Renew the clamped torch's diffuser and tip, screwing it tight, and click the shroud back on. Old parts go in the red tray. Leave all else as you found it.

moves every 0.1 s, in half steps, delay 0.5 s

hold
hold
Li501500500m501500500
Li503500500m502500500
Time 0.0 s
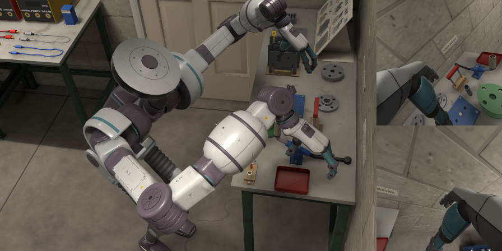C547 R564793476500600500581500441119t521486652i530630654m506630655e453780431 L573817623500600500420500560119t521514652i530370654m506370654e514836717

Li503500500m503500500
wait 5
Ri499500500m500498500
Ri497500500m500476498
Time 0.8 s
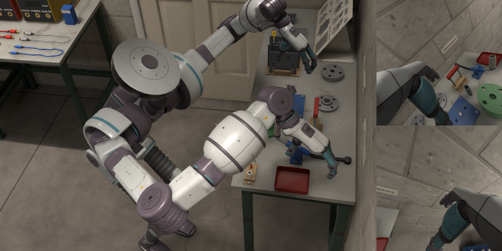C547 R564793476500600500581500441119t521486652i530630654m506630655e453780431 L573817623500600500420500560119t521514652i533371654m509370654e514836717

Ri494500500m501446482
Ri493500499m502434454
Rm502454449
Rm502481465
Rm501495486
Rm500498492
Ri499499500m500500494 Li501501501
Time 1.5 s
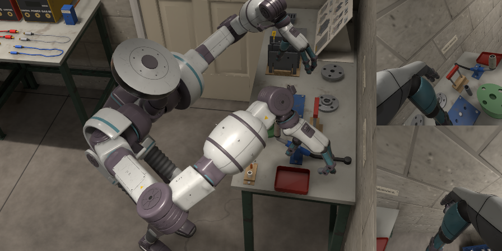C547 R564793476500600500581500441101t521486652i525629653m506587643e453780431 L573817623500600500420500560119t521514652i533371654m509370654e514836717

Rt500503501i499496501 L495502489500502500500t500497501i501506501m500504500
Rt500507501i500494500 L489502470500508500500t500493501i500510501m500507500
Rt500510501i500493499 L480504445500514500500t500490501i500510500m500510500
Rt500510500i500492499 L473506427500518500500t500490500i500506498m500510500
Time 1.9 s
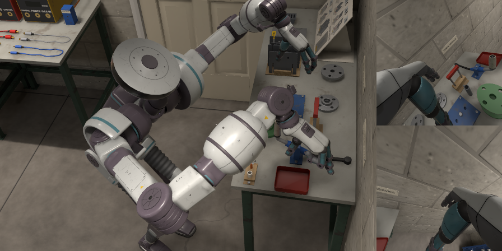C547 R564793476500600500581500441083t521486652i522626654m508554598e453780431 L573817623500600500420500560119t521514652i533371654m509370654e514836717

Rt500510500i500492499 L467508414500520500500t500490500i500506499m500511500
Rt500510500i500491500 L465508406500522500500t500490500i500507500m500511500
Rt500511500i500493499 L464508404498522501500t500489500i500509500m500511500
Rt500510499i500494497 L464510402498524501500t500489500i500510500m500510500
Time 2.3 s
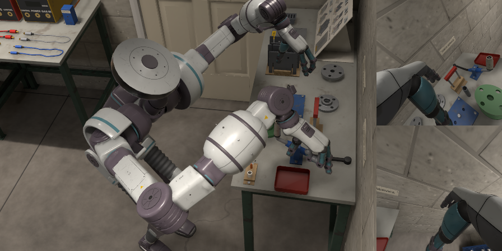C547 R564793477500600500581500441074t522492653i521618656m508555593e453780431 L571817619500600500422500562110t522508653i533380656m509375654e515835716

Rt500506498i500497500 L464510402498524501500t500489500i500511500m500510500
Rt500515500i501484497m500500498 L464510402498524501500t500494500i500503500m500503500
Rt500499500i500498497m500499500 L464510402498524501500t501476497i499511499m500512498
Rt500502497i500501499 L464510402498524501500t500501500i500502500m500502500
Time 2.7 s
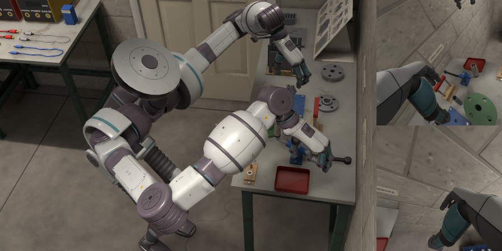C547 R564793476500600500581500441056t522505653i521607654m508555593e453780431 L564819601500600501431499573086t522495653i533389655m509390654e521827714

Rt501514498i501490499m500500498 L466508410498522501500t500499500i500502500m500502500
Rt500497500i500503499m500501500 L472508425496518501500t499509501i501497500m500497501
Rt500499500i500501500 L480504443496512499500e527470470
Rt500508500i501493499m500500498 L487504462498508499500
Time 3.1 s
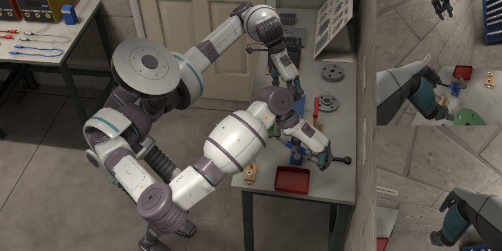C547 R564793476500600500581500441036t522518652i522594652m508555592e453780431 L557821582500600501444499583064t522483653i533399655m509399654e530815708

Rt502526496i503476495m500500496 L494502479498506501500t500501500
L497500490
Rt501511498i501491497m500500496
Rt500499500i500502500m500500496
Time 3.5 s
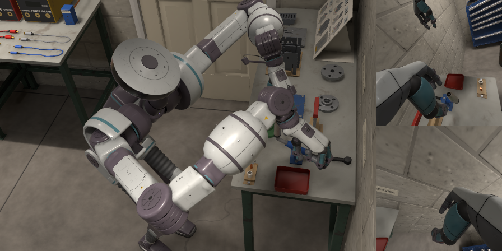C547 R564794476500600500581500441034t522520652i522595650m508555592e453780431 L551822565500600501456499590058t521480653i534402654m509403654e538801700

Rt500495501i499506501m500500496
Rt498471503i497524500m500500507 L501506502t500498500i500502500m500502500
Rt499477497i499518494 L501524502t500494500i500505500m500506500
Rt501488488i501508488 L501546504t500491500i500509500m500509500
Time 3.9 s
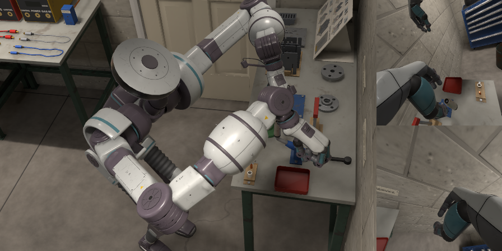C547 R564794476500600500581500441002t524542648i525575646m508555588e453780431 L549823561500600500460500591060t521482653i534402654m509402654e541798696

Rt502503483i502496490m500500502 L501570504t500496500i500505500m500505500
Rt501507488i501492495 L501584504t500497500i500504500m500505500
Rt500508494i501491499 L501582502t500497500i500504500
Rt500509498i501495500 L501570502
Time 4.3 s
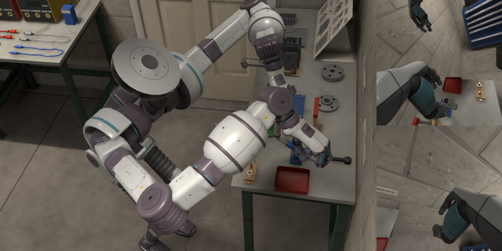C547 R564793476500600500581500441026t523525651i523590647m509554589e453780431 L549824561500600500459500591058t521481653i534403654m509403654e541798696

Rt500508499i501495500 L498550501t500497499i500501500m500502499
Ri500496500 L498532501t501491499i499503500m500505499
Rt500501500 L500514500t500499500i499500500m500501500
Rt500501500 Lt500494499i500504499m500502499
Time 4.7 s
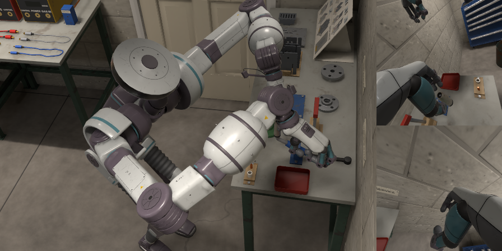C547 R564793476500600500581500441025t524525634i525587635m508554593e453780431 L550838562500600500459500591044t521475653i534410654m509411655e539803699

Rt500502500i500499500 L500500500t499504501i501499501m500497501
Rt500500499i500498500 Lt500501501i501500501m500501501
Rt501504498i501494498m500500497 Lt500498501i500503501m500503501
Rt500500501i500499500m500500499 Lt500495500i500506500m500505500
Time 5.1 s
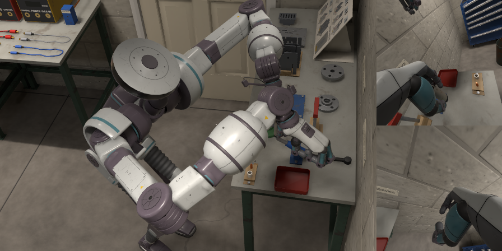C547 R564793476500600500581500441013t524534633i526581635m508554593e453780431 L549847562500600500459500591033t522468653i533414654m509416654e538807700

Rt500503500i500498499m500500499 Lt500494500i500507500m500505500
Rt500500501i500503501m500500502 Lt500495500i500507500m500505500
Lt500501500i500507500m500505500
Lt500501500i500507500m500505500
Li500502500m500505500
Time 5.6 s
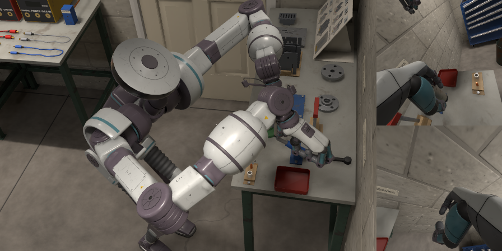C547 R564793476500600500581500441010t524536632i526578635m509554592e453780431 L549847562500600500459500591033t521469653i534415655m509416655e538807700

Li499501499m500505500
Lt500494498i499506498m500502499
Lt501487497i499509498m500503498
Lt501483496i499511497m500506497
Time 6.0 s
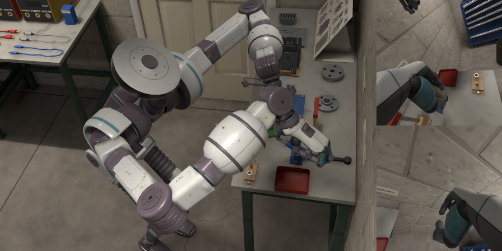C547 R564793476500600500581500441009t524537633i527579635m509554593e453780431 L549847562500600500459500591021t522465654i534423655m509423655e538807700

Lt501485496i498509497
Li498509497
hold
hold
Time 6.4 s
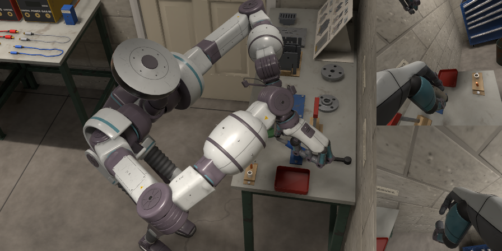C547 R564794476500600500581500441010t524537633i527579635m509554593e453780431 L550847562500600500459500591019t522465653i534426655m509426655e538807700

Lt501484496i498510497m499507497
Lt502476492i497514495m499511495
L500496500t502474492i497515495
L500492500t502473491i497516494m499512494
L500490500t503472491i497517494m499513494
L500486500t503468488i496518493m499514493
L502482499t504465486i495519492m500516492
L502480499t504463485i495519492m500517491
L500486500t504467487i495518493m500516492
L500490500t503473491i496515495m499513494
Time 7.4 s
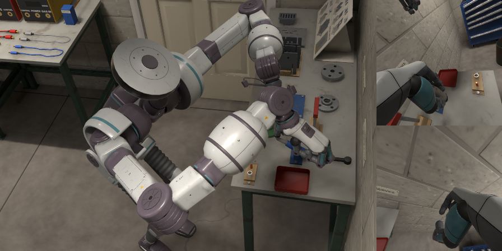C547 R564794476500600500581500441010t524537633i527579635m509554593e453780431 L549847562500600500459500591016t522463653i535427655m508427654e538807700

L500490500t503475492
L500490500t503473491i496516494
Lt503469489i496518493m499515493
Lt504466487i496519492m499517492
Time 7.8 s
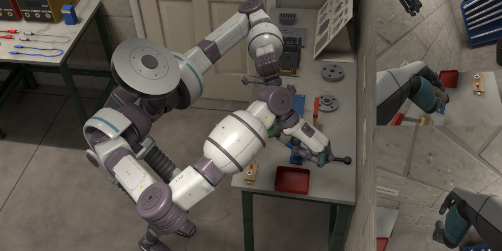C547 R564793476500600500581500441010t524537633i527579635m509554593e453780431 L550844562500600500459500591015t522462653i535428655m509426654e538806700

Lt504464485i495520491m499518491
Lt504464486
hold
hold
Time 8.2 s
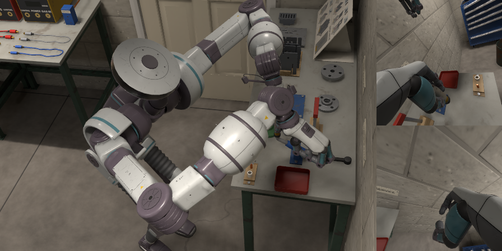C547 R564794476500600500581500441010t524537633i527579635m509554593e453780431 L550842562500600500459500591015t522462653i535428655m508426654e538806700

L500478500t504467487i497519492m500516492
L500454500t504469489i497518494m500515493
L500428500t503471490i497517494m500514494
R499500502 L502414501t503472490i497516494
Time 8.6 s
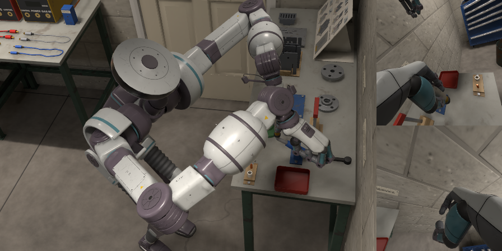C547 R564793476500600500581500441010t524537633i527579635m509554593e453780431 L549842562500600500459500591015t521462653i533428655m508427654e538806700

R495506520500504500500 L507404510t503473491m500513494
R490514544498510499500 L514408527e496488501
R485522573495516497500 L528440556t503474491i496515494e483524519
R482526592495518497500 L544476583
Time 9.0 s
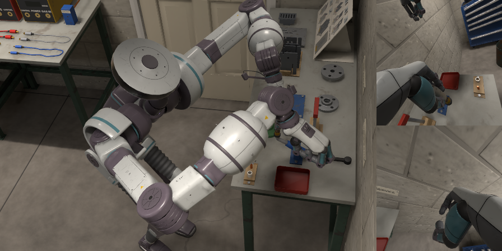C547 R564794476500600500581500441010t524537633i527579635m509554593e453780431 L550837562500600500459500591015t521462653i534428655m508427654e539804699

R479530604495522497500e537462543 L553498597
R477534608496524499500e536442554 L553500599
R473532610495524497500e540442561 L551502598502498499500
R473532610495522497500e543438573 L550502596
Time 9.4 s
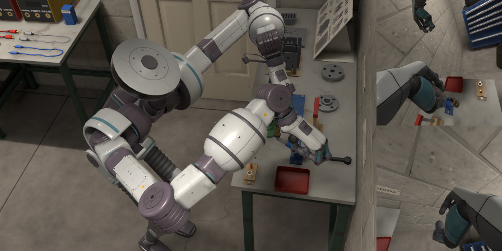C547 R563795482501600499578499437010t524537633i527579635m509554593e454779432 L551818565500600500460500591014t521462653i535429655m508426655e539800698

R477534608494524500500e546438581 L552504595
R477532610496524499500e543428594 L553502597
R477534610496524499500e548446597 L553502597
R477532610495524497500e551458600 L550502594
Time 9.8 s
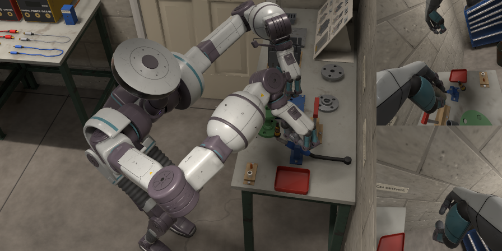C547 R559802503503600496567495426010t524537633i527579635m509554593e461773440 L562817584500600499460501591014t521462653i535428655m508426655e531812707

R477534608495524497500e546454612 L544502581
R477534608495524497500e543458617 L535502565
R477542604495522497500e548480611 L524500547
R479552595496522499500 L517500531
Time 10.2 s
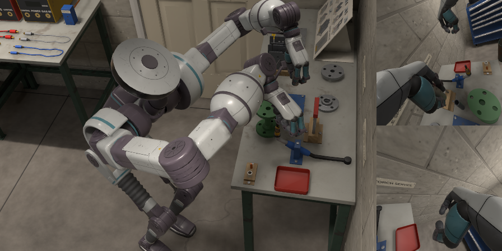C547 R554809525504600491554490416010t524537633i527579635m509554593e470760456 L572818604500600499459501591014t521462653i535428655m508426655e523824713

R485560571496520499500 L510500514
R490562546498516499500
R496550522498512499500
R496534509 Lt503475492
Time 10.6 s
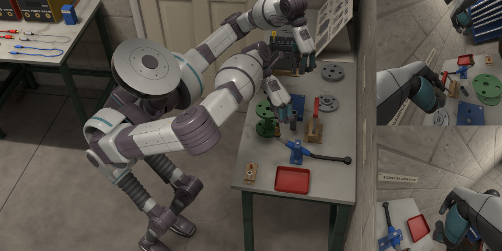C547 R550816547505599487539486409010t524537633i527579635m509554593e479751477 L580818619500600499459501591014t521462653i535428655m508426655e518831715

R498516501500504500500 L498498499
hold
hold
R500500500
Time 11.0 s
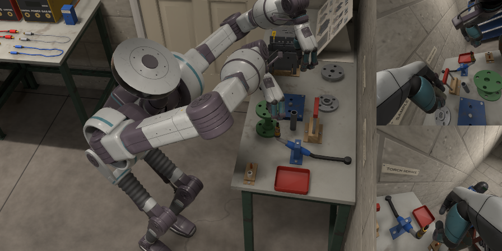C547 R547827560505599484526483405010t524537633i527579635m509554593e489754494 L582818622500600500459500591014t521462653i535428655m508426655e517832715

hold
R504510501
R513526501
R517542501
R515552500e515522508
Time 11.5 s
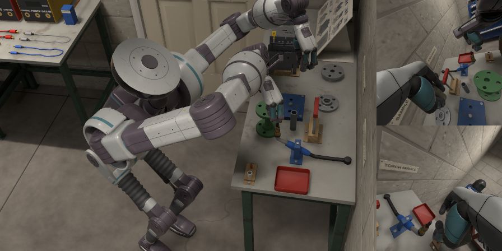C547 R547831560504598483524483404010t524537633i527579635m509554593e492756496 L582818622500600500459500591015t521463653i535429655m508427654e517832715

R508550500
R502538501
R498520501
R498510501
hold
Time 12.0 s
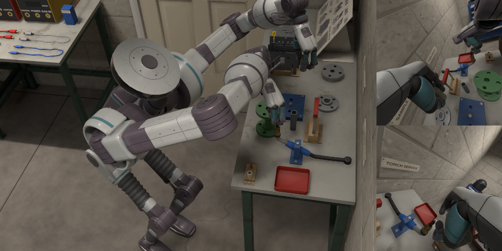C547 R549835561504598483524483404010t524537633i527579635m509554593e494759497 L582818622500600500459500591015t521463653i535429655m508427654e517832715

hold
Rt500504500i500497500
Rt500506500i500495500
Ri500495500
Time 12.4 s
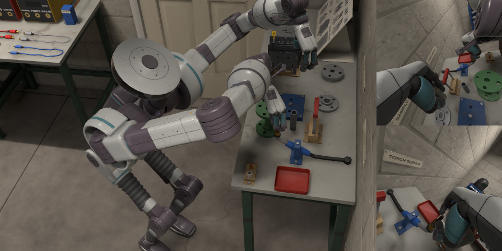C547 R550843561504598483524482404010t524537633i527579635m509554593e496763498 L582818622500600500459500591015t521463653i535429655m508427654e517832715

Ri501495500
Rt500497500i501495500
Ri501495500
Ri500495500
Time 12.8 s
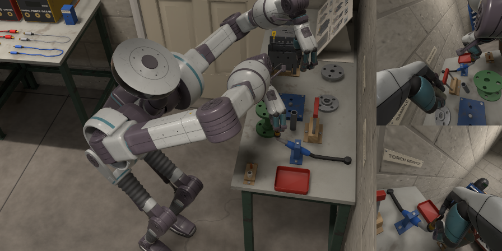C547 R550843561504598483524483404007t524539633i527578635m509554593e496763498 L582818622500600500459500591015t521463653i535429655m508427654e517832715

Rt500501500i499500500
Rt500504499i500499499m500500499
Rt500507498i501496497m500500496
Rt500507497i501494496
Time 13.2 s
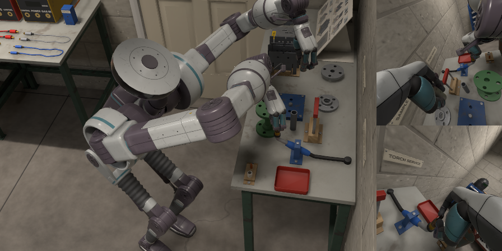C547 R550843561504598483524483404002t524541633i527571635m509554593e496763498 L582818622500600500459500591015t521463653i535429655m508427654e517832715

Rm500500496
R500498500t501507497i501493497m500500496
Rt501507498m500500496
Rm500500496
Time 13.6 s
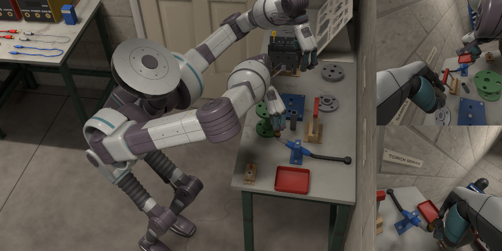C547 R550843561504598483524483404000t524541633i527569635m509554592e496763498 L582818622500600500459500591015t521463653i535429655m508427654e517832715

Rm500500496
Rt501508497m500500496
Rt502510495i502490495m500500496
Rt503518491i504483490m500501498
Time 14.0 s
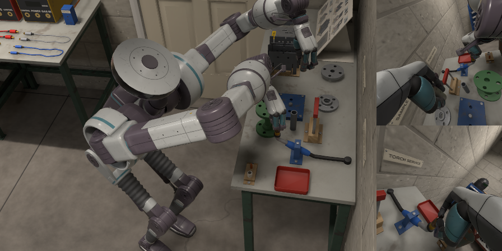C547 R550844561504598483524483404000t524543633i527568635m509554587e496763498 L582818622500600500459500591015t521463653i535429655m508427654e517832715

R500500500500496500500t504525486i505478485 Li495516494m501512494
R500500500500484500500t504525485i505478484m500501499e506526476
R500500500500470500500t504526485i505477484e504532462
R499500498500462500500
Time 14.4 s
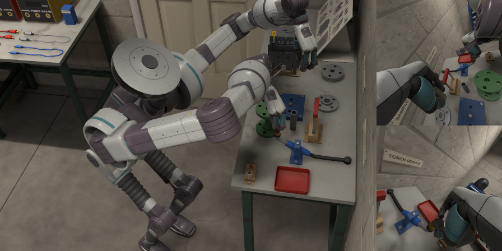C547 R550843561504598483524483404000t524543633i527568635m509555582e496763498 L582818622500600500459500591015t521463653i535429655m508427654e517832715

R499500498499460498500i505476484
R500500500498458499500
R500500500498458499500
R500500500500458500500
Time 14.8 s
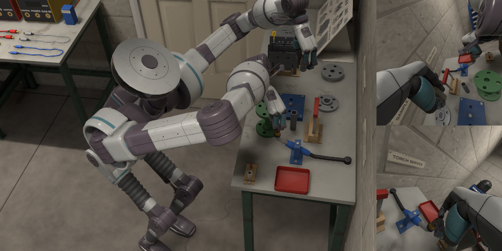C547 R550843561505599484530483406000t524544633i528568635m509556580e496764496 L582818622500600500459500591015t521463653i534428655m509426654e517832715

R500500500500460500500e491532444
R499500498500460500500
R499502498499460498500
R500502500499458498500
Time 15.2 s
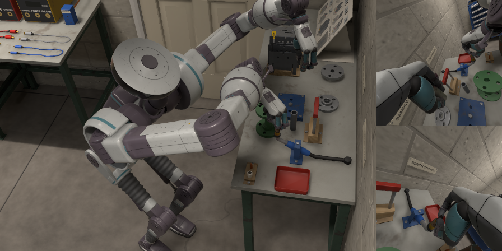C547 R550843561510599486555483418000t525544633i528568636m509556579e494766487 L582818622500600500459500591015t521463653i534428655m509426654e517832715

R500502500499458498500
R500502500500460500500
R500502500500460500500e471506450
R500502500502460499500
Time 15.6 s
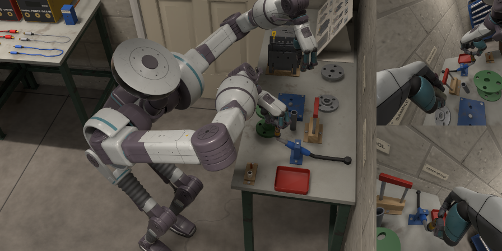C547 R550843561513599489576483437000t525544633i528568636m509556579e491770477 L582818622500600500459500591015t521463653i534428655m509426654e517832715

R500502500501462498500
R498502501501474498500
R498502501
hold
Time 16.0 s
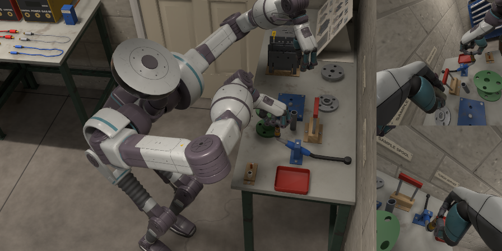C547 R551843561515599493590483461000t525544633i528568636m509556579e486772467 L582818622500600500459500591015t521463653i534428655m509426654e517832715

hold
hold
R500500500500500500500
Lt504474491i497516494
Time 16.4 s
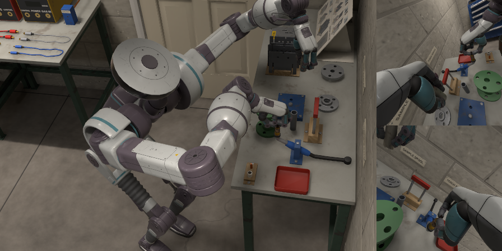C547 R551843561517599497597483482000t524544633i528568636m509556579e481775459 L582818622500600500459500591015t521463653i534428655m509426654e517832715

hold
hold
Rt502516491i503484490
Rt500503499i500497499
Rt500499500i500500501
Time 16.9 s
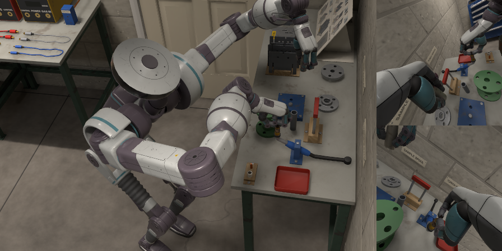C547 R551843561517599497597483482000t524544633i528568636m509556579e481775458 L582818622500600500459500591015t521463653i534428655m509426654e517832715

Ri500501500
Rt500499499
Rt500499500i500500499
Rt500496500i499503499
Rt500494500i499508499m500499505
Rt500496500i499508499m500500507
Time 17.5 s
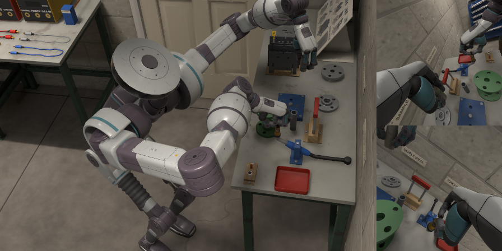C547 R551843561516599497597483482000t524543634i527569637m509556579e481775458 L582818622500600500459500591015t522463653i535428655m509426654e517832715

Rt500499500i500504500m500500507
R500500500501500504500t500502500i500499500m500500507
R501500502501500512500t500503500m500499506
R501500502502500516500i500499500m500499505
Rm500500502
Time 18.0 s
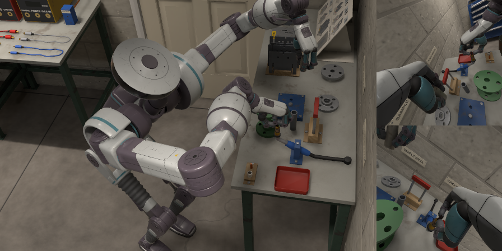C547 R551843561517599497597483482005t524539633i527573636m509555580e481775458 L582818622500600500459500591015t522463653i535428655m509426654e517832715

R500500500501500504500m500500501
hold
hold
Rt500501500i500499500
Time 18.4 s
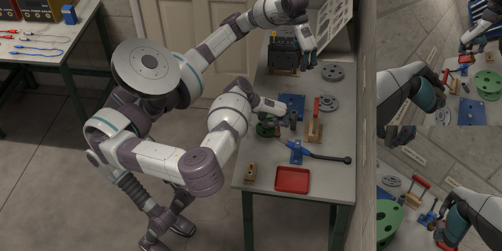C547 R551843561514599497597486482006t524539633i526576635m509555590e481775458 L582818622500600500459500591015t522463653i535428655m509426654e517832715

Rt500504500i500496500
Rt500505500i501495500
Ri501495500
Rt500499500i501495500
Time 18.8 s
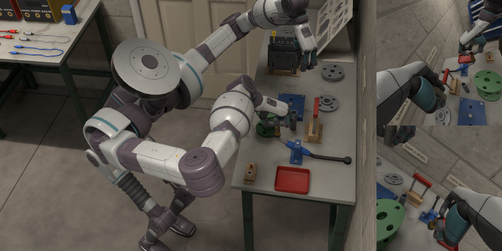C547 R551843561509600498598491482004t524540633i527576635m509554592e481776458 L582818622500600500459500591015t522463653i535428655m509426654e517832715

Rt500499499i500499499
Rt500503498i500498498m500500499
R500500500t500505497i500497497m500499496
Rt500503499i500498499
Rm500500496
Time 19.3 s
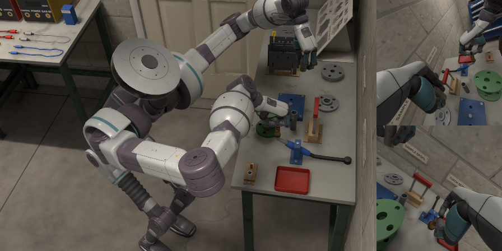C547 R551843561509600498598491482000t524544634i527572636m509554592e481776458 L582818622500600500459500591015t522463653i535428655m509426654e517832715

Rm500500496
Rt501503499m500500496
Rm500500496 Lt505474492
hold
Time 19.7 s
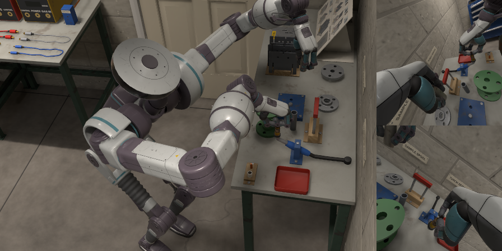C547 R551843561509600498598491482000t524544633i527570635m509554591e481776458 L582818622500600500459500591015t522463653i535428655m509426654e517832715

Ri500497499m500501498
hold
hold
hold
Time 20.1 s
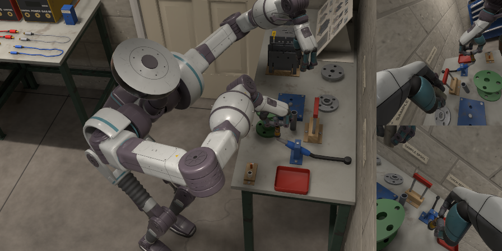C547 R551843561509600498598491482000t524544633i527571635m509554586e481776458 L582818622500600500459500591015t522463653i535428655m509426654e517832715

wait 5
Rt501505498i501496498m500500501
Rt500497500i501503500m500500503
Rt499495500i500505500m500500504
Rt500496500m500500504
Rm500500503
Rt501499500i499501500m500500502
Rt501500500i499500500m500500502 Lt503474492
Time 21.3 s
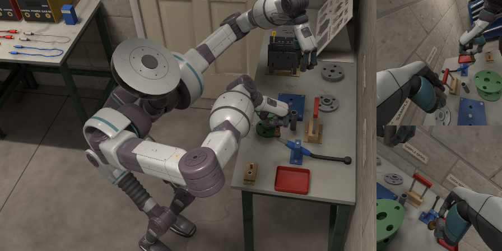C547 R551843561509600498598491482000t524544633i527570635m509555583e481776458 L582818622500600500459500591015t523463653i535428655m510426654e517832715

Rt501503499i500497499
Rt501508498i501492498
Rt502511497i502489497m500501501
Rt499510497i501490497
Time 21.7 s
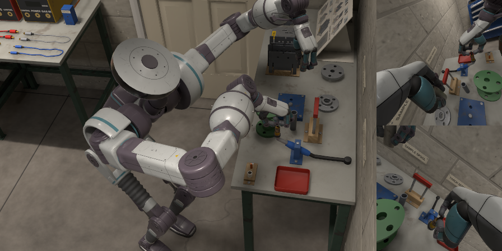C547 R551843561509600498598491482005t525540633i527575635m509555588e481776458 L582818622500600500459500591015t523463653i535428655m510426654e517832715

Rt499508498m500500501
Rt498508497i502492496
Rt498509497m500500501
Ri503491496
Rt498510497i503491497
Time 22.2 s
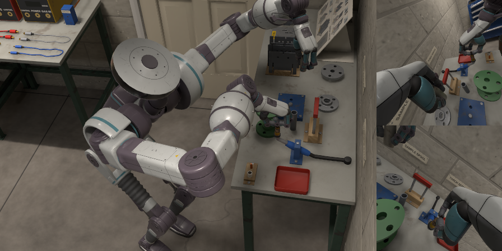C547 R551843561509600498598491482000t526545632i527570634m509555590e481776458 L582818622500600500459500591015t523463653i535428655m510426654e517832715

Rt498511497i503490497
hold
Rt500511497i500490496
Rt496502499i502499499
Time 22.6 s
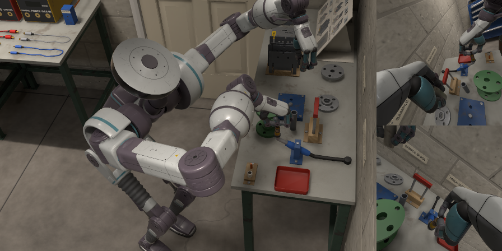C547 R551843561509600498598491482000t523545633i528570635m509555591e481776458 L582818622500600500459500591015t523463653i535428655m510426654e517832715

Rt495499500i504502500
Rt495498499i504504500
Rt499496500i502505500m500500501
Rt505494500i496506500
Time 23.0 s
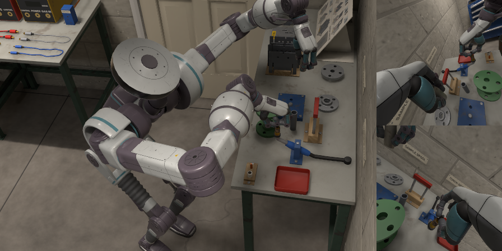C547 R551843561509600498598491482000t518547634i534566636m509555591e481775458 L582818622500600500459500591015t523463653i535428655m510426654e517832715

Rt510493500i491506500
Rt511495500i489504500
Rt507500500i493500500
Rt504506499i498495499
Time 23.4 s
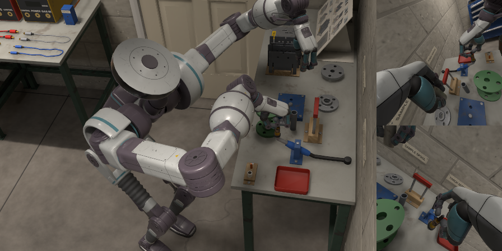C547 R551843561509600498598491482000t512547633i538568635m509555591e481776458 L582818622500600500459500591015t523463653i535428655m510426654e517832715

Rt502511497i501490497
Rt502511497i502490497
Rt499508497i501492497
hold
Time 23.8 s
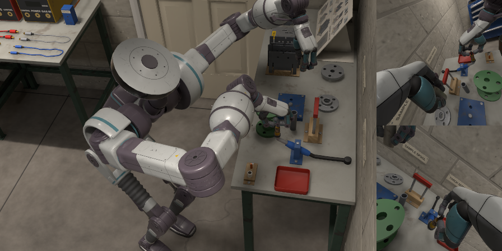C547 R551843561509600498598491482005t523540633i528574635m509555592e481776458 L582818622500600500459500591015t523463653i535428655m510426654e517832715

Rt498508496i502492496 Lt502474491
Rt498509496i503491496
Rt498510496i504491496
Rt498511497
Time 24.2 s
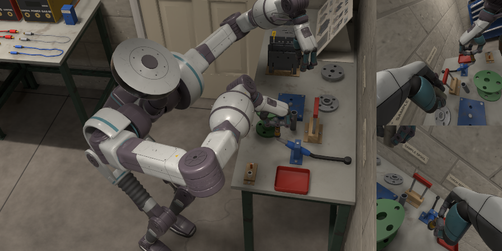C547 R551843561509600498598491482000t525545633i528570635m509555592e481776458 L582818622500600500459500591015t523463653i535428655m510426654e517832715

Rt499511497i501491497
Rt500511497i500491497
Ri499491496
Rt496501500i503500500
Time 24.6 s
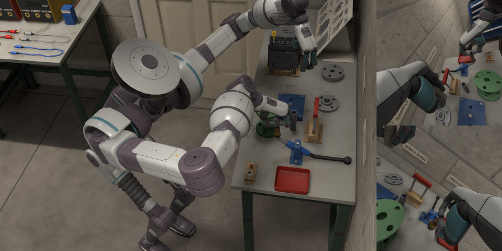C547 R551843561509600498598491482000t522545633i530569635m509555592e481776458 L582818622500600500459500591015t522463653i535428655m510426654e517832715

Rt495498499i504504500
Rt496497499
Rt502495499i499506500
Rt508493500i493506500
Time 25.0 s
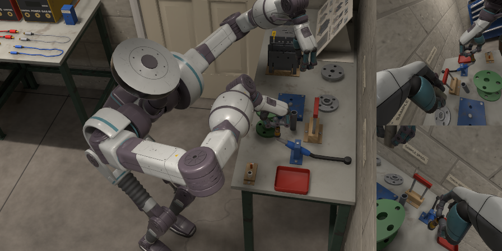C547 R551843561509600498598491482000t517548634i535566635m509555592e481775458 L582818622500600500459500591015t522463653i535428655m510426654e517832715

Rt511494500i489505500
Rt509497500
Rt505503499i496497499
Rt503509498i500492498
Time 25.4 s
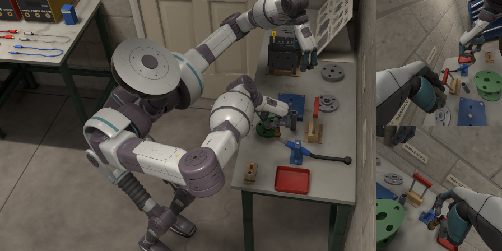C547 R551843561509600498598491482000t512546633i538569635m509555592e481776458 L582818622500600500459500591015t522463653i535428655m510426654e517832715

Rt502512497i501489497
Rt499509498i501491497
hold
Rt498508497i502492496
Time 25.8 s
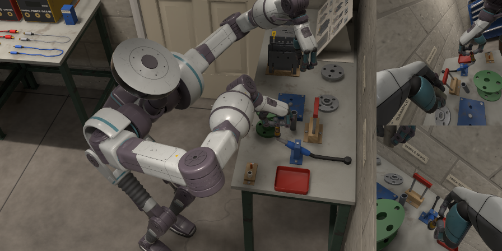C547 R551843561509600498598491482004t524540633i527574635m509555592e481776458 L582818622500600500459500591015t522463653i535428655m510426654e517832715

Rt499509496i503491496
Rt498509496
Rt498510496i503491496
Rt499511497i502491496
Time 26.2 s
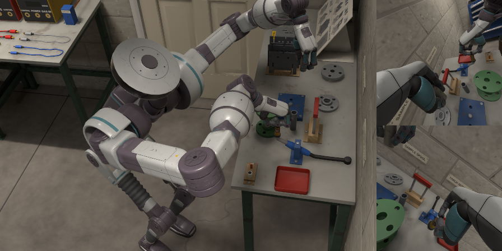C547 R551843561509600498598491482000t525545633i527570635m509555592e481776458 L582818622500600500459500591015t522463653i535428655m510426654e517832715

Rt499511497i501490496
Rt500511497
Rt497501500i502499500
Rt495499500i503503501
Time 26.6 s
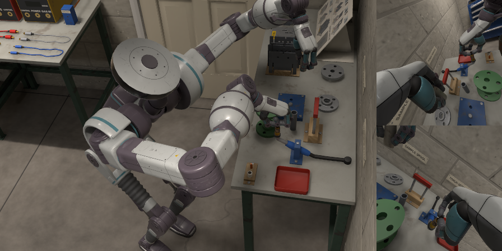C547 R551843561509600498598491482000t521546633i530569635m509555592e481776458 L582818622500600500459500591015t522463653i535428655m510426654e517832715

Rt496498500i504504501
Rt500496500i501505500
Rt506493500i495506500
Rt510493500i490506500
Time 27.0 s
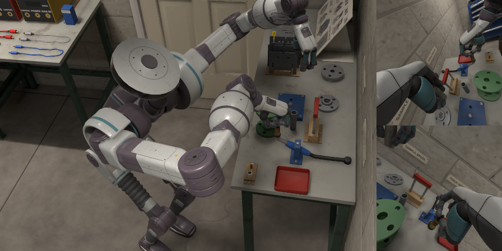C547 R551843561509600498598491482000t516549633i535565635m509555592e481775458 L582818622500600500459500591015t522463653i535428655m510426654e517832715

Rt510495500i490504500
Rt507501499i494499499
Rt504507498i499494498
Rt502511497i501490497
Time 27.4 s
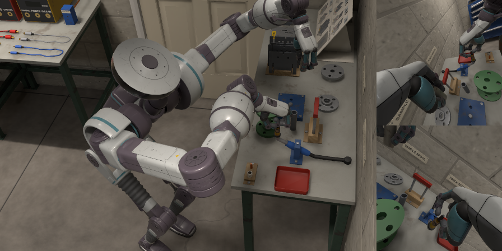C547 R551843561509600498598491482000t513545633i538570635m509555592e481776458 L582818622500600500459500591015t522463653i535428655m510426654e517832715

Rt500510497i502490497
Rt499508497
Rt499508497
Rt498509497i502492496
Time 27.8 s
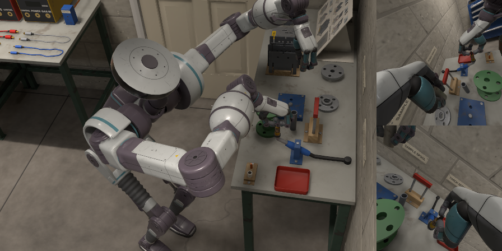C547 R551843561509600498598491482003t525541633i527573635m509555592e481776458 L582818622500600500459500591015t522463653i535428655m510426654e517832715

Rt498509497
Rt498510496i503491496
Rt498510496
Rt499511496i502490496
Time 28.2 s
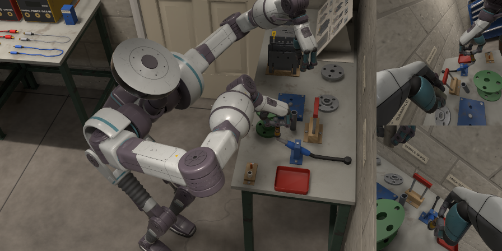C547 R551843561509600498598491482000t524545633i528569635m509555592e481776458 L582818622500600500459500591015t522463653i535428655m510426654e517832715

Rt500511497
Rt497503500i502498500
Rt496500500i503502500
Rt495498500i504504501
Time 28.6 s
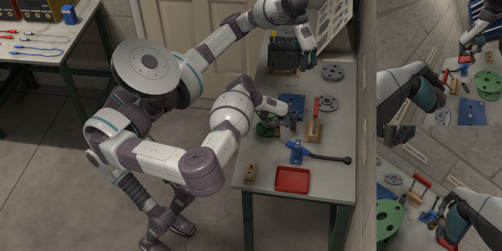C547 R551843561509600498598491482000t521546633i532569635m509555592e481775458 L582818622500600500459500591015t522463653i535428655m510426654e517832715

Rt497497500i502504500
Rt503494500i497505500
Rt509493500i492506500
Rt512494500i490505500
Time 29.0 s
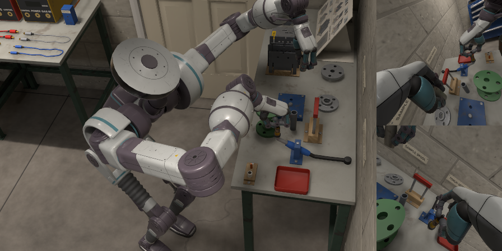C547 R551843561509600498598491482000t516548633i535565635m509555592e481775458 L582818622500600500459500591015t522463653i535428655m510426654e517832715

Rt509498500i493502500
Rt505504499i497496499 Lt504474492
Rt502510497i500491497
Rt501512497i501489497
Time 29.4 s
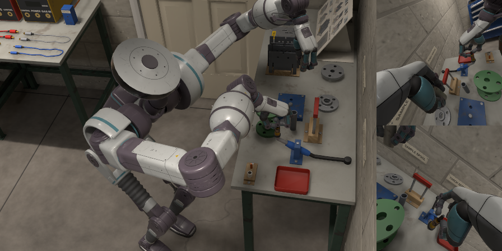C547 R551843561509600498598491482000t515544633i536571635m509555592e481776458 L582818622500600500459500591015t522463653i535428655m510426654e517832715

Rt499509497
hold
Rt498508496i502492496
Rt498509496i503491496
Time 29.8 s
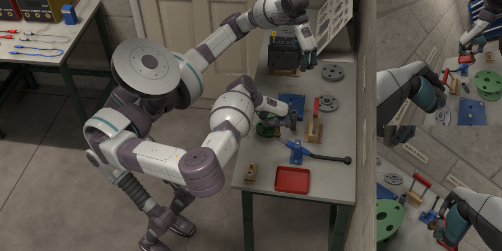C547 R551843561509600498598491482001t525542633i527572635m509555592e481776458 L582818622500600500459500591015t522463653i535428655m510426654e517832715

Rt497510496
Rt498510497i503491497
Rt499511497i502490497
Rt499511497i501490496
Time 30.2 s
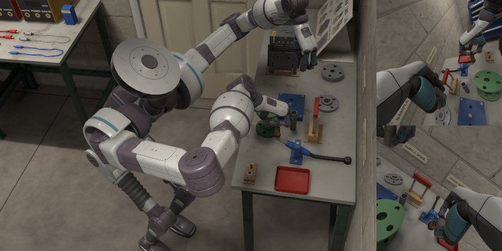C547 R551843561509600498598491482000t524545633i527570635m509555592e481776458 L582818622500600500459500591015t522463653i535428655m510426654e517832715

Rt500511496
Rt496501500i502501500
Rt495498499i503504500
Rt496497500i504505501
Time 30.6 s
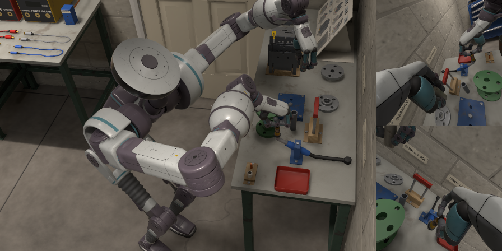C547 R551843561509600498598491482000t520546633i532568636m509555592e481775458 L582818622500600500459500591015t522463653i535428655m510426654e517832715

Rt501495500i500505500
Rt507494500i494506500
Rt511494500i490506500
Rt510497500i491503500
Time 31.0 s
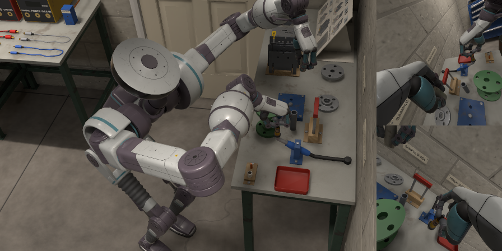C547 R551843561509600498598491482000t515548633i536565635m509555592e481775458 L582818622500600500459500591015t522463653i535428655m510426654e517832715

Rt506502499i495498499
Rt503508498i499492498
Rt502511497i501489497
Rt500509497i502491497
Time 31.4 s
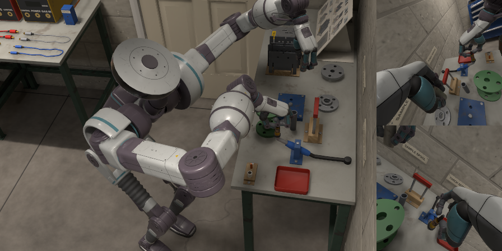C547 R551843561509600498598491482001t517542633i534573635m509555592e481776458 L582818622500600500459500591015t522463653i535428655m510426654e517832715

Rt499508497
Ri502492496
Rt498509497i502492496
Ri502491496
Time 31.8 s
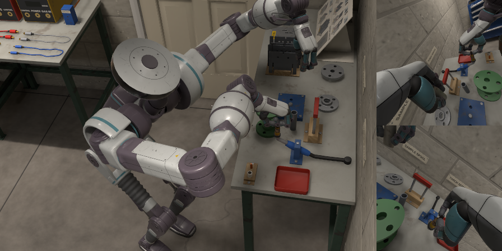C547 R551843561509600498598491482000t525544632i527570634m509555592e481776458 L582818622500600500459500591015t522463653i535428655m510426654e517832715

Rt498510497i503491497
Rt498511497
Ri501490496
hold
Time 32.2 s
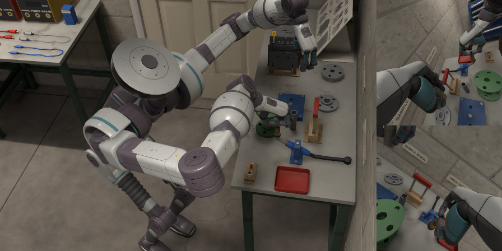C547 R551843561509600498598491482000t524545633i528570635m509555592e481776458 L582818622500600500459500591015t522463653i535428655m510426654e517832715

Rt497502500i502499500
Rt496499500i504502500
Rt495498499i504504500
Rt498496499i501505500
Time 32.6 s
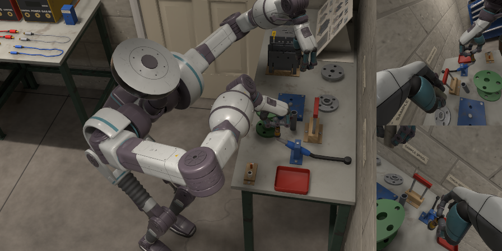C547 R551843561509600498598491482000t519547634i533567636m509555592e481775458 L582818622500600500459500591015t522463653i535428655m510426654e517832715

Rt504494500i496506500
Rt510494500i491506500
Rt512495500i490504500
Rt508500500i493500500
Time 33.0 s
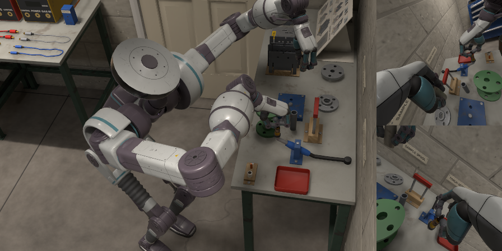C547 R551843561509600498598491482000t514547634i537566635m509555592e481775458 L582818622500600500459500591015t522463653i535428655m510426654e517832715

Rt504505499i498494499
Rt502510497i501490497
Rt502511497i502490497
Rt499508497
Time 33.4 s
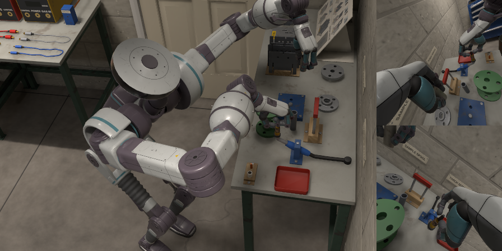C547 R551843561509600498598491482003t520541633i531574635m509555592e481776458 L582818622500600500459500591015t522463653i535428655m510426654e517832715

Rt498508497
Rt498509497i502492496
Rt498509497
Rt498510497i503491496
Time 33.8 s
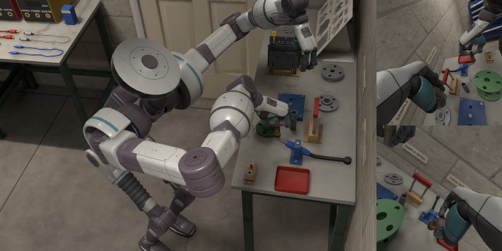C547 R551843561509600498598491482000t526544632i527570635m509555592e481776458 L582818622500600500459500591015t522463653i535428655m510426654e517832715

Rt498510496
Rt499511496i502490496
hold
Rt501511497i499491496
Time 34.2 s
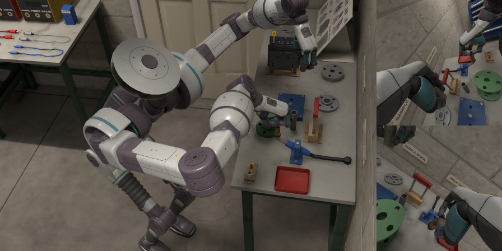C547 R551843561509600498598491482000t523545633i529570635m509555592e481776458 L582818622500600500459500591015t522463653i535428655m510426654e517832715

Rt496501500i502501500
Rt495498500i504504501
Rt496497500i503505501
Rt502494500i499506500
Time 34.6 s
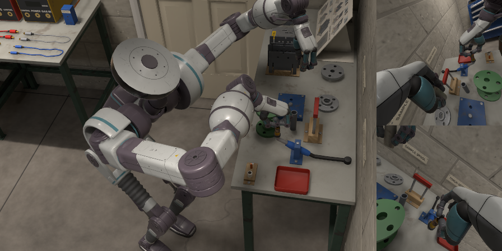C547 R551843561509600498598491482000t518547633i534566635m509555592e481775458 L582818622500600500459500591015t522463653i535428655m510426654e517832715

Rt508493500i493506500
Rt512494500i490505500
Rt509498500i491502500
Rt505503499i496497499
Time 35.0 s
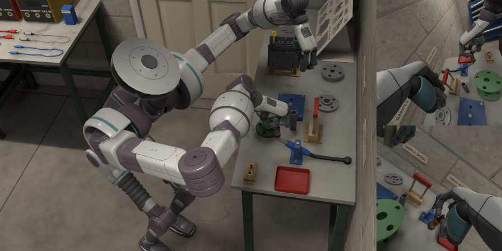C547 R551843561509600498598491482000t513547633i538567635m509555592e481776458 L582818622500600500459500591015t522463653i535428655m510426654e517832715

Rt503509498i500492498
Rt502511497i502489497
Rt499509497i501491497
hold
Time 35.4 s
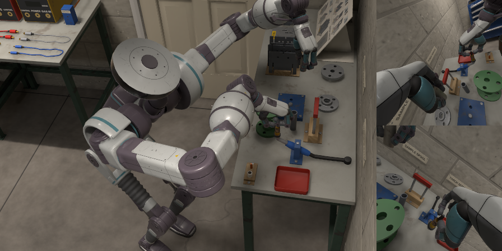C547 R551843561509600498598491482004t522540633i530574635m509555592e481776458 L582818622500600500459500591015t522463653i535428655m510426654e517832715

Rt498508497i502492496
Rt498509496
Rt498510496i503491496
Rt498510496i503491496
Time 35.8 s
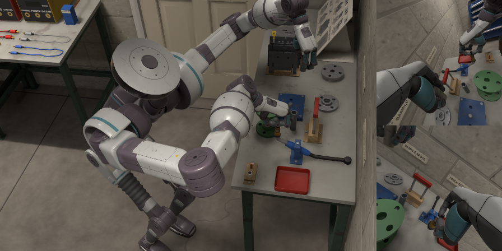C547 R551843561509600498598491482000t525545633i528570635m509555592e481776458 L582818622500600500459500591015t522463653i535428655m510426654e517832715

Rt498511496i502490496
Ri501490496
Rt500511497
Rt497502500i502500500
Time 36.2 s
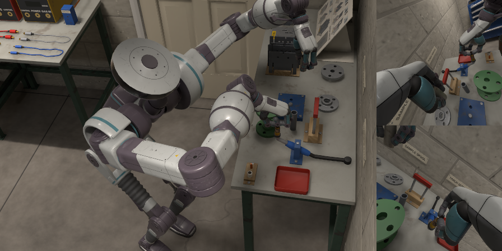C547 R551843561509600498598491482000t522545633i529569635m509555592e481776458 L582818622500600500459500591015t522463653i535428655m510426654e517832715

Rt496499500i504503500
Rt496498500i504504501
Rt500496500i501505500
Rt506494500i495506500
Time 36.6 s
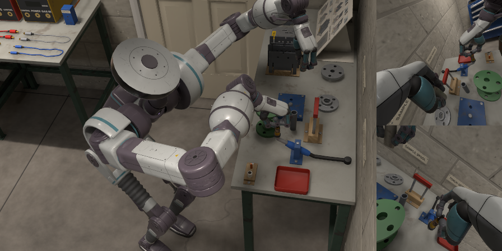C547 R551843561509600498598491482000t517547633i534565635m509555592e481775458 L582818622500600500459500591015t522463653i535428655m510426654e517832715

Rt510493500i490506500
Rt510495500i490504500
Rt507500499i494499499
Rt504507498i499493498
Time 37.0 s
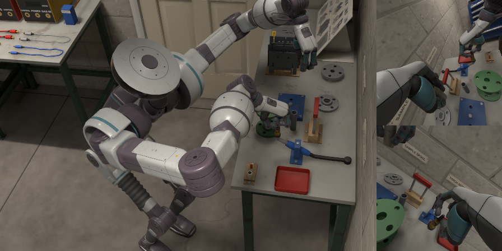C547 R551843561509600498598491482000t512547633i538568635m509555592e481776458 L582818622500600500459500591015t522463653i535428655m510426654e517832715

Rt502511497i501490497
Rt500510497i502490497
Rt499508497
Rt499508497
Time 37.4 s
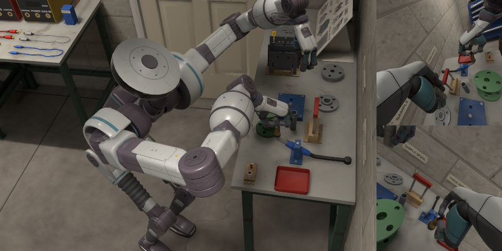C547 R551843561509600498598491482005t523540633i528575635m509555592e481776458 L582818622500600500459500591015t522463653i535428655m510426654e517832715

Rt498509497
Ri503491496 Lt503474491i496515494
Rt498510496
Rt498511496
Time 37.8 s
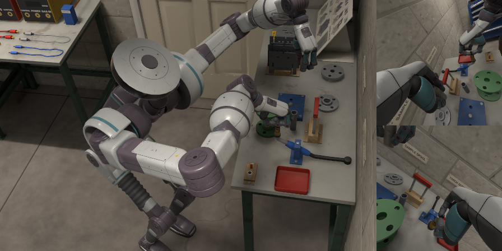C547 R551843561509600498598491482000t525545633i528570635m509555592e481776458 L582818622500600500459500591015t522463653i535428655m510426654e517832715

Rt498511497i500491497
Ri500490497
Rt496503500i503497500
Rt496500500i504501500
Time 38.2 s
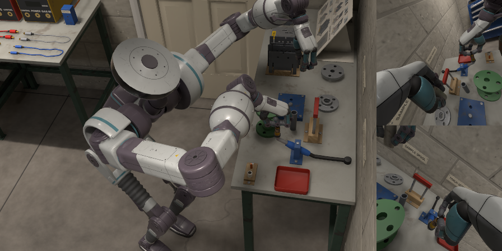C547 R551843561509600498598491482000t522546633i530569635m509555592e481775458 L582818622500600500459500591015t522463653i535428655m510426654e517832715

Rt495498500i504504500
Rt498497500i502504500
Rt503494500i497506500
Rt509494500i492506500
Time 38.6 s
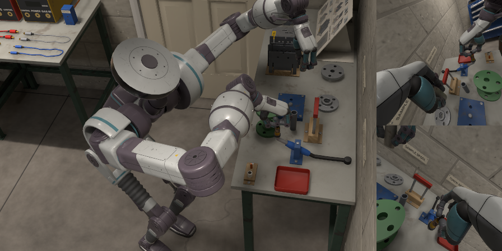C547 R551843561509600498598491482000t516548633i534565635m509555592e481775458 L582818622500600500459500591015t522463653i535428655m510426654e517832715

Rt512495500i490505500
Rt509498499i493501499
Rt505504498i497496498
Rt502509497i500491497
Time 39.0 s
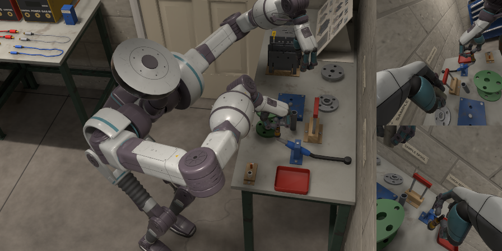C547 R551843561509600498598491482000t512546634i538569635m509555592e481776458 L582818622500600500459500591015t522463653i535428655m510426654e517832715

Rt501511497i501489497
Rt499509498i501491498
hold
Rt498509497i502492497
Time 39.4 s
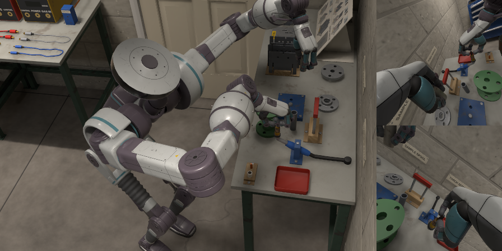C547 R551843561509600498598491482004t525540633i527574635m509555592e481776458 L582818622500600500459500591015t522463653i535428655m510426654e517832715

Rt498509496i503492496
Rt498510496i504491496
Rt498510496
Rt498511496i501491496
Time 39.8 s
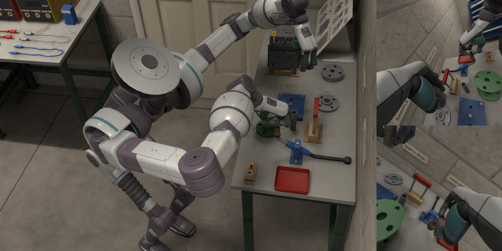C547 R551843561509600498598491482000t525545633i527570635m509555592e481776458 L582818622500600500459500591015t522463653i535428655m510426654e517832715

Rt499511497i499491497
hold
Rt497501500i503500500
Rt495499500i505502500
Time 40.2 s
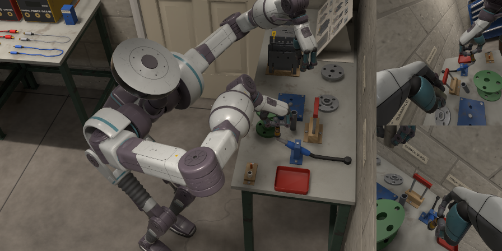C547 R551843561509600498598491482000t521546633i532568635m509555592e481775458 L582818622500600500459500591015t522463653i535428655m510426654e517832715

Rt496498500i505503500
Rt500495500i500505500
Rt507493500i494506500
Rt511494500i490506500
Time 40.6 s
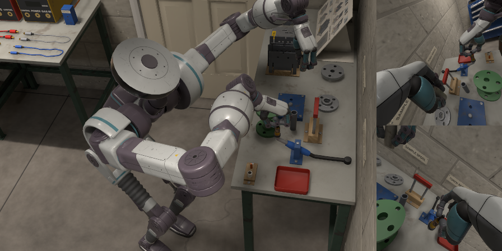C547 R551843561509600498598491482000t516548634i533566636m509555592e481775458 L582818622500600500459500591015t522463653i535428655m510426654e517832715

Rt510497500i491503500
Rt506502499i495498499
Rt503508498i499492498
Rt502511497i501489497
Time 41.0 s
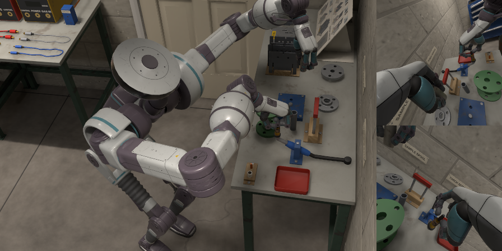C547 R551843561509600498598491482000t513544634i537570635m509555592e481776458 L582818622500600500459500591015t522463653i535428655m510426654e517832715

Rt500509497i502491497
Rt499508497
Ri502492496
Rt498509496i502492496
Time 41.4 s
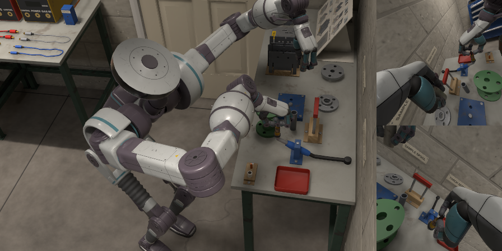C547 R551843561509600498598491482002t525542633i527573635m509555592e481776458 L582818622500600500459500591015t522463653i535428655m510426654e517832715

Ri502491496
Rt498510496i503491496
Rt498511497
Rt499511497i501490497
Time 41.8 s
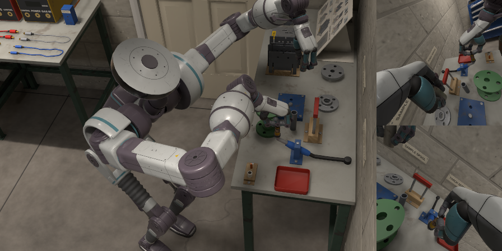C547 R551843561509600498598491482000t524545633i528570635m509555592e481776458 L582818622500600500459500591015t522463653i535428655m510426654e517832715

Rt500511497
Rt497502500i502499500
Rt496500499i504502500
Rt496498499i504504500
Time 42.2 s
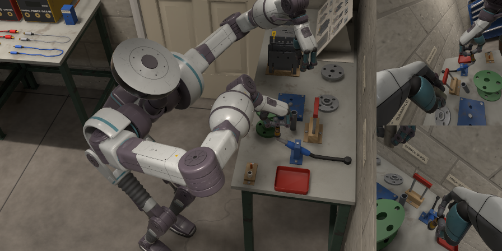C547 R551843561509600498598491482000t520546633i532568635m509555592e481776458 L582818622500600500459500591015t522463653i535428655m510426654e517832715

Rt499496499i502505500
Rt504494500i496506500
Rt510493500i491506500
Rt511495500i489504500
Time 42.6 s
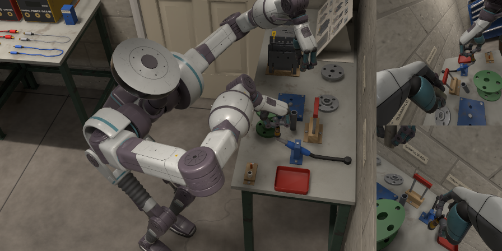C547 R551843561509600498598491482000t515548634i535565635m509555592e481775458 L582818622500600500459500591015t522463653i535428655m510426654e517832715

Rt508499500i493500500
Rt504506499i498494499
Rt502511497i501490497
Rt502511497i502490497
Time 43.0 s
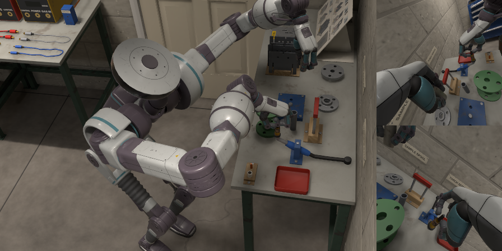C547 R551843561509600498598491482000t515543633i535572635m509555592e481776458 L582818622500600500459500591015t522463653i535428655m510426654e517832715

Rt499508498
Rt499508497i502492496
Rt498508497
Rt498509497i502491496
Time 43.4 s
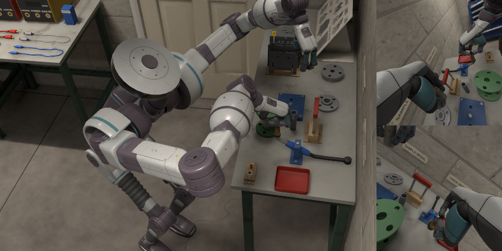C547 R551843561509600498598491482000t525543633i527571635m509555592e481776458 L582818622500600500459500591015t522463653i535428655m510426654e517832715

Rt498510496i503491496
Rt498510496
Rt499511497i502490496
Rt500511497
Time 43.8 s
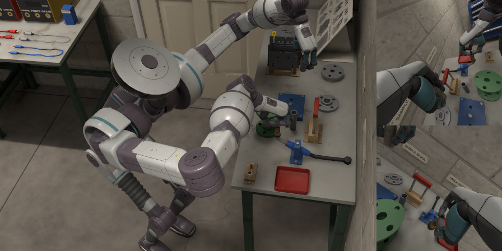C547 R551843561509600498598491482000t524545633i528570635m509555592e481776458 L582818622500600500459500591015t522463653i535428655m510426654e517832715

Lt502474491m499513493
Rt501505498i499496498
Rt498500499i502501499
Rt495497500i503505501
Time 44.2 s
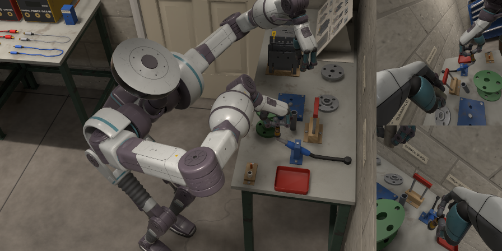C547 R551843561509600498598491482000t519547633i533568635m509555592e481775458 L582818622500600500459500591015t522463653i535428655m510426654e517832715

Rt497496500
Rt502494500i498506501
Rt508494500i494506500
Rt510495500i491505500
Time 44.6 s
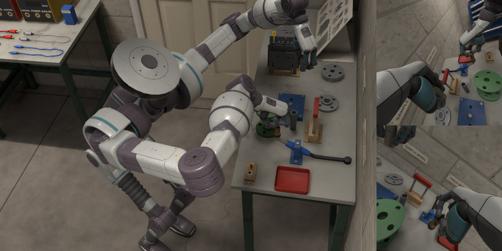C547 R551843561509600498598491482000t516549633i535564635m509555592e481775458 L582818622500600500459500591015t522463653i535428655m510426654e517832715

Rt499501500i501500500
Rt501500500i499501500
Rt504499500i495503500m500499501
hold
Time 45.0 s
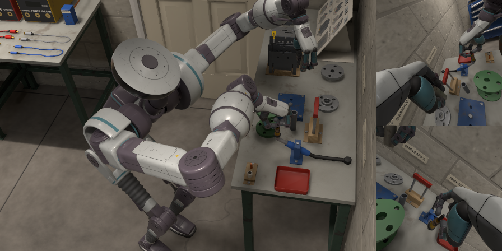C547 R551843561509600498598491482000t514544633i536571636m509555592e481776458 L582818622500600500459500591015t522463653i535428655m510426654e517832715

R500500500500516500500
R498500501500542500500e526482547
R499500502500562500500
R499500502498570501500e542476582
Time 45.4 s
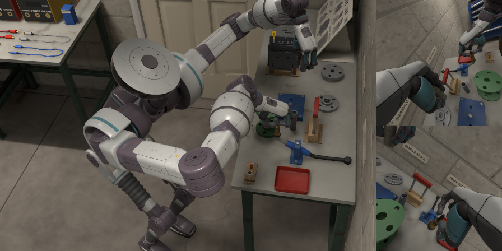C547 R551843561509600498598491482002t519542633i532574636m509555592e481776458 L582818622500600500459500591015t522463653i535428655m510426654e517832715

R499500502498572501500
R499500502498572501500e540488582
R499500502498572501500
R499500502496572501500e534498576
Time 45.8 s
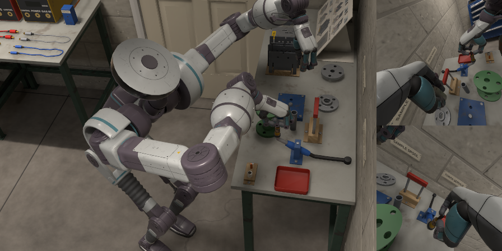C547 R551843561508600498593491464005t524540633i526577636m509554593e483774462 L582818622500600500459500591015t522463653i535428655m510426654e517832715

R499500502496558501500t500504500i501496500
Rt500506500i501495500
R500498500498510501500i501495500
Rt500504500i500495500
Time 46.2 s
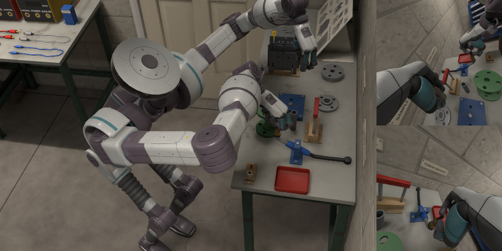C547 R550843561506600495565492424005t524540633i526577636m509554593e491772476 L582818622500600500459500591015t522463653i535428655m510426654e517832715

R499500498500500500500t500498500i500495500
R500500500t500500499i500498499
Rt501504497i501496497m500500497
Rt501509496i501494496m500499496 Lt504474491
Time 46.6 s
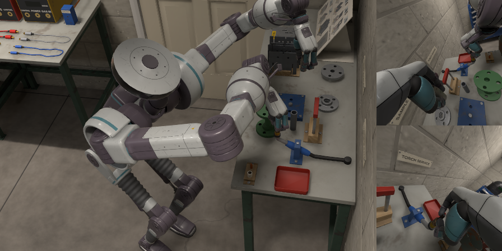C547 R550843561503600492538491408000t524544633i527573636m509554593e496772487 L582818622500600500459500591015t522463653i535428655m510426654e518832715

R500500500500484500500i501494496m500500496
R500500500500458500500t501509497i501493497m500500496
R501500498500438500500t501507497i501494497m500500496e471490442
R501500496502430499500t501507497i501493497m500500496
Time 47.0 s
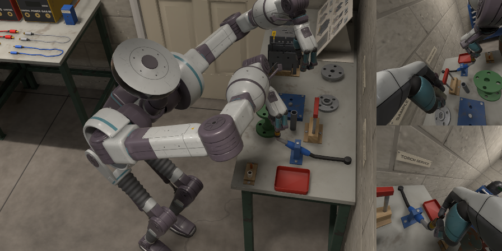C547 R550843561503600492537491408000t524543634i527570636m509554593e496772487 L582818622500600500459500591015t522463653i535428655m510426654e517832715

R501500496502428499500t501508496m500500496
R501500498502428499500m500500496e460514418
R501500498502428499500m500500496
R501500498502428499500e456526417
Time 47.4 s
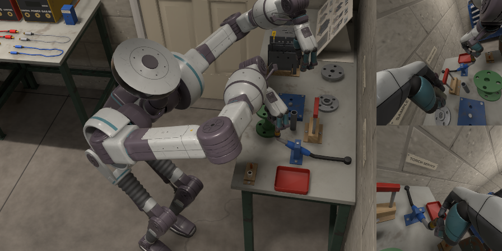C547 R550843561504600492554491416000t524545633i527570635m509554587e495772484 L582818622500600500459500591015t522463653i535428655m510426654e517832715

R501500498504428501500m500501498
R502500499504428501500e454540419
R502500499504442499500
R502498499
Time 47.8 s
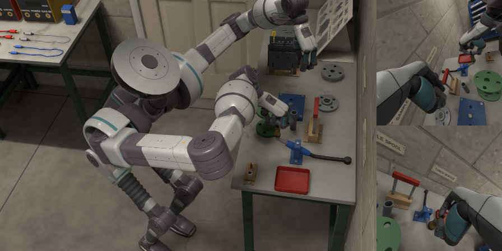C547 R551843561507600495587491452000t524545633i527570635m509554582e488772470 L582818622500600500459500591015t522463653i535428655m510426654e517832715

R500496500502490499500
R500494500
R500494500
R500492500
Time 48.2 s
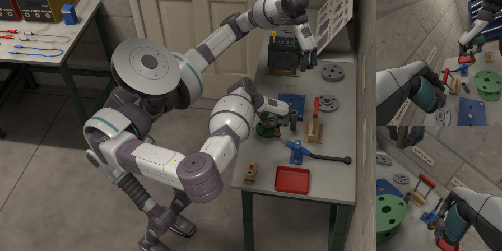C547 R551843561508600499600492499000t524545633i527570635m509555579e480778455 L582818622500600500459500591015t522463653i535428655m510426654e517832715

R500492500
hold
hold
hold
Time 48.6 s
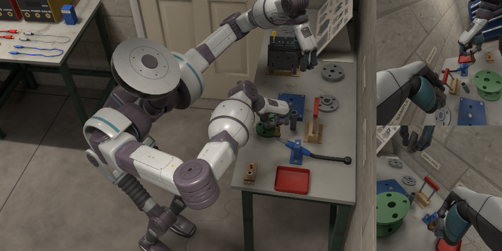C547 R551842561509600500599491508000t524545633i527570635m509555579e477780451 L582818622500600500459500591015t522463653i535428655m510426654e517832715

R500486500
R503472495e492482500
R509462479e481478491
R517464456500502500500e471486477
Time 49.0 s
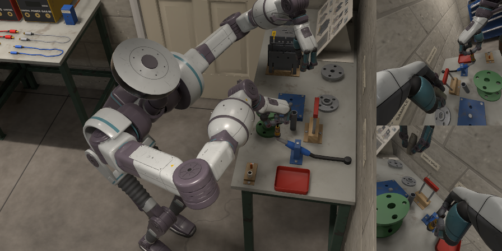C547 R551841561509600501599491508000t524545633i527570635m509555579e477780451 L582818622500600500459500591015t522463653i535428655m510426654e517832715

R527478428e462504461
R535498409502504501500e457518450
R539514402502506501500
R535526405500506500500
R531550418498506499500
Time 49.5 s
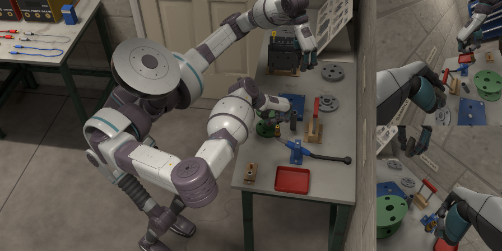C547 R552837560509600500599491508000t524545633i527570635m509555579e475777450 L582818622500600500459500591015t522463653i535428655m510426654e517832715

R525572435499506498500e481546468
R517592458500506500500e494550479
R508600477e505554488 Le503502497
R502602493500504500500e513558496
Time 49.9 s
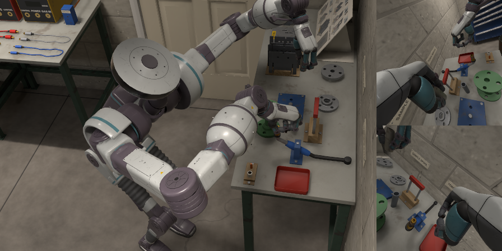C547 R558835543508600501600492505000t524545633i527570635m509555579e467780441 L582818622500600500459500591015t522463653i535428655m510426654e517832715

R500592500499504498500e515554500
R498580501e513550501
R500558500e509534502
R500534500
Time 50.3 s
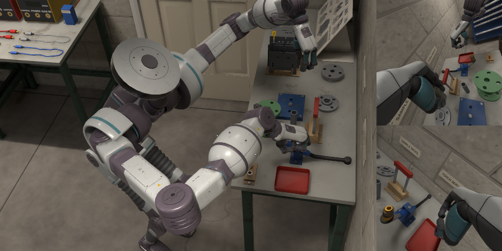C547 R563848529509600500600491501000t524545633i527570635m509555579e463789435 L582818622500600500459500591015t522463653i535428655m510426654e517832715

hold
hold
hold
hold
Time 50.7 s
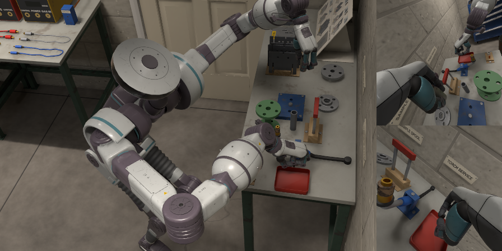C547 R564867528509600500600491499000t524545633i527570635m509555579e466800434 L582818622500600500459500591015t522463653i535428655m510426654e518833715

R499516498
R501534496
R501546496
R499546498e501526498
R500534500
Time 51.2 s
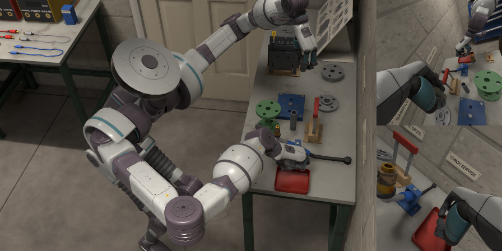C547 R564872528509600500600491499000t524545633i527570635m509555579e466802434 L582818622500600500459500591015t522463653i535428655m510426654e518833715

R500522500t502506497i501494497m500501499
R500510500t500502499i500498499m500501500
Rt500499500i500501500m500499500
Rm500499501
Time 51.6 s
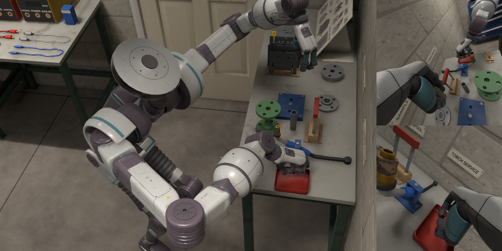C547 R564877528509600500600491499000t524545633i527570635m509555579e466806434 L582818622500600500459500591015t522463653i535428655m510426654e518833715

Rt500499500i500501500
Rt500499500
Rt500497500i500503500
Rt500495499i499504499
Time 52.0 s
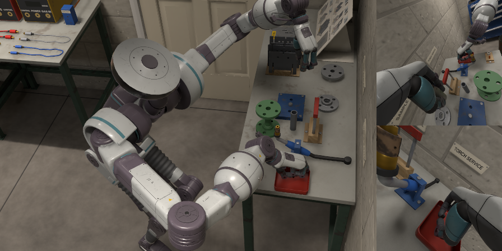C547 R564882528509600500600491499000t524545633i527570635m509556579e467809434 L582818622500600500459500591015t522463653i535428655m510426654e518833715

Rt500497500i499504500m500500502
Rt500499500m500499507
Ri500501500m500500507
Rm500500508
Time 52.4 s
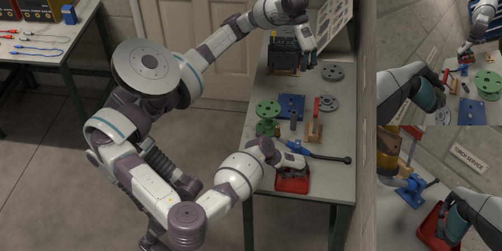C547 R564882528509600500600491499000t523543633i527572636m509555580e467809434 L582818622500600500459500591015t522463653i535428655m510426654e518833715

Rm500500506
Rt501501500m500500505
hold
hold
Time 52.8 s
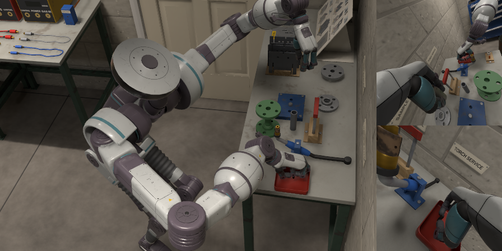C547 R564882528509600500600491499005t523539633i526576635m509554582e467809434 L582818622500600500459500591015t522463653i535428655m510426654e518833715

hold
hold
hold
hold
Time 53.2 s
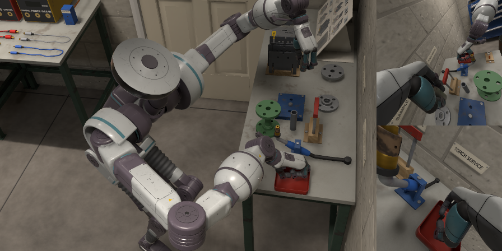C547 R564882528509600500600491499005t524540633i527576635m509554591e467809434 L582818622500600500459500591015t522463653i535428655m510426654e518833715

hold
hold
hold
R500478500
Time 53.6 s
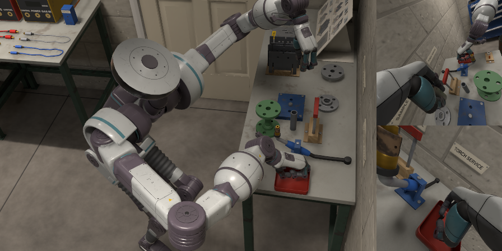C547 R564882528509600500600491499004t524541633i527576635m509554592e467809434 L582818622500600500459500591015t522463653i535428655m510426654e518833715

R500452500t500498500i500502500
R500424500500502500500t500494500i499506500e494448502
R498410501t500492500i499508500e493436504
R500394500500506500500e494432508
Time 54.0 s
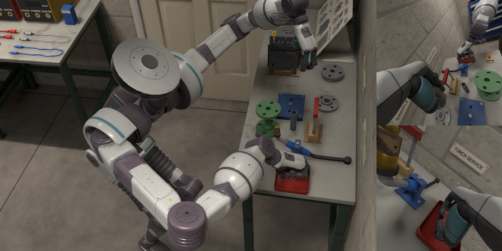C547 R564882528509600500600491499004t524541633i527576635m509554592e467809434 L582818622500600500459500591015t522463653i535428655m510426654e518833715

R499390502500510500500e497432511
R496388516500510500500e501430518
R488396532501510502500e510432528
R479412558499510502500e524436541
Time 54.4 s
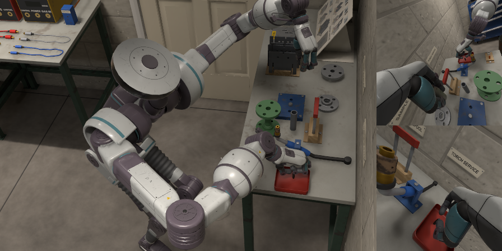C547 R564874528509600500600491498008t524538633i526579635m509554592e466805434 L582818622500600500459500591015t522463653i535428655m510426654e518833715

R470436579498510501500e536442552
R463462598498510501500e547450564
R462484602500510500500e553462570
R462508600500508500500
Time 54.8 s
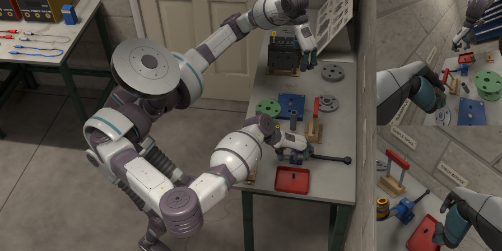C547 R563852529509600500599491493016t524533633i526584635m509554592e465791436 L582818622500600500459500591015t522463653i535428655m510426654e518833715

R467530588500506500500
R478552556
R491562521e524522518
R498554501
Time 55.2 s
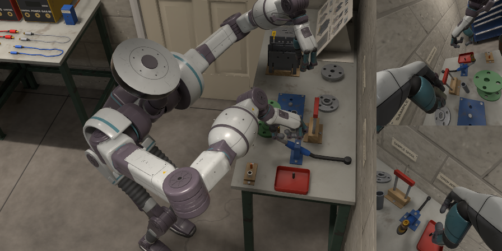C547 R558838543509600499599491486017t524532633i526585635m509554592e471779445 L582818622500600500459500591015t522463653i535428655m510426654e518833715

R499536498
R500518500
R500506500
hold
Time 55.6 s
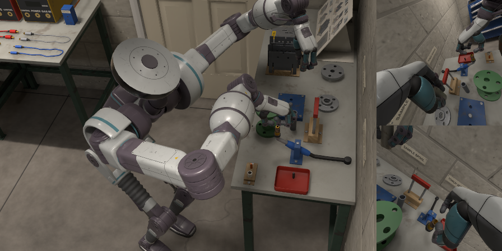C547 R551843561509600498598491481017t524532633i526585635m509554592e482778457 L582818622500600500459500591015t522463653i535428655m510426654e518833715

Rt500501500i500498500
Rt500504500i501495500
hold
Rt500504500i501495500
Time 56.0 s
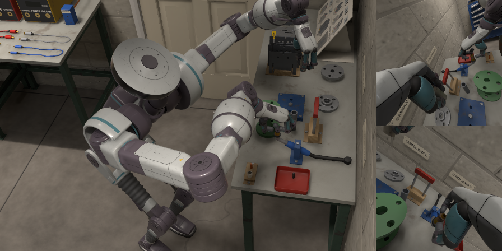C547 R551851561509600499598491481017t524532633i526585635m509554592e484782458 L582818622500600500459500591015t522463653i535428655m510426654e518833715

Ri500495500
Ri500495500
Rt500499500i500495500
Rt500497500i500498500
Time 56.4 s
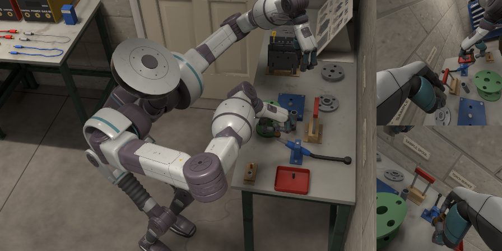C547 R551851561509600499598491481014t524534633i526582635m509554592e483782458 L582818622500600500459500591015t522463653i535428655m510426654e518833715

Rt500501499i500499499
Rt501504499i501497498m500500496
Rt500504499i500498498
Ri500497499m500500496
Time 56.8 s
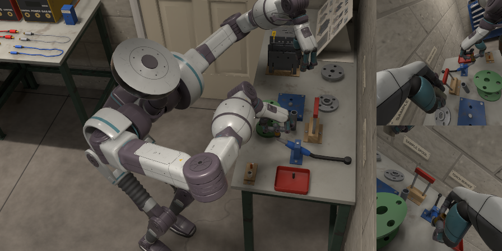C547 R551851561509600499598491481007t524537633i526576635m509554592e483782458 L582818622500600500459500591015t522463653i535428655m510426654e518833715

Rm500500496
Rt500503500m500500496
Ri500496499m500500496
Rt500504499m500500496
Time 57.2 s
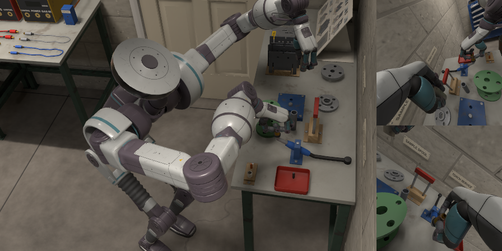C547 R551851561509600499598491481007t524537633i527574635m509554591e483782458 L582818622500600500459500591015t522463653i535428655m510426654e518833715

R500492500i501496499m500500496
R500480500m500501497
R501458498t501505498i501496498m500501498
R501438498m500501498e485466500
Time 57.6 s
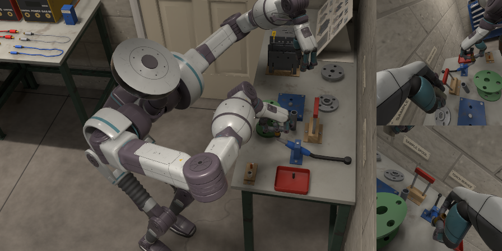C547 R551851561509600499598491481006t524538633i527574635m509554586e483782458 L582818622500600500459500591015t522463653i535428655m510426654e518833715

R506438476500498500500i501495498e472470483
R515454442500494500500e453486451
R522478409501488502500t501506499
R528494392500486500500t501506498i501494497
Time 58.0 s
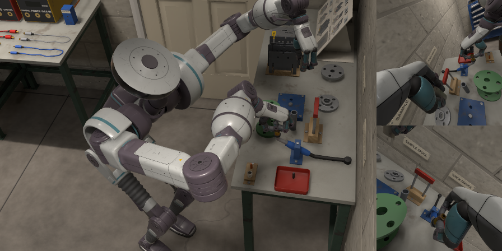C547 R551850561509600499598491481006t524538633i527573635m509555581e483781458 L582818622500600500459500591015t522463653i535428655m510426654e518833715

R527508390500486500500t501507498e435536423
R526516395500488500500i501493497e434536429 Le498492501
R525530404502488499500e440544436
R521552413502488499500e449552444
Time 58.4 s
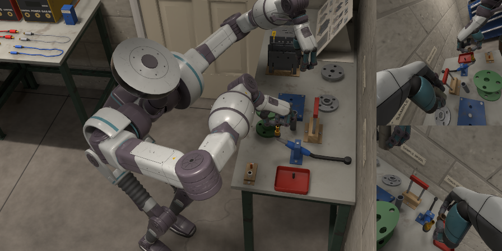C547 R552839556509600498598491483006t524538633i527573635m509556579e478776454 L582818622500600500459500591015t522463653i535428655m510426654e518833715

R516578431500486500500t501507497e462560455
R511594457500486500500e479566469
R505604482500488500500e492566479
R503600495499490498500e501562489
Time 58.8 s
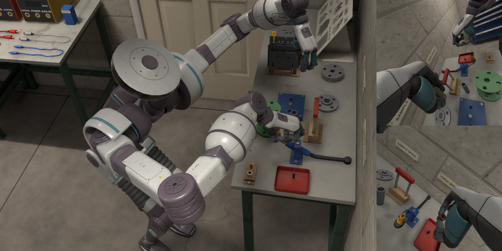C547 R558839534508600499599491493006t524538633i527573635m509556579e464782438 L582818622500600500459500591015t522463653i535428655m510426654e518833715

R500588500499494498500e502556491
R498572501e503546495
R500546500
R500522500
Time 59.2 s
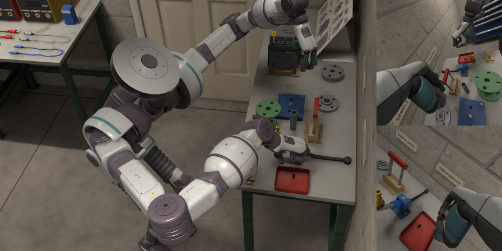C547 R561853520508600500600492502006t524539633i527573635m509556579e457794429 L582818622500600500459500591015t522463653i535428655m510426654e517832715

R500504500
hold
hold
R499516498
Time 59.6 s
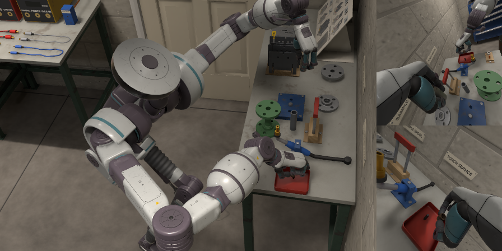C547 R561871519509600501599491507005t524539633i527573635m509556579e457805428 L582818622500600500459500591015t522463653i535428655m510426654e517832715

R501534498
R499548498
R499546498500498500500e502524499
R500536500
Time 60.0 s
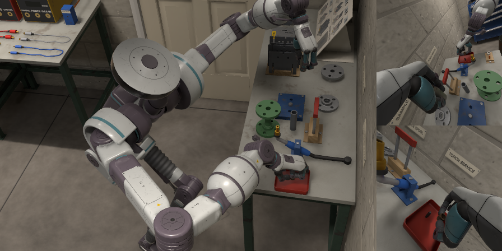C547 R561874519509600500599491507005t524539633i527573635m509556579e457807428 L582818622500600500459500591015t522463653i535428655m510426654e517832715

R500520500t501505498i501495498
R500508500t500502499i500498499
Rt500499500i500501500
hold
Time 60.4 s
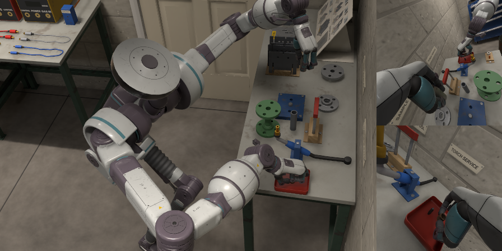C547 R561881519509600501599491507005t524539633i527573635m509556579e458811428 L582818622500600500459500591015t522463653i535428655m510426654e517832715

R500500500t500499500
Rt500499500i500501500
Rt500497500i499503500
Rt500495500i499507499m500499504
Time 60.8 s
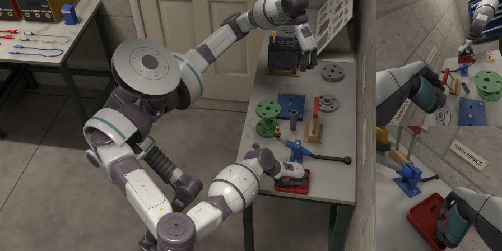C547 R561885519509600501599491507006t524538633i527574636m509556579e458814427 L582818622500600500459500591015t522463653i535428655m510426654e518832715

Rt500495500i499506499m500500507
Rm500500507
Ri499501500m500500507
Rm500499506
Rt500500501m499499505
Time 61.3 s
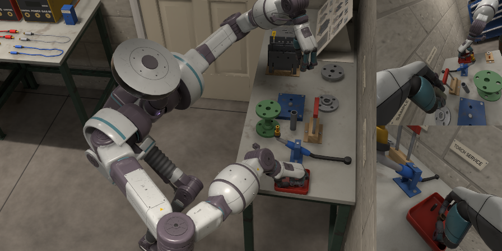C547 R561885519509600501599491507010t524536633i527576636m509556579e458814427 L582818622500600500459500591015t522463653i535428655m510426654e518832715

hold
Rm500500502
hold
R500490500t500501500
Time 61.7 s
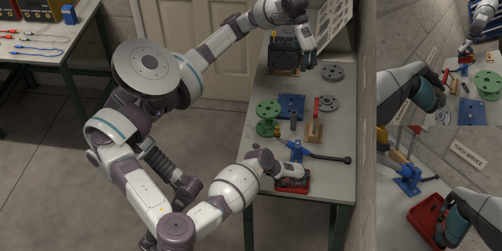C547 R561885519509600501599491507017t524531633i526582635m509555587e458814427 L582818622500600500459500591015t522463653i535428655m510426654e518832715

R500472500
R500446500500504500500t500501500e498468501
R496426501500508500500t500502500e496450501
R477424507500512500500t500499500i500503500e494450502
R446440515500516500500e489460499
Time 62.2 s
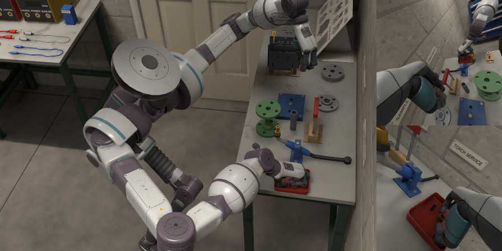C547 R561885519509600501599491507016t524532633i526582635m509554593e458814428 L582818622500600500459500591015t522463653i535428655m510426654e518832715

R419468521500520500500e486478494
R407490524500520500500e488486495
R401506526499520502500e495498495
R399510526499520502500e503498503
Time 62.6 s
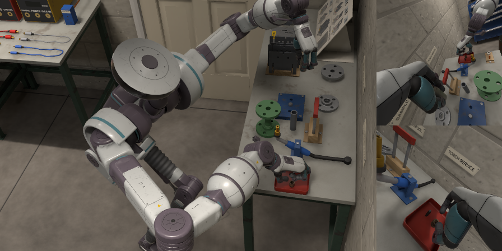C547 R561873519509600500600491504014t524533633i526582635m509554593e457808428 L582818622500600500459500591015t522463653i535428655m510426654e518832715

R403512525499518502500e505498503
R415508522e500494500
R431506520
R446506515
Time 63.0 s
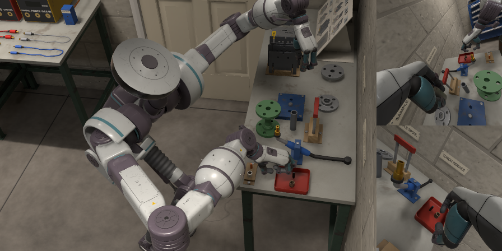C547 R545867523510600500599490491017t524532633i526585635m509554593e454802426 L582818622500600500459500591015t522463653i535428655m510426654e517832715

R465506510
hold
R496502501
hold
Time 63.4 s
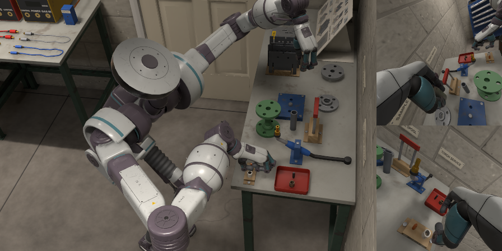C547 R527869528509600499598490481017t524532633i526585635m509554593e454802426 L582818622500600500459500591015t522463653i535428655m510426654e517832715

hold
R503518503
R506536507e514522504
R507552509e519532509
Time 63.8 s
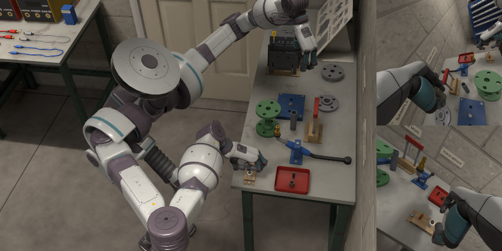C547 R521870530509600498598491481017t524532633i526585635m509554593e454803426 L582818622500600500459500591015t522463653i535428655m510426654e517832715

R504552507e514534504
R501544502e507532502
R498530501e501524498
R500516500e502512499
hold
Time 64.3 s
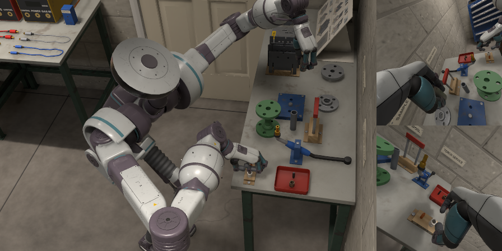C547 R521873530508600498598492481017t524532633i526585635m509554593e455805427 L582818622500600500459500591015t522463653i535428655m510426654e517832715

hold
Rt500502500i500498500
Rt500505500i500495500
hold
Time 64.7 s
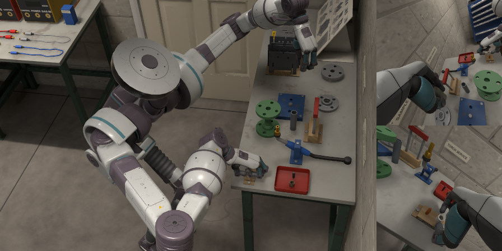C547 R522882531508600498598492481017t524532633i526585635m509554593e457811427 L582818622500600500459500591015t522463653i535428655m510426654e517832715

Ri500495500
Ri500495500
Ri500495500
Rt500502500i500495500
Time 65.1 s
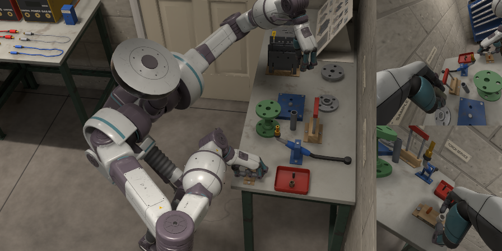C547 R522883531508600498598492481016t524532633i526584635m509554593e458811427 L582818622500600500459500591015t522463653i535428655m510426654e517832715

Rt500498500i500495500
Rt501500500i500499499
Rt501503499i501497498m500500498
Rt501507498i501495497m500499496
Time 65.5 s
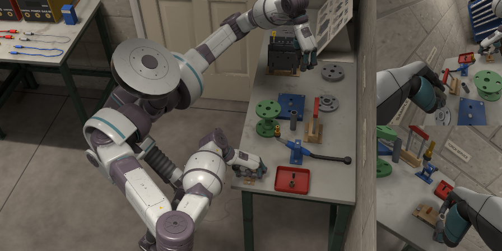C547 R522883531508600498598491481009t524537633i526577635m509554593e458811427 L582818622500600500459500591015t522463653i535428655m510426654e518832715

Rt501508498i501494497
Rt500508498i501492497m500500496
Rm500500496
Rt500508497m500500496
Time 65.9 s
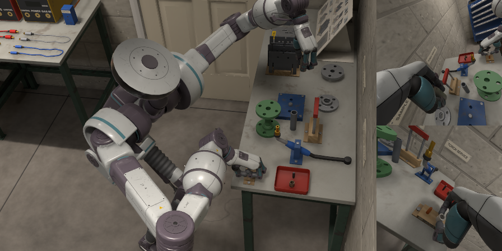C547 R522883531508600498598491481007t524536633i527574635m509554593e458811427 L582818622500600500459500591015t522463653i535428655m510426654e518832715

Rt501508497m500500496
Rm500500496
hold
R500492500m500500497
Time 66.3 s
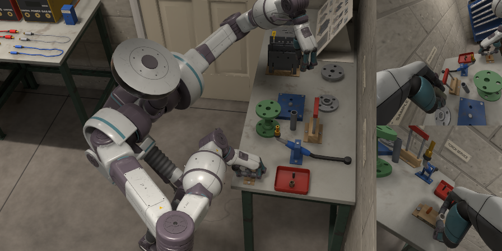C547 R522883531508600498598491481005t524539633i527573635m509554588e458812427 L582818622500600500459500591015t522463653i535428655m510426654e518832715

R500478500
R500456500m500501498
R500436500e491450496
R500416500m500502498e487434497
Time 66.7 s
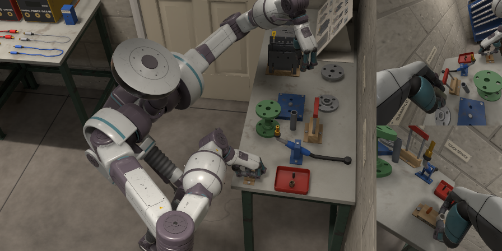C547 R522883531508600498598491481004t524539633i527573635m509554583e458811427 L582818622500600500459500591015t522463653i535428655m510426654e518832715

R500404500e486430502
R503396503e489430505 Le500498500
R511396509e495430512 Le502500499
R522400521e508432523
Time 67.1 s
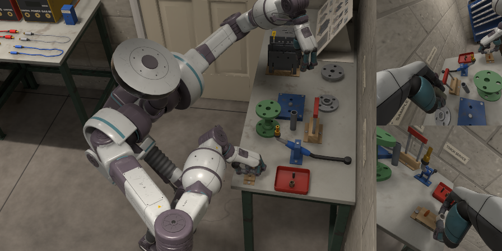C547 R522877531509600498598491481005t524539633i527573635m509554580e457809427 L582818622500600500459500591015t522463653i535428655m510426654e518832715

R535410536e529442536
R550426550e547448549
R561448562e563462559
R570466570e574476570
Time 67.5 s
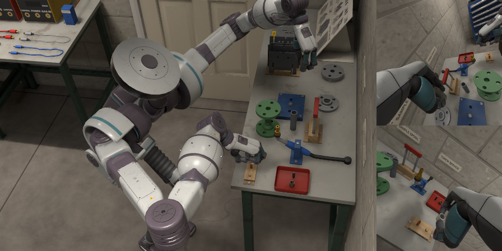C547 R522857532509600498598491481005t524539633i527573635m509556578e455796428 L582818622500600500459500591015t522463653i535428655m510426654e517832715

R575480574e577486574
R575492574e573490575
R570498572e565496569
R556510557e551502556
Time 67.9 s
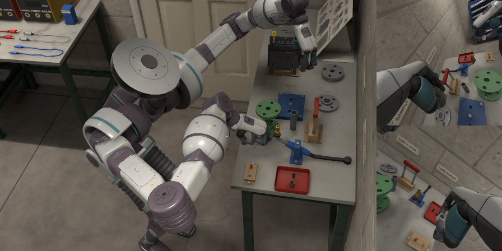C547 R530840540508600498598492481005t524539633i527573635m509556578e459783434 L582818622500600500459500591015t522463653i535428655m510426654e517832716

R535532534
R515540515
R505532503
R500516500
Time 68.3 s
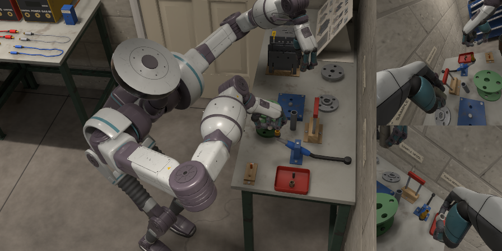C547 R545836554507600498598492481005t524539633i527573635m509556578e474779449 L582818622500600500459500591015t522463653i535428655m510426654e517832715

hold
hold
hold
hold
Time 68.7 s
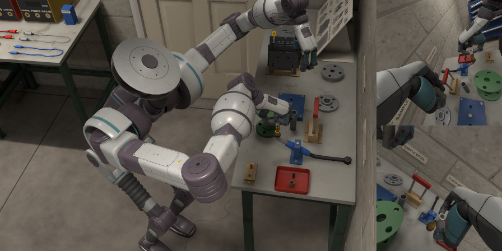C547 R551842561508600498598492481005t524539633i527573635m509556578e483781457 L582818622500600500459500591015t522463653i535428655m510426654e517832716

Rt501508497
R499504498t501509497i501491496
R500510500i502491496
R500512500
R500512500
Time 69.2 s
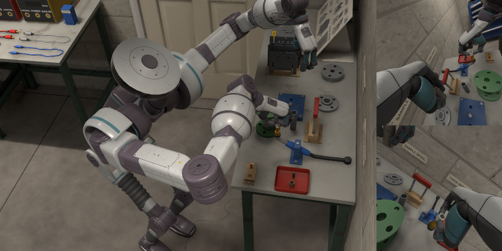C547 R551843561508600499598491481005t524539633i527573635m509556578e483783457 L582818622500600500459500591015t522463653i535428655m510426654e517832716

R500500500
hold
hold
hold
hold
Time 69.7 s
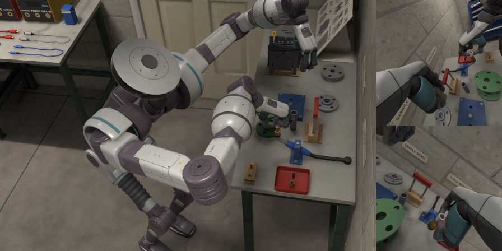C547 R551844561509600499598491481005t524539633i527573635m509556578e483784457 L582818622500600500459500591015t522463653i535428655m510426654e517832716

hold
hold
R500502500
R500504500
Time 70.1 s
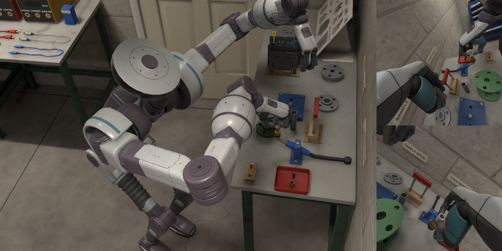C547 R551844561508600499598491481005t524539633i527573635m509556578e483784457 L582818622500600500459500591015t522463653i535428655m510426654e517832716

R500506500
R500506500
hold
R500504500
R500506500
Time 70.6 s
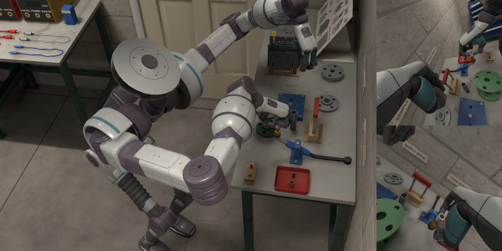C547 R551845561508600499598491481005t524539633i527573635m509556578e483784457 L582818622500600500459500591015t522463653i535428655m510426654e517832716

R500506500
R500506500
hold
R500506500t502509496
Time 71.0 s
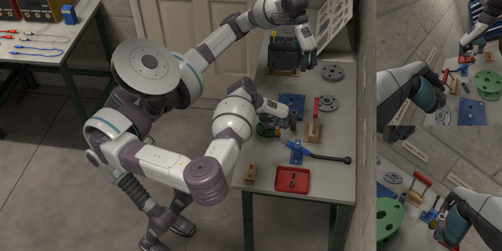C547 R551846561508600499598491481005t524539633i527573635m509556578e484785456 L582818622500600500459500591015t522463653i535428655m510426654e517832716

hold
R501506502
R501506502
hold
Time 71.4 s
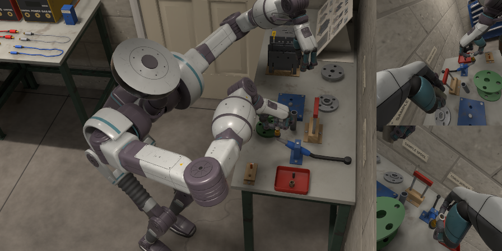C547 R551847561508600499598491481005t524539633i527573635m509556578e484785456 L582818622500600500459500591015t522463653i535428655m510426654e517832716

R500504500
R500504500
hold
R501504502
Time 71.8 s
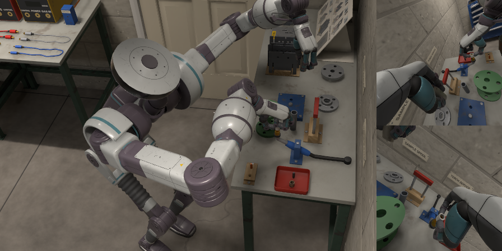C547 R551847561509600499598491481005t524539633i527573635m509556578e484786456 L582818622500600500459500591015t522463653i535428655m510426654e517832716

hold
R501504502
hold
R500504500
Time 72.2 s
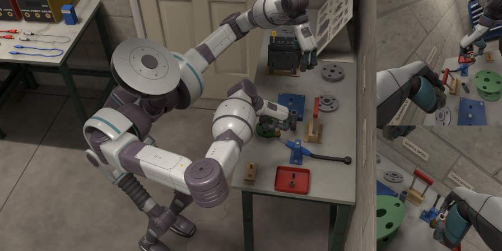C547 R551848561509600499598491481005t524539633i527573635m509556578e484786456 L582818622500600500459500591015t522463653i535428655m510426654e517832716

hold
R501504502
hold
R501504502
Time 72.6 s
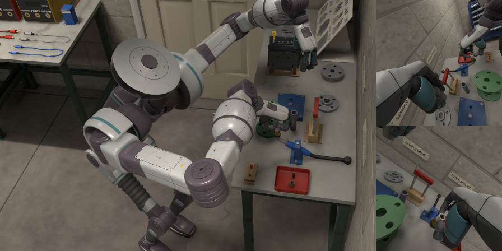C547 R551849561509600499598491481005t524539633i527573635m509556578e484787456 L582818622500600500459500591015t522463653i535428655m510426654e517832716

hold
R501504502
hold
R500504500
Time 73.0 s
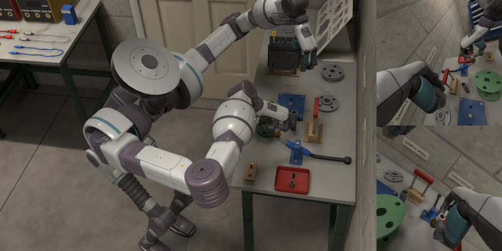C547 R551849561508600499598491481005t524539633i527573635m509556578e484787456 L582818622500600500459500591015t522463653i535428655m510426654e517832716

hold
hold
R501502502
R501504502
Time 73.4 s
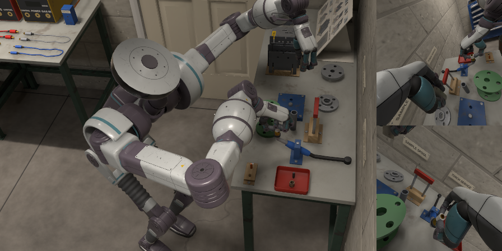C547 R551850561508600499598491481005t524539633i527573635m509556578e484787456 L582818622500600500459500591015t522463653i535428655m510426654e517832716

hold
R501504502
hold
R501504502
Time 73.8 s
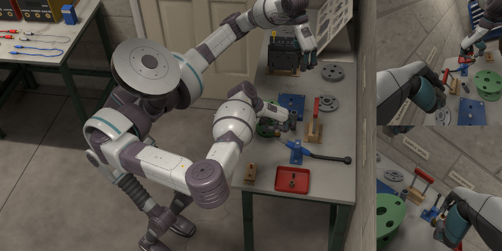C547 R551850561508600499598491481005t524539633i527573635m509556578e484788456 L582818622500600500459500591015t522463653i535428655m510426654e517832716

hold
Rt503509497
R500504500
hold
R501506502
R501506502
R500506500
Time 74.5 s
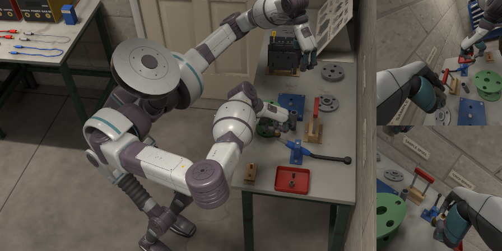C547 R551851561509600499598491481005t524539632i527573635m509556578e485788456 L582818622500600500459500591015t522463653i535428655m510426654e517832716

R500504500
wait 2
R501500502
hold
R500500500
R499498502
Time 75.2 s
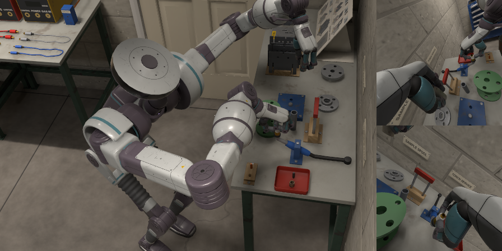C547 R551851560508600499598491481005t525539632i527573635m509556578e484788456 L582818622500600500459500591015t522463653i535428655m510426654e517832716

R499500502
R499504502
R498504501
R500506500
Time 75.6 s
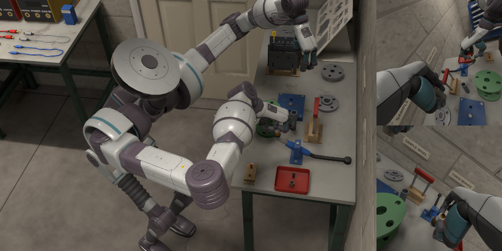C547 R551851560508600499598492481005t525539633i527573635m509556578e485788456 L582818622500600500459500591015t522463653i535428655m510426654e517832716

R500506500
R499504502
R499502504
R500502506
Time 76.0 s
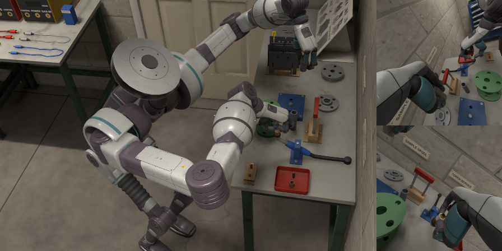C547 R551851560508600499598491481005t525539633i527573635m509556578e485788456 L582818622500600500459500591015t522463653i535428655m510426654e517832716

R501500504
hold
R501500502
R500502500
R500504500
hold
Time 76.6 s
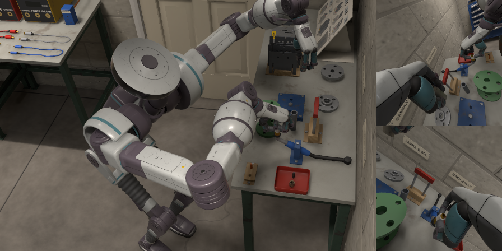C547 R551851561508600499598492481005t525539633i527573635m509556578e485789456 L582818622500600500459500591015t522463653i535428655m510426654e517832715

R502506501
R503504503
R502502501
R501502498
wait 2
R500506500
hold
R502504499
R502502499
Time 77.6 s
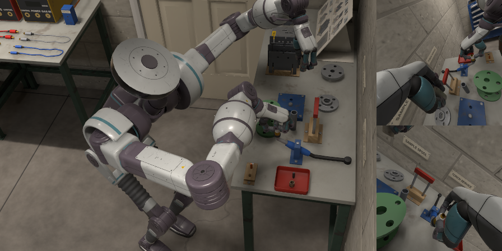C547 R551851560508600499598491481005t525539633i527573635m509556578e485789456 L582818622500600500459500591015t522463653i535428655m510426654e517832716

R499502498
R499504498
hold
R500506500
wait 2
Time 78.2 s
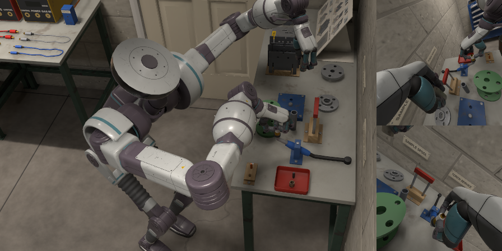C547 R551851560508600499598491481005t526539633i527573635m509556578e484789456 L582818622500600500459500591015t522463653i535428655m510426654e517832716

R498502499
hold
R499504498
R500506500
hold
R500506500
R498504501
hold
R497502503
R497500505
hold
R497500505
R498498507
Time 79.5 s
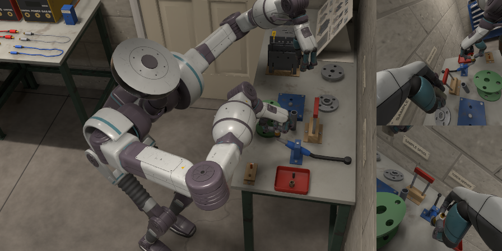C547 R551851560508600499598491481005t526539632i527573635m509556578e484789456 L582818622500600500459500591015t522463653i535428655m510426654e517832716

R501500504
R501502502
R500504500
R501506502t500508496
R501506502
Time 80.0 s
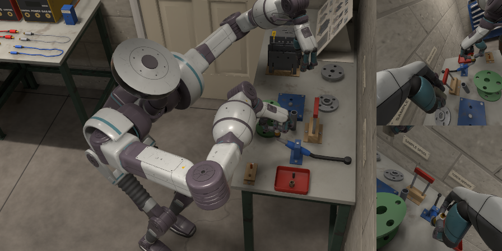C547 R551851560508600499598492481005t526539633i527573636m509556578e485789456 L582818622500600500459500591015t522463653i535428655m510426654e517832715

R499506502
R499504504
R501500504
R502502501
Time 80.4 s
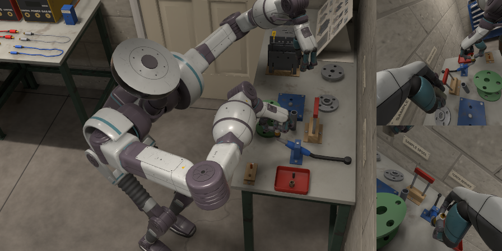C547 R551851561508600499598491481005t525539633i527573636m509556578e485789456 L582818622500600500459500591015t522463653i535428655m510426654e517832716

R502504499
hold
R500506500
hold
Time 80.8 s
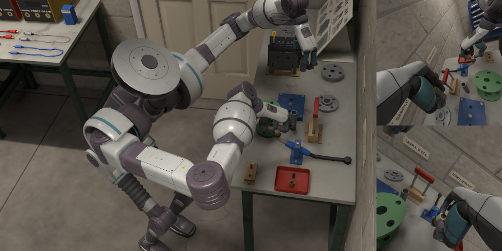C547 R551851561508600499598491481005t524539632i527573635m509556578e485790456 L582818622500600500459500591015t522463653i535428655m510426654e517832716

R503504503
R502502501
R501502498
R501504498t503509498
R500506500
R500506500
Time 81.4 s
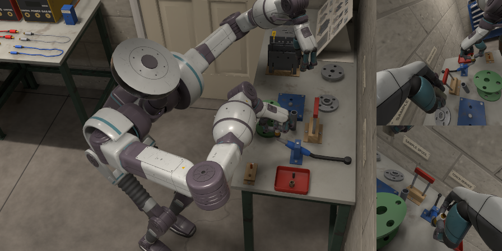C547 R551851561509600499598491481005t524539632i527573635m509556578e485790456 L582818622500600500459500591015t522463653i535428655m510426654e517832716

hold
R502504501
hold
R502504499
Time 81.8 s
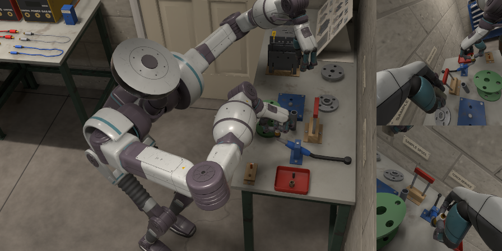C547 R551851560509600499598491481006t524538632i528572635m509556578e485790456 L582818622500600500459500591015t522463653i535428655m510426654e517832716

hold
R500506500
hold
R502506499
R504502499
R501504498
hold
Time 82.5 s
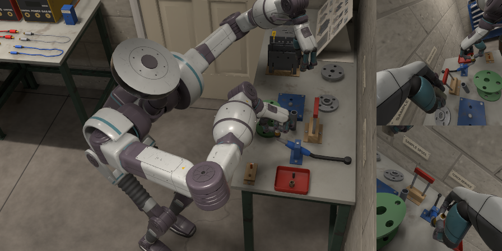C547 R551851560509600499598491481006t525538633i528572635m509556578e485790456 L582818622500600500459500591015t522463653i535428655m510426654e517832716

R500506500
R500506500
hold
R501504498
R501502496
R499502498
R498500499
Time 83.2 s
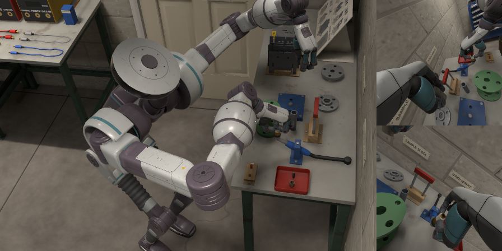C547 R551851560509600499598491481005t525538633i528572635m509556578e485790456 L582818622500600500459500591015t522463653i535428655m510426654e517832716

R498500499
hold
R496500501
hold
R496502501
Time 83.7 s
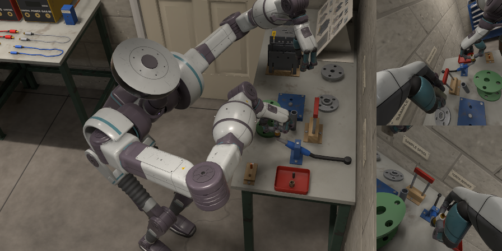C547 R551851560508600499598491481005t525538633i528572635m509556578e485790456 L582818622500600500459500591015t522463653i535428655m510426654e517832716

R500502500
R500504500
hold
R500506500
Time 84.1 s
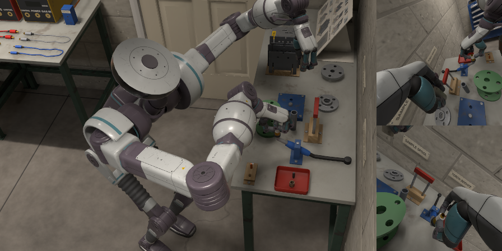C547 R551851560508600498598492481005t526539633i527573636m509556578e485790456 L582818622500600500459500591015t522463653i535428655m510426654e517832716

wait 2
R499504504
hold
R499502504
R501500502
hold
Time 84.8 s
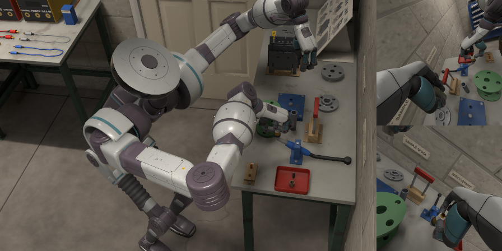C547 R551851560508600499598491481005t526539633i527573635m509556578e485790456 L582818622500600500459500591015t522463653i535428655m510426654e517832716

R501502502
R500504500
hold
R501506502
hold
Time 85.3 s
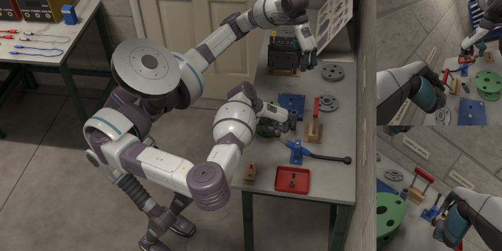C547 R551851561508600499598492481005t525539633i527573635m509556578e485790456 L582818622500600500459500591015t522463653i535428655m510426654e517832715

R502502501
hold
R500502500
R498504501
R500506500
hold
R501506502
R500504500
R500502500
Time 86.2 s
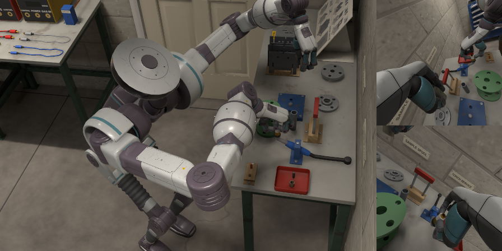C547 R551851561509600499598491481005t525539633i527573635m509556578e485791456 L582818622500600500459500591015t522463653i535428655m510426654e517832716

R501504502
hold
R501506502
R500506500
hold
R502504501
R500502500
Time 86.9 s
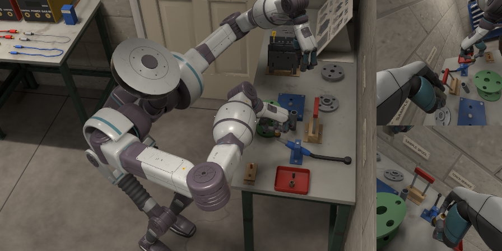C547 R551851561509600499598491481005t525539633i527573635m509556578e485791456 L582818622500600500459500591015t522463653i535428655m510426654e517832716

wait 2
R500504500
R500506500
hold
R501504502
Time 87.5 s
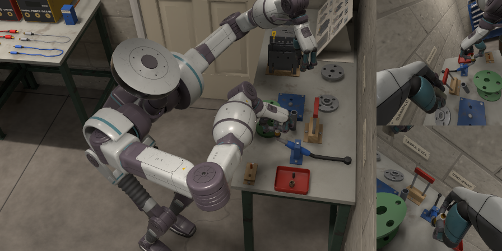C547 R551851561509600499598491481005t525539633i527573635m509556578e485791456 L582818622500600500459500591015t522463653i535428655m510426654e517832716

R500502500
hold
R499504498
R500506500t500509497
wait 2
R502504499
R500502500
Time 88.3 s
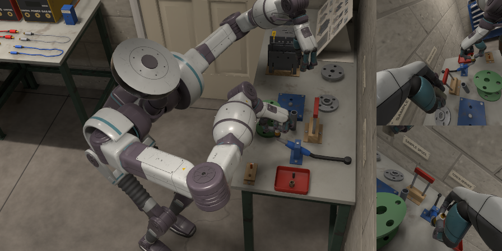C547 R551851560508600499598491481005t525539633i527573635m509556578e485791456 L582818622500600500459500591015t522463653i535428655m510426654e517832716

hold
R500500500
hold
hold
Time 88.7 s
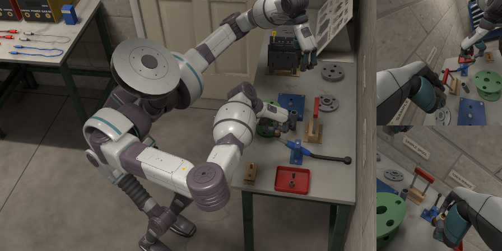C547 R551851561509600499598491481005t525539632i527573635m509556578e485791456 L582818622500600500459500591015t522463653i535428655m510426654e517832716

R500498500
R501500502
R501502502
R500504500
R500506500
hold
R500504500
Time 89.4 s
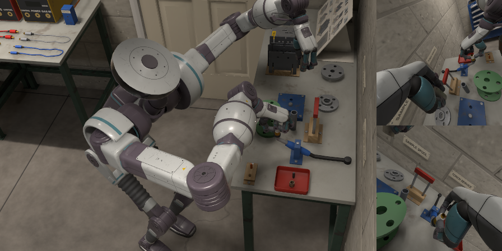C547 R551851561508600498598491481005t524539633i527573635m509556578e485791456 L582818622500600500459500591015t522463653i535428655m510426654e517832716

R500502500
R501500502
hold
R500500500
R500498500
R502500501
R502502501
hold
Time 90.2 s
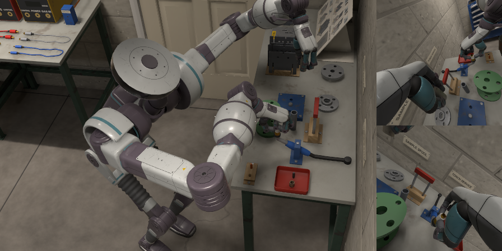C547 R551851561508600499598491481005t524539633i527573635m509556578e485791456 L582818622500600500459500591015t522463653i535428655m510426654e517832716

hold
R500500500t502507498i501493497
Rt500502499i500498499
Rt500499500i500501500
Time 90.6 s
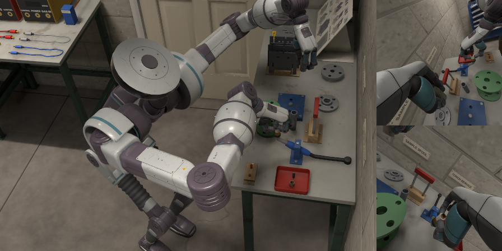C547 R551851561508600499598491481005t524539633i527573635m509556578e485791456 L582818622500600500459500591015t522463653i535428655m510426654e517832716

hold
Rt500499500
Ri500501500
Rt500497500i500503500
Rt501494501i499508500m500499504
Rt501495500i499507499m500498509
Rt501499500i499504499m500498509
R500498500t500503500i499500500m500500509
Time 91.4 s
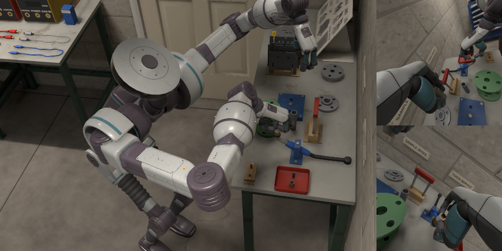C547 R551851561508600499598491481008t524537633i527575636m509556578e485791456 L582818622500600500459500591015t522463653i535428655m510426654e517832716

R501482502
R500460500m500500504
R492440494
R479434485i500498500e475458486
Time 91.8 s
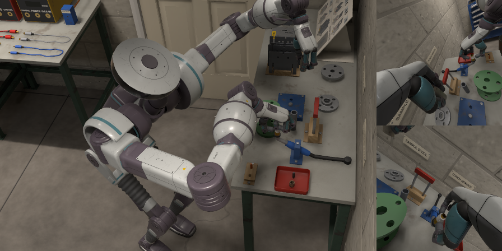C547 R551851561508600498598491481016t524532633i527581635m509555583e485791456 L582818622500600500459500591015t522463653i535428655m510426654e517832716

R455458467i500499499
R432492451t500503498i501496498m500500499
R420516437t500502500i500499500m500500501
R420524437t500502499i500497500m500500499e440514436
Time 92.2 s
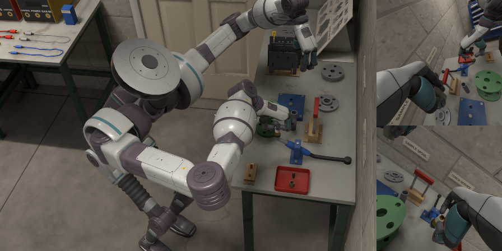C547 R551847561508600499598491481013t524535633i526582635m509554592e485790456 L582818622500600500459500591015t522463653i535428655m510426654e517832716

R426540444t500499501i500501501m500501501e444518443
R434558452t500500501e452530449
R448578463e468546459 Le500500500
R463588471e482556474
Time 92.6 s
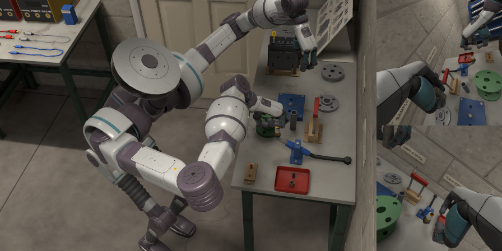C547 R543839555509600499598491481011t524536633i526580634m509554592e478785450 L582818622500600500459500591015t522463653i535428655m510426654e517832716

R479588483e496556487
R490580493e505550495
R498562499e505536496
R498544501
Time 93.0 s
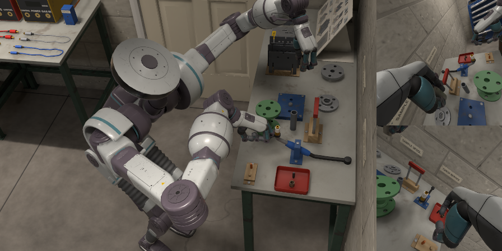C547 R528847544509600499598491481010t524537633i526579635m509555593e466789437 L582818622500600500459500591015t522463653i535428655m510426654e517832716

R500522500
hold
hold
hold
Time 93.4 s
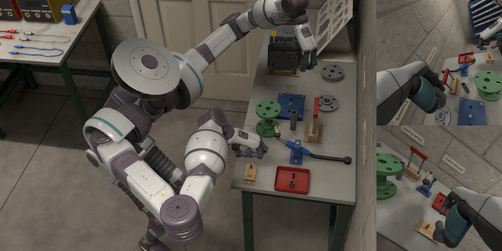C547 R523864540509600499598491481010t524537634i526579635m509555593e464800433 L582818622500600500459500591015t522463653i535428655m510426654e517832715

hold
R503518503
R504536507
R505552509
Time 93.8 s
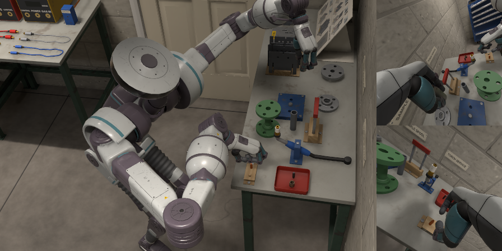C547 R523870540508600498598491481010t524537634i526579635m509555593e465804433 L582818622500600500459500591015t522463653i535428655m510426654e517832716

R504554505e512534507
R501546504e510524506
R499530502
R500514500
hold
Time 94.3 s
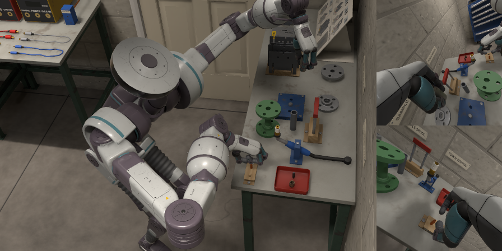C547 R523873540508600498598491481010t524537634i526579635m509555593e466807434 L582818622500600500459500591015t522463653i535428655m510426654e517831716

Rt500499500
R500502500t500501500i500498500
Rt499504500i500495500
hold
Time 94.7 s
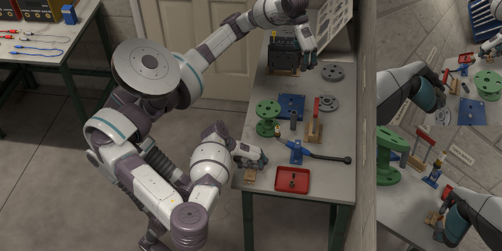C547 R524882541508600498598491481010t524537634i526579635m509555593e468812435 L582818622500600500459500591015t522463653i535428655m510426654e517832715

Ri501495500
Rt500502500i500495500
Rt500502500i500495500
Rt500503500i500495500
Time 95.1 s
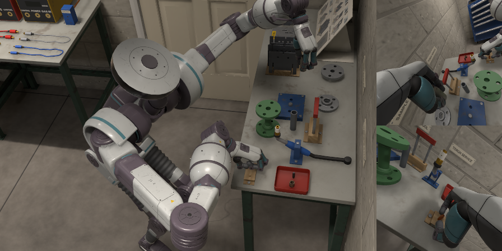C547 R524883541508600498598492481009t525537633i526579635m509555593e468813435 L582818622500600500459500591015t522463653i535428655m510426654e517832715

Rt500504500i500495500
Rt500501500i500499499m500500499
Rt501503498i501496497m500499497
Rt501506496i501494495m500499496
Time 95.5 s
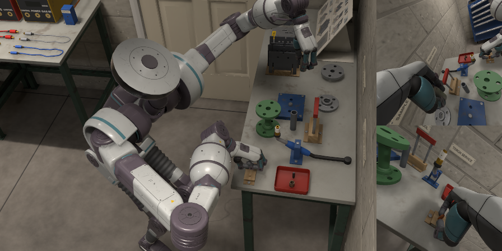C547 R524883541508600498598491481002t524541633i527573635m509555593e468813435 L582818622500600500459500591015t522463653i535428655m510426654e517832715

Ri501493496m500500496
Rt501508497i501493497m500500496
R500500500t501507498m500500496
Rm500500496
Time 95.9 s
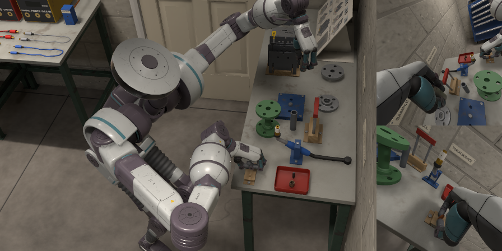C547 R524883541508600498598491481000t524543633i527570636m509555592e468813435 L582818622500600500459500591015t522463653i535428655m510426654e517832715

Rm500500496
hold
Rm500500496
R500492500
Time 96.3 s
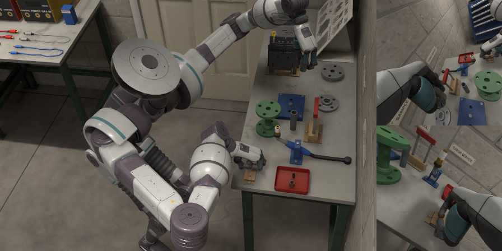C547 R524883541508600498598491481000t524544632i527569635m509554587e468813435 L582818622500600500459500591015t522463653i535428655m510426654e517832715

R500476500
R500452500m500501498
R500430500e494452500
R500412500e489432497
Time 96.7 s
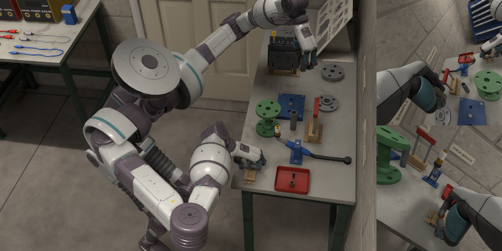C547 R524883541508600498598491481000t524544632i527569635m509554583e468813435 L582818622500600500459500591015t522463653i535428655m510426654e517832715

R502396499e485426498
R505388503e487424504
R510386507e493428510 Le497496503
R524394518e507436523
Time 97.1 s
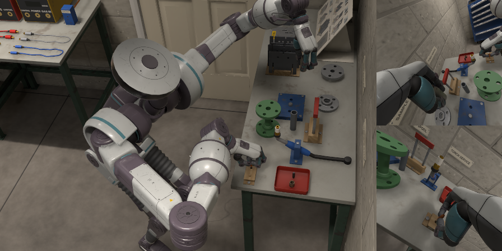C547 R524876541509600498598491481000t524544632i527569635m509555579e468811435 L582818622500600500459500591015t522463653i535428655m510426654e517832715

R544402529e519444532
R563422545e539452551
R578450555e552466560
R586474563e563482569
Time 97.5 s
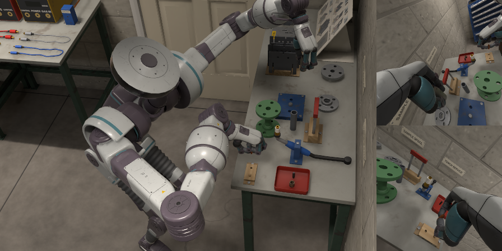C547 R524855542509600499598491481000t524544632i527569635m509555579e465796435 L582818622500600500459500591015t522463653i535428655m510426654e517831716

R588488562e562496566
R572506550e551504556
R546530531
R520540513
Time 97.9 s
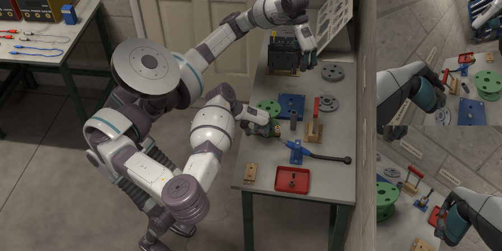C547 R534837548508600498598492481000t524544632i527569635m509555579e469785441 L582818622500600500459500591015t522463653i535428655m510426654e517831716

R507532502
R500518500
hold
hold
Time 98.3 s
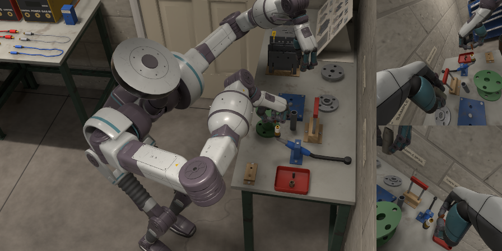C547 R550836560507600498598492481000t524544632i527569635m509555579e481782454 L582818622500600500459500591015t522463653i535428655m510426654e517831716

hold
hold
R500504500t501508496i501492496
R500508500
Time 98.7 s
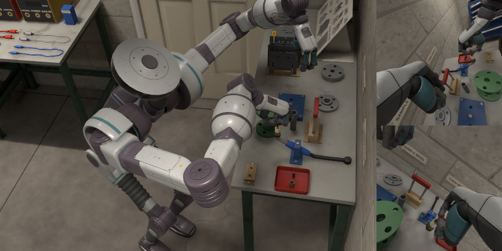C547 R551841560508600498598492481000t524544632i527569635m509555579e484786456 L582818622500600500459500591015t522463653i535428655m510426654e517831716

R500510500t502509496i502491496
R500508500
R500506500
R500506500
hold
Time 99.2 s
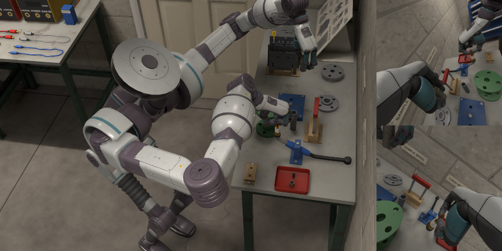C547 R551842560508600499598491481000t524544632i527569635m509555579e484786456 L582818622500600500459500591015t522463653i535428655m510426654e517831716

hold
Rt501505498i501495498
Rt500500501i500499500
Rt500499500i500501500
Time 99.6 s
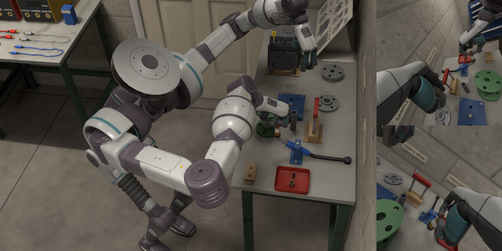C547 R551843560508600498598492481000t524544633i528568635m509555579e484787456 L582818622500600500459500591015t522463653i535428655m510426654e517831716

hold
Rt500499500i500501500
Ri500501500
Rt500495500i499504500
Ri499505499
Rm500500502
Rt501500500i499503500m500499507
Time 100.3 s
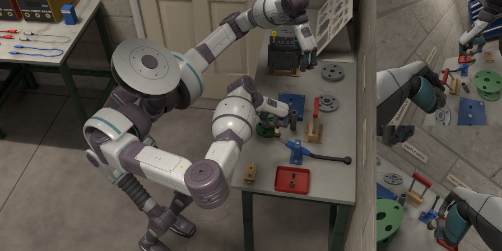C547 R551844560508600499598492481000t524542633i528570636m509555579e484788456 L582818622500600500459500591015t522463653i535428655m510426654e517831716

Rt500502500m500500507
R499498502m500500507
R499496504m500500507
Rm500499506
hold
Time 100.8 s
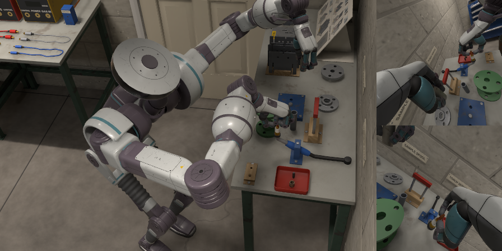C547 R551844560508600499598491481007t524538633i527575635m509555579e484788456 L582818622500600500459500591015t522463653i535428655m510426654e517831716

hold
Rt500501500i500499500m500500501
Rt500505500i500495500
hold
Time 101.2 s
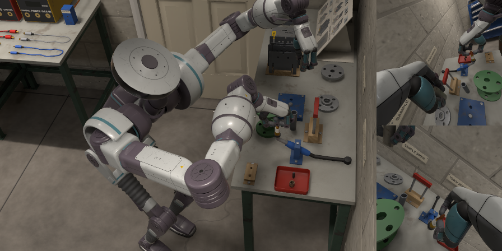C547 R551843561508600499598491481006t524540633i527576635m509555589e484787456 L582818622500600500459500591015t522463653i535428655m510426654e517831716

Ri500495500
Rt500498500i500495500
Ri500495500
Rt500501499i500499499
Rt501505499i501498498m500500497
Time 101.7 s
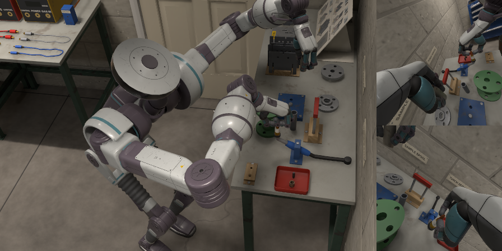C547 R551843561508600499598491481001t524542633i527573635m509554593e484787456 L582818622500600500459500591015t522463653i535428655m510426654e517831716

Rt501507498i501495497m500499496
Ri501495497m500499496
Rt501506498i501493497m500500496
Rt501506498m500500496
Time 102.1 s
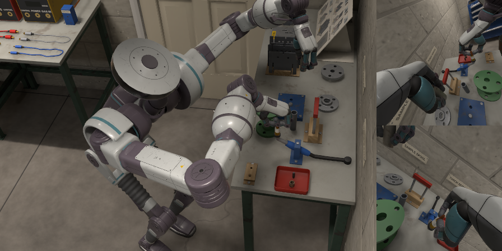C547 R551843561508600499598491481000t524541633i527569636m509554593e484787456 L582818622500600500459500591015t522463653i535428655m510426654e517831716

Rm500500496
Rm500500496
hold
Rm500500496
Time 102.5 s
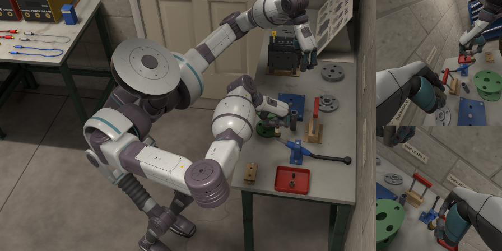C547 R551843561508600499598491481000t524544633i527569635m509553588e484787456 L582818622500600500459500591015t522463653i535428655m510426654e517831716

hold
hold
Ri501494497m500502499
hold
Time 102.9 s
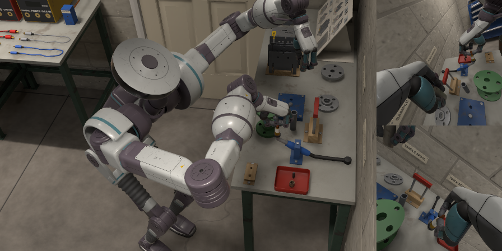C547 R551843561508600499598491481000t524544633i527569635m509554583e484787456 L582818622500600500459500591015t522463653i535428655m510426654e517831716

hold
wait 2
Rt501503498i501497498m500500502
Rt500496500i501504500m500500503
Rt498496500m500500503
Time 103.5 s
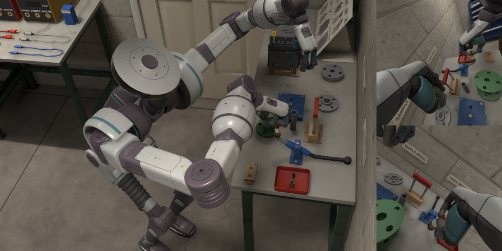C547 R551843561508600499598491481000t524544633i527569635m509555579e484787456 L582818622500600500459500591015t522463653i535428655m510426654e517831716

Rt495497500i504503500m500500503
Rt491501500i507499500m500500503
Rt491504500i509496500
Rt494505500i506495500m500500502
Rt500506499i500494499
Rt505508498i495492497
Rt507509498i494491497m500500501
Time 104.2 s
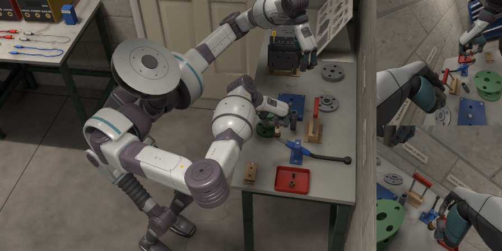C547 R551843561508600499598491481003t522540633i529572635m509555583e484787456 L582818622500600500459500591015t522463653i535428655m510426654e517831716

Rt507506499i496494498
Rt507506498i497495497m500500501
Rt508506497
Rt508506497i497495496m500500501
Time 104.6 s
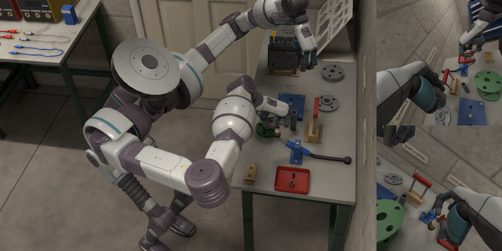C547 R551843561508600499598491481000t514545633i537567635m509555586e484787456 L582818622500600500459500591015t522463653i535428655m510426654e517831716

Rt508507496
Rt508507496i497494496
Rt507507496
Rt507508496i499493496
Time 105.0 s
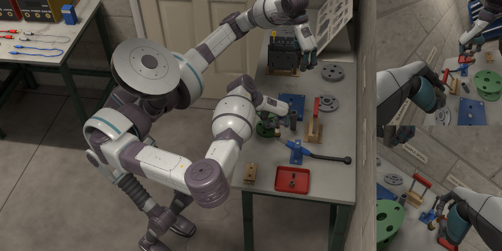C547 R551843561509600499598491481000t516546634i533566636m509555587e484787456 L582818622500600500459500591015t522463653i535428655m510426654e517831716

Rt506508496
Rt502499499i498501499
Rt501496499i498504499
Rt500495500i499505499
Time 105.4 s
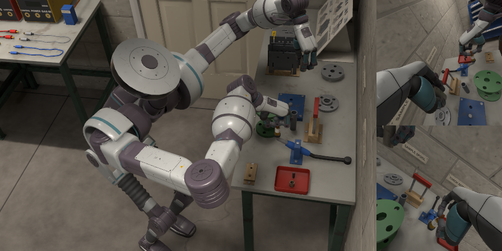C547 R551843561509600499598491481000t521545633i530568636m509555587e484787456 L582818622500600500459500591015t522463653i535428655m510426654e517831716

Rt497497500i502503500
Rt493500500i507500500
Rt490504500i509496500
Rt491505500i508495500
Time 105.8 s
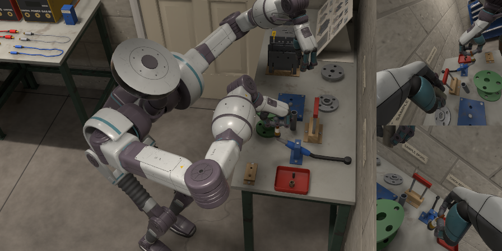C547 R551843561508600499598491481000t524544633i528569636m509555588e484787456 L582818622500600500459500591015t522463653i535428655m510426654e517831716

Rt497506500i503494500
Rt503508499i498493498
Rt507509498i495491497
Rt508507498i495493497
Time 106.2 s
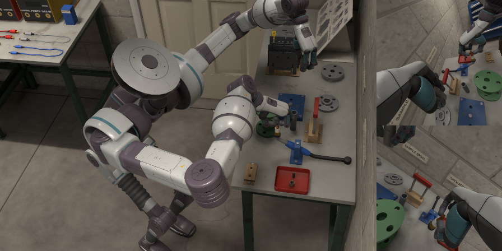C547 R551843561508600499598491481004t521540633i530573635m509555588e484787456 L582818622500600500459500591015t522463653i535428655m510426654e517831716

Rt507506498
Rt507506497
Rt508506496i497495496
hold
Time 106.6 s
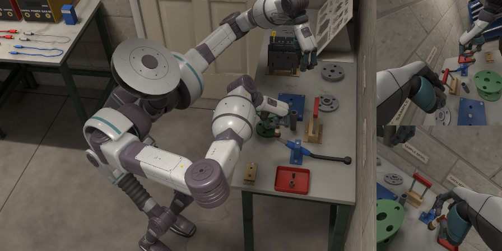C547 R551843561508600498598491481000t514547633i536566635m509555588e484787456 L582818622500600500459500591015t522463653i535428655m510426654e517831716

Rt508507496i496495496
Rt507507496
Rt507508496
hold
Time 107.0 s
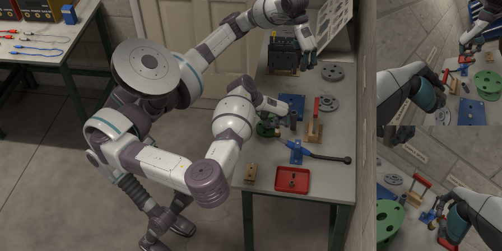C547 R551843561509600499598491481000t517546634i534565636m509555588e484787456 L582818622500600500459500591015t522463653i535428655m510426654e517831716

Rt503500499i499501499
Rt501497499i498503499
Rt501495499i499505499
Rt499496500i501503500
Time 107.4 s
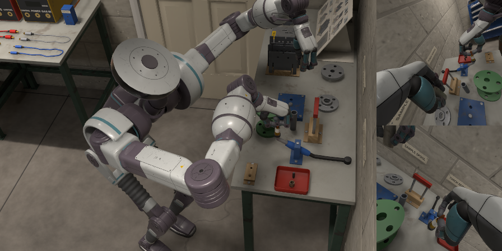C547 R551843561509600499598491481000t522545633i529568636m509555588e484787456 L582818622500600500459500591015t522463653i535428655m510426654e517831716

Rt494499500i505501500
Rt490503500i508497500
Rt490505500i509495500
Rt494506500i505495500
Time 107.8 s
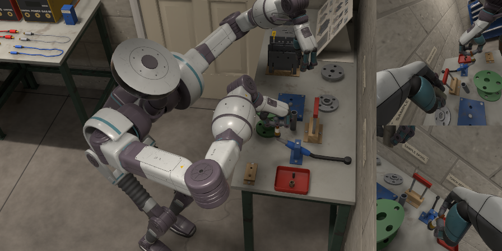C547 R551843561508600499598491481000t525543633i527570636m509555588e484787456 L582818622500600500459500591015t522463653i535428655m510426654e517831716

Rt501507500i500494499
Rt506509498i496492497
Rt507509497i494491496
Rt507506498i496495498
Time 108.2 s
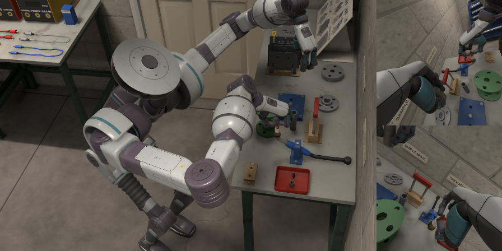C547 R551843561508600499598491481003t519540633i532572635m509555588e484787456 L582818622500600500459500591015t522463653i535428655m510426654e517831716

Rt508506497
Rt508506497i497495497
R500502500t508506496i497495496
Rt508507496i497494496
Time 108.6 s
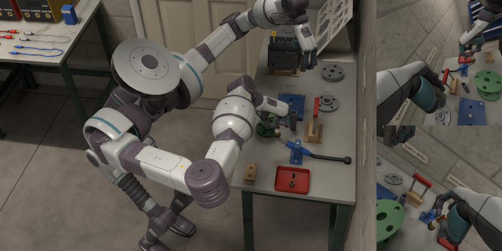C547 R551843561508600498598491481000t515547633i536564634m509555588e484787456 L582818622500600500459500591015t522463653i535428655m510426654e517831716

Ri497494496
Rt507507496
hold
Rt506508496
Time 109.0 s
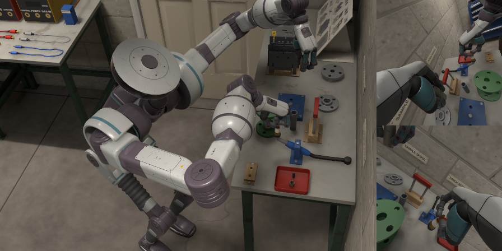C547 R551843561509600499598491481000t518546634i533566636m509555588e484787456 L582818622500600500459500591015t522463653i535428655m510426654e517831716

Rt502498499i499502499
Rt501495499i499505499
Rt500495500
Rt496498500i503502500
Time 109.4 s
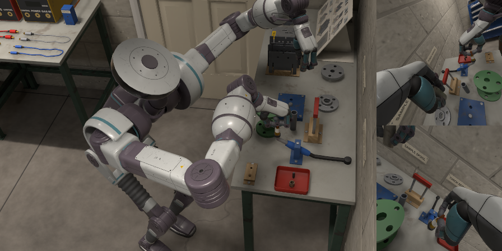C547 R551843561509600499598491481000t522545633i528568636m509555588e484787456 L582818622500600500459500591015t522463653i535428655m510426654e517831716

Rt492501500i508499500
Rt490504500i510496500
Rt492506500i507495500
Rt498506500i502494500
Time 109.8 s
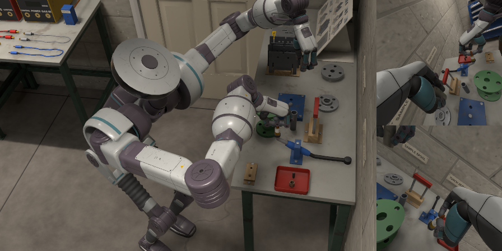C547 R551843561508600499598491481001t525542633i527571635m509555588e484787456 L582818622500600500459500591015t522463653i535428655m510426654e517831716

Rt504508499i497492498
Rt507509498i494491497
Rt507506498
Rt507506498
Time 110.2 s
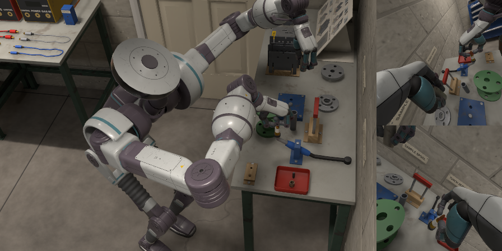C547 R551843561508600499598491481002t517541633i535571635m509555588e484787456 L582818622500600500459500591015t522463653i535428655m510426654e517831716

Rt507506497i497495496
Rt507506497
Rt508506496i497495496
Rt508507496i497494496
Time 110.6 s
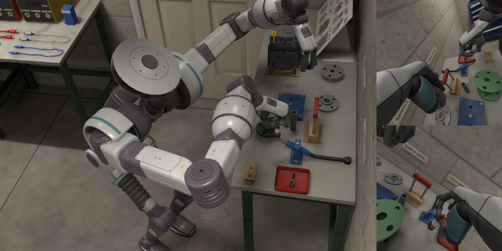C547 R551843561508600499598491481000t515547633i535564635m509555588e484787456 L582818622500600500459500591015t522463653i535428655m510426654e517831716

Rt507507496i497494496
Rt506508496
Rt506508496
Rt502499499i499501499
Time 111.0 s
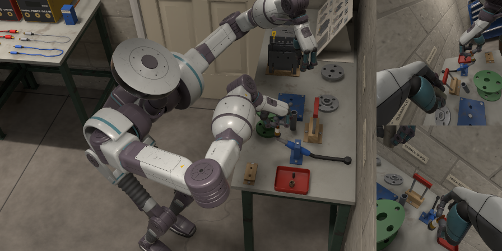C547 R551843561509600499598491481000t518546634i533567636m509555588e484787456 L582818622500600500459500591015t522463653i535428655m510426654e517831716

Rt501496499i499504499
Rt500495499i499505499
Rt498497500i502503500
Rt493500500i506500500
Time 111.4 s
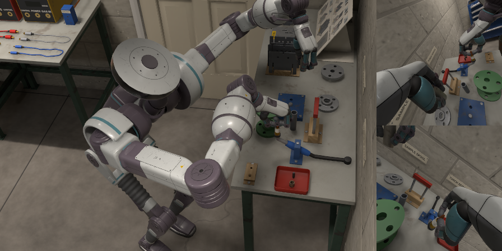C547 R551843561509600499598491481000t523544633i528568636m509555588e484787456 L582818622500600500459500591015t522463653i535428655m510426654e517831716

Rt490503500i509496500
Rt490505500i508495500
Rt496506500i504495499
Rt502507499i499493498
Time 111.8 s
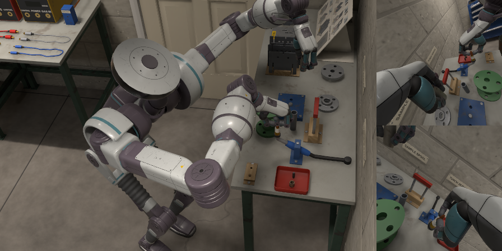C547 R551843561508600499598491481002t525541633i527572635m509555588e484787456 L582818622500600500459500591015t522463653i535428655m510426654e517831716

Rt506509498i495491497
Rt507509498i495491497
Rt507506498i496495498
Rt508506498
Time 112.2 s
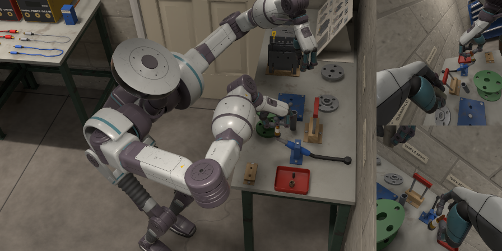C547 R551843561508600499598491481000t515543633i536570635m509555588e484787456 L582818622500600500459500591015t522463653i535428655m510426654e517831716

Rt508506497
Rt508506496i497495496
Rt508506496
Rt508507496i496494496
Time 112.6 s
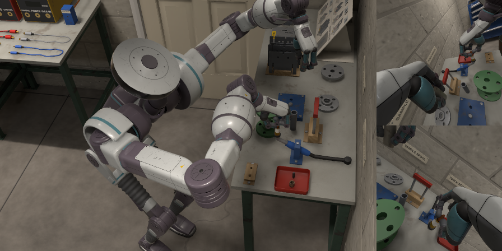C547 R551843561509600499598491481000t515547633i535564635m509555588e484787456 L582818622500600500459500591015t522463653i535428655m510426654e517831716

Rt507508496i497494496
Rt506508496
hold
Rt501497499i500502499
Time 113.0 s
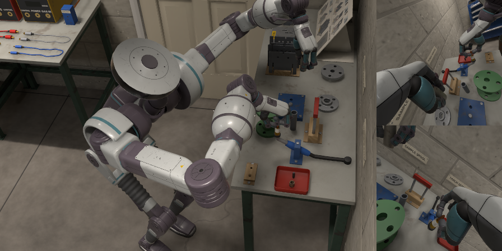C547 R551843561509600499598491481000t518546634i533566636m509555588e484787456 L582818622500600500459500591015t522463653i535428655m510426654e517831716

Rt500495499i499505499
Rt498495500i500504500
Rt495498500i504502500
Rt491502500i508498500
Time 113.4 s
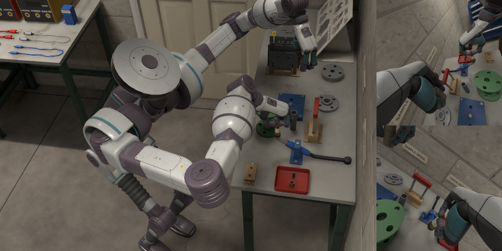C547 R551843561509600499598491481000t524544633i527569636m509555588e484787456 L582818622500600500459500591015t522463653i535428655m510426654e517831716

Rt490505500i510496500
Rt493506500i506495500
Rt499506500i500494499
Rt505508498i496492497
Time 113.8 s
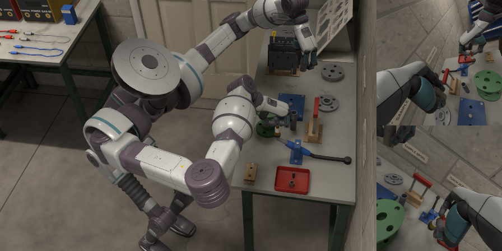C547 R551843561508600499598491481003t525540633i527573635m509555588e484787456 L582818622500600500459500591015t522463653i535428655m510426654e517831716

Rt508509497i495491496
Rt507506498i496494498
Rt507506498
Rt507506497i497495497
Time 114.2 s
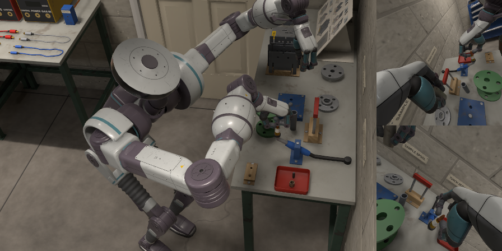C547 R551843561508600499598491481000t514544633i537569636m509555588e484787456 L582818622500600500459500591015t522463653i535428655m510426654e517831716

Rt507506496i497495496
Rt508506496
Rt508507496i497494496
Ri497494496
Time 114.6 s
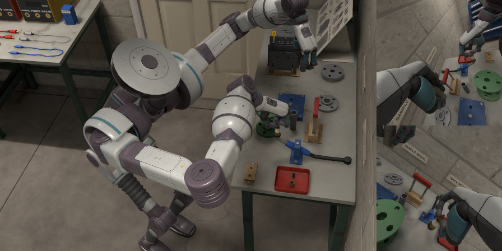C547 R551843561509600499598491481000t516547633i534565635m509555588e484787456 L582818622500600500459500591015t522463653i535428655m510426654e517831716

Rt506508496
Rt506508496
Rt502499500i500501500
Rt501495500i499504500
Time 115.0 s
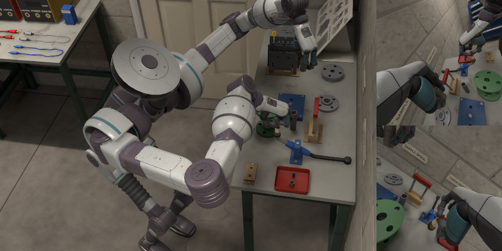C547 R551843561509600499598491481000t520545633i531567636m509555588e484787456 L582818622500600500459500591015t522463653i535428655m510426654e517831716

Ri500504499
Rt497497499i503503499
Rt493500500i507500500
Rt490504500i509496500
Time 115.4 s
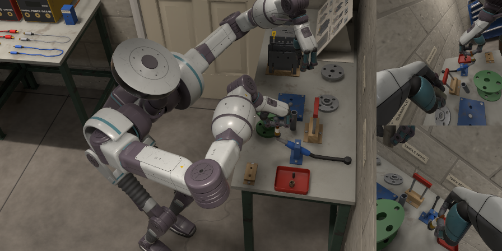C547 R551843561508600499598491481000t524544633i527569636m509555588e484787456 L582818622500600500459500591015t522463653i535428655m510426654e517831716

Rt491505500i508495500
Rt497506499i503494499
Rt503508498i498493498
Rt506509498i494491497
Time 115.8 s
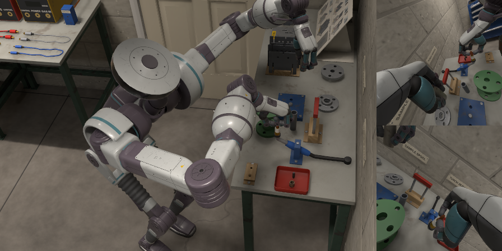C547 R551843561508600499598491481004t524540633i528573635m509555588e484787456 L582818622500600500459500591015t522463653i535428655m510426654e517831716

Rt507507499
hold
Rt508506498i497495497
Rt508506497
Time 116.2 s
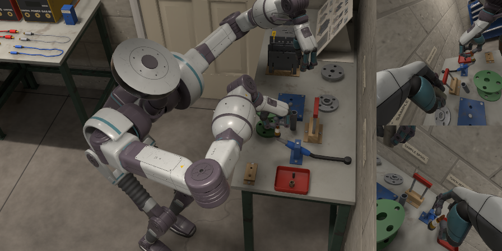C547 R551843561508600499598491481000t514545633i538568635m509555588e484787456 L582818622500600500459500591015t522463653i535428655m510426654e517831716

Rt508506496i496495496
Rt508506496
Rt508507496i497494496
hold
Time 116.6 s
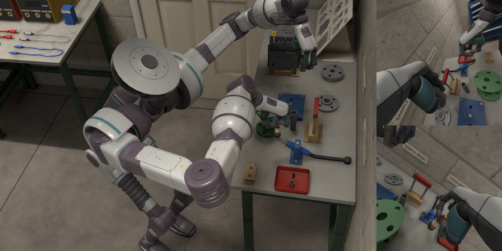C547 R551843561509600499598491481000t516547634i534565635m509555588e484787456 L582818622500600500459500591015t522463653i535428655m510426654e517831716

hold
Rt502500499i499500499
Rt501497499i499503499
Rt501495499i499505499
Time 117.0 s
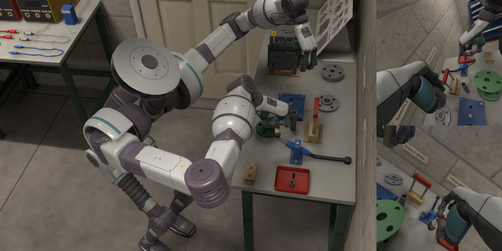C547 R551843561509600499598491481000t521545634i530568636m509555588e484787456 L582818622500600500459500591015t522463653i535428655m510426654e517831716

Rt499496500i501503500
Rt494499500i505501500
Rt490503500i508497500
Rt490505500i509495500
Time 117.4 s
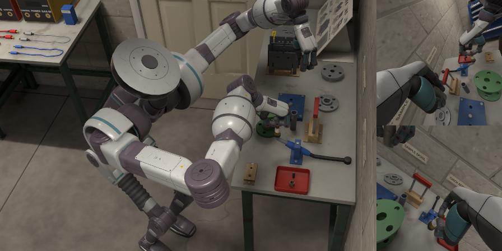C547 R551843561509600499598491481000t524544633i528569636m509555588e484787456 L582818622500600500459500591015t522463653i535428655m510426654e517831716

Rt494506500i505495500
Rt500507499i499494498
Rt506508498i495492497
Rt507509498i494491497
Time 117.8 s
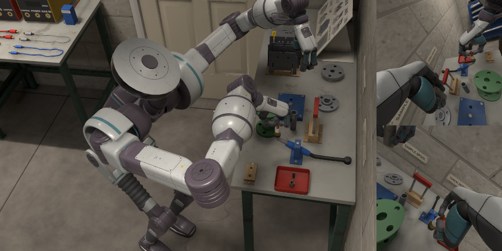C547 R551843561508600499598491481004t523540633i529573636m509555588e484787456 L582818622500600500459500591015t522463653i535428655m510426654e517831716

Rt508506498i497495498
Ri497495497
Rt508506497
Rt508506496i497495496
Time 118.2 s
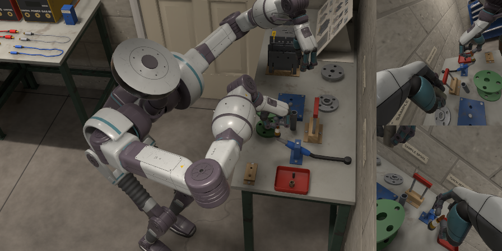C547 R551843561508600499598491481000t514546633i537567635m509555588e484787456 L582818622500600500459500591015t522463653i535428655m510426654e517831716

Ri497494496
Rt508507496i497494496
Ri497493496
Rt507508496i499493496
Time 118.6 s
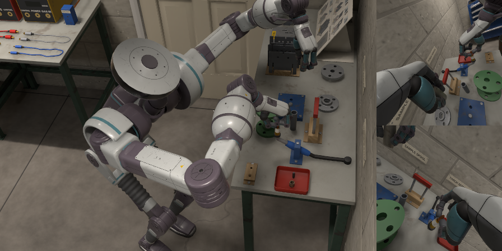C547 R551843561509600499598491481000t517546634i534566636m509555588e484787456 L582818622500600500459500591015t522463653i535428655m510426654e517831716

hold
Rt502498499i500502499
Rt501495499i499505499
Rt500495500
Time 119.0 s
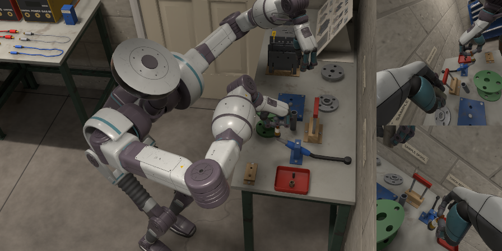C547 R551843561509600499598491481000t521545633i530568636m509555588e484787456 L582818622500600500459500591015t522463653i535428655m510426654e517831716

Rt496498500i503502500
Rt492501500i508499500
Rt490504500i510496500
Rt492505500i507495500
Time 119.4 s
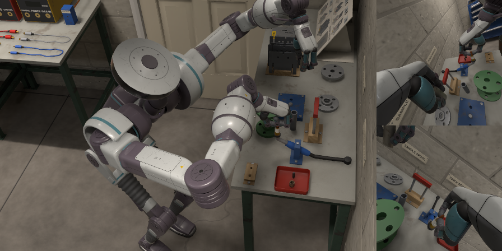C547 R551843561508600499598491481000t524544633i528569636m509555588e484787456 L582818622500600500459500591015t522463653i535428655m510426654e517831716

Rt498506499i502494499
Rt504508499i497492498
Rt507509498i494491497
Rt507506499
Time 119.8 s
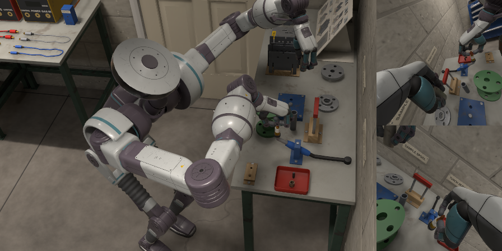C547 R551843561508600499598491481004t521540633i531573635m509555588e484787456 L582818622500600500459500591015t522463653i535428655m510426654e517831716

Rt507506498
Rt507506497i497495496
Rt508506497i497495496
Rt508506496i496495496
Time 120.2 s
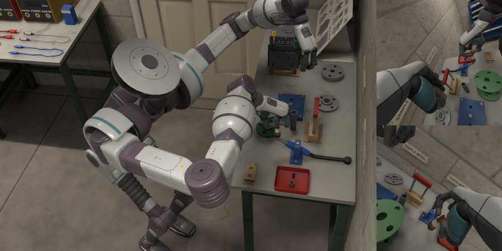C547 R551843561508600498598491481000t515547632i536565634m509555588e484787456 L582818622500600500459500591015t522463653i535428655m510426654e517831716

Rt508506496
Rt507507496i497493496
Rt506508496i499493496
hold
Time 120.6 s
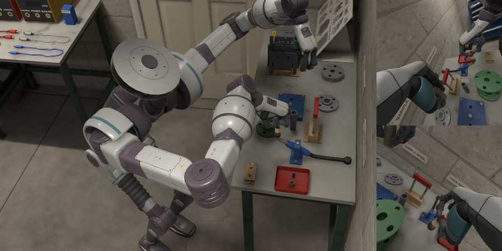C547 R551843561509600499598491481000t517547634i534565636m509555588e484787456 L582818622500600500459500591015t522463653i535428655m510426654e517831716

Rt502499499i500501499
Rt501496499i500504499
Rt500495500i499505500
Rt497497500i501503500
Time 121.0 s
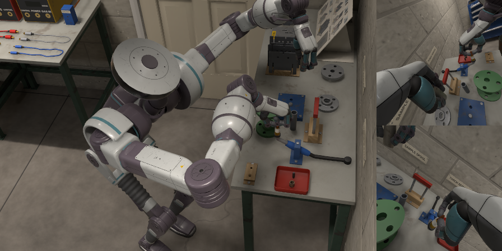C547 R551843561509600499598491481000t523544633i529568636m509555588e484787456 L582818622500600500459500591015t522463653i535428655m510426654e517831716

Rt493500500i506500500
Rt490503500i509497500
Rt491505500i509495500
Rt496506500i504494499
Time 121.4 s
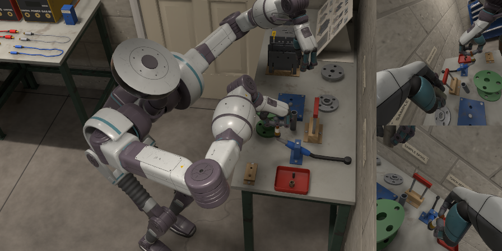C547 R551843561508600499598491481000t525542633i527570636m509555588e484787456 L582818622500600500459500591015t522463653i535428655m510426654e517831716

Rt502507499i499493498
Rt506509498i495491497
Rt507509498i495492497
Rt507506498i496495498
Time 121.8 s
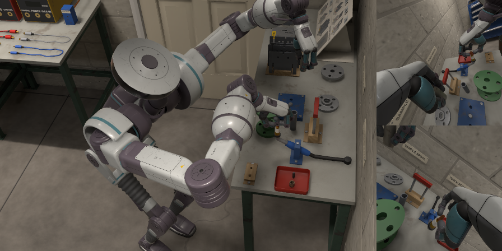C547 R551843561508600499598491481003t518541633i533572636m509555588e484787456 L582818622500600500459500591015t522463653i535428655m510426654e517831716

hold
Rt507506497i496495496
Rt508506496i497495496
Rt508506496i497495496
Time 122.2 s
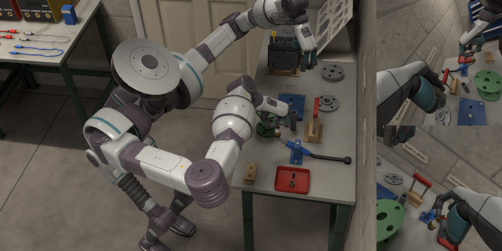C547 R551843561508600498598491481000t515547633i535564634m509555588e484787456 L582818622500600500459500591015t522463653i535428655m510426654e517831716

Rt508507496i497494496
Rt507508496
Ri499493496
Rt504508496
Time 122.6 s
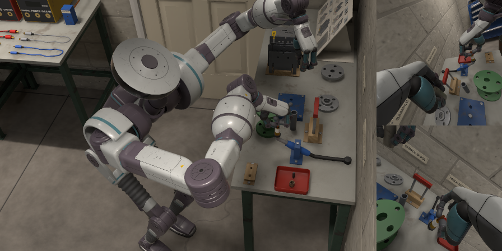C547 R551843561509600499598491481000t517546634i533566636m509555588e484787456 L582818622500600500459500591015t522463653i535428655m510426654e517831716

Rt501498499i500502499
Rt500495499i499505499
Rt499495500i501505500
Rt495498500i504502500
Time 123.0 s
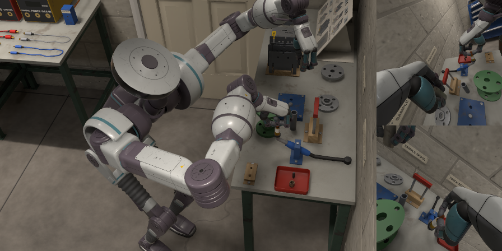C547 R551843561509600499598491481000t524544633i528568636m509555588e484787456 L582818622500600500459500591015t522463653i535428655m510426654e517831716

Rt491502500i508498500
Rt490505500i509495500
Rt493505500i506495500 Lt505474491m499513494
Rt499506500i500494499
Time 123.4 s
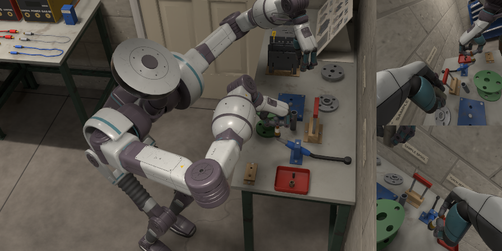C547 R551843561508600499598491481001t525542633i527571635m509555588e484787456 L582818622500600500459500591015t522463653i535428655m510426654e517831716

Rt505508498i496492497
Rt507509497i495491496
Rt507506498i496494497
Rt507506498
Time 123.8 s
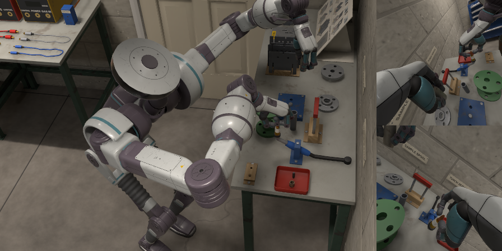C547 R551843561508600499598491481001t516542633i535571636m509555588e484787456 L582818622500600500459500591015t522463653i535428655m510426654e517831716

Rt508506497i497495497
Ri497495496
Rt508507496i497495496
Rt507507496i496494496
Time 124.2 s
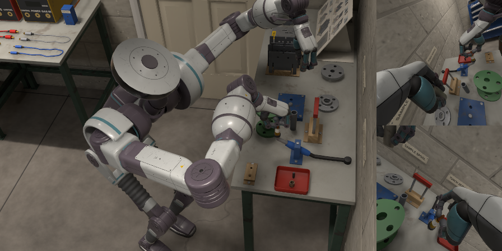C547 R551843561508600499598491481000t515547633i535564635m509555588e484787456 L582818622500600500459500591015t524462653i535428655m509426654e517831716

Rt507507496 Lt502474491
Rt507508496i499493496
hold
Rt502499499i500501499
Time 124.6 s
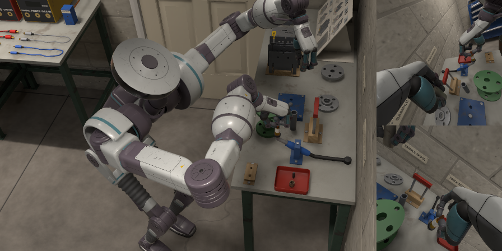C547 R551843561509600499598491481000t519546634i533566636m509555588e484787456 L582818622500600500459500591015t524462653i535428655m509426654e517831716

Rt501496499i499504499
Rt500495499i499505499
Rt497497500i502503500
Rt493500500i507500500
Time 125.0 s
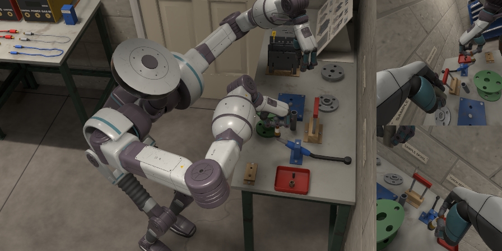C547 R551843561509600499598491481000t523544633i528568636m509555588e484787456 L582818622500600500459500591015t523462653i535428655m510426654e517831716

Rt490504500i509496500
Rt491505500i508495500
Rt497506500i503494500
Rt503507499i498493498
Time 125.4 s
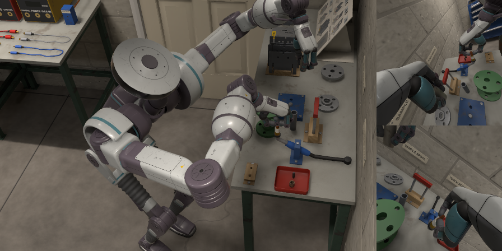C547 R551843561508600499598491481003t525541633i527572635m509555588e484787456 L582818622500600500459500591015t523462653i535428655m510426654e517831716

Rt506509498i494491497
Rt507507498i495493497
Rt507506498
Ri497495497
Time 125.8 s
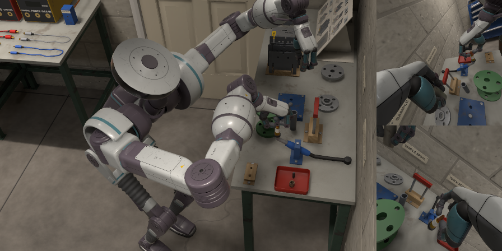C547 R551843561508600499598491481000t515543633i537570635m509555588e484787456 L582818622500600500459500591015t523462653i535428655m510426654e517831716

Rt507506497
Rt508506496i497495496
Rt508506496i497494496
Rt508507496i497494496
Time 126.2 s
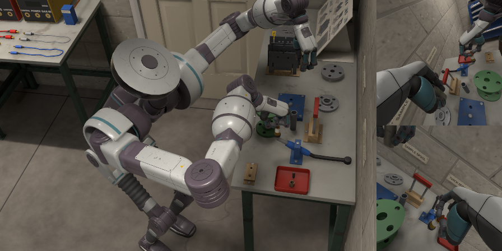C547 R551843561509600499598491481000t515547633i534565635m509555588e484787456 L582818622500600500459500591015t523462653i535428655m510426654e517831716

hold
Rt505508496
Rt503508496
Rt502504497i500497497
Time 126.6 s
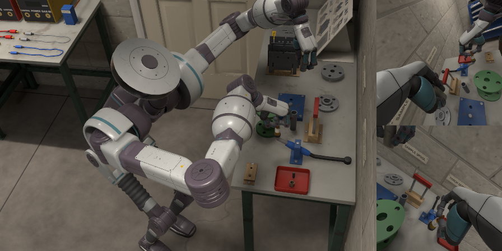C547 R551843561509600499598491481000t519545634i532567636m509555588e484787456 L582818622500600500459500591015t523462653i535428655m510426654e517831716

Rt501498499i499503499
Rt501495500i499505500
hold
Rt499497500i500502500
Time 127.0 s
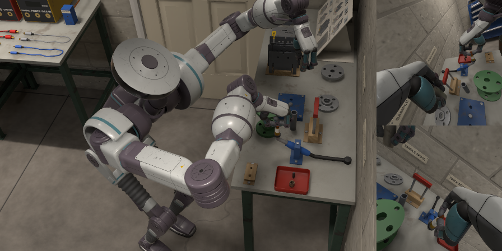C547 R551843561509600499598491481000t524544633i528568636m509555588e484787456 L582818622500600500459500591015t523462653i535428655m510426654e517831716

Ri501501500
hold
Ri499500500
Rt500501501i499502500m500499504
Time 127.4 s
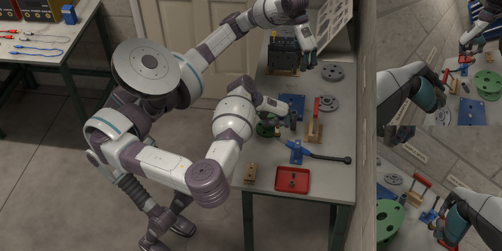C547 R551843561508600499598491481002t525541633i527572636m509555588e484787456 L582818622500600500459500591015t523462653i535428655m510426654e517831716

Rm499499505 Lt501474491
Ri500499500
Rt500504500i501495500m500500502
Rt500506500
Ri501495500
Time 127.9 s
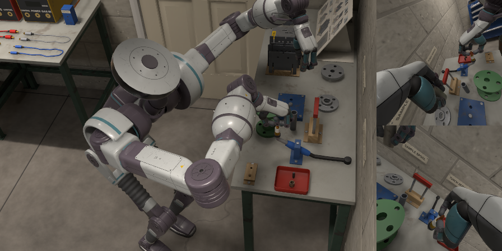C547 R551843561508600499598491481005t524539633i527574636m509555588e484787456 L582818622500600500459500591015t523462653i535428655m510426654e517831716

Rt500499500i501495500
Rt500500499i500498499
Rt500504497i500496497m500500497
Rt501507497i501495496m500499496
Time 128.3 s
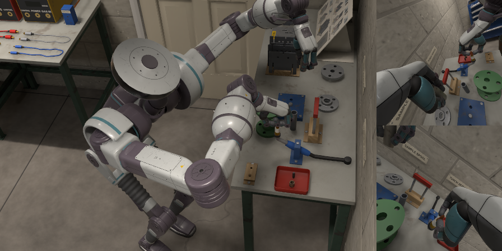C547 R551843561508600499598491481001t524542633i527572636m508554593e484787456 L582818622500600500459500591015t522462653i535428655m510426654e517831716

Rt501507497m500500496
Rt501507497i501494497m500500496
Rm500500496
Rm500500496
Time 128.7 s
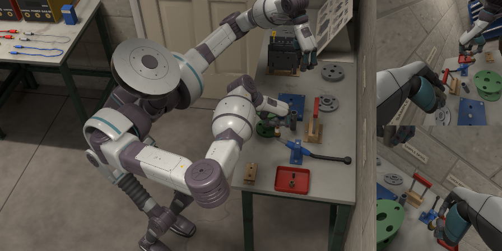C547 R551843561508600499598491481000t524543633i528569636m509554593e484787456 L582818622500600500459500591015t522462653i535428655m510426654e517831716

Rm500500496
hold
Rm500500496
hold
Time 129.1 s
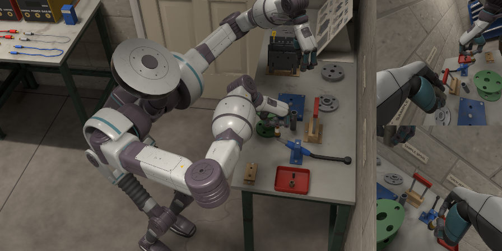C547 R551843561508600498598491481000t524544633i528569635m509554587e484787456 L582818622500600500459500591015t522462653i535428655m510426654e517831716

hold
Rm500501498
hold
hold
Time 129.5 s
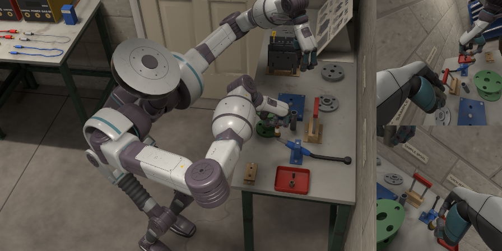C547 R551843561508600498598491481000t524544633i527569635m509554583e484787456 L582818622500600500459500591015t522462653i535428655m510426654e517831716

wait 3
Rt501506498i501495498m500500501 Lt503475492
Rt500497500i501503500m500500502
Rt499495500i501505500m500500503
Rt496497500i504503500m500500504
Rt492501500i507500500
Rt490505500i509496500m500500503
Rt492505500i506495500
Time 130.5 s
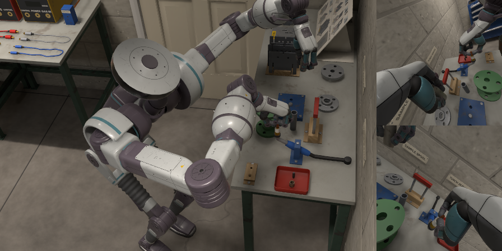C547 R551843561508600498598491481000t524544633i528569635m509555579e484787456 L582818622500600500459500591015t522462653i535428655m510426654e517831716

Rt497506499i501494499m500500502
Rt504507499i497492498
Rt507509498i494491497
Rt508506499m500500501
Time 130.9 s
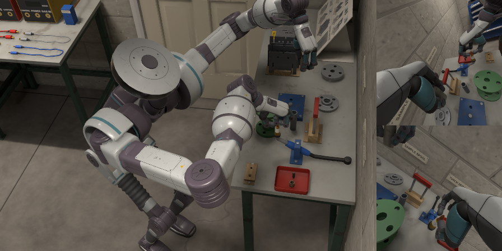C547 R551843561508600499598491481002t518542633i534572635m509555583e484787456 L582818622500600500459500591015t522462653i535428655m509426654e517831716

Rt508505498
Ri497495496
Rt509506497i497495496
Rt509506496i497495495
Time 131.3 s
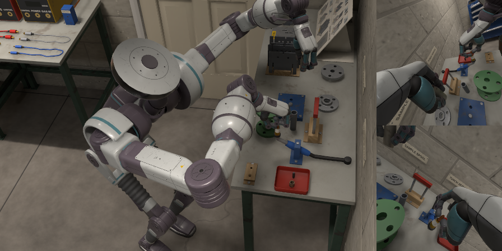C547 R551843561508600498598491481000t514548633i536564634m509555586e484787456 L582818622500600500459500591015t522462653i535428655m509426654e517831716

Rt508507496i496494496m500500501
Rt508507496
Rt507507496i497493496
Rt507508496i499493496
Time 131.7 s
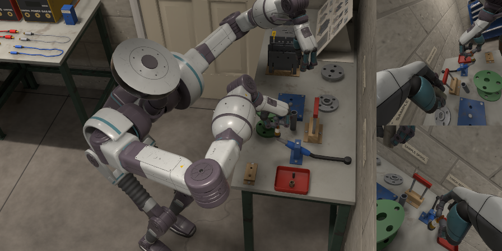C547 R551843561508600499598491481000t516546634i534566636m509555586e484787456 L582818622500600500459500591015t522462653i535428655m509426654e517831716

Rt503499499i499501499
Rt502497499i500504499
Rt501495499i499505499
Rt498497500i502503500
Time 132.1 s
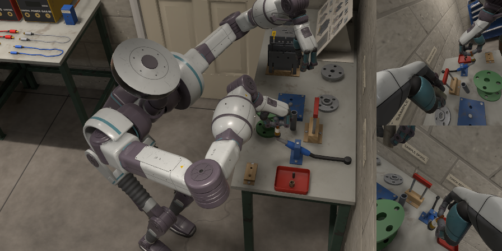C547 R551843561509600499598491481000t522545634i529568636m509555587e484787456 L582818622500600500459500591015t522462653i535428655m509426654e517831716

Rt493500500i506500500
Rt490504500i510496500
Rt490506500i509495500
Rt495506500i504495500
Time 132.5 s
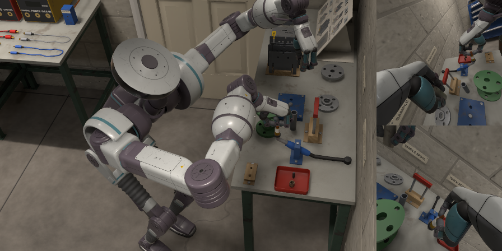C547 R551843561508600499598491481001t525542633i527571635m509555587e484787456 L582818622500600500459500591015t522462653i535428655m509426654e517831716

Rt501507499i499493498
Rt506508498i495491497
Rt507509498i494491497
Rt507506499i496495498
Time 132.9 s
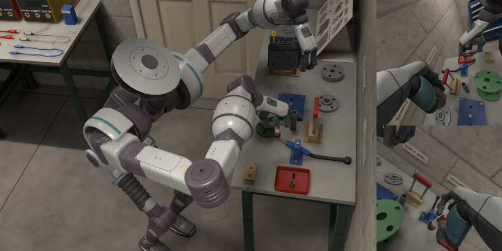C547 R551843561508600499598491481000t516542633i535571635m509555587e484787456 L582818622500600500459500591015t522462653i535428655m509426654e517831716

Rt508505498i497496497
Rt509505497i497496496
Rt509506496i496496496
Rt509506496
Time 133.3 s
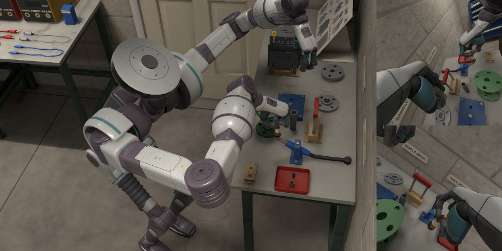C547 R551843561508600499598491481000t515548633i535563634m509555587e484787456 L582818622500600500459500591015t522462653i535428655m509426654e517831716

Rt508507496i497494496
Rt507507496i497493496
Rt506508496i498493496
Rt506508496i500493496
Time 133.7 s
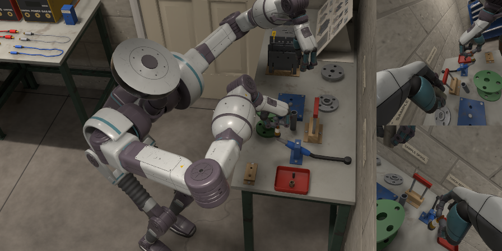C547 R551843561509600499598491481000t518546634i534566636m509555587e484787456 L582818622500600500459500591015t522462653i535428655m509426654e517831716

Rt502498499i500502499
Rt501495499i499505499
Rt499495499i500505499
Rt495498500i504502500
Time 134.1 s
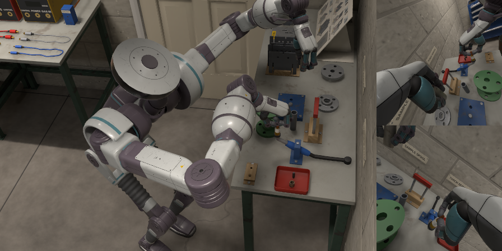C547 R551843561509600499598491481000t523544633i528568636m509555587e484787456 L582818622500600500459500591015t522462653i535428655m509426654e517831716

Rt491502500i509498500
Rt489506500i510495500
Rt492507500i506494500
Rt499507500i501494499
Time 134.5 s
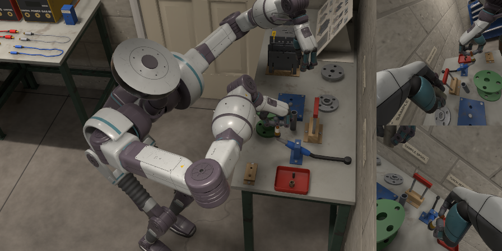C547 R551843561508600498598491481002t525541633i527572635m509555587e484787456 L582818622500600500459500591015t522462653i535428655m509426654e517831716

Rt505508499i496492498
Rt507508498i494491497
Rt508506498i496494497
Ri497495497
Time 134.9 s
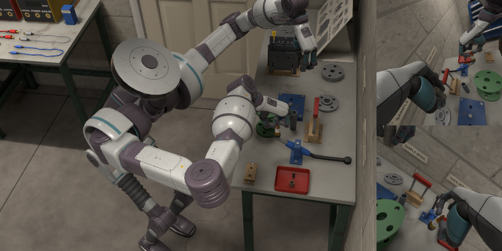C547 R551843561508600499598491481000t514544633i537570635m509555587e484787456 L582818622500600500459500591015t522462653i535428655m509426654e517831716

Rt509505497i497496497
Ri496496497
Rt510506496i496496496
Ri496495496
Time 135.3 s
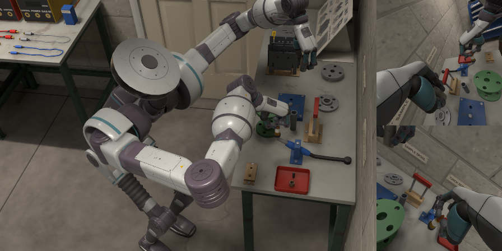C547 R551843561509600499598491481000t514548633i535564635m509555587e484787456 L582818622500600500459500591015t522462653i535428655m509426654e517831716

Rt508507496i497495496
Rt506507496
hold
Rt501498500i498503500
Rt501495500i498506500
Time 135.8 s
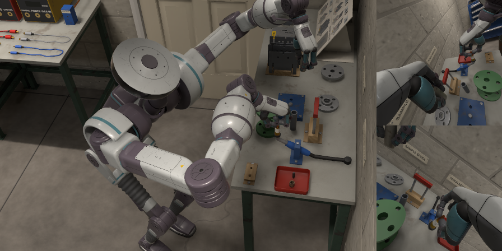C547 R551843562509600499598491482000t519546634i532566636m509555587e484787456 L582818622500600500459500591015t522462653i535428655m509426654e517831716

Rt500494500i499507500
Rt497496500i502504500
Rt492500500i507500500
Rt489504500i510496500
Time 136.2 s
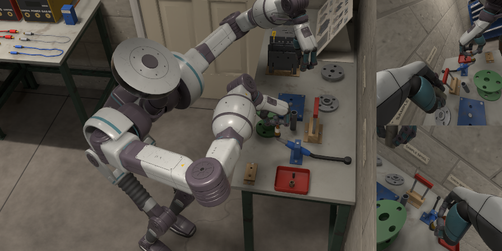C547 R551843562508600499598491482000t525545633i529567635m509555587e485787457 L582818622500600500459500591015t522462653i535428655m509426654e517831716

Rt490506499i508495500
Rt496507499i503494499
Rt503508499i498493498
Rt507509498i495491497
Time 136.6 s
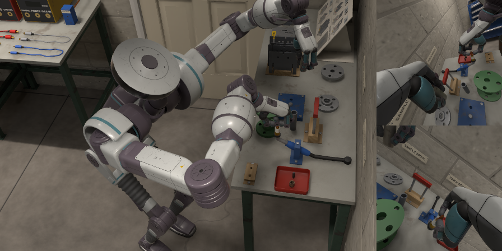C547 R551843561508600499598491481004t525540633i528573635m509555587e484787456 L582818621500600500459500591015t522462653i535428655m509426654e517831716

Rt508506499i495493498
Rt507505498i496495498
Rt507505497
Rt508505497i496495497
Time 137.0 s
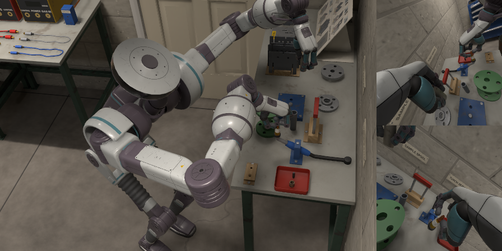C547 R551843561508600498598491481000t513546633i538568635m509555587e484787456 L582818622500600500459500591015t522462653i535428655m509426654e517831716

Rt509506496
Rt509506496i497496496
Rt508507496i497495496
Rt506507496
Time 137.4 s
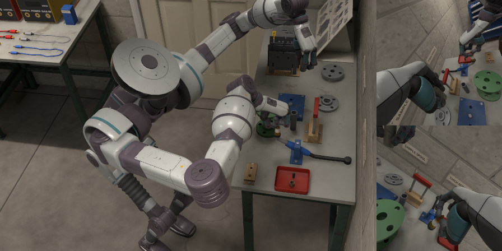C547 R551843561509600499598491481000t515548634i535564635m509555587e484787456 L582818622500600500459500591015t522462653i535428655m509426654e517831716

Rt505507496
Rt502499500i498502500
Rt501497500i499505500
Rt500494500i499507500
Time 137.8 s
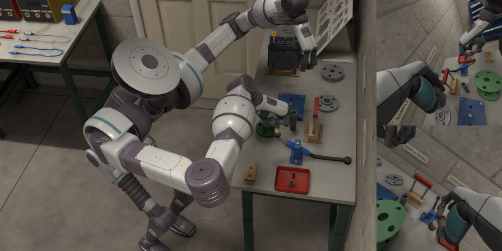C547 R551843562509600499598491482000t521546633i531566636m509555587e485787457 L582818622500600500459500591015t522462653i535428655m509426654e517831716

Rt498495500i500505501
Rt494499500i505501500
Rt490503500i509497500
Rt489506500i509495500
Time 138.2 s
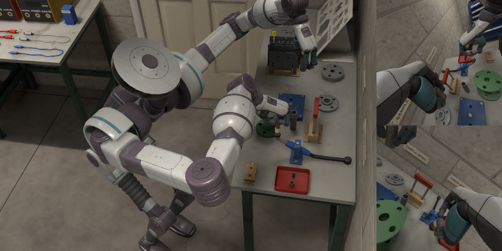C547 R551843563508600498598491482000t525545633i528567635m509555587e485787457 L582818622500600500459500591015t522462653i535428655m509426654e517831716

Rt493506500i505495500
Rt500507499i500494499
Rt506508498i496492497
Rt508509497i495491496
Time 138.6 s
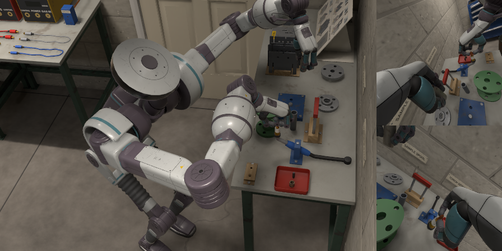C547 R551843560508600499598491481004t523540633i529573636m509555587e484787456 L582818621500600500459500591015t522462653i535428655m509426654e517831716

Rt508505498i496495497
hold
Rt509505498
Rt510505497i497495497
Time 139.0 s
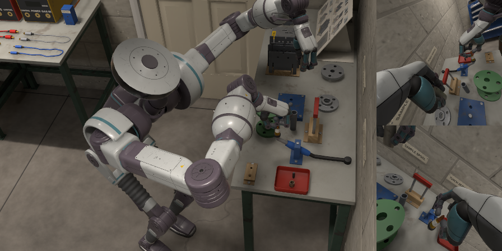C547 R551843561508600499598491481000t513547633i537567635m509555587e484787456 L582818622500600500459500591015t522462653i535428655m509426654e517831716

Rt511505496i496495496
Rt511506496i496495496
Rt508507496i496495496
Rt506507496
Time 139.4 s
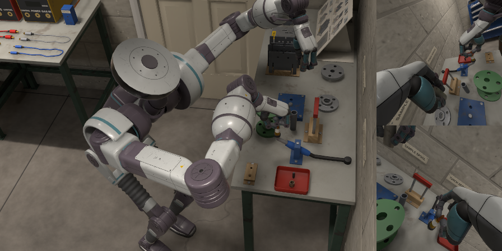C547 R551843561508600499598491481000t514548633i534565635m509555587e484787456 L582818622500600500459500591015t522462653i535428655m509426654e517831716

hold
Rt502498499i499502499
Rt500495500i499506500
Ri500506500
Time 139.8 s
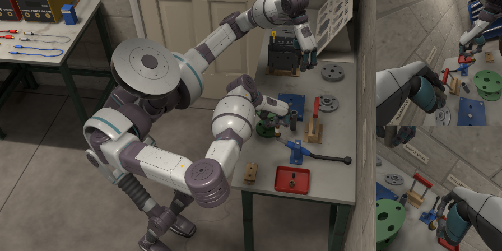C547 R551843562509600499598491482000t521545633i531567636m509555587e485787457 L582818622500600500459500591015t522462653i535428655m509426654e517831716

Rt496497500i503503500
Rt492501500i508499500
Rt489504500i510496500
Rt491506500i507495500
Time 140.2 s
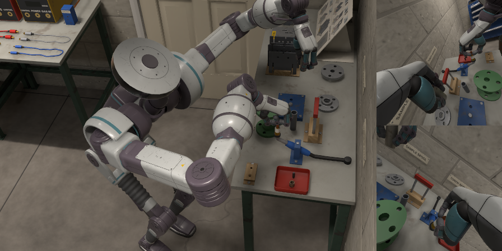C547 R551843562508600499598491482000t525545633i528568635m509555587e485787457 L582818622500600500459500591015t522462653i535428655m509426654e517831716

Rt497506499i501494499
Rt504508499i497492498
Rt507509498i494491497
Rt508506499
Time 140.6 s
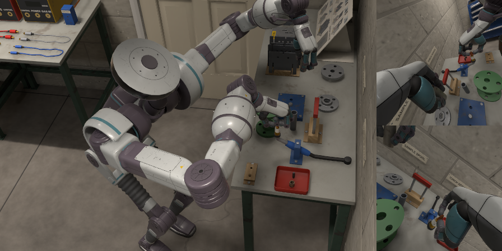C547 R551843561508600499598491481003t521541633i531573635m509555587e484787456 L582818622500600500459500591015t522462653i535428655m509426654e517831716

Lt504474491
Ri498495497
hold
Rt508505497i497495496
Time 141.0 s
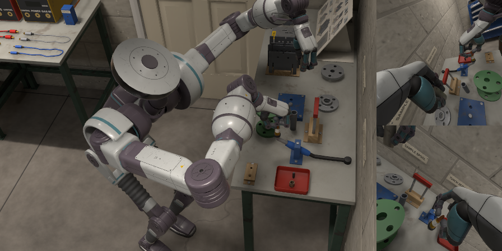C547 R551843561508600499598491481000t514548632i536565635m509555587e484787456 L582818622500600500459500591015t522462653i535428655m509426654e517831716

Rt508505497
hold
Rt508506497i498495496
hold
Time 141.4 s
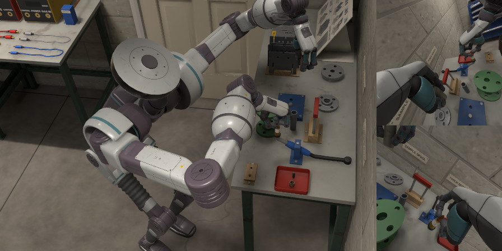C547 R551843561509600499598491481000t514548633i535565636m509555587e484787456 L582818622500600500459500591015t523462653i535428655m509426654e517831716

Rt505508496i499494496
Rt501504498i500497498
Rt498499499i502502499
Rt497497500i503504500
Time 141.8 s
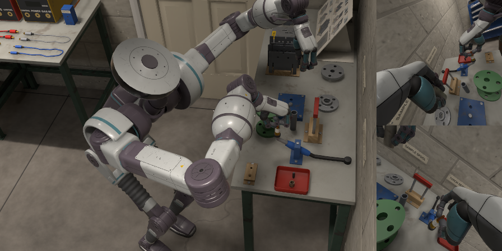C547 R551843561509600499598491481000t517546634i533566636m509555587e484787456 L582818622500600500459500591015t523462653i535428655m509426654e517831716

Rt499496499i501505500
Rt503496500i497505501
Rt506496500i494504500
Rt507497500i494503500
Rt499501500i501500500
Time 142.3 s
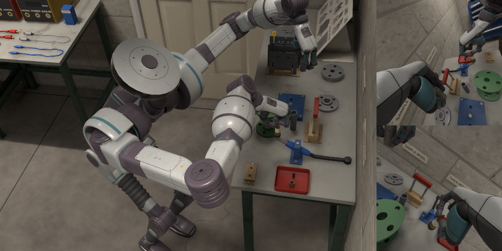C547 R551843561509600499598491481000t517545633i534567635m509555587e484787456 L582818622500600500459500591015t523462653i535428655m509426654e517831716

Rt502501500i498502500m500499505
Rt502501500i496502500m500499506
hold
R498500499498500492500t502499500i498502500
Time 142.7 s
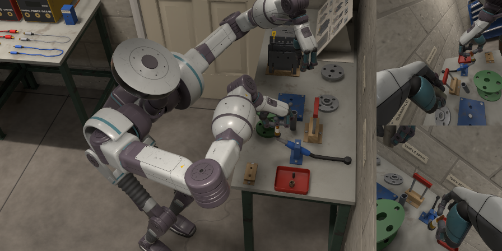C547 R551843561508600499598491481003t520541633i531573635m509555587e484787456 L582818622500600500459500591015t523462653i535428655m509426654e517831716

R498500499497500482500t501501500i500499500
R498500499498500484500t501505500i501495500
Rt500505500
R500500500i501495500
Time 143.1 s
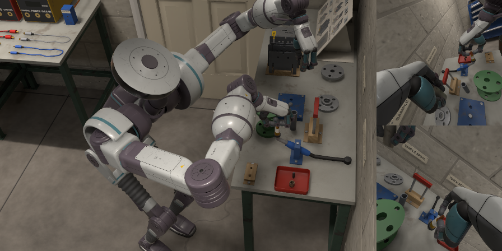C547 R551843561508600499598491481003t523541633i527575635m509554592e484787456 L582818622500600500459500591015t523462653i535428655m509426654e517831716

Rt500499500i500499500
Rt501506497i501493496m500500498
Rt502516491i503485490m500500496e498492501 Lt502475491
Rt504525485i505478484
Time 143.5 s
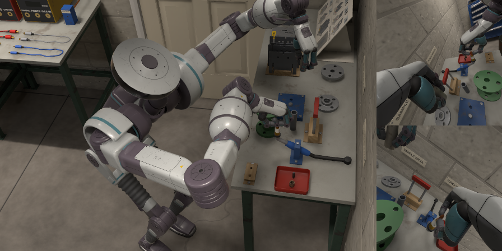C547 R551843561517599497597483481000t524543633i527573636m509554593e484787456 L582818622500600500459500591015t523462653i535428655m509426654e517831716

Ri503479486m500500496
R500500500500512500500t504525486i502478486m500500496
R499500498499528498500t505525485m500500496
R499500498499540498500m500500496
R499500498498542501500m500500496
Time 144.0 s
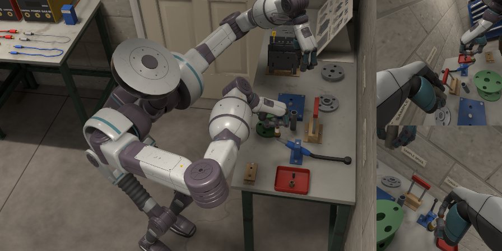C547 R551843561517599497597483481000t524545633i530569634m509554590e484787456 L582818622500600500459500591015t523462653i535428655m509426654e517831716

R499500496498542501500e527478553
R499500496498540501500m500500496e516446558
R499500496498540499500e514446558
R499500496499542498500e517468553
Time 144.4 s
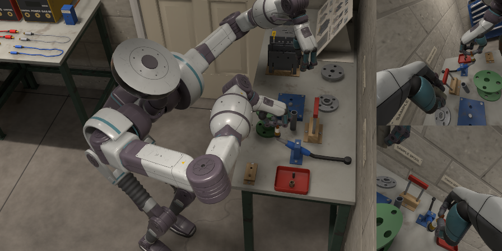C547 R551843561517598495594483470000t522545633i528569635m509554585e486785459 L582818622500600500459500591015t522462653i535428655m509426654e517831716

R499500496500542500500t507525484m500502499e514464556
R499500496500542500500e510458557
R497500497498542501500
R497500497498542501500
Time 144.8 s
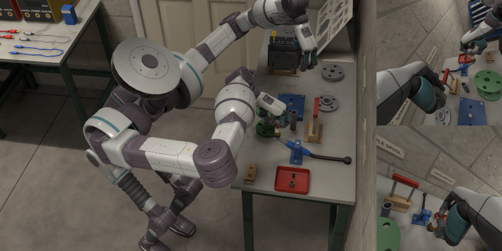C547 R551843561514599490582483445000t522545633i528569635m509554580e491780469 L582818622500600500459500591015t522462653i535428655m509426654e517831716

R497500497500540500500
R497500497499540498500e514494542
R497500497499542498500t510525484e507476548
R497500497498542499500e502464549
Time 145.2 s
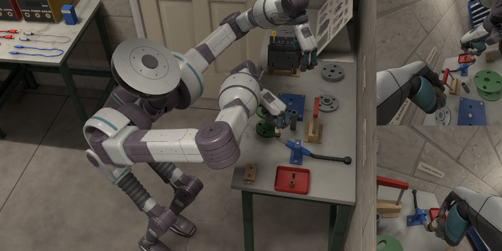C547 R550843561511599487563483424000t521545633i528569635m509556579e494773480 L582818622500600500459500591015t522462653i535428655m509426654e517831716

R497500497498528501500e500474535
R499500496500512500500
hold
hold
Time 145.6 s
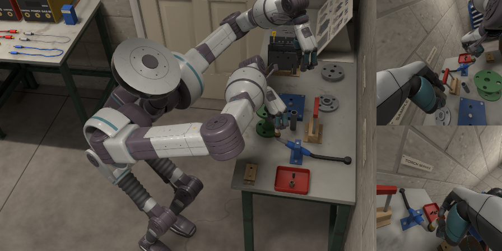C547 R550843561507599484539483410000t520545633i528569635m509556579e497773489 L582818622500600500459500591015t522462653i535428655m509426654e517831716

hold
R500500500500500500500t511526483
hold
hold
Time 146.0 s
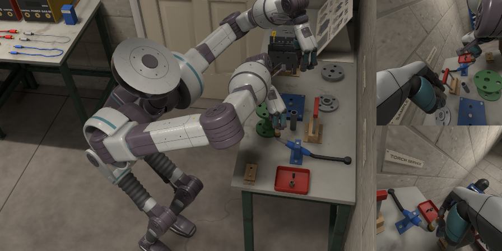C547 R550843561504599483525483405000t520545633i528569635m509556579e498768496 L582818622500600500459500591015t522462653i535428655m509426654e517831716

hold
R500500500500500500500
hold
hold
hold
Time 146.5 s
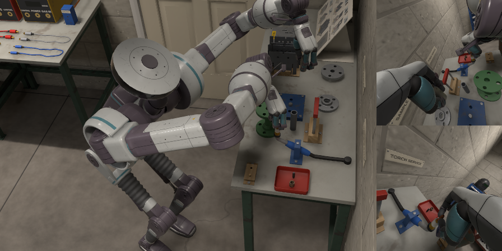C547 R550843561504599484525483405000t520545633i528569635m509556579e498768495 L582818622500600500459500591015t522462653i535428655m509426654e517831716

Rt510521488i503483489
Rt504509496i501493496
Rt500499500i500499500
Ri500501500
Rt500499500i500501500
Rt501499500i500501500
Rt501497500i500502500
Rt502493500i499507499m500499503
Rt503492500i498511499m500499507
Rt503495500i499508499m500500507
Rt502499500i499503500m500500508
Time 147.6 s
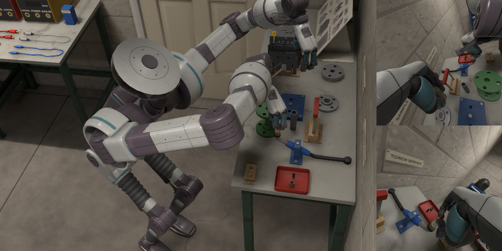C547 R550843561503599484525483405000t519544633i528570636m509556579e498768495 L582818622500600500459500591015t522462653i535428655m509426654e517831716

Rm500500506
R500498500t501498500i500501500m500499505
R499480498499502498500t501494500i499505500m500499503e493482504
R497456497t501492500i499508500e482462503
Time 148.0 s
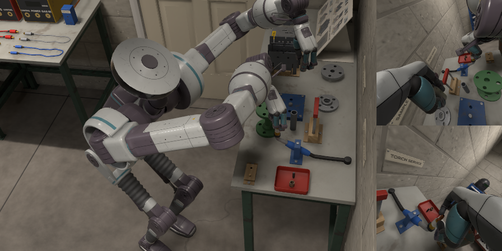C547 R550843561504599484525483405010t522537633i526579635m509555584e498768496 L582818622500600500459500591015t522462653i535428655m509426654e517831716

R494430493500494500500e473452491
R486418487502486501500e465452471 L498498499
R467424464505478503500e452458433 L489498482
R445442439507470504500t500499500e430450406 L478498460
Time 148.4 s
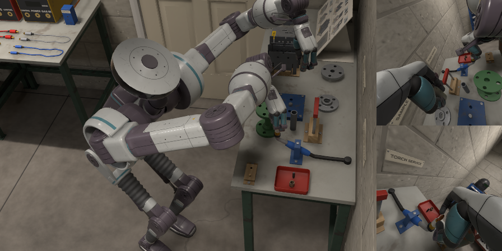C547 R550843561504599484525483405012t524535633i526581635m509555591e498768496 L582818622500600500459500591015t522462653i535428655m509426654e517831716

R430462420508466506500e408446389 L466498433
R423470418508466506500e402460382 L457496414
R421478419508466506500e404488375 L449498406
R423480420508464506500e403510372 L447498403
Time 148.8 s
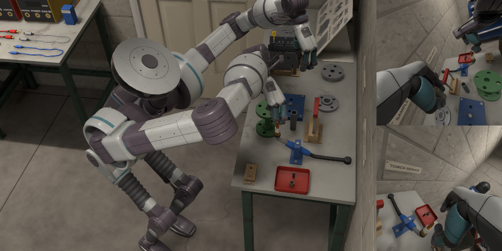C547 R548829560505599485530484406022t524529633i525589635m509554592e493760494 L582818622500600500459500591015t522462653i535428655m509426654e517831716

R425480419508464508500e404536367 L446500399
R425480417508466508500e401552370 L446500397
R424480415508466506500e388554378 L446498397t502475492m499514493
R425480419508468506500e377548389 L446498397
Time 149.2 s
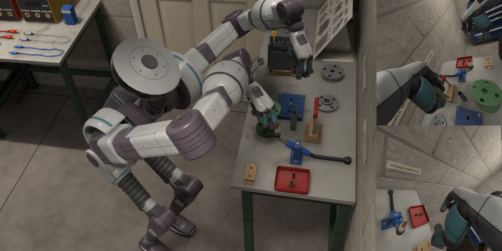C547 R534821545505599491552489415023t524528633i525589635m509554592e476750473 L575818608500600500459500591015t522462653i535428655m509426654e520827714

R432482430505476505500 L444498397
R445484445503488503500 L445502401
R462490461 L456528419
R476494475 L471558442
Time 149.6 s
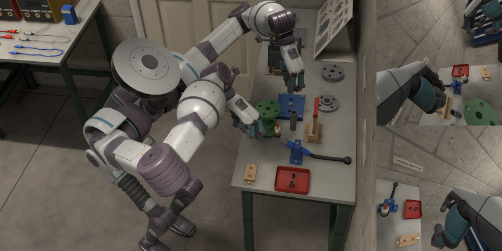C547 R518817529502600497572496430023t524528633i525589635m509554592e456756447 L564818588500600501459500591015t522462653i535428655m510426654e527818710

R490498488 L485574469
R498498499 L495570491
L501552502
L501534504
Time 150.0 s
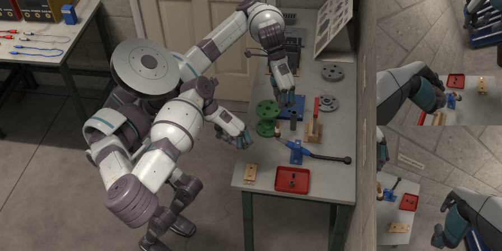C547 R505814515501600500581499441023t524528633i525589635m509554592e434764429 L552818568500600501459499591015t522463653i535428655m510426654e537803701

L500516500
hold
hold
hold
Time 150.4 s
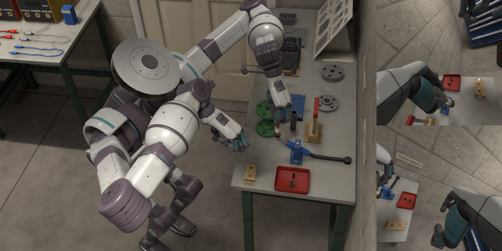C547 R503813513500600500581500441023t524528633i525589635m509554592e429766426 L549832562500600501459499591015t522463653i535428655m510426654e540801698

hold
L500502500t504468488i495518492m498517491
L500506500t504466488i495519492
L500510500t504466487m498518491
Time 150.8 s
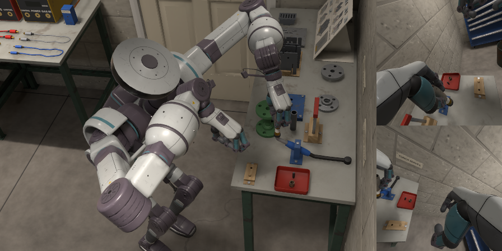C547 R503813513500600500581500441023t524528633i525589635m509554592e429765426 L549835562500600500459500591015t522463653i535428655m510426654e539803699

L500512500
L500512500
L500512500
L500512500
L500512500
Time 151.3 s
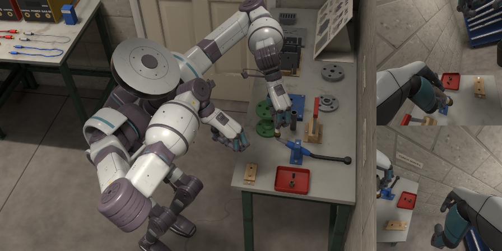C547 R503813513500600500581500441023t524528633i525589635m509554592e429765426 L550836562500600500459500591015t522462653i534428655m508426654e539803699

L500512500
L500512500
L500512500
L500512500
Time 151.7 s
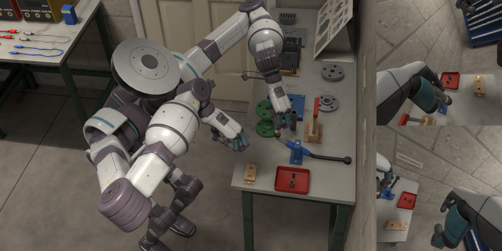C547 R503813513500600500581500441023t524528633i525589635m509554592e429765426 L549839562500600500459500591014t522462653i534428655m507427654e539804699

L500510500
hold
Lt503467487
hold
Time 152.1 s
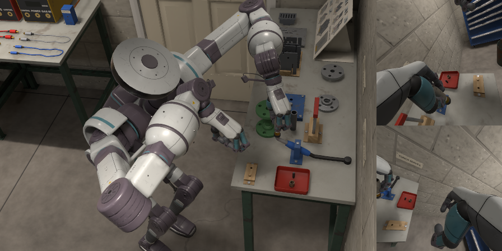C547 R503813513500600500581500441023t524528633i525589635m509554592e429765426 L549841562500600500459500591014t522462653i534428655m507427654e539805699

hold
L500506500t503465486i496520491m500518490
L500514500500502500500t503463485i496521491m500519490
L500520500
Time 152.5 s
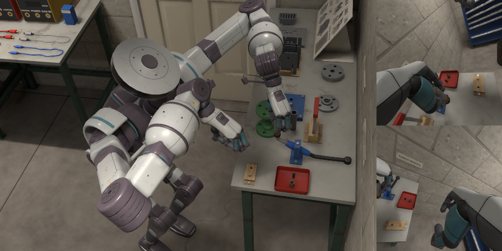C547 R503813513500600500581500441023t524528633i525589635m509554592e429765426 L549843562500600500459500591014t522462653i534428655m507427654e539805699

L500520500
L501516502
L500514500
L500514500
L500518500
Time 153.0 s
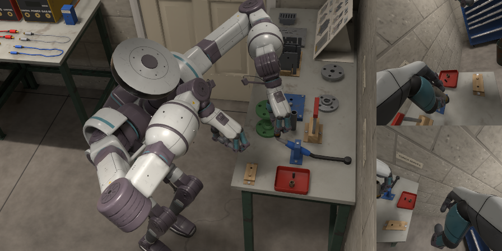C547 R503813513500600500581500441023t524528633i525589635m509554592e429765426 L549845562500600500459500591014t522462653i535429655m508427654e539806700

L500524500
L500528500t505461484i494519492m499517492
L501530502
L501530502
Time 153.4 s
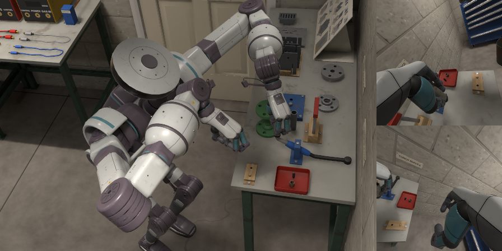C547 R503813513500600500581500441023t524528633i525589635m509554592e429765426 L549847562500600500459500591014t521462653i536429654m508427654e538807700

hold
L504528501
hold
hold
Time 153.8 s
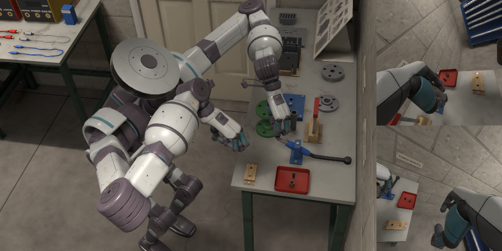C547 R503813513500600500581500441023t524528633i525589635m509554592e429765426 L549848562501600500459501591014t521463653i534430654m507427653e538807700

hold
L505518503
L505510503
L504502501
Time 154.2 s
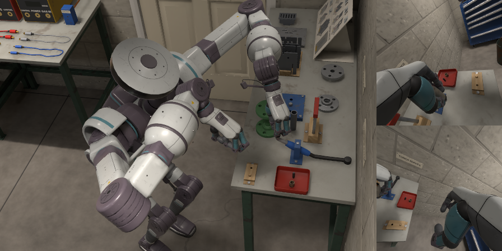C547 R502813513500600500581500441023t524528633i525589635m509554592e429765426 L549849562501600499460501591014t521463653i533430654m507427653e538807700

L504494501
L504492501
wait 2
R500500500 L504498501t502480494i498510496m501509496
L504496501t500501500i500501500m500501500
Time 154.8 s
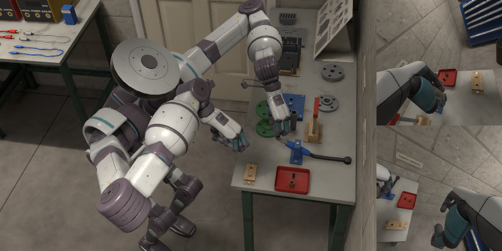C547 R503813513500600500581500441023t524528633i525589635m509554592e429765426 L549848562500600500460500592014t522462653i533429654m507427654e538807700

L504480501i500499500m500499500
L504456501
L502430501t500500499i499500499m500500499e507484494
L501414502m500499500e509480489
L501406510t500503499i499497499m500495500
L503406526t500506500i500489499m501491500
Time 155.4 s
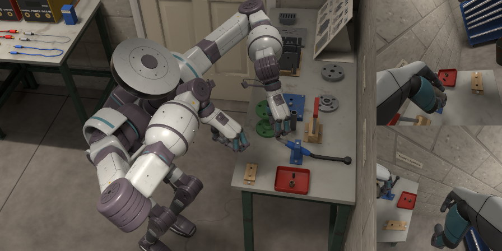C547 R503813513500600500581500441023t524528633i525589635m509554592e429765426 L549848562500600500460500591017t522464653i534428655m507426654e538807700

L503428555t500508500i500487500m501488500
L505452584t500509501i500488501m501488501
L506470602t500510501i500490501m501488501
L507476604t500510500i500490500m501489500
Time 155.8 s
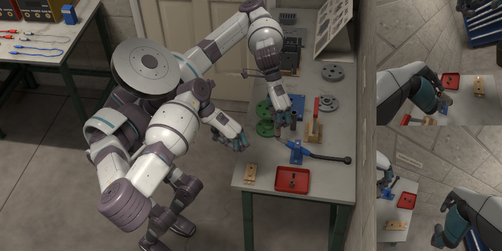C547 R503813513500600500581500441023t524528633i525589635m509554592e429765426 L549834562500600500459500591019t522465653i533426655m507425654e539804699

L504482588i500492500
L503486570t500503500
L503490549502498501500
L503494534
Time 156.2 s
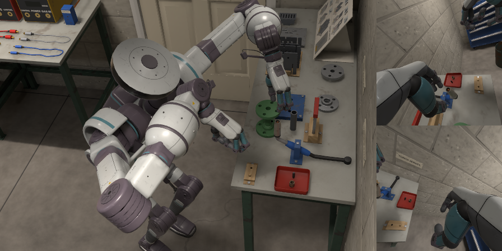C547 R503813513500600500581500441023t524528633i525589635m509554592e429765426 L550820574500600500460500591043t522474653i533411655m508410654e535807703

hold
L500500506
hold
hold
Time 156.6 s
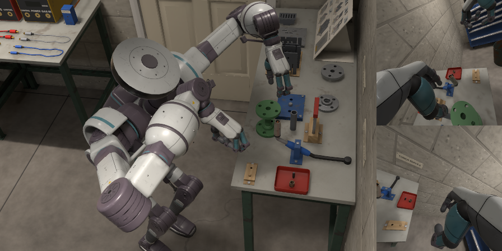C547 R503813513500600500581500441023t524528633i525589635m509554592e429765426 L551816591500600499460501591060t522482653i533402655m509401654e525820711

hold
hold
hold
hold
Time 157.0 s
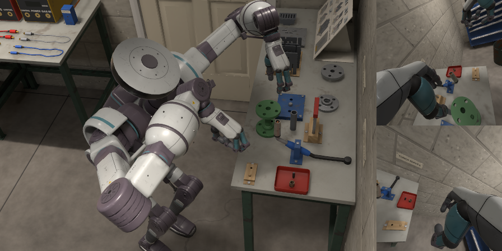C547 R503813513500600500581500441023t524528633i525589635m509554592e429765426 L551816595500600500459500591060t522482653i533402655m509401654e524823712

hold
hold
hold
hold
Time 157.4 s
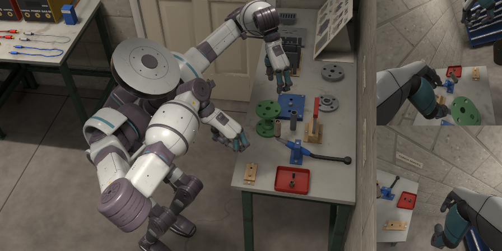C547 R503813513500600500581500441023t524528633i525589635m509554592e429765426 L551816595500600500459500591060t522482653i533402655m509401654e524823712

hold
hold
hold
hold
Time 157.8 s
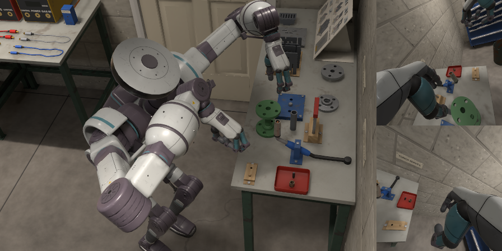C547 R503813513500600500581500441023t524528633i525589635m509554592e429765426 L551816595500600500459500591060t522482653i533402655m509401654e524823712

done
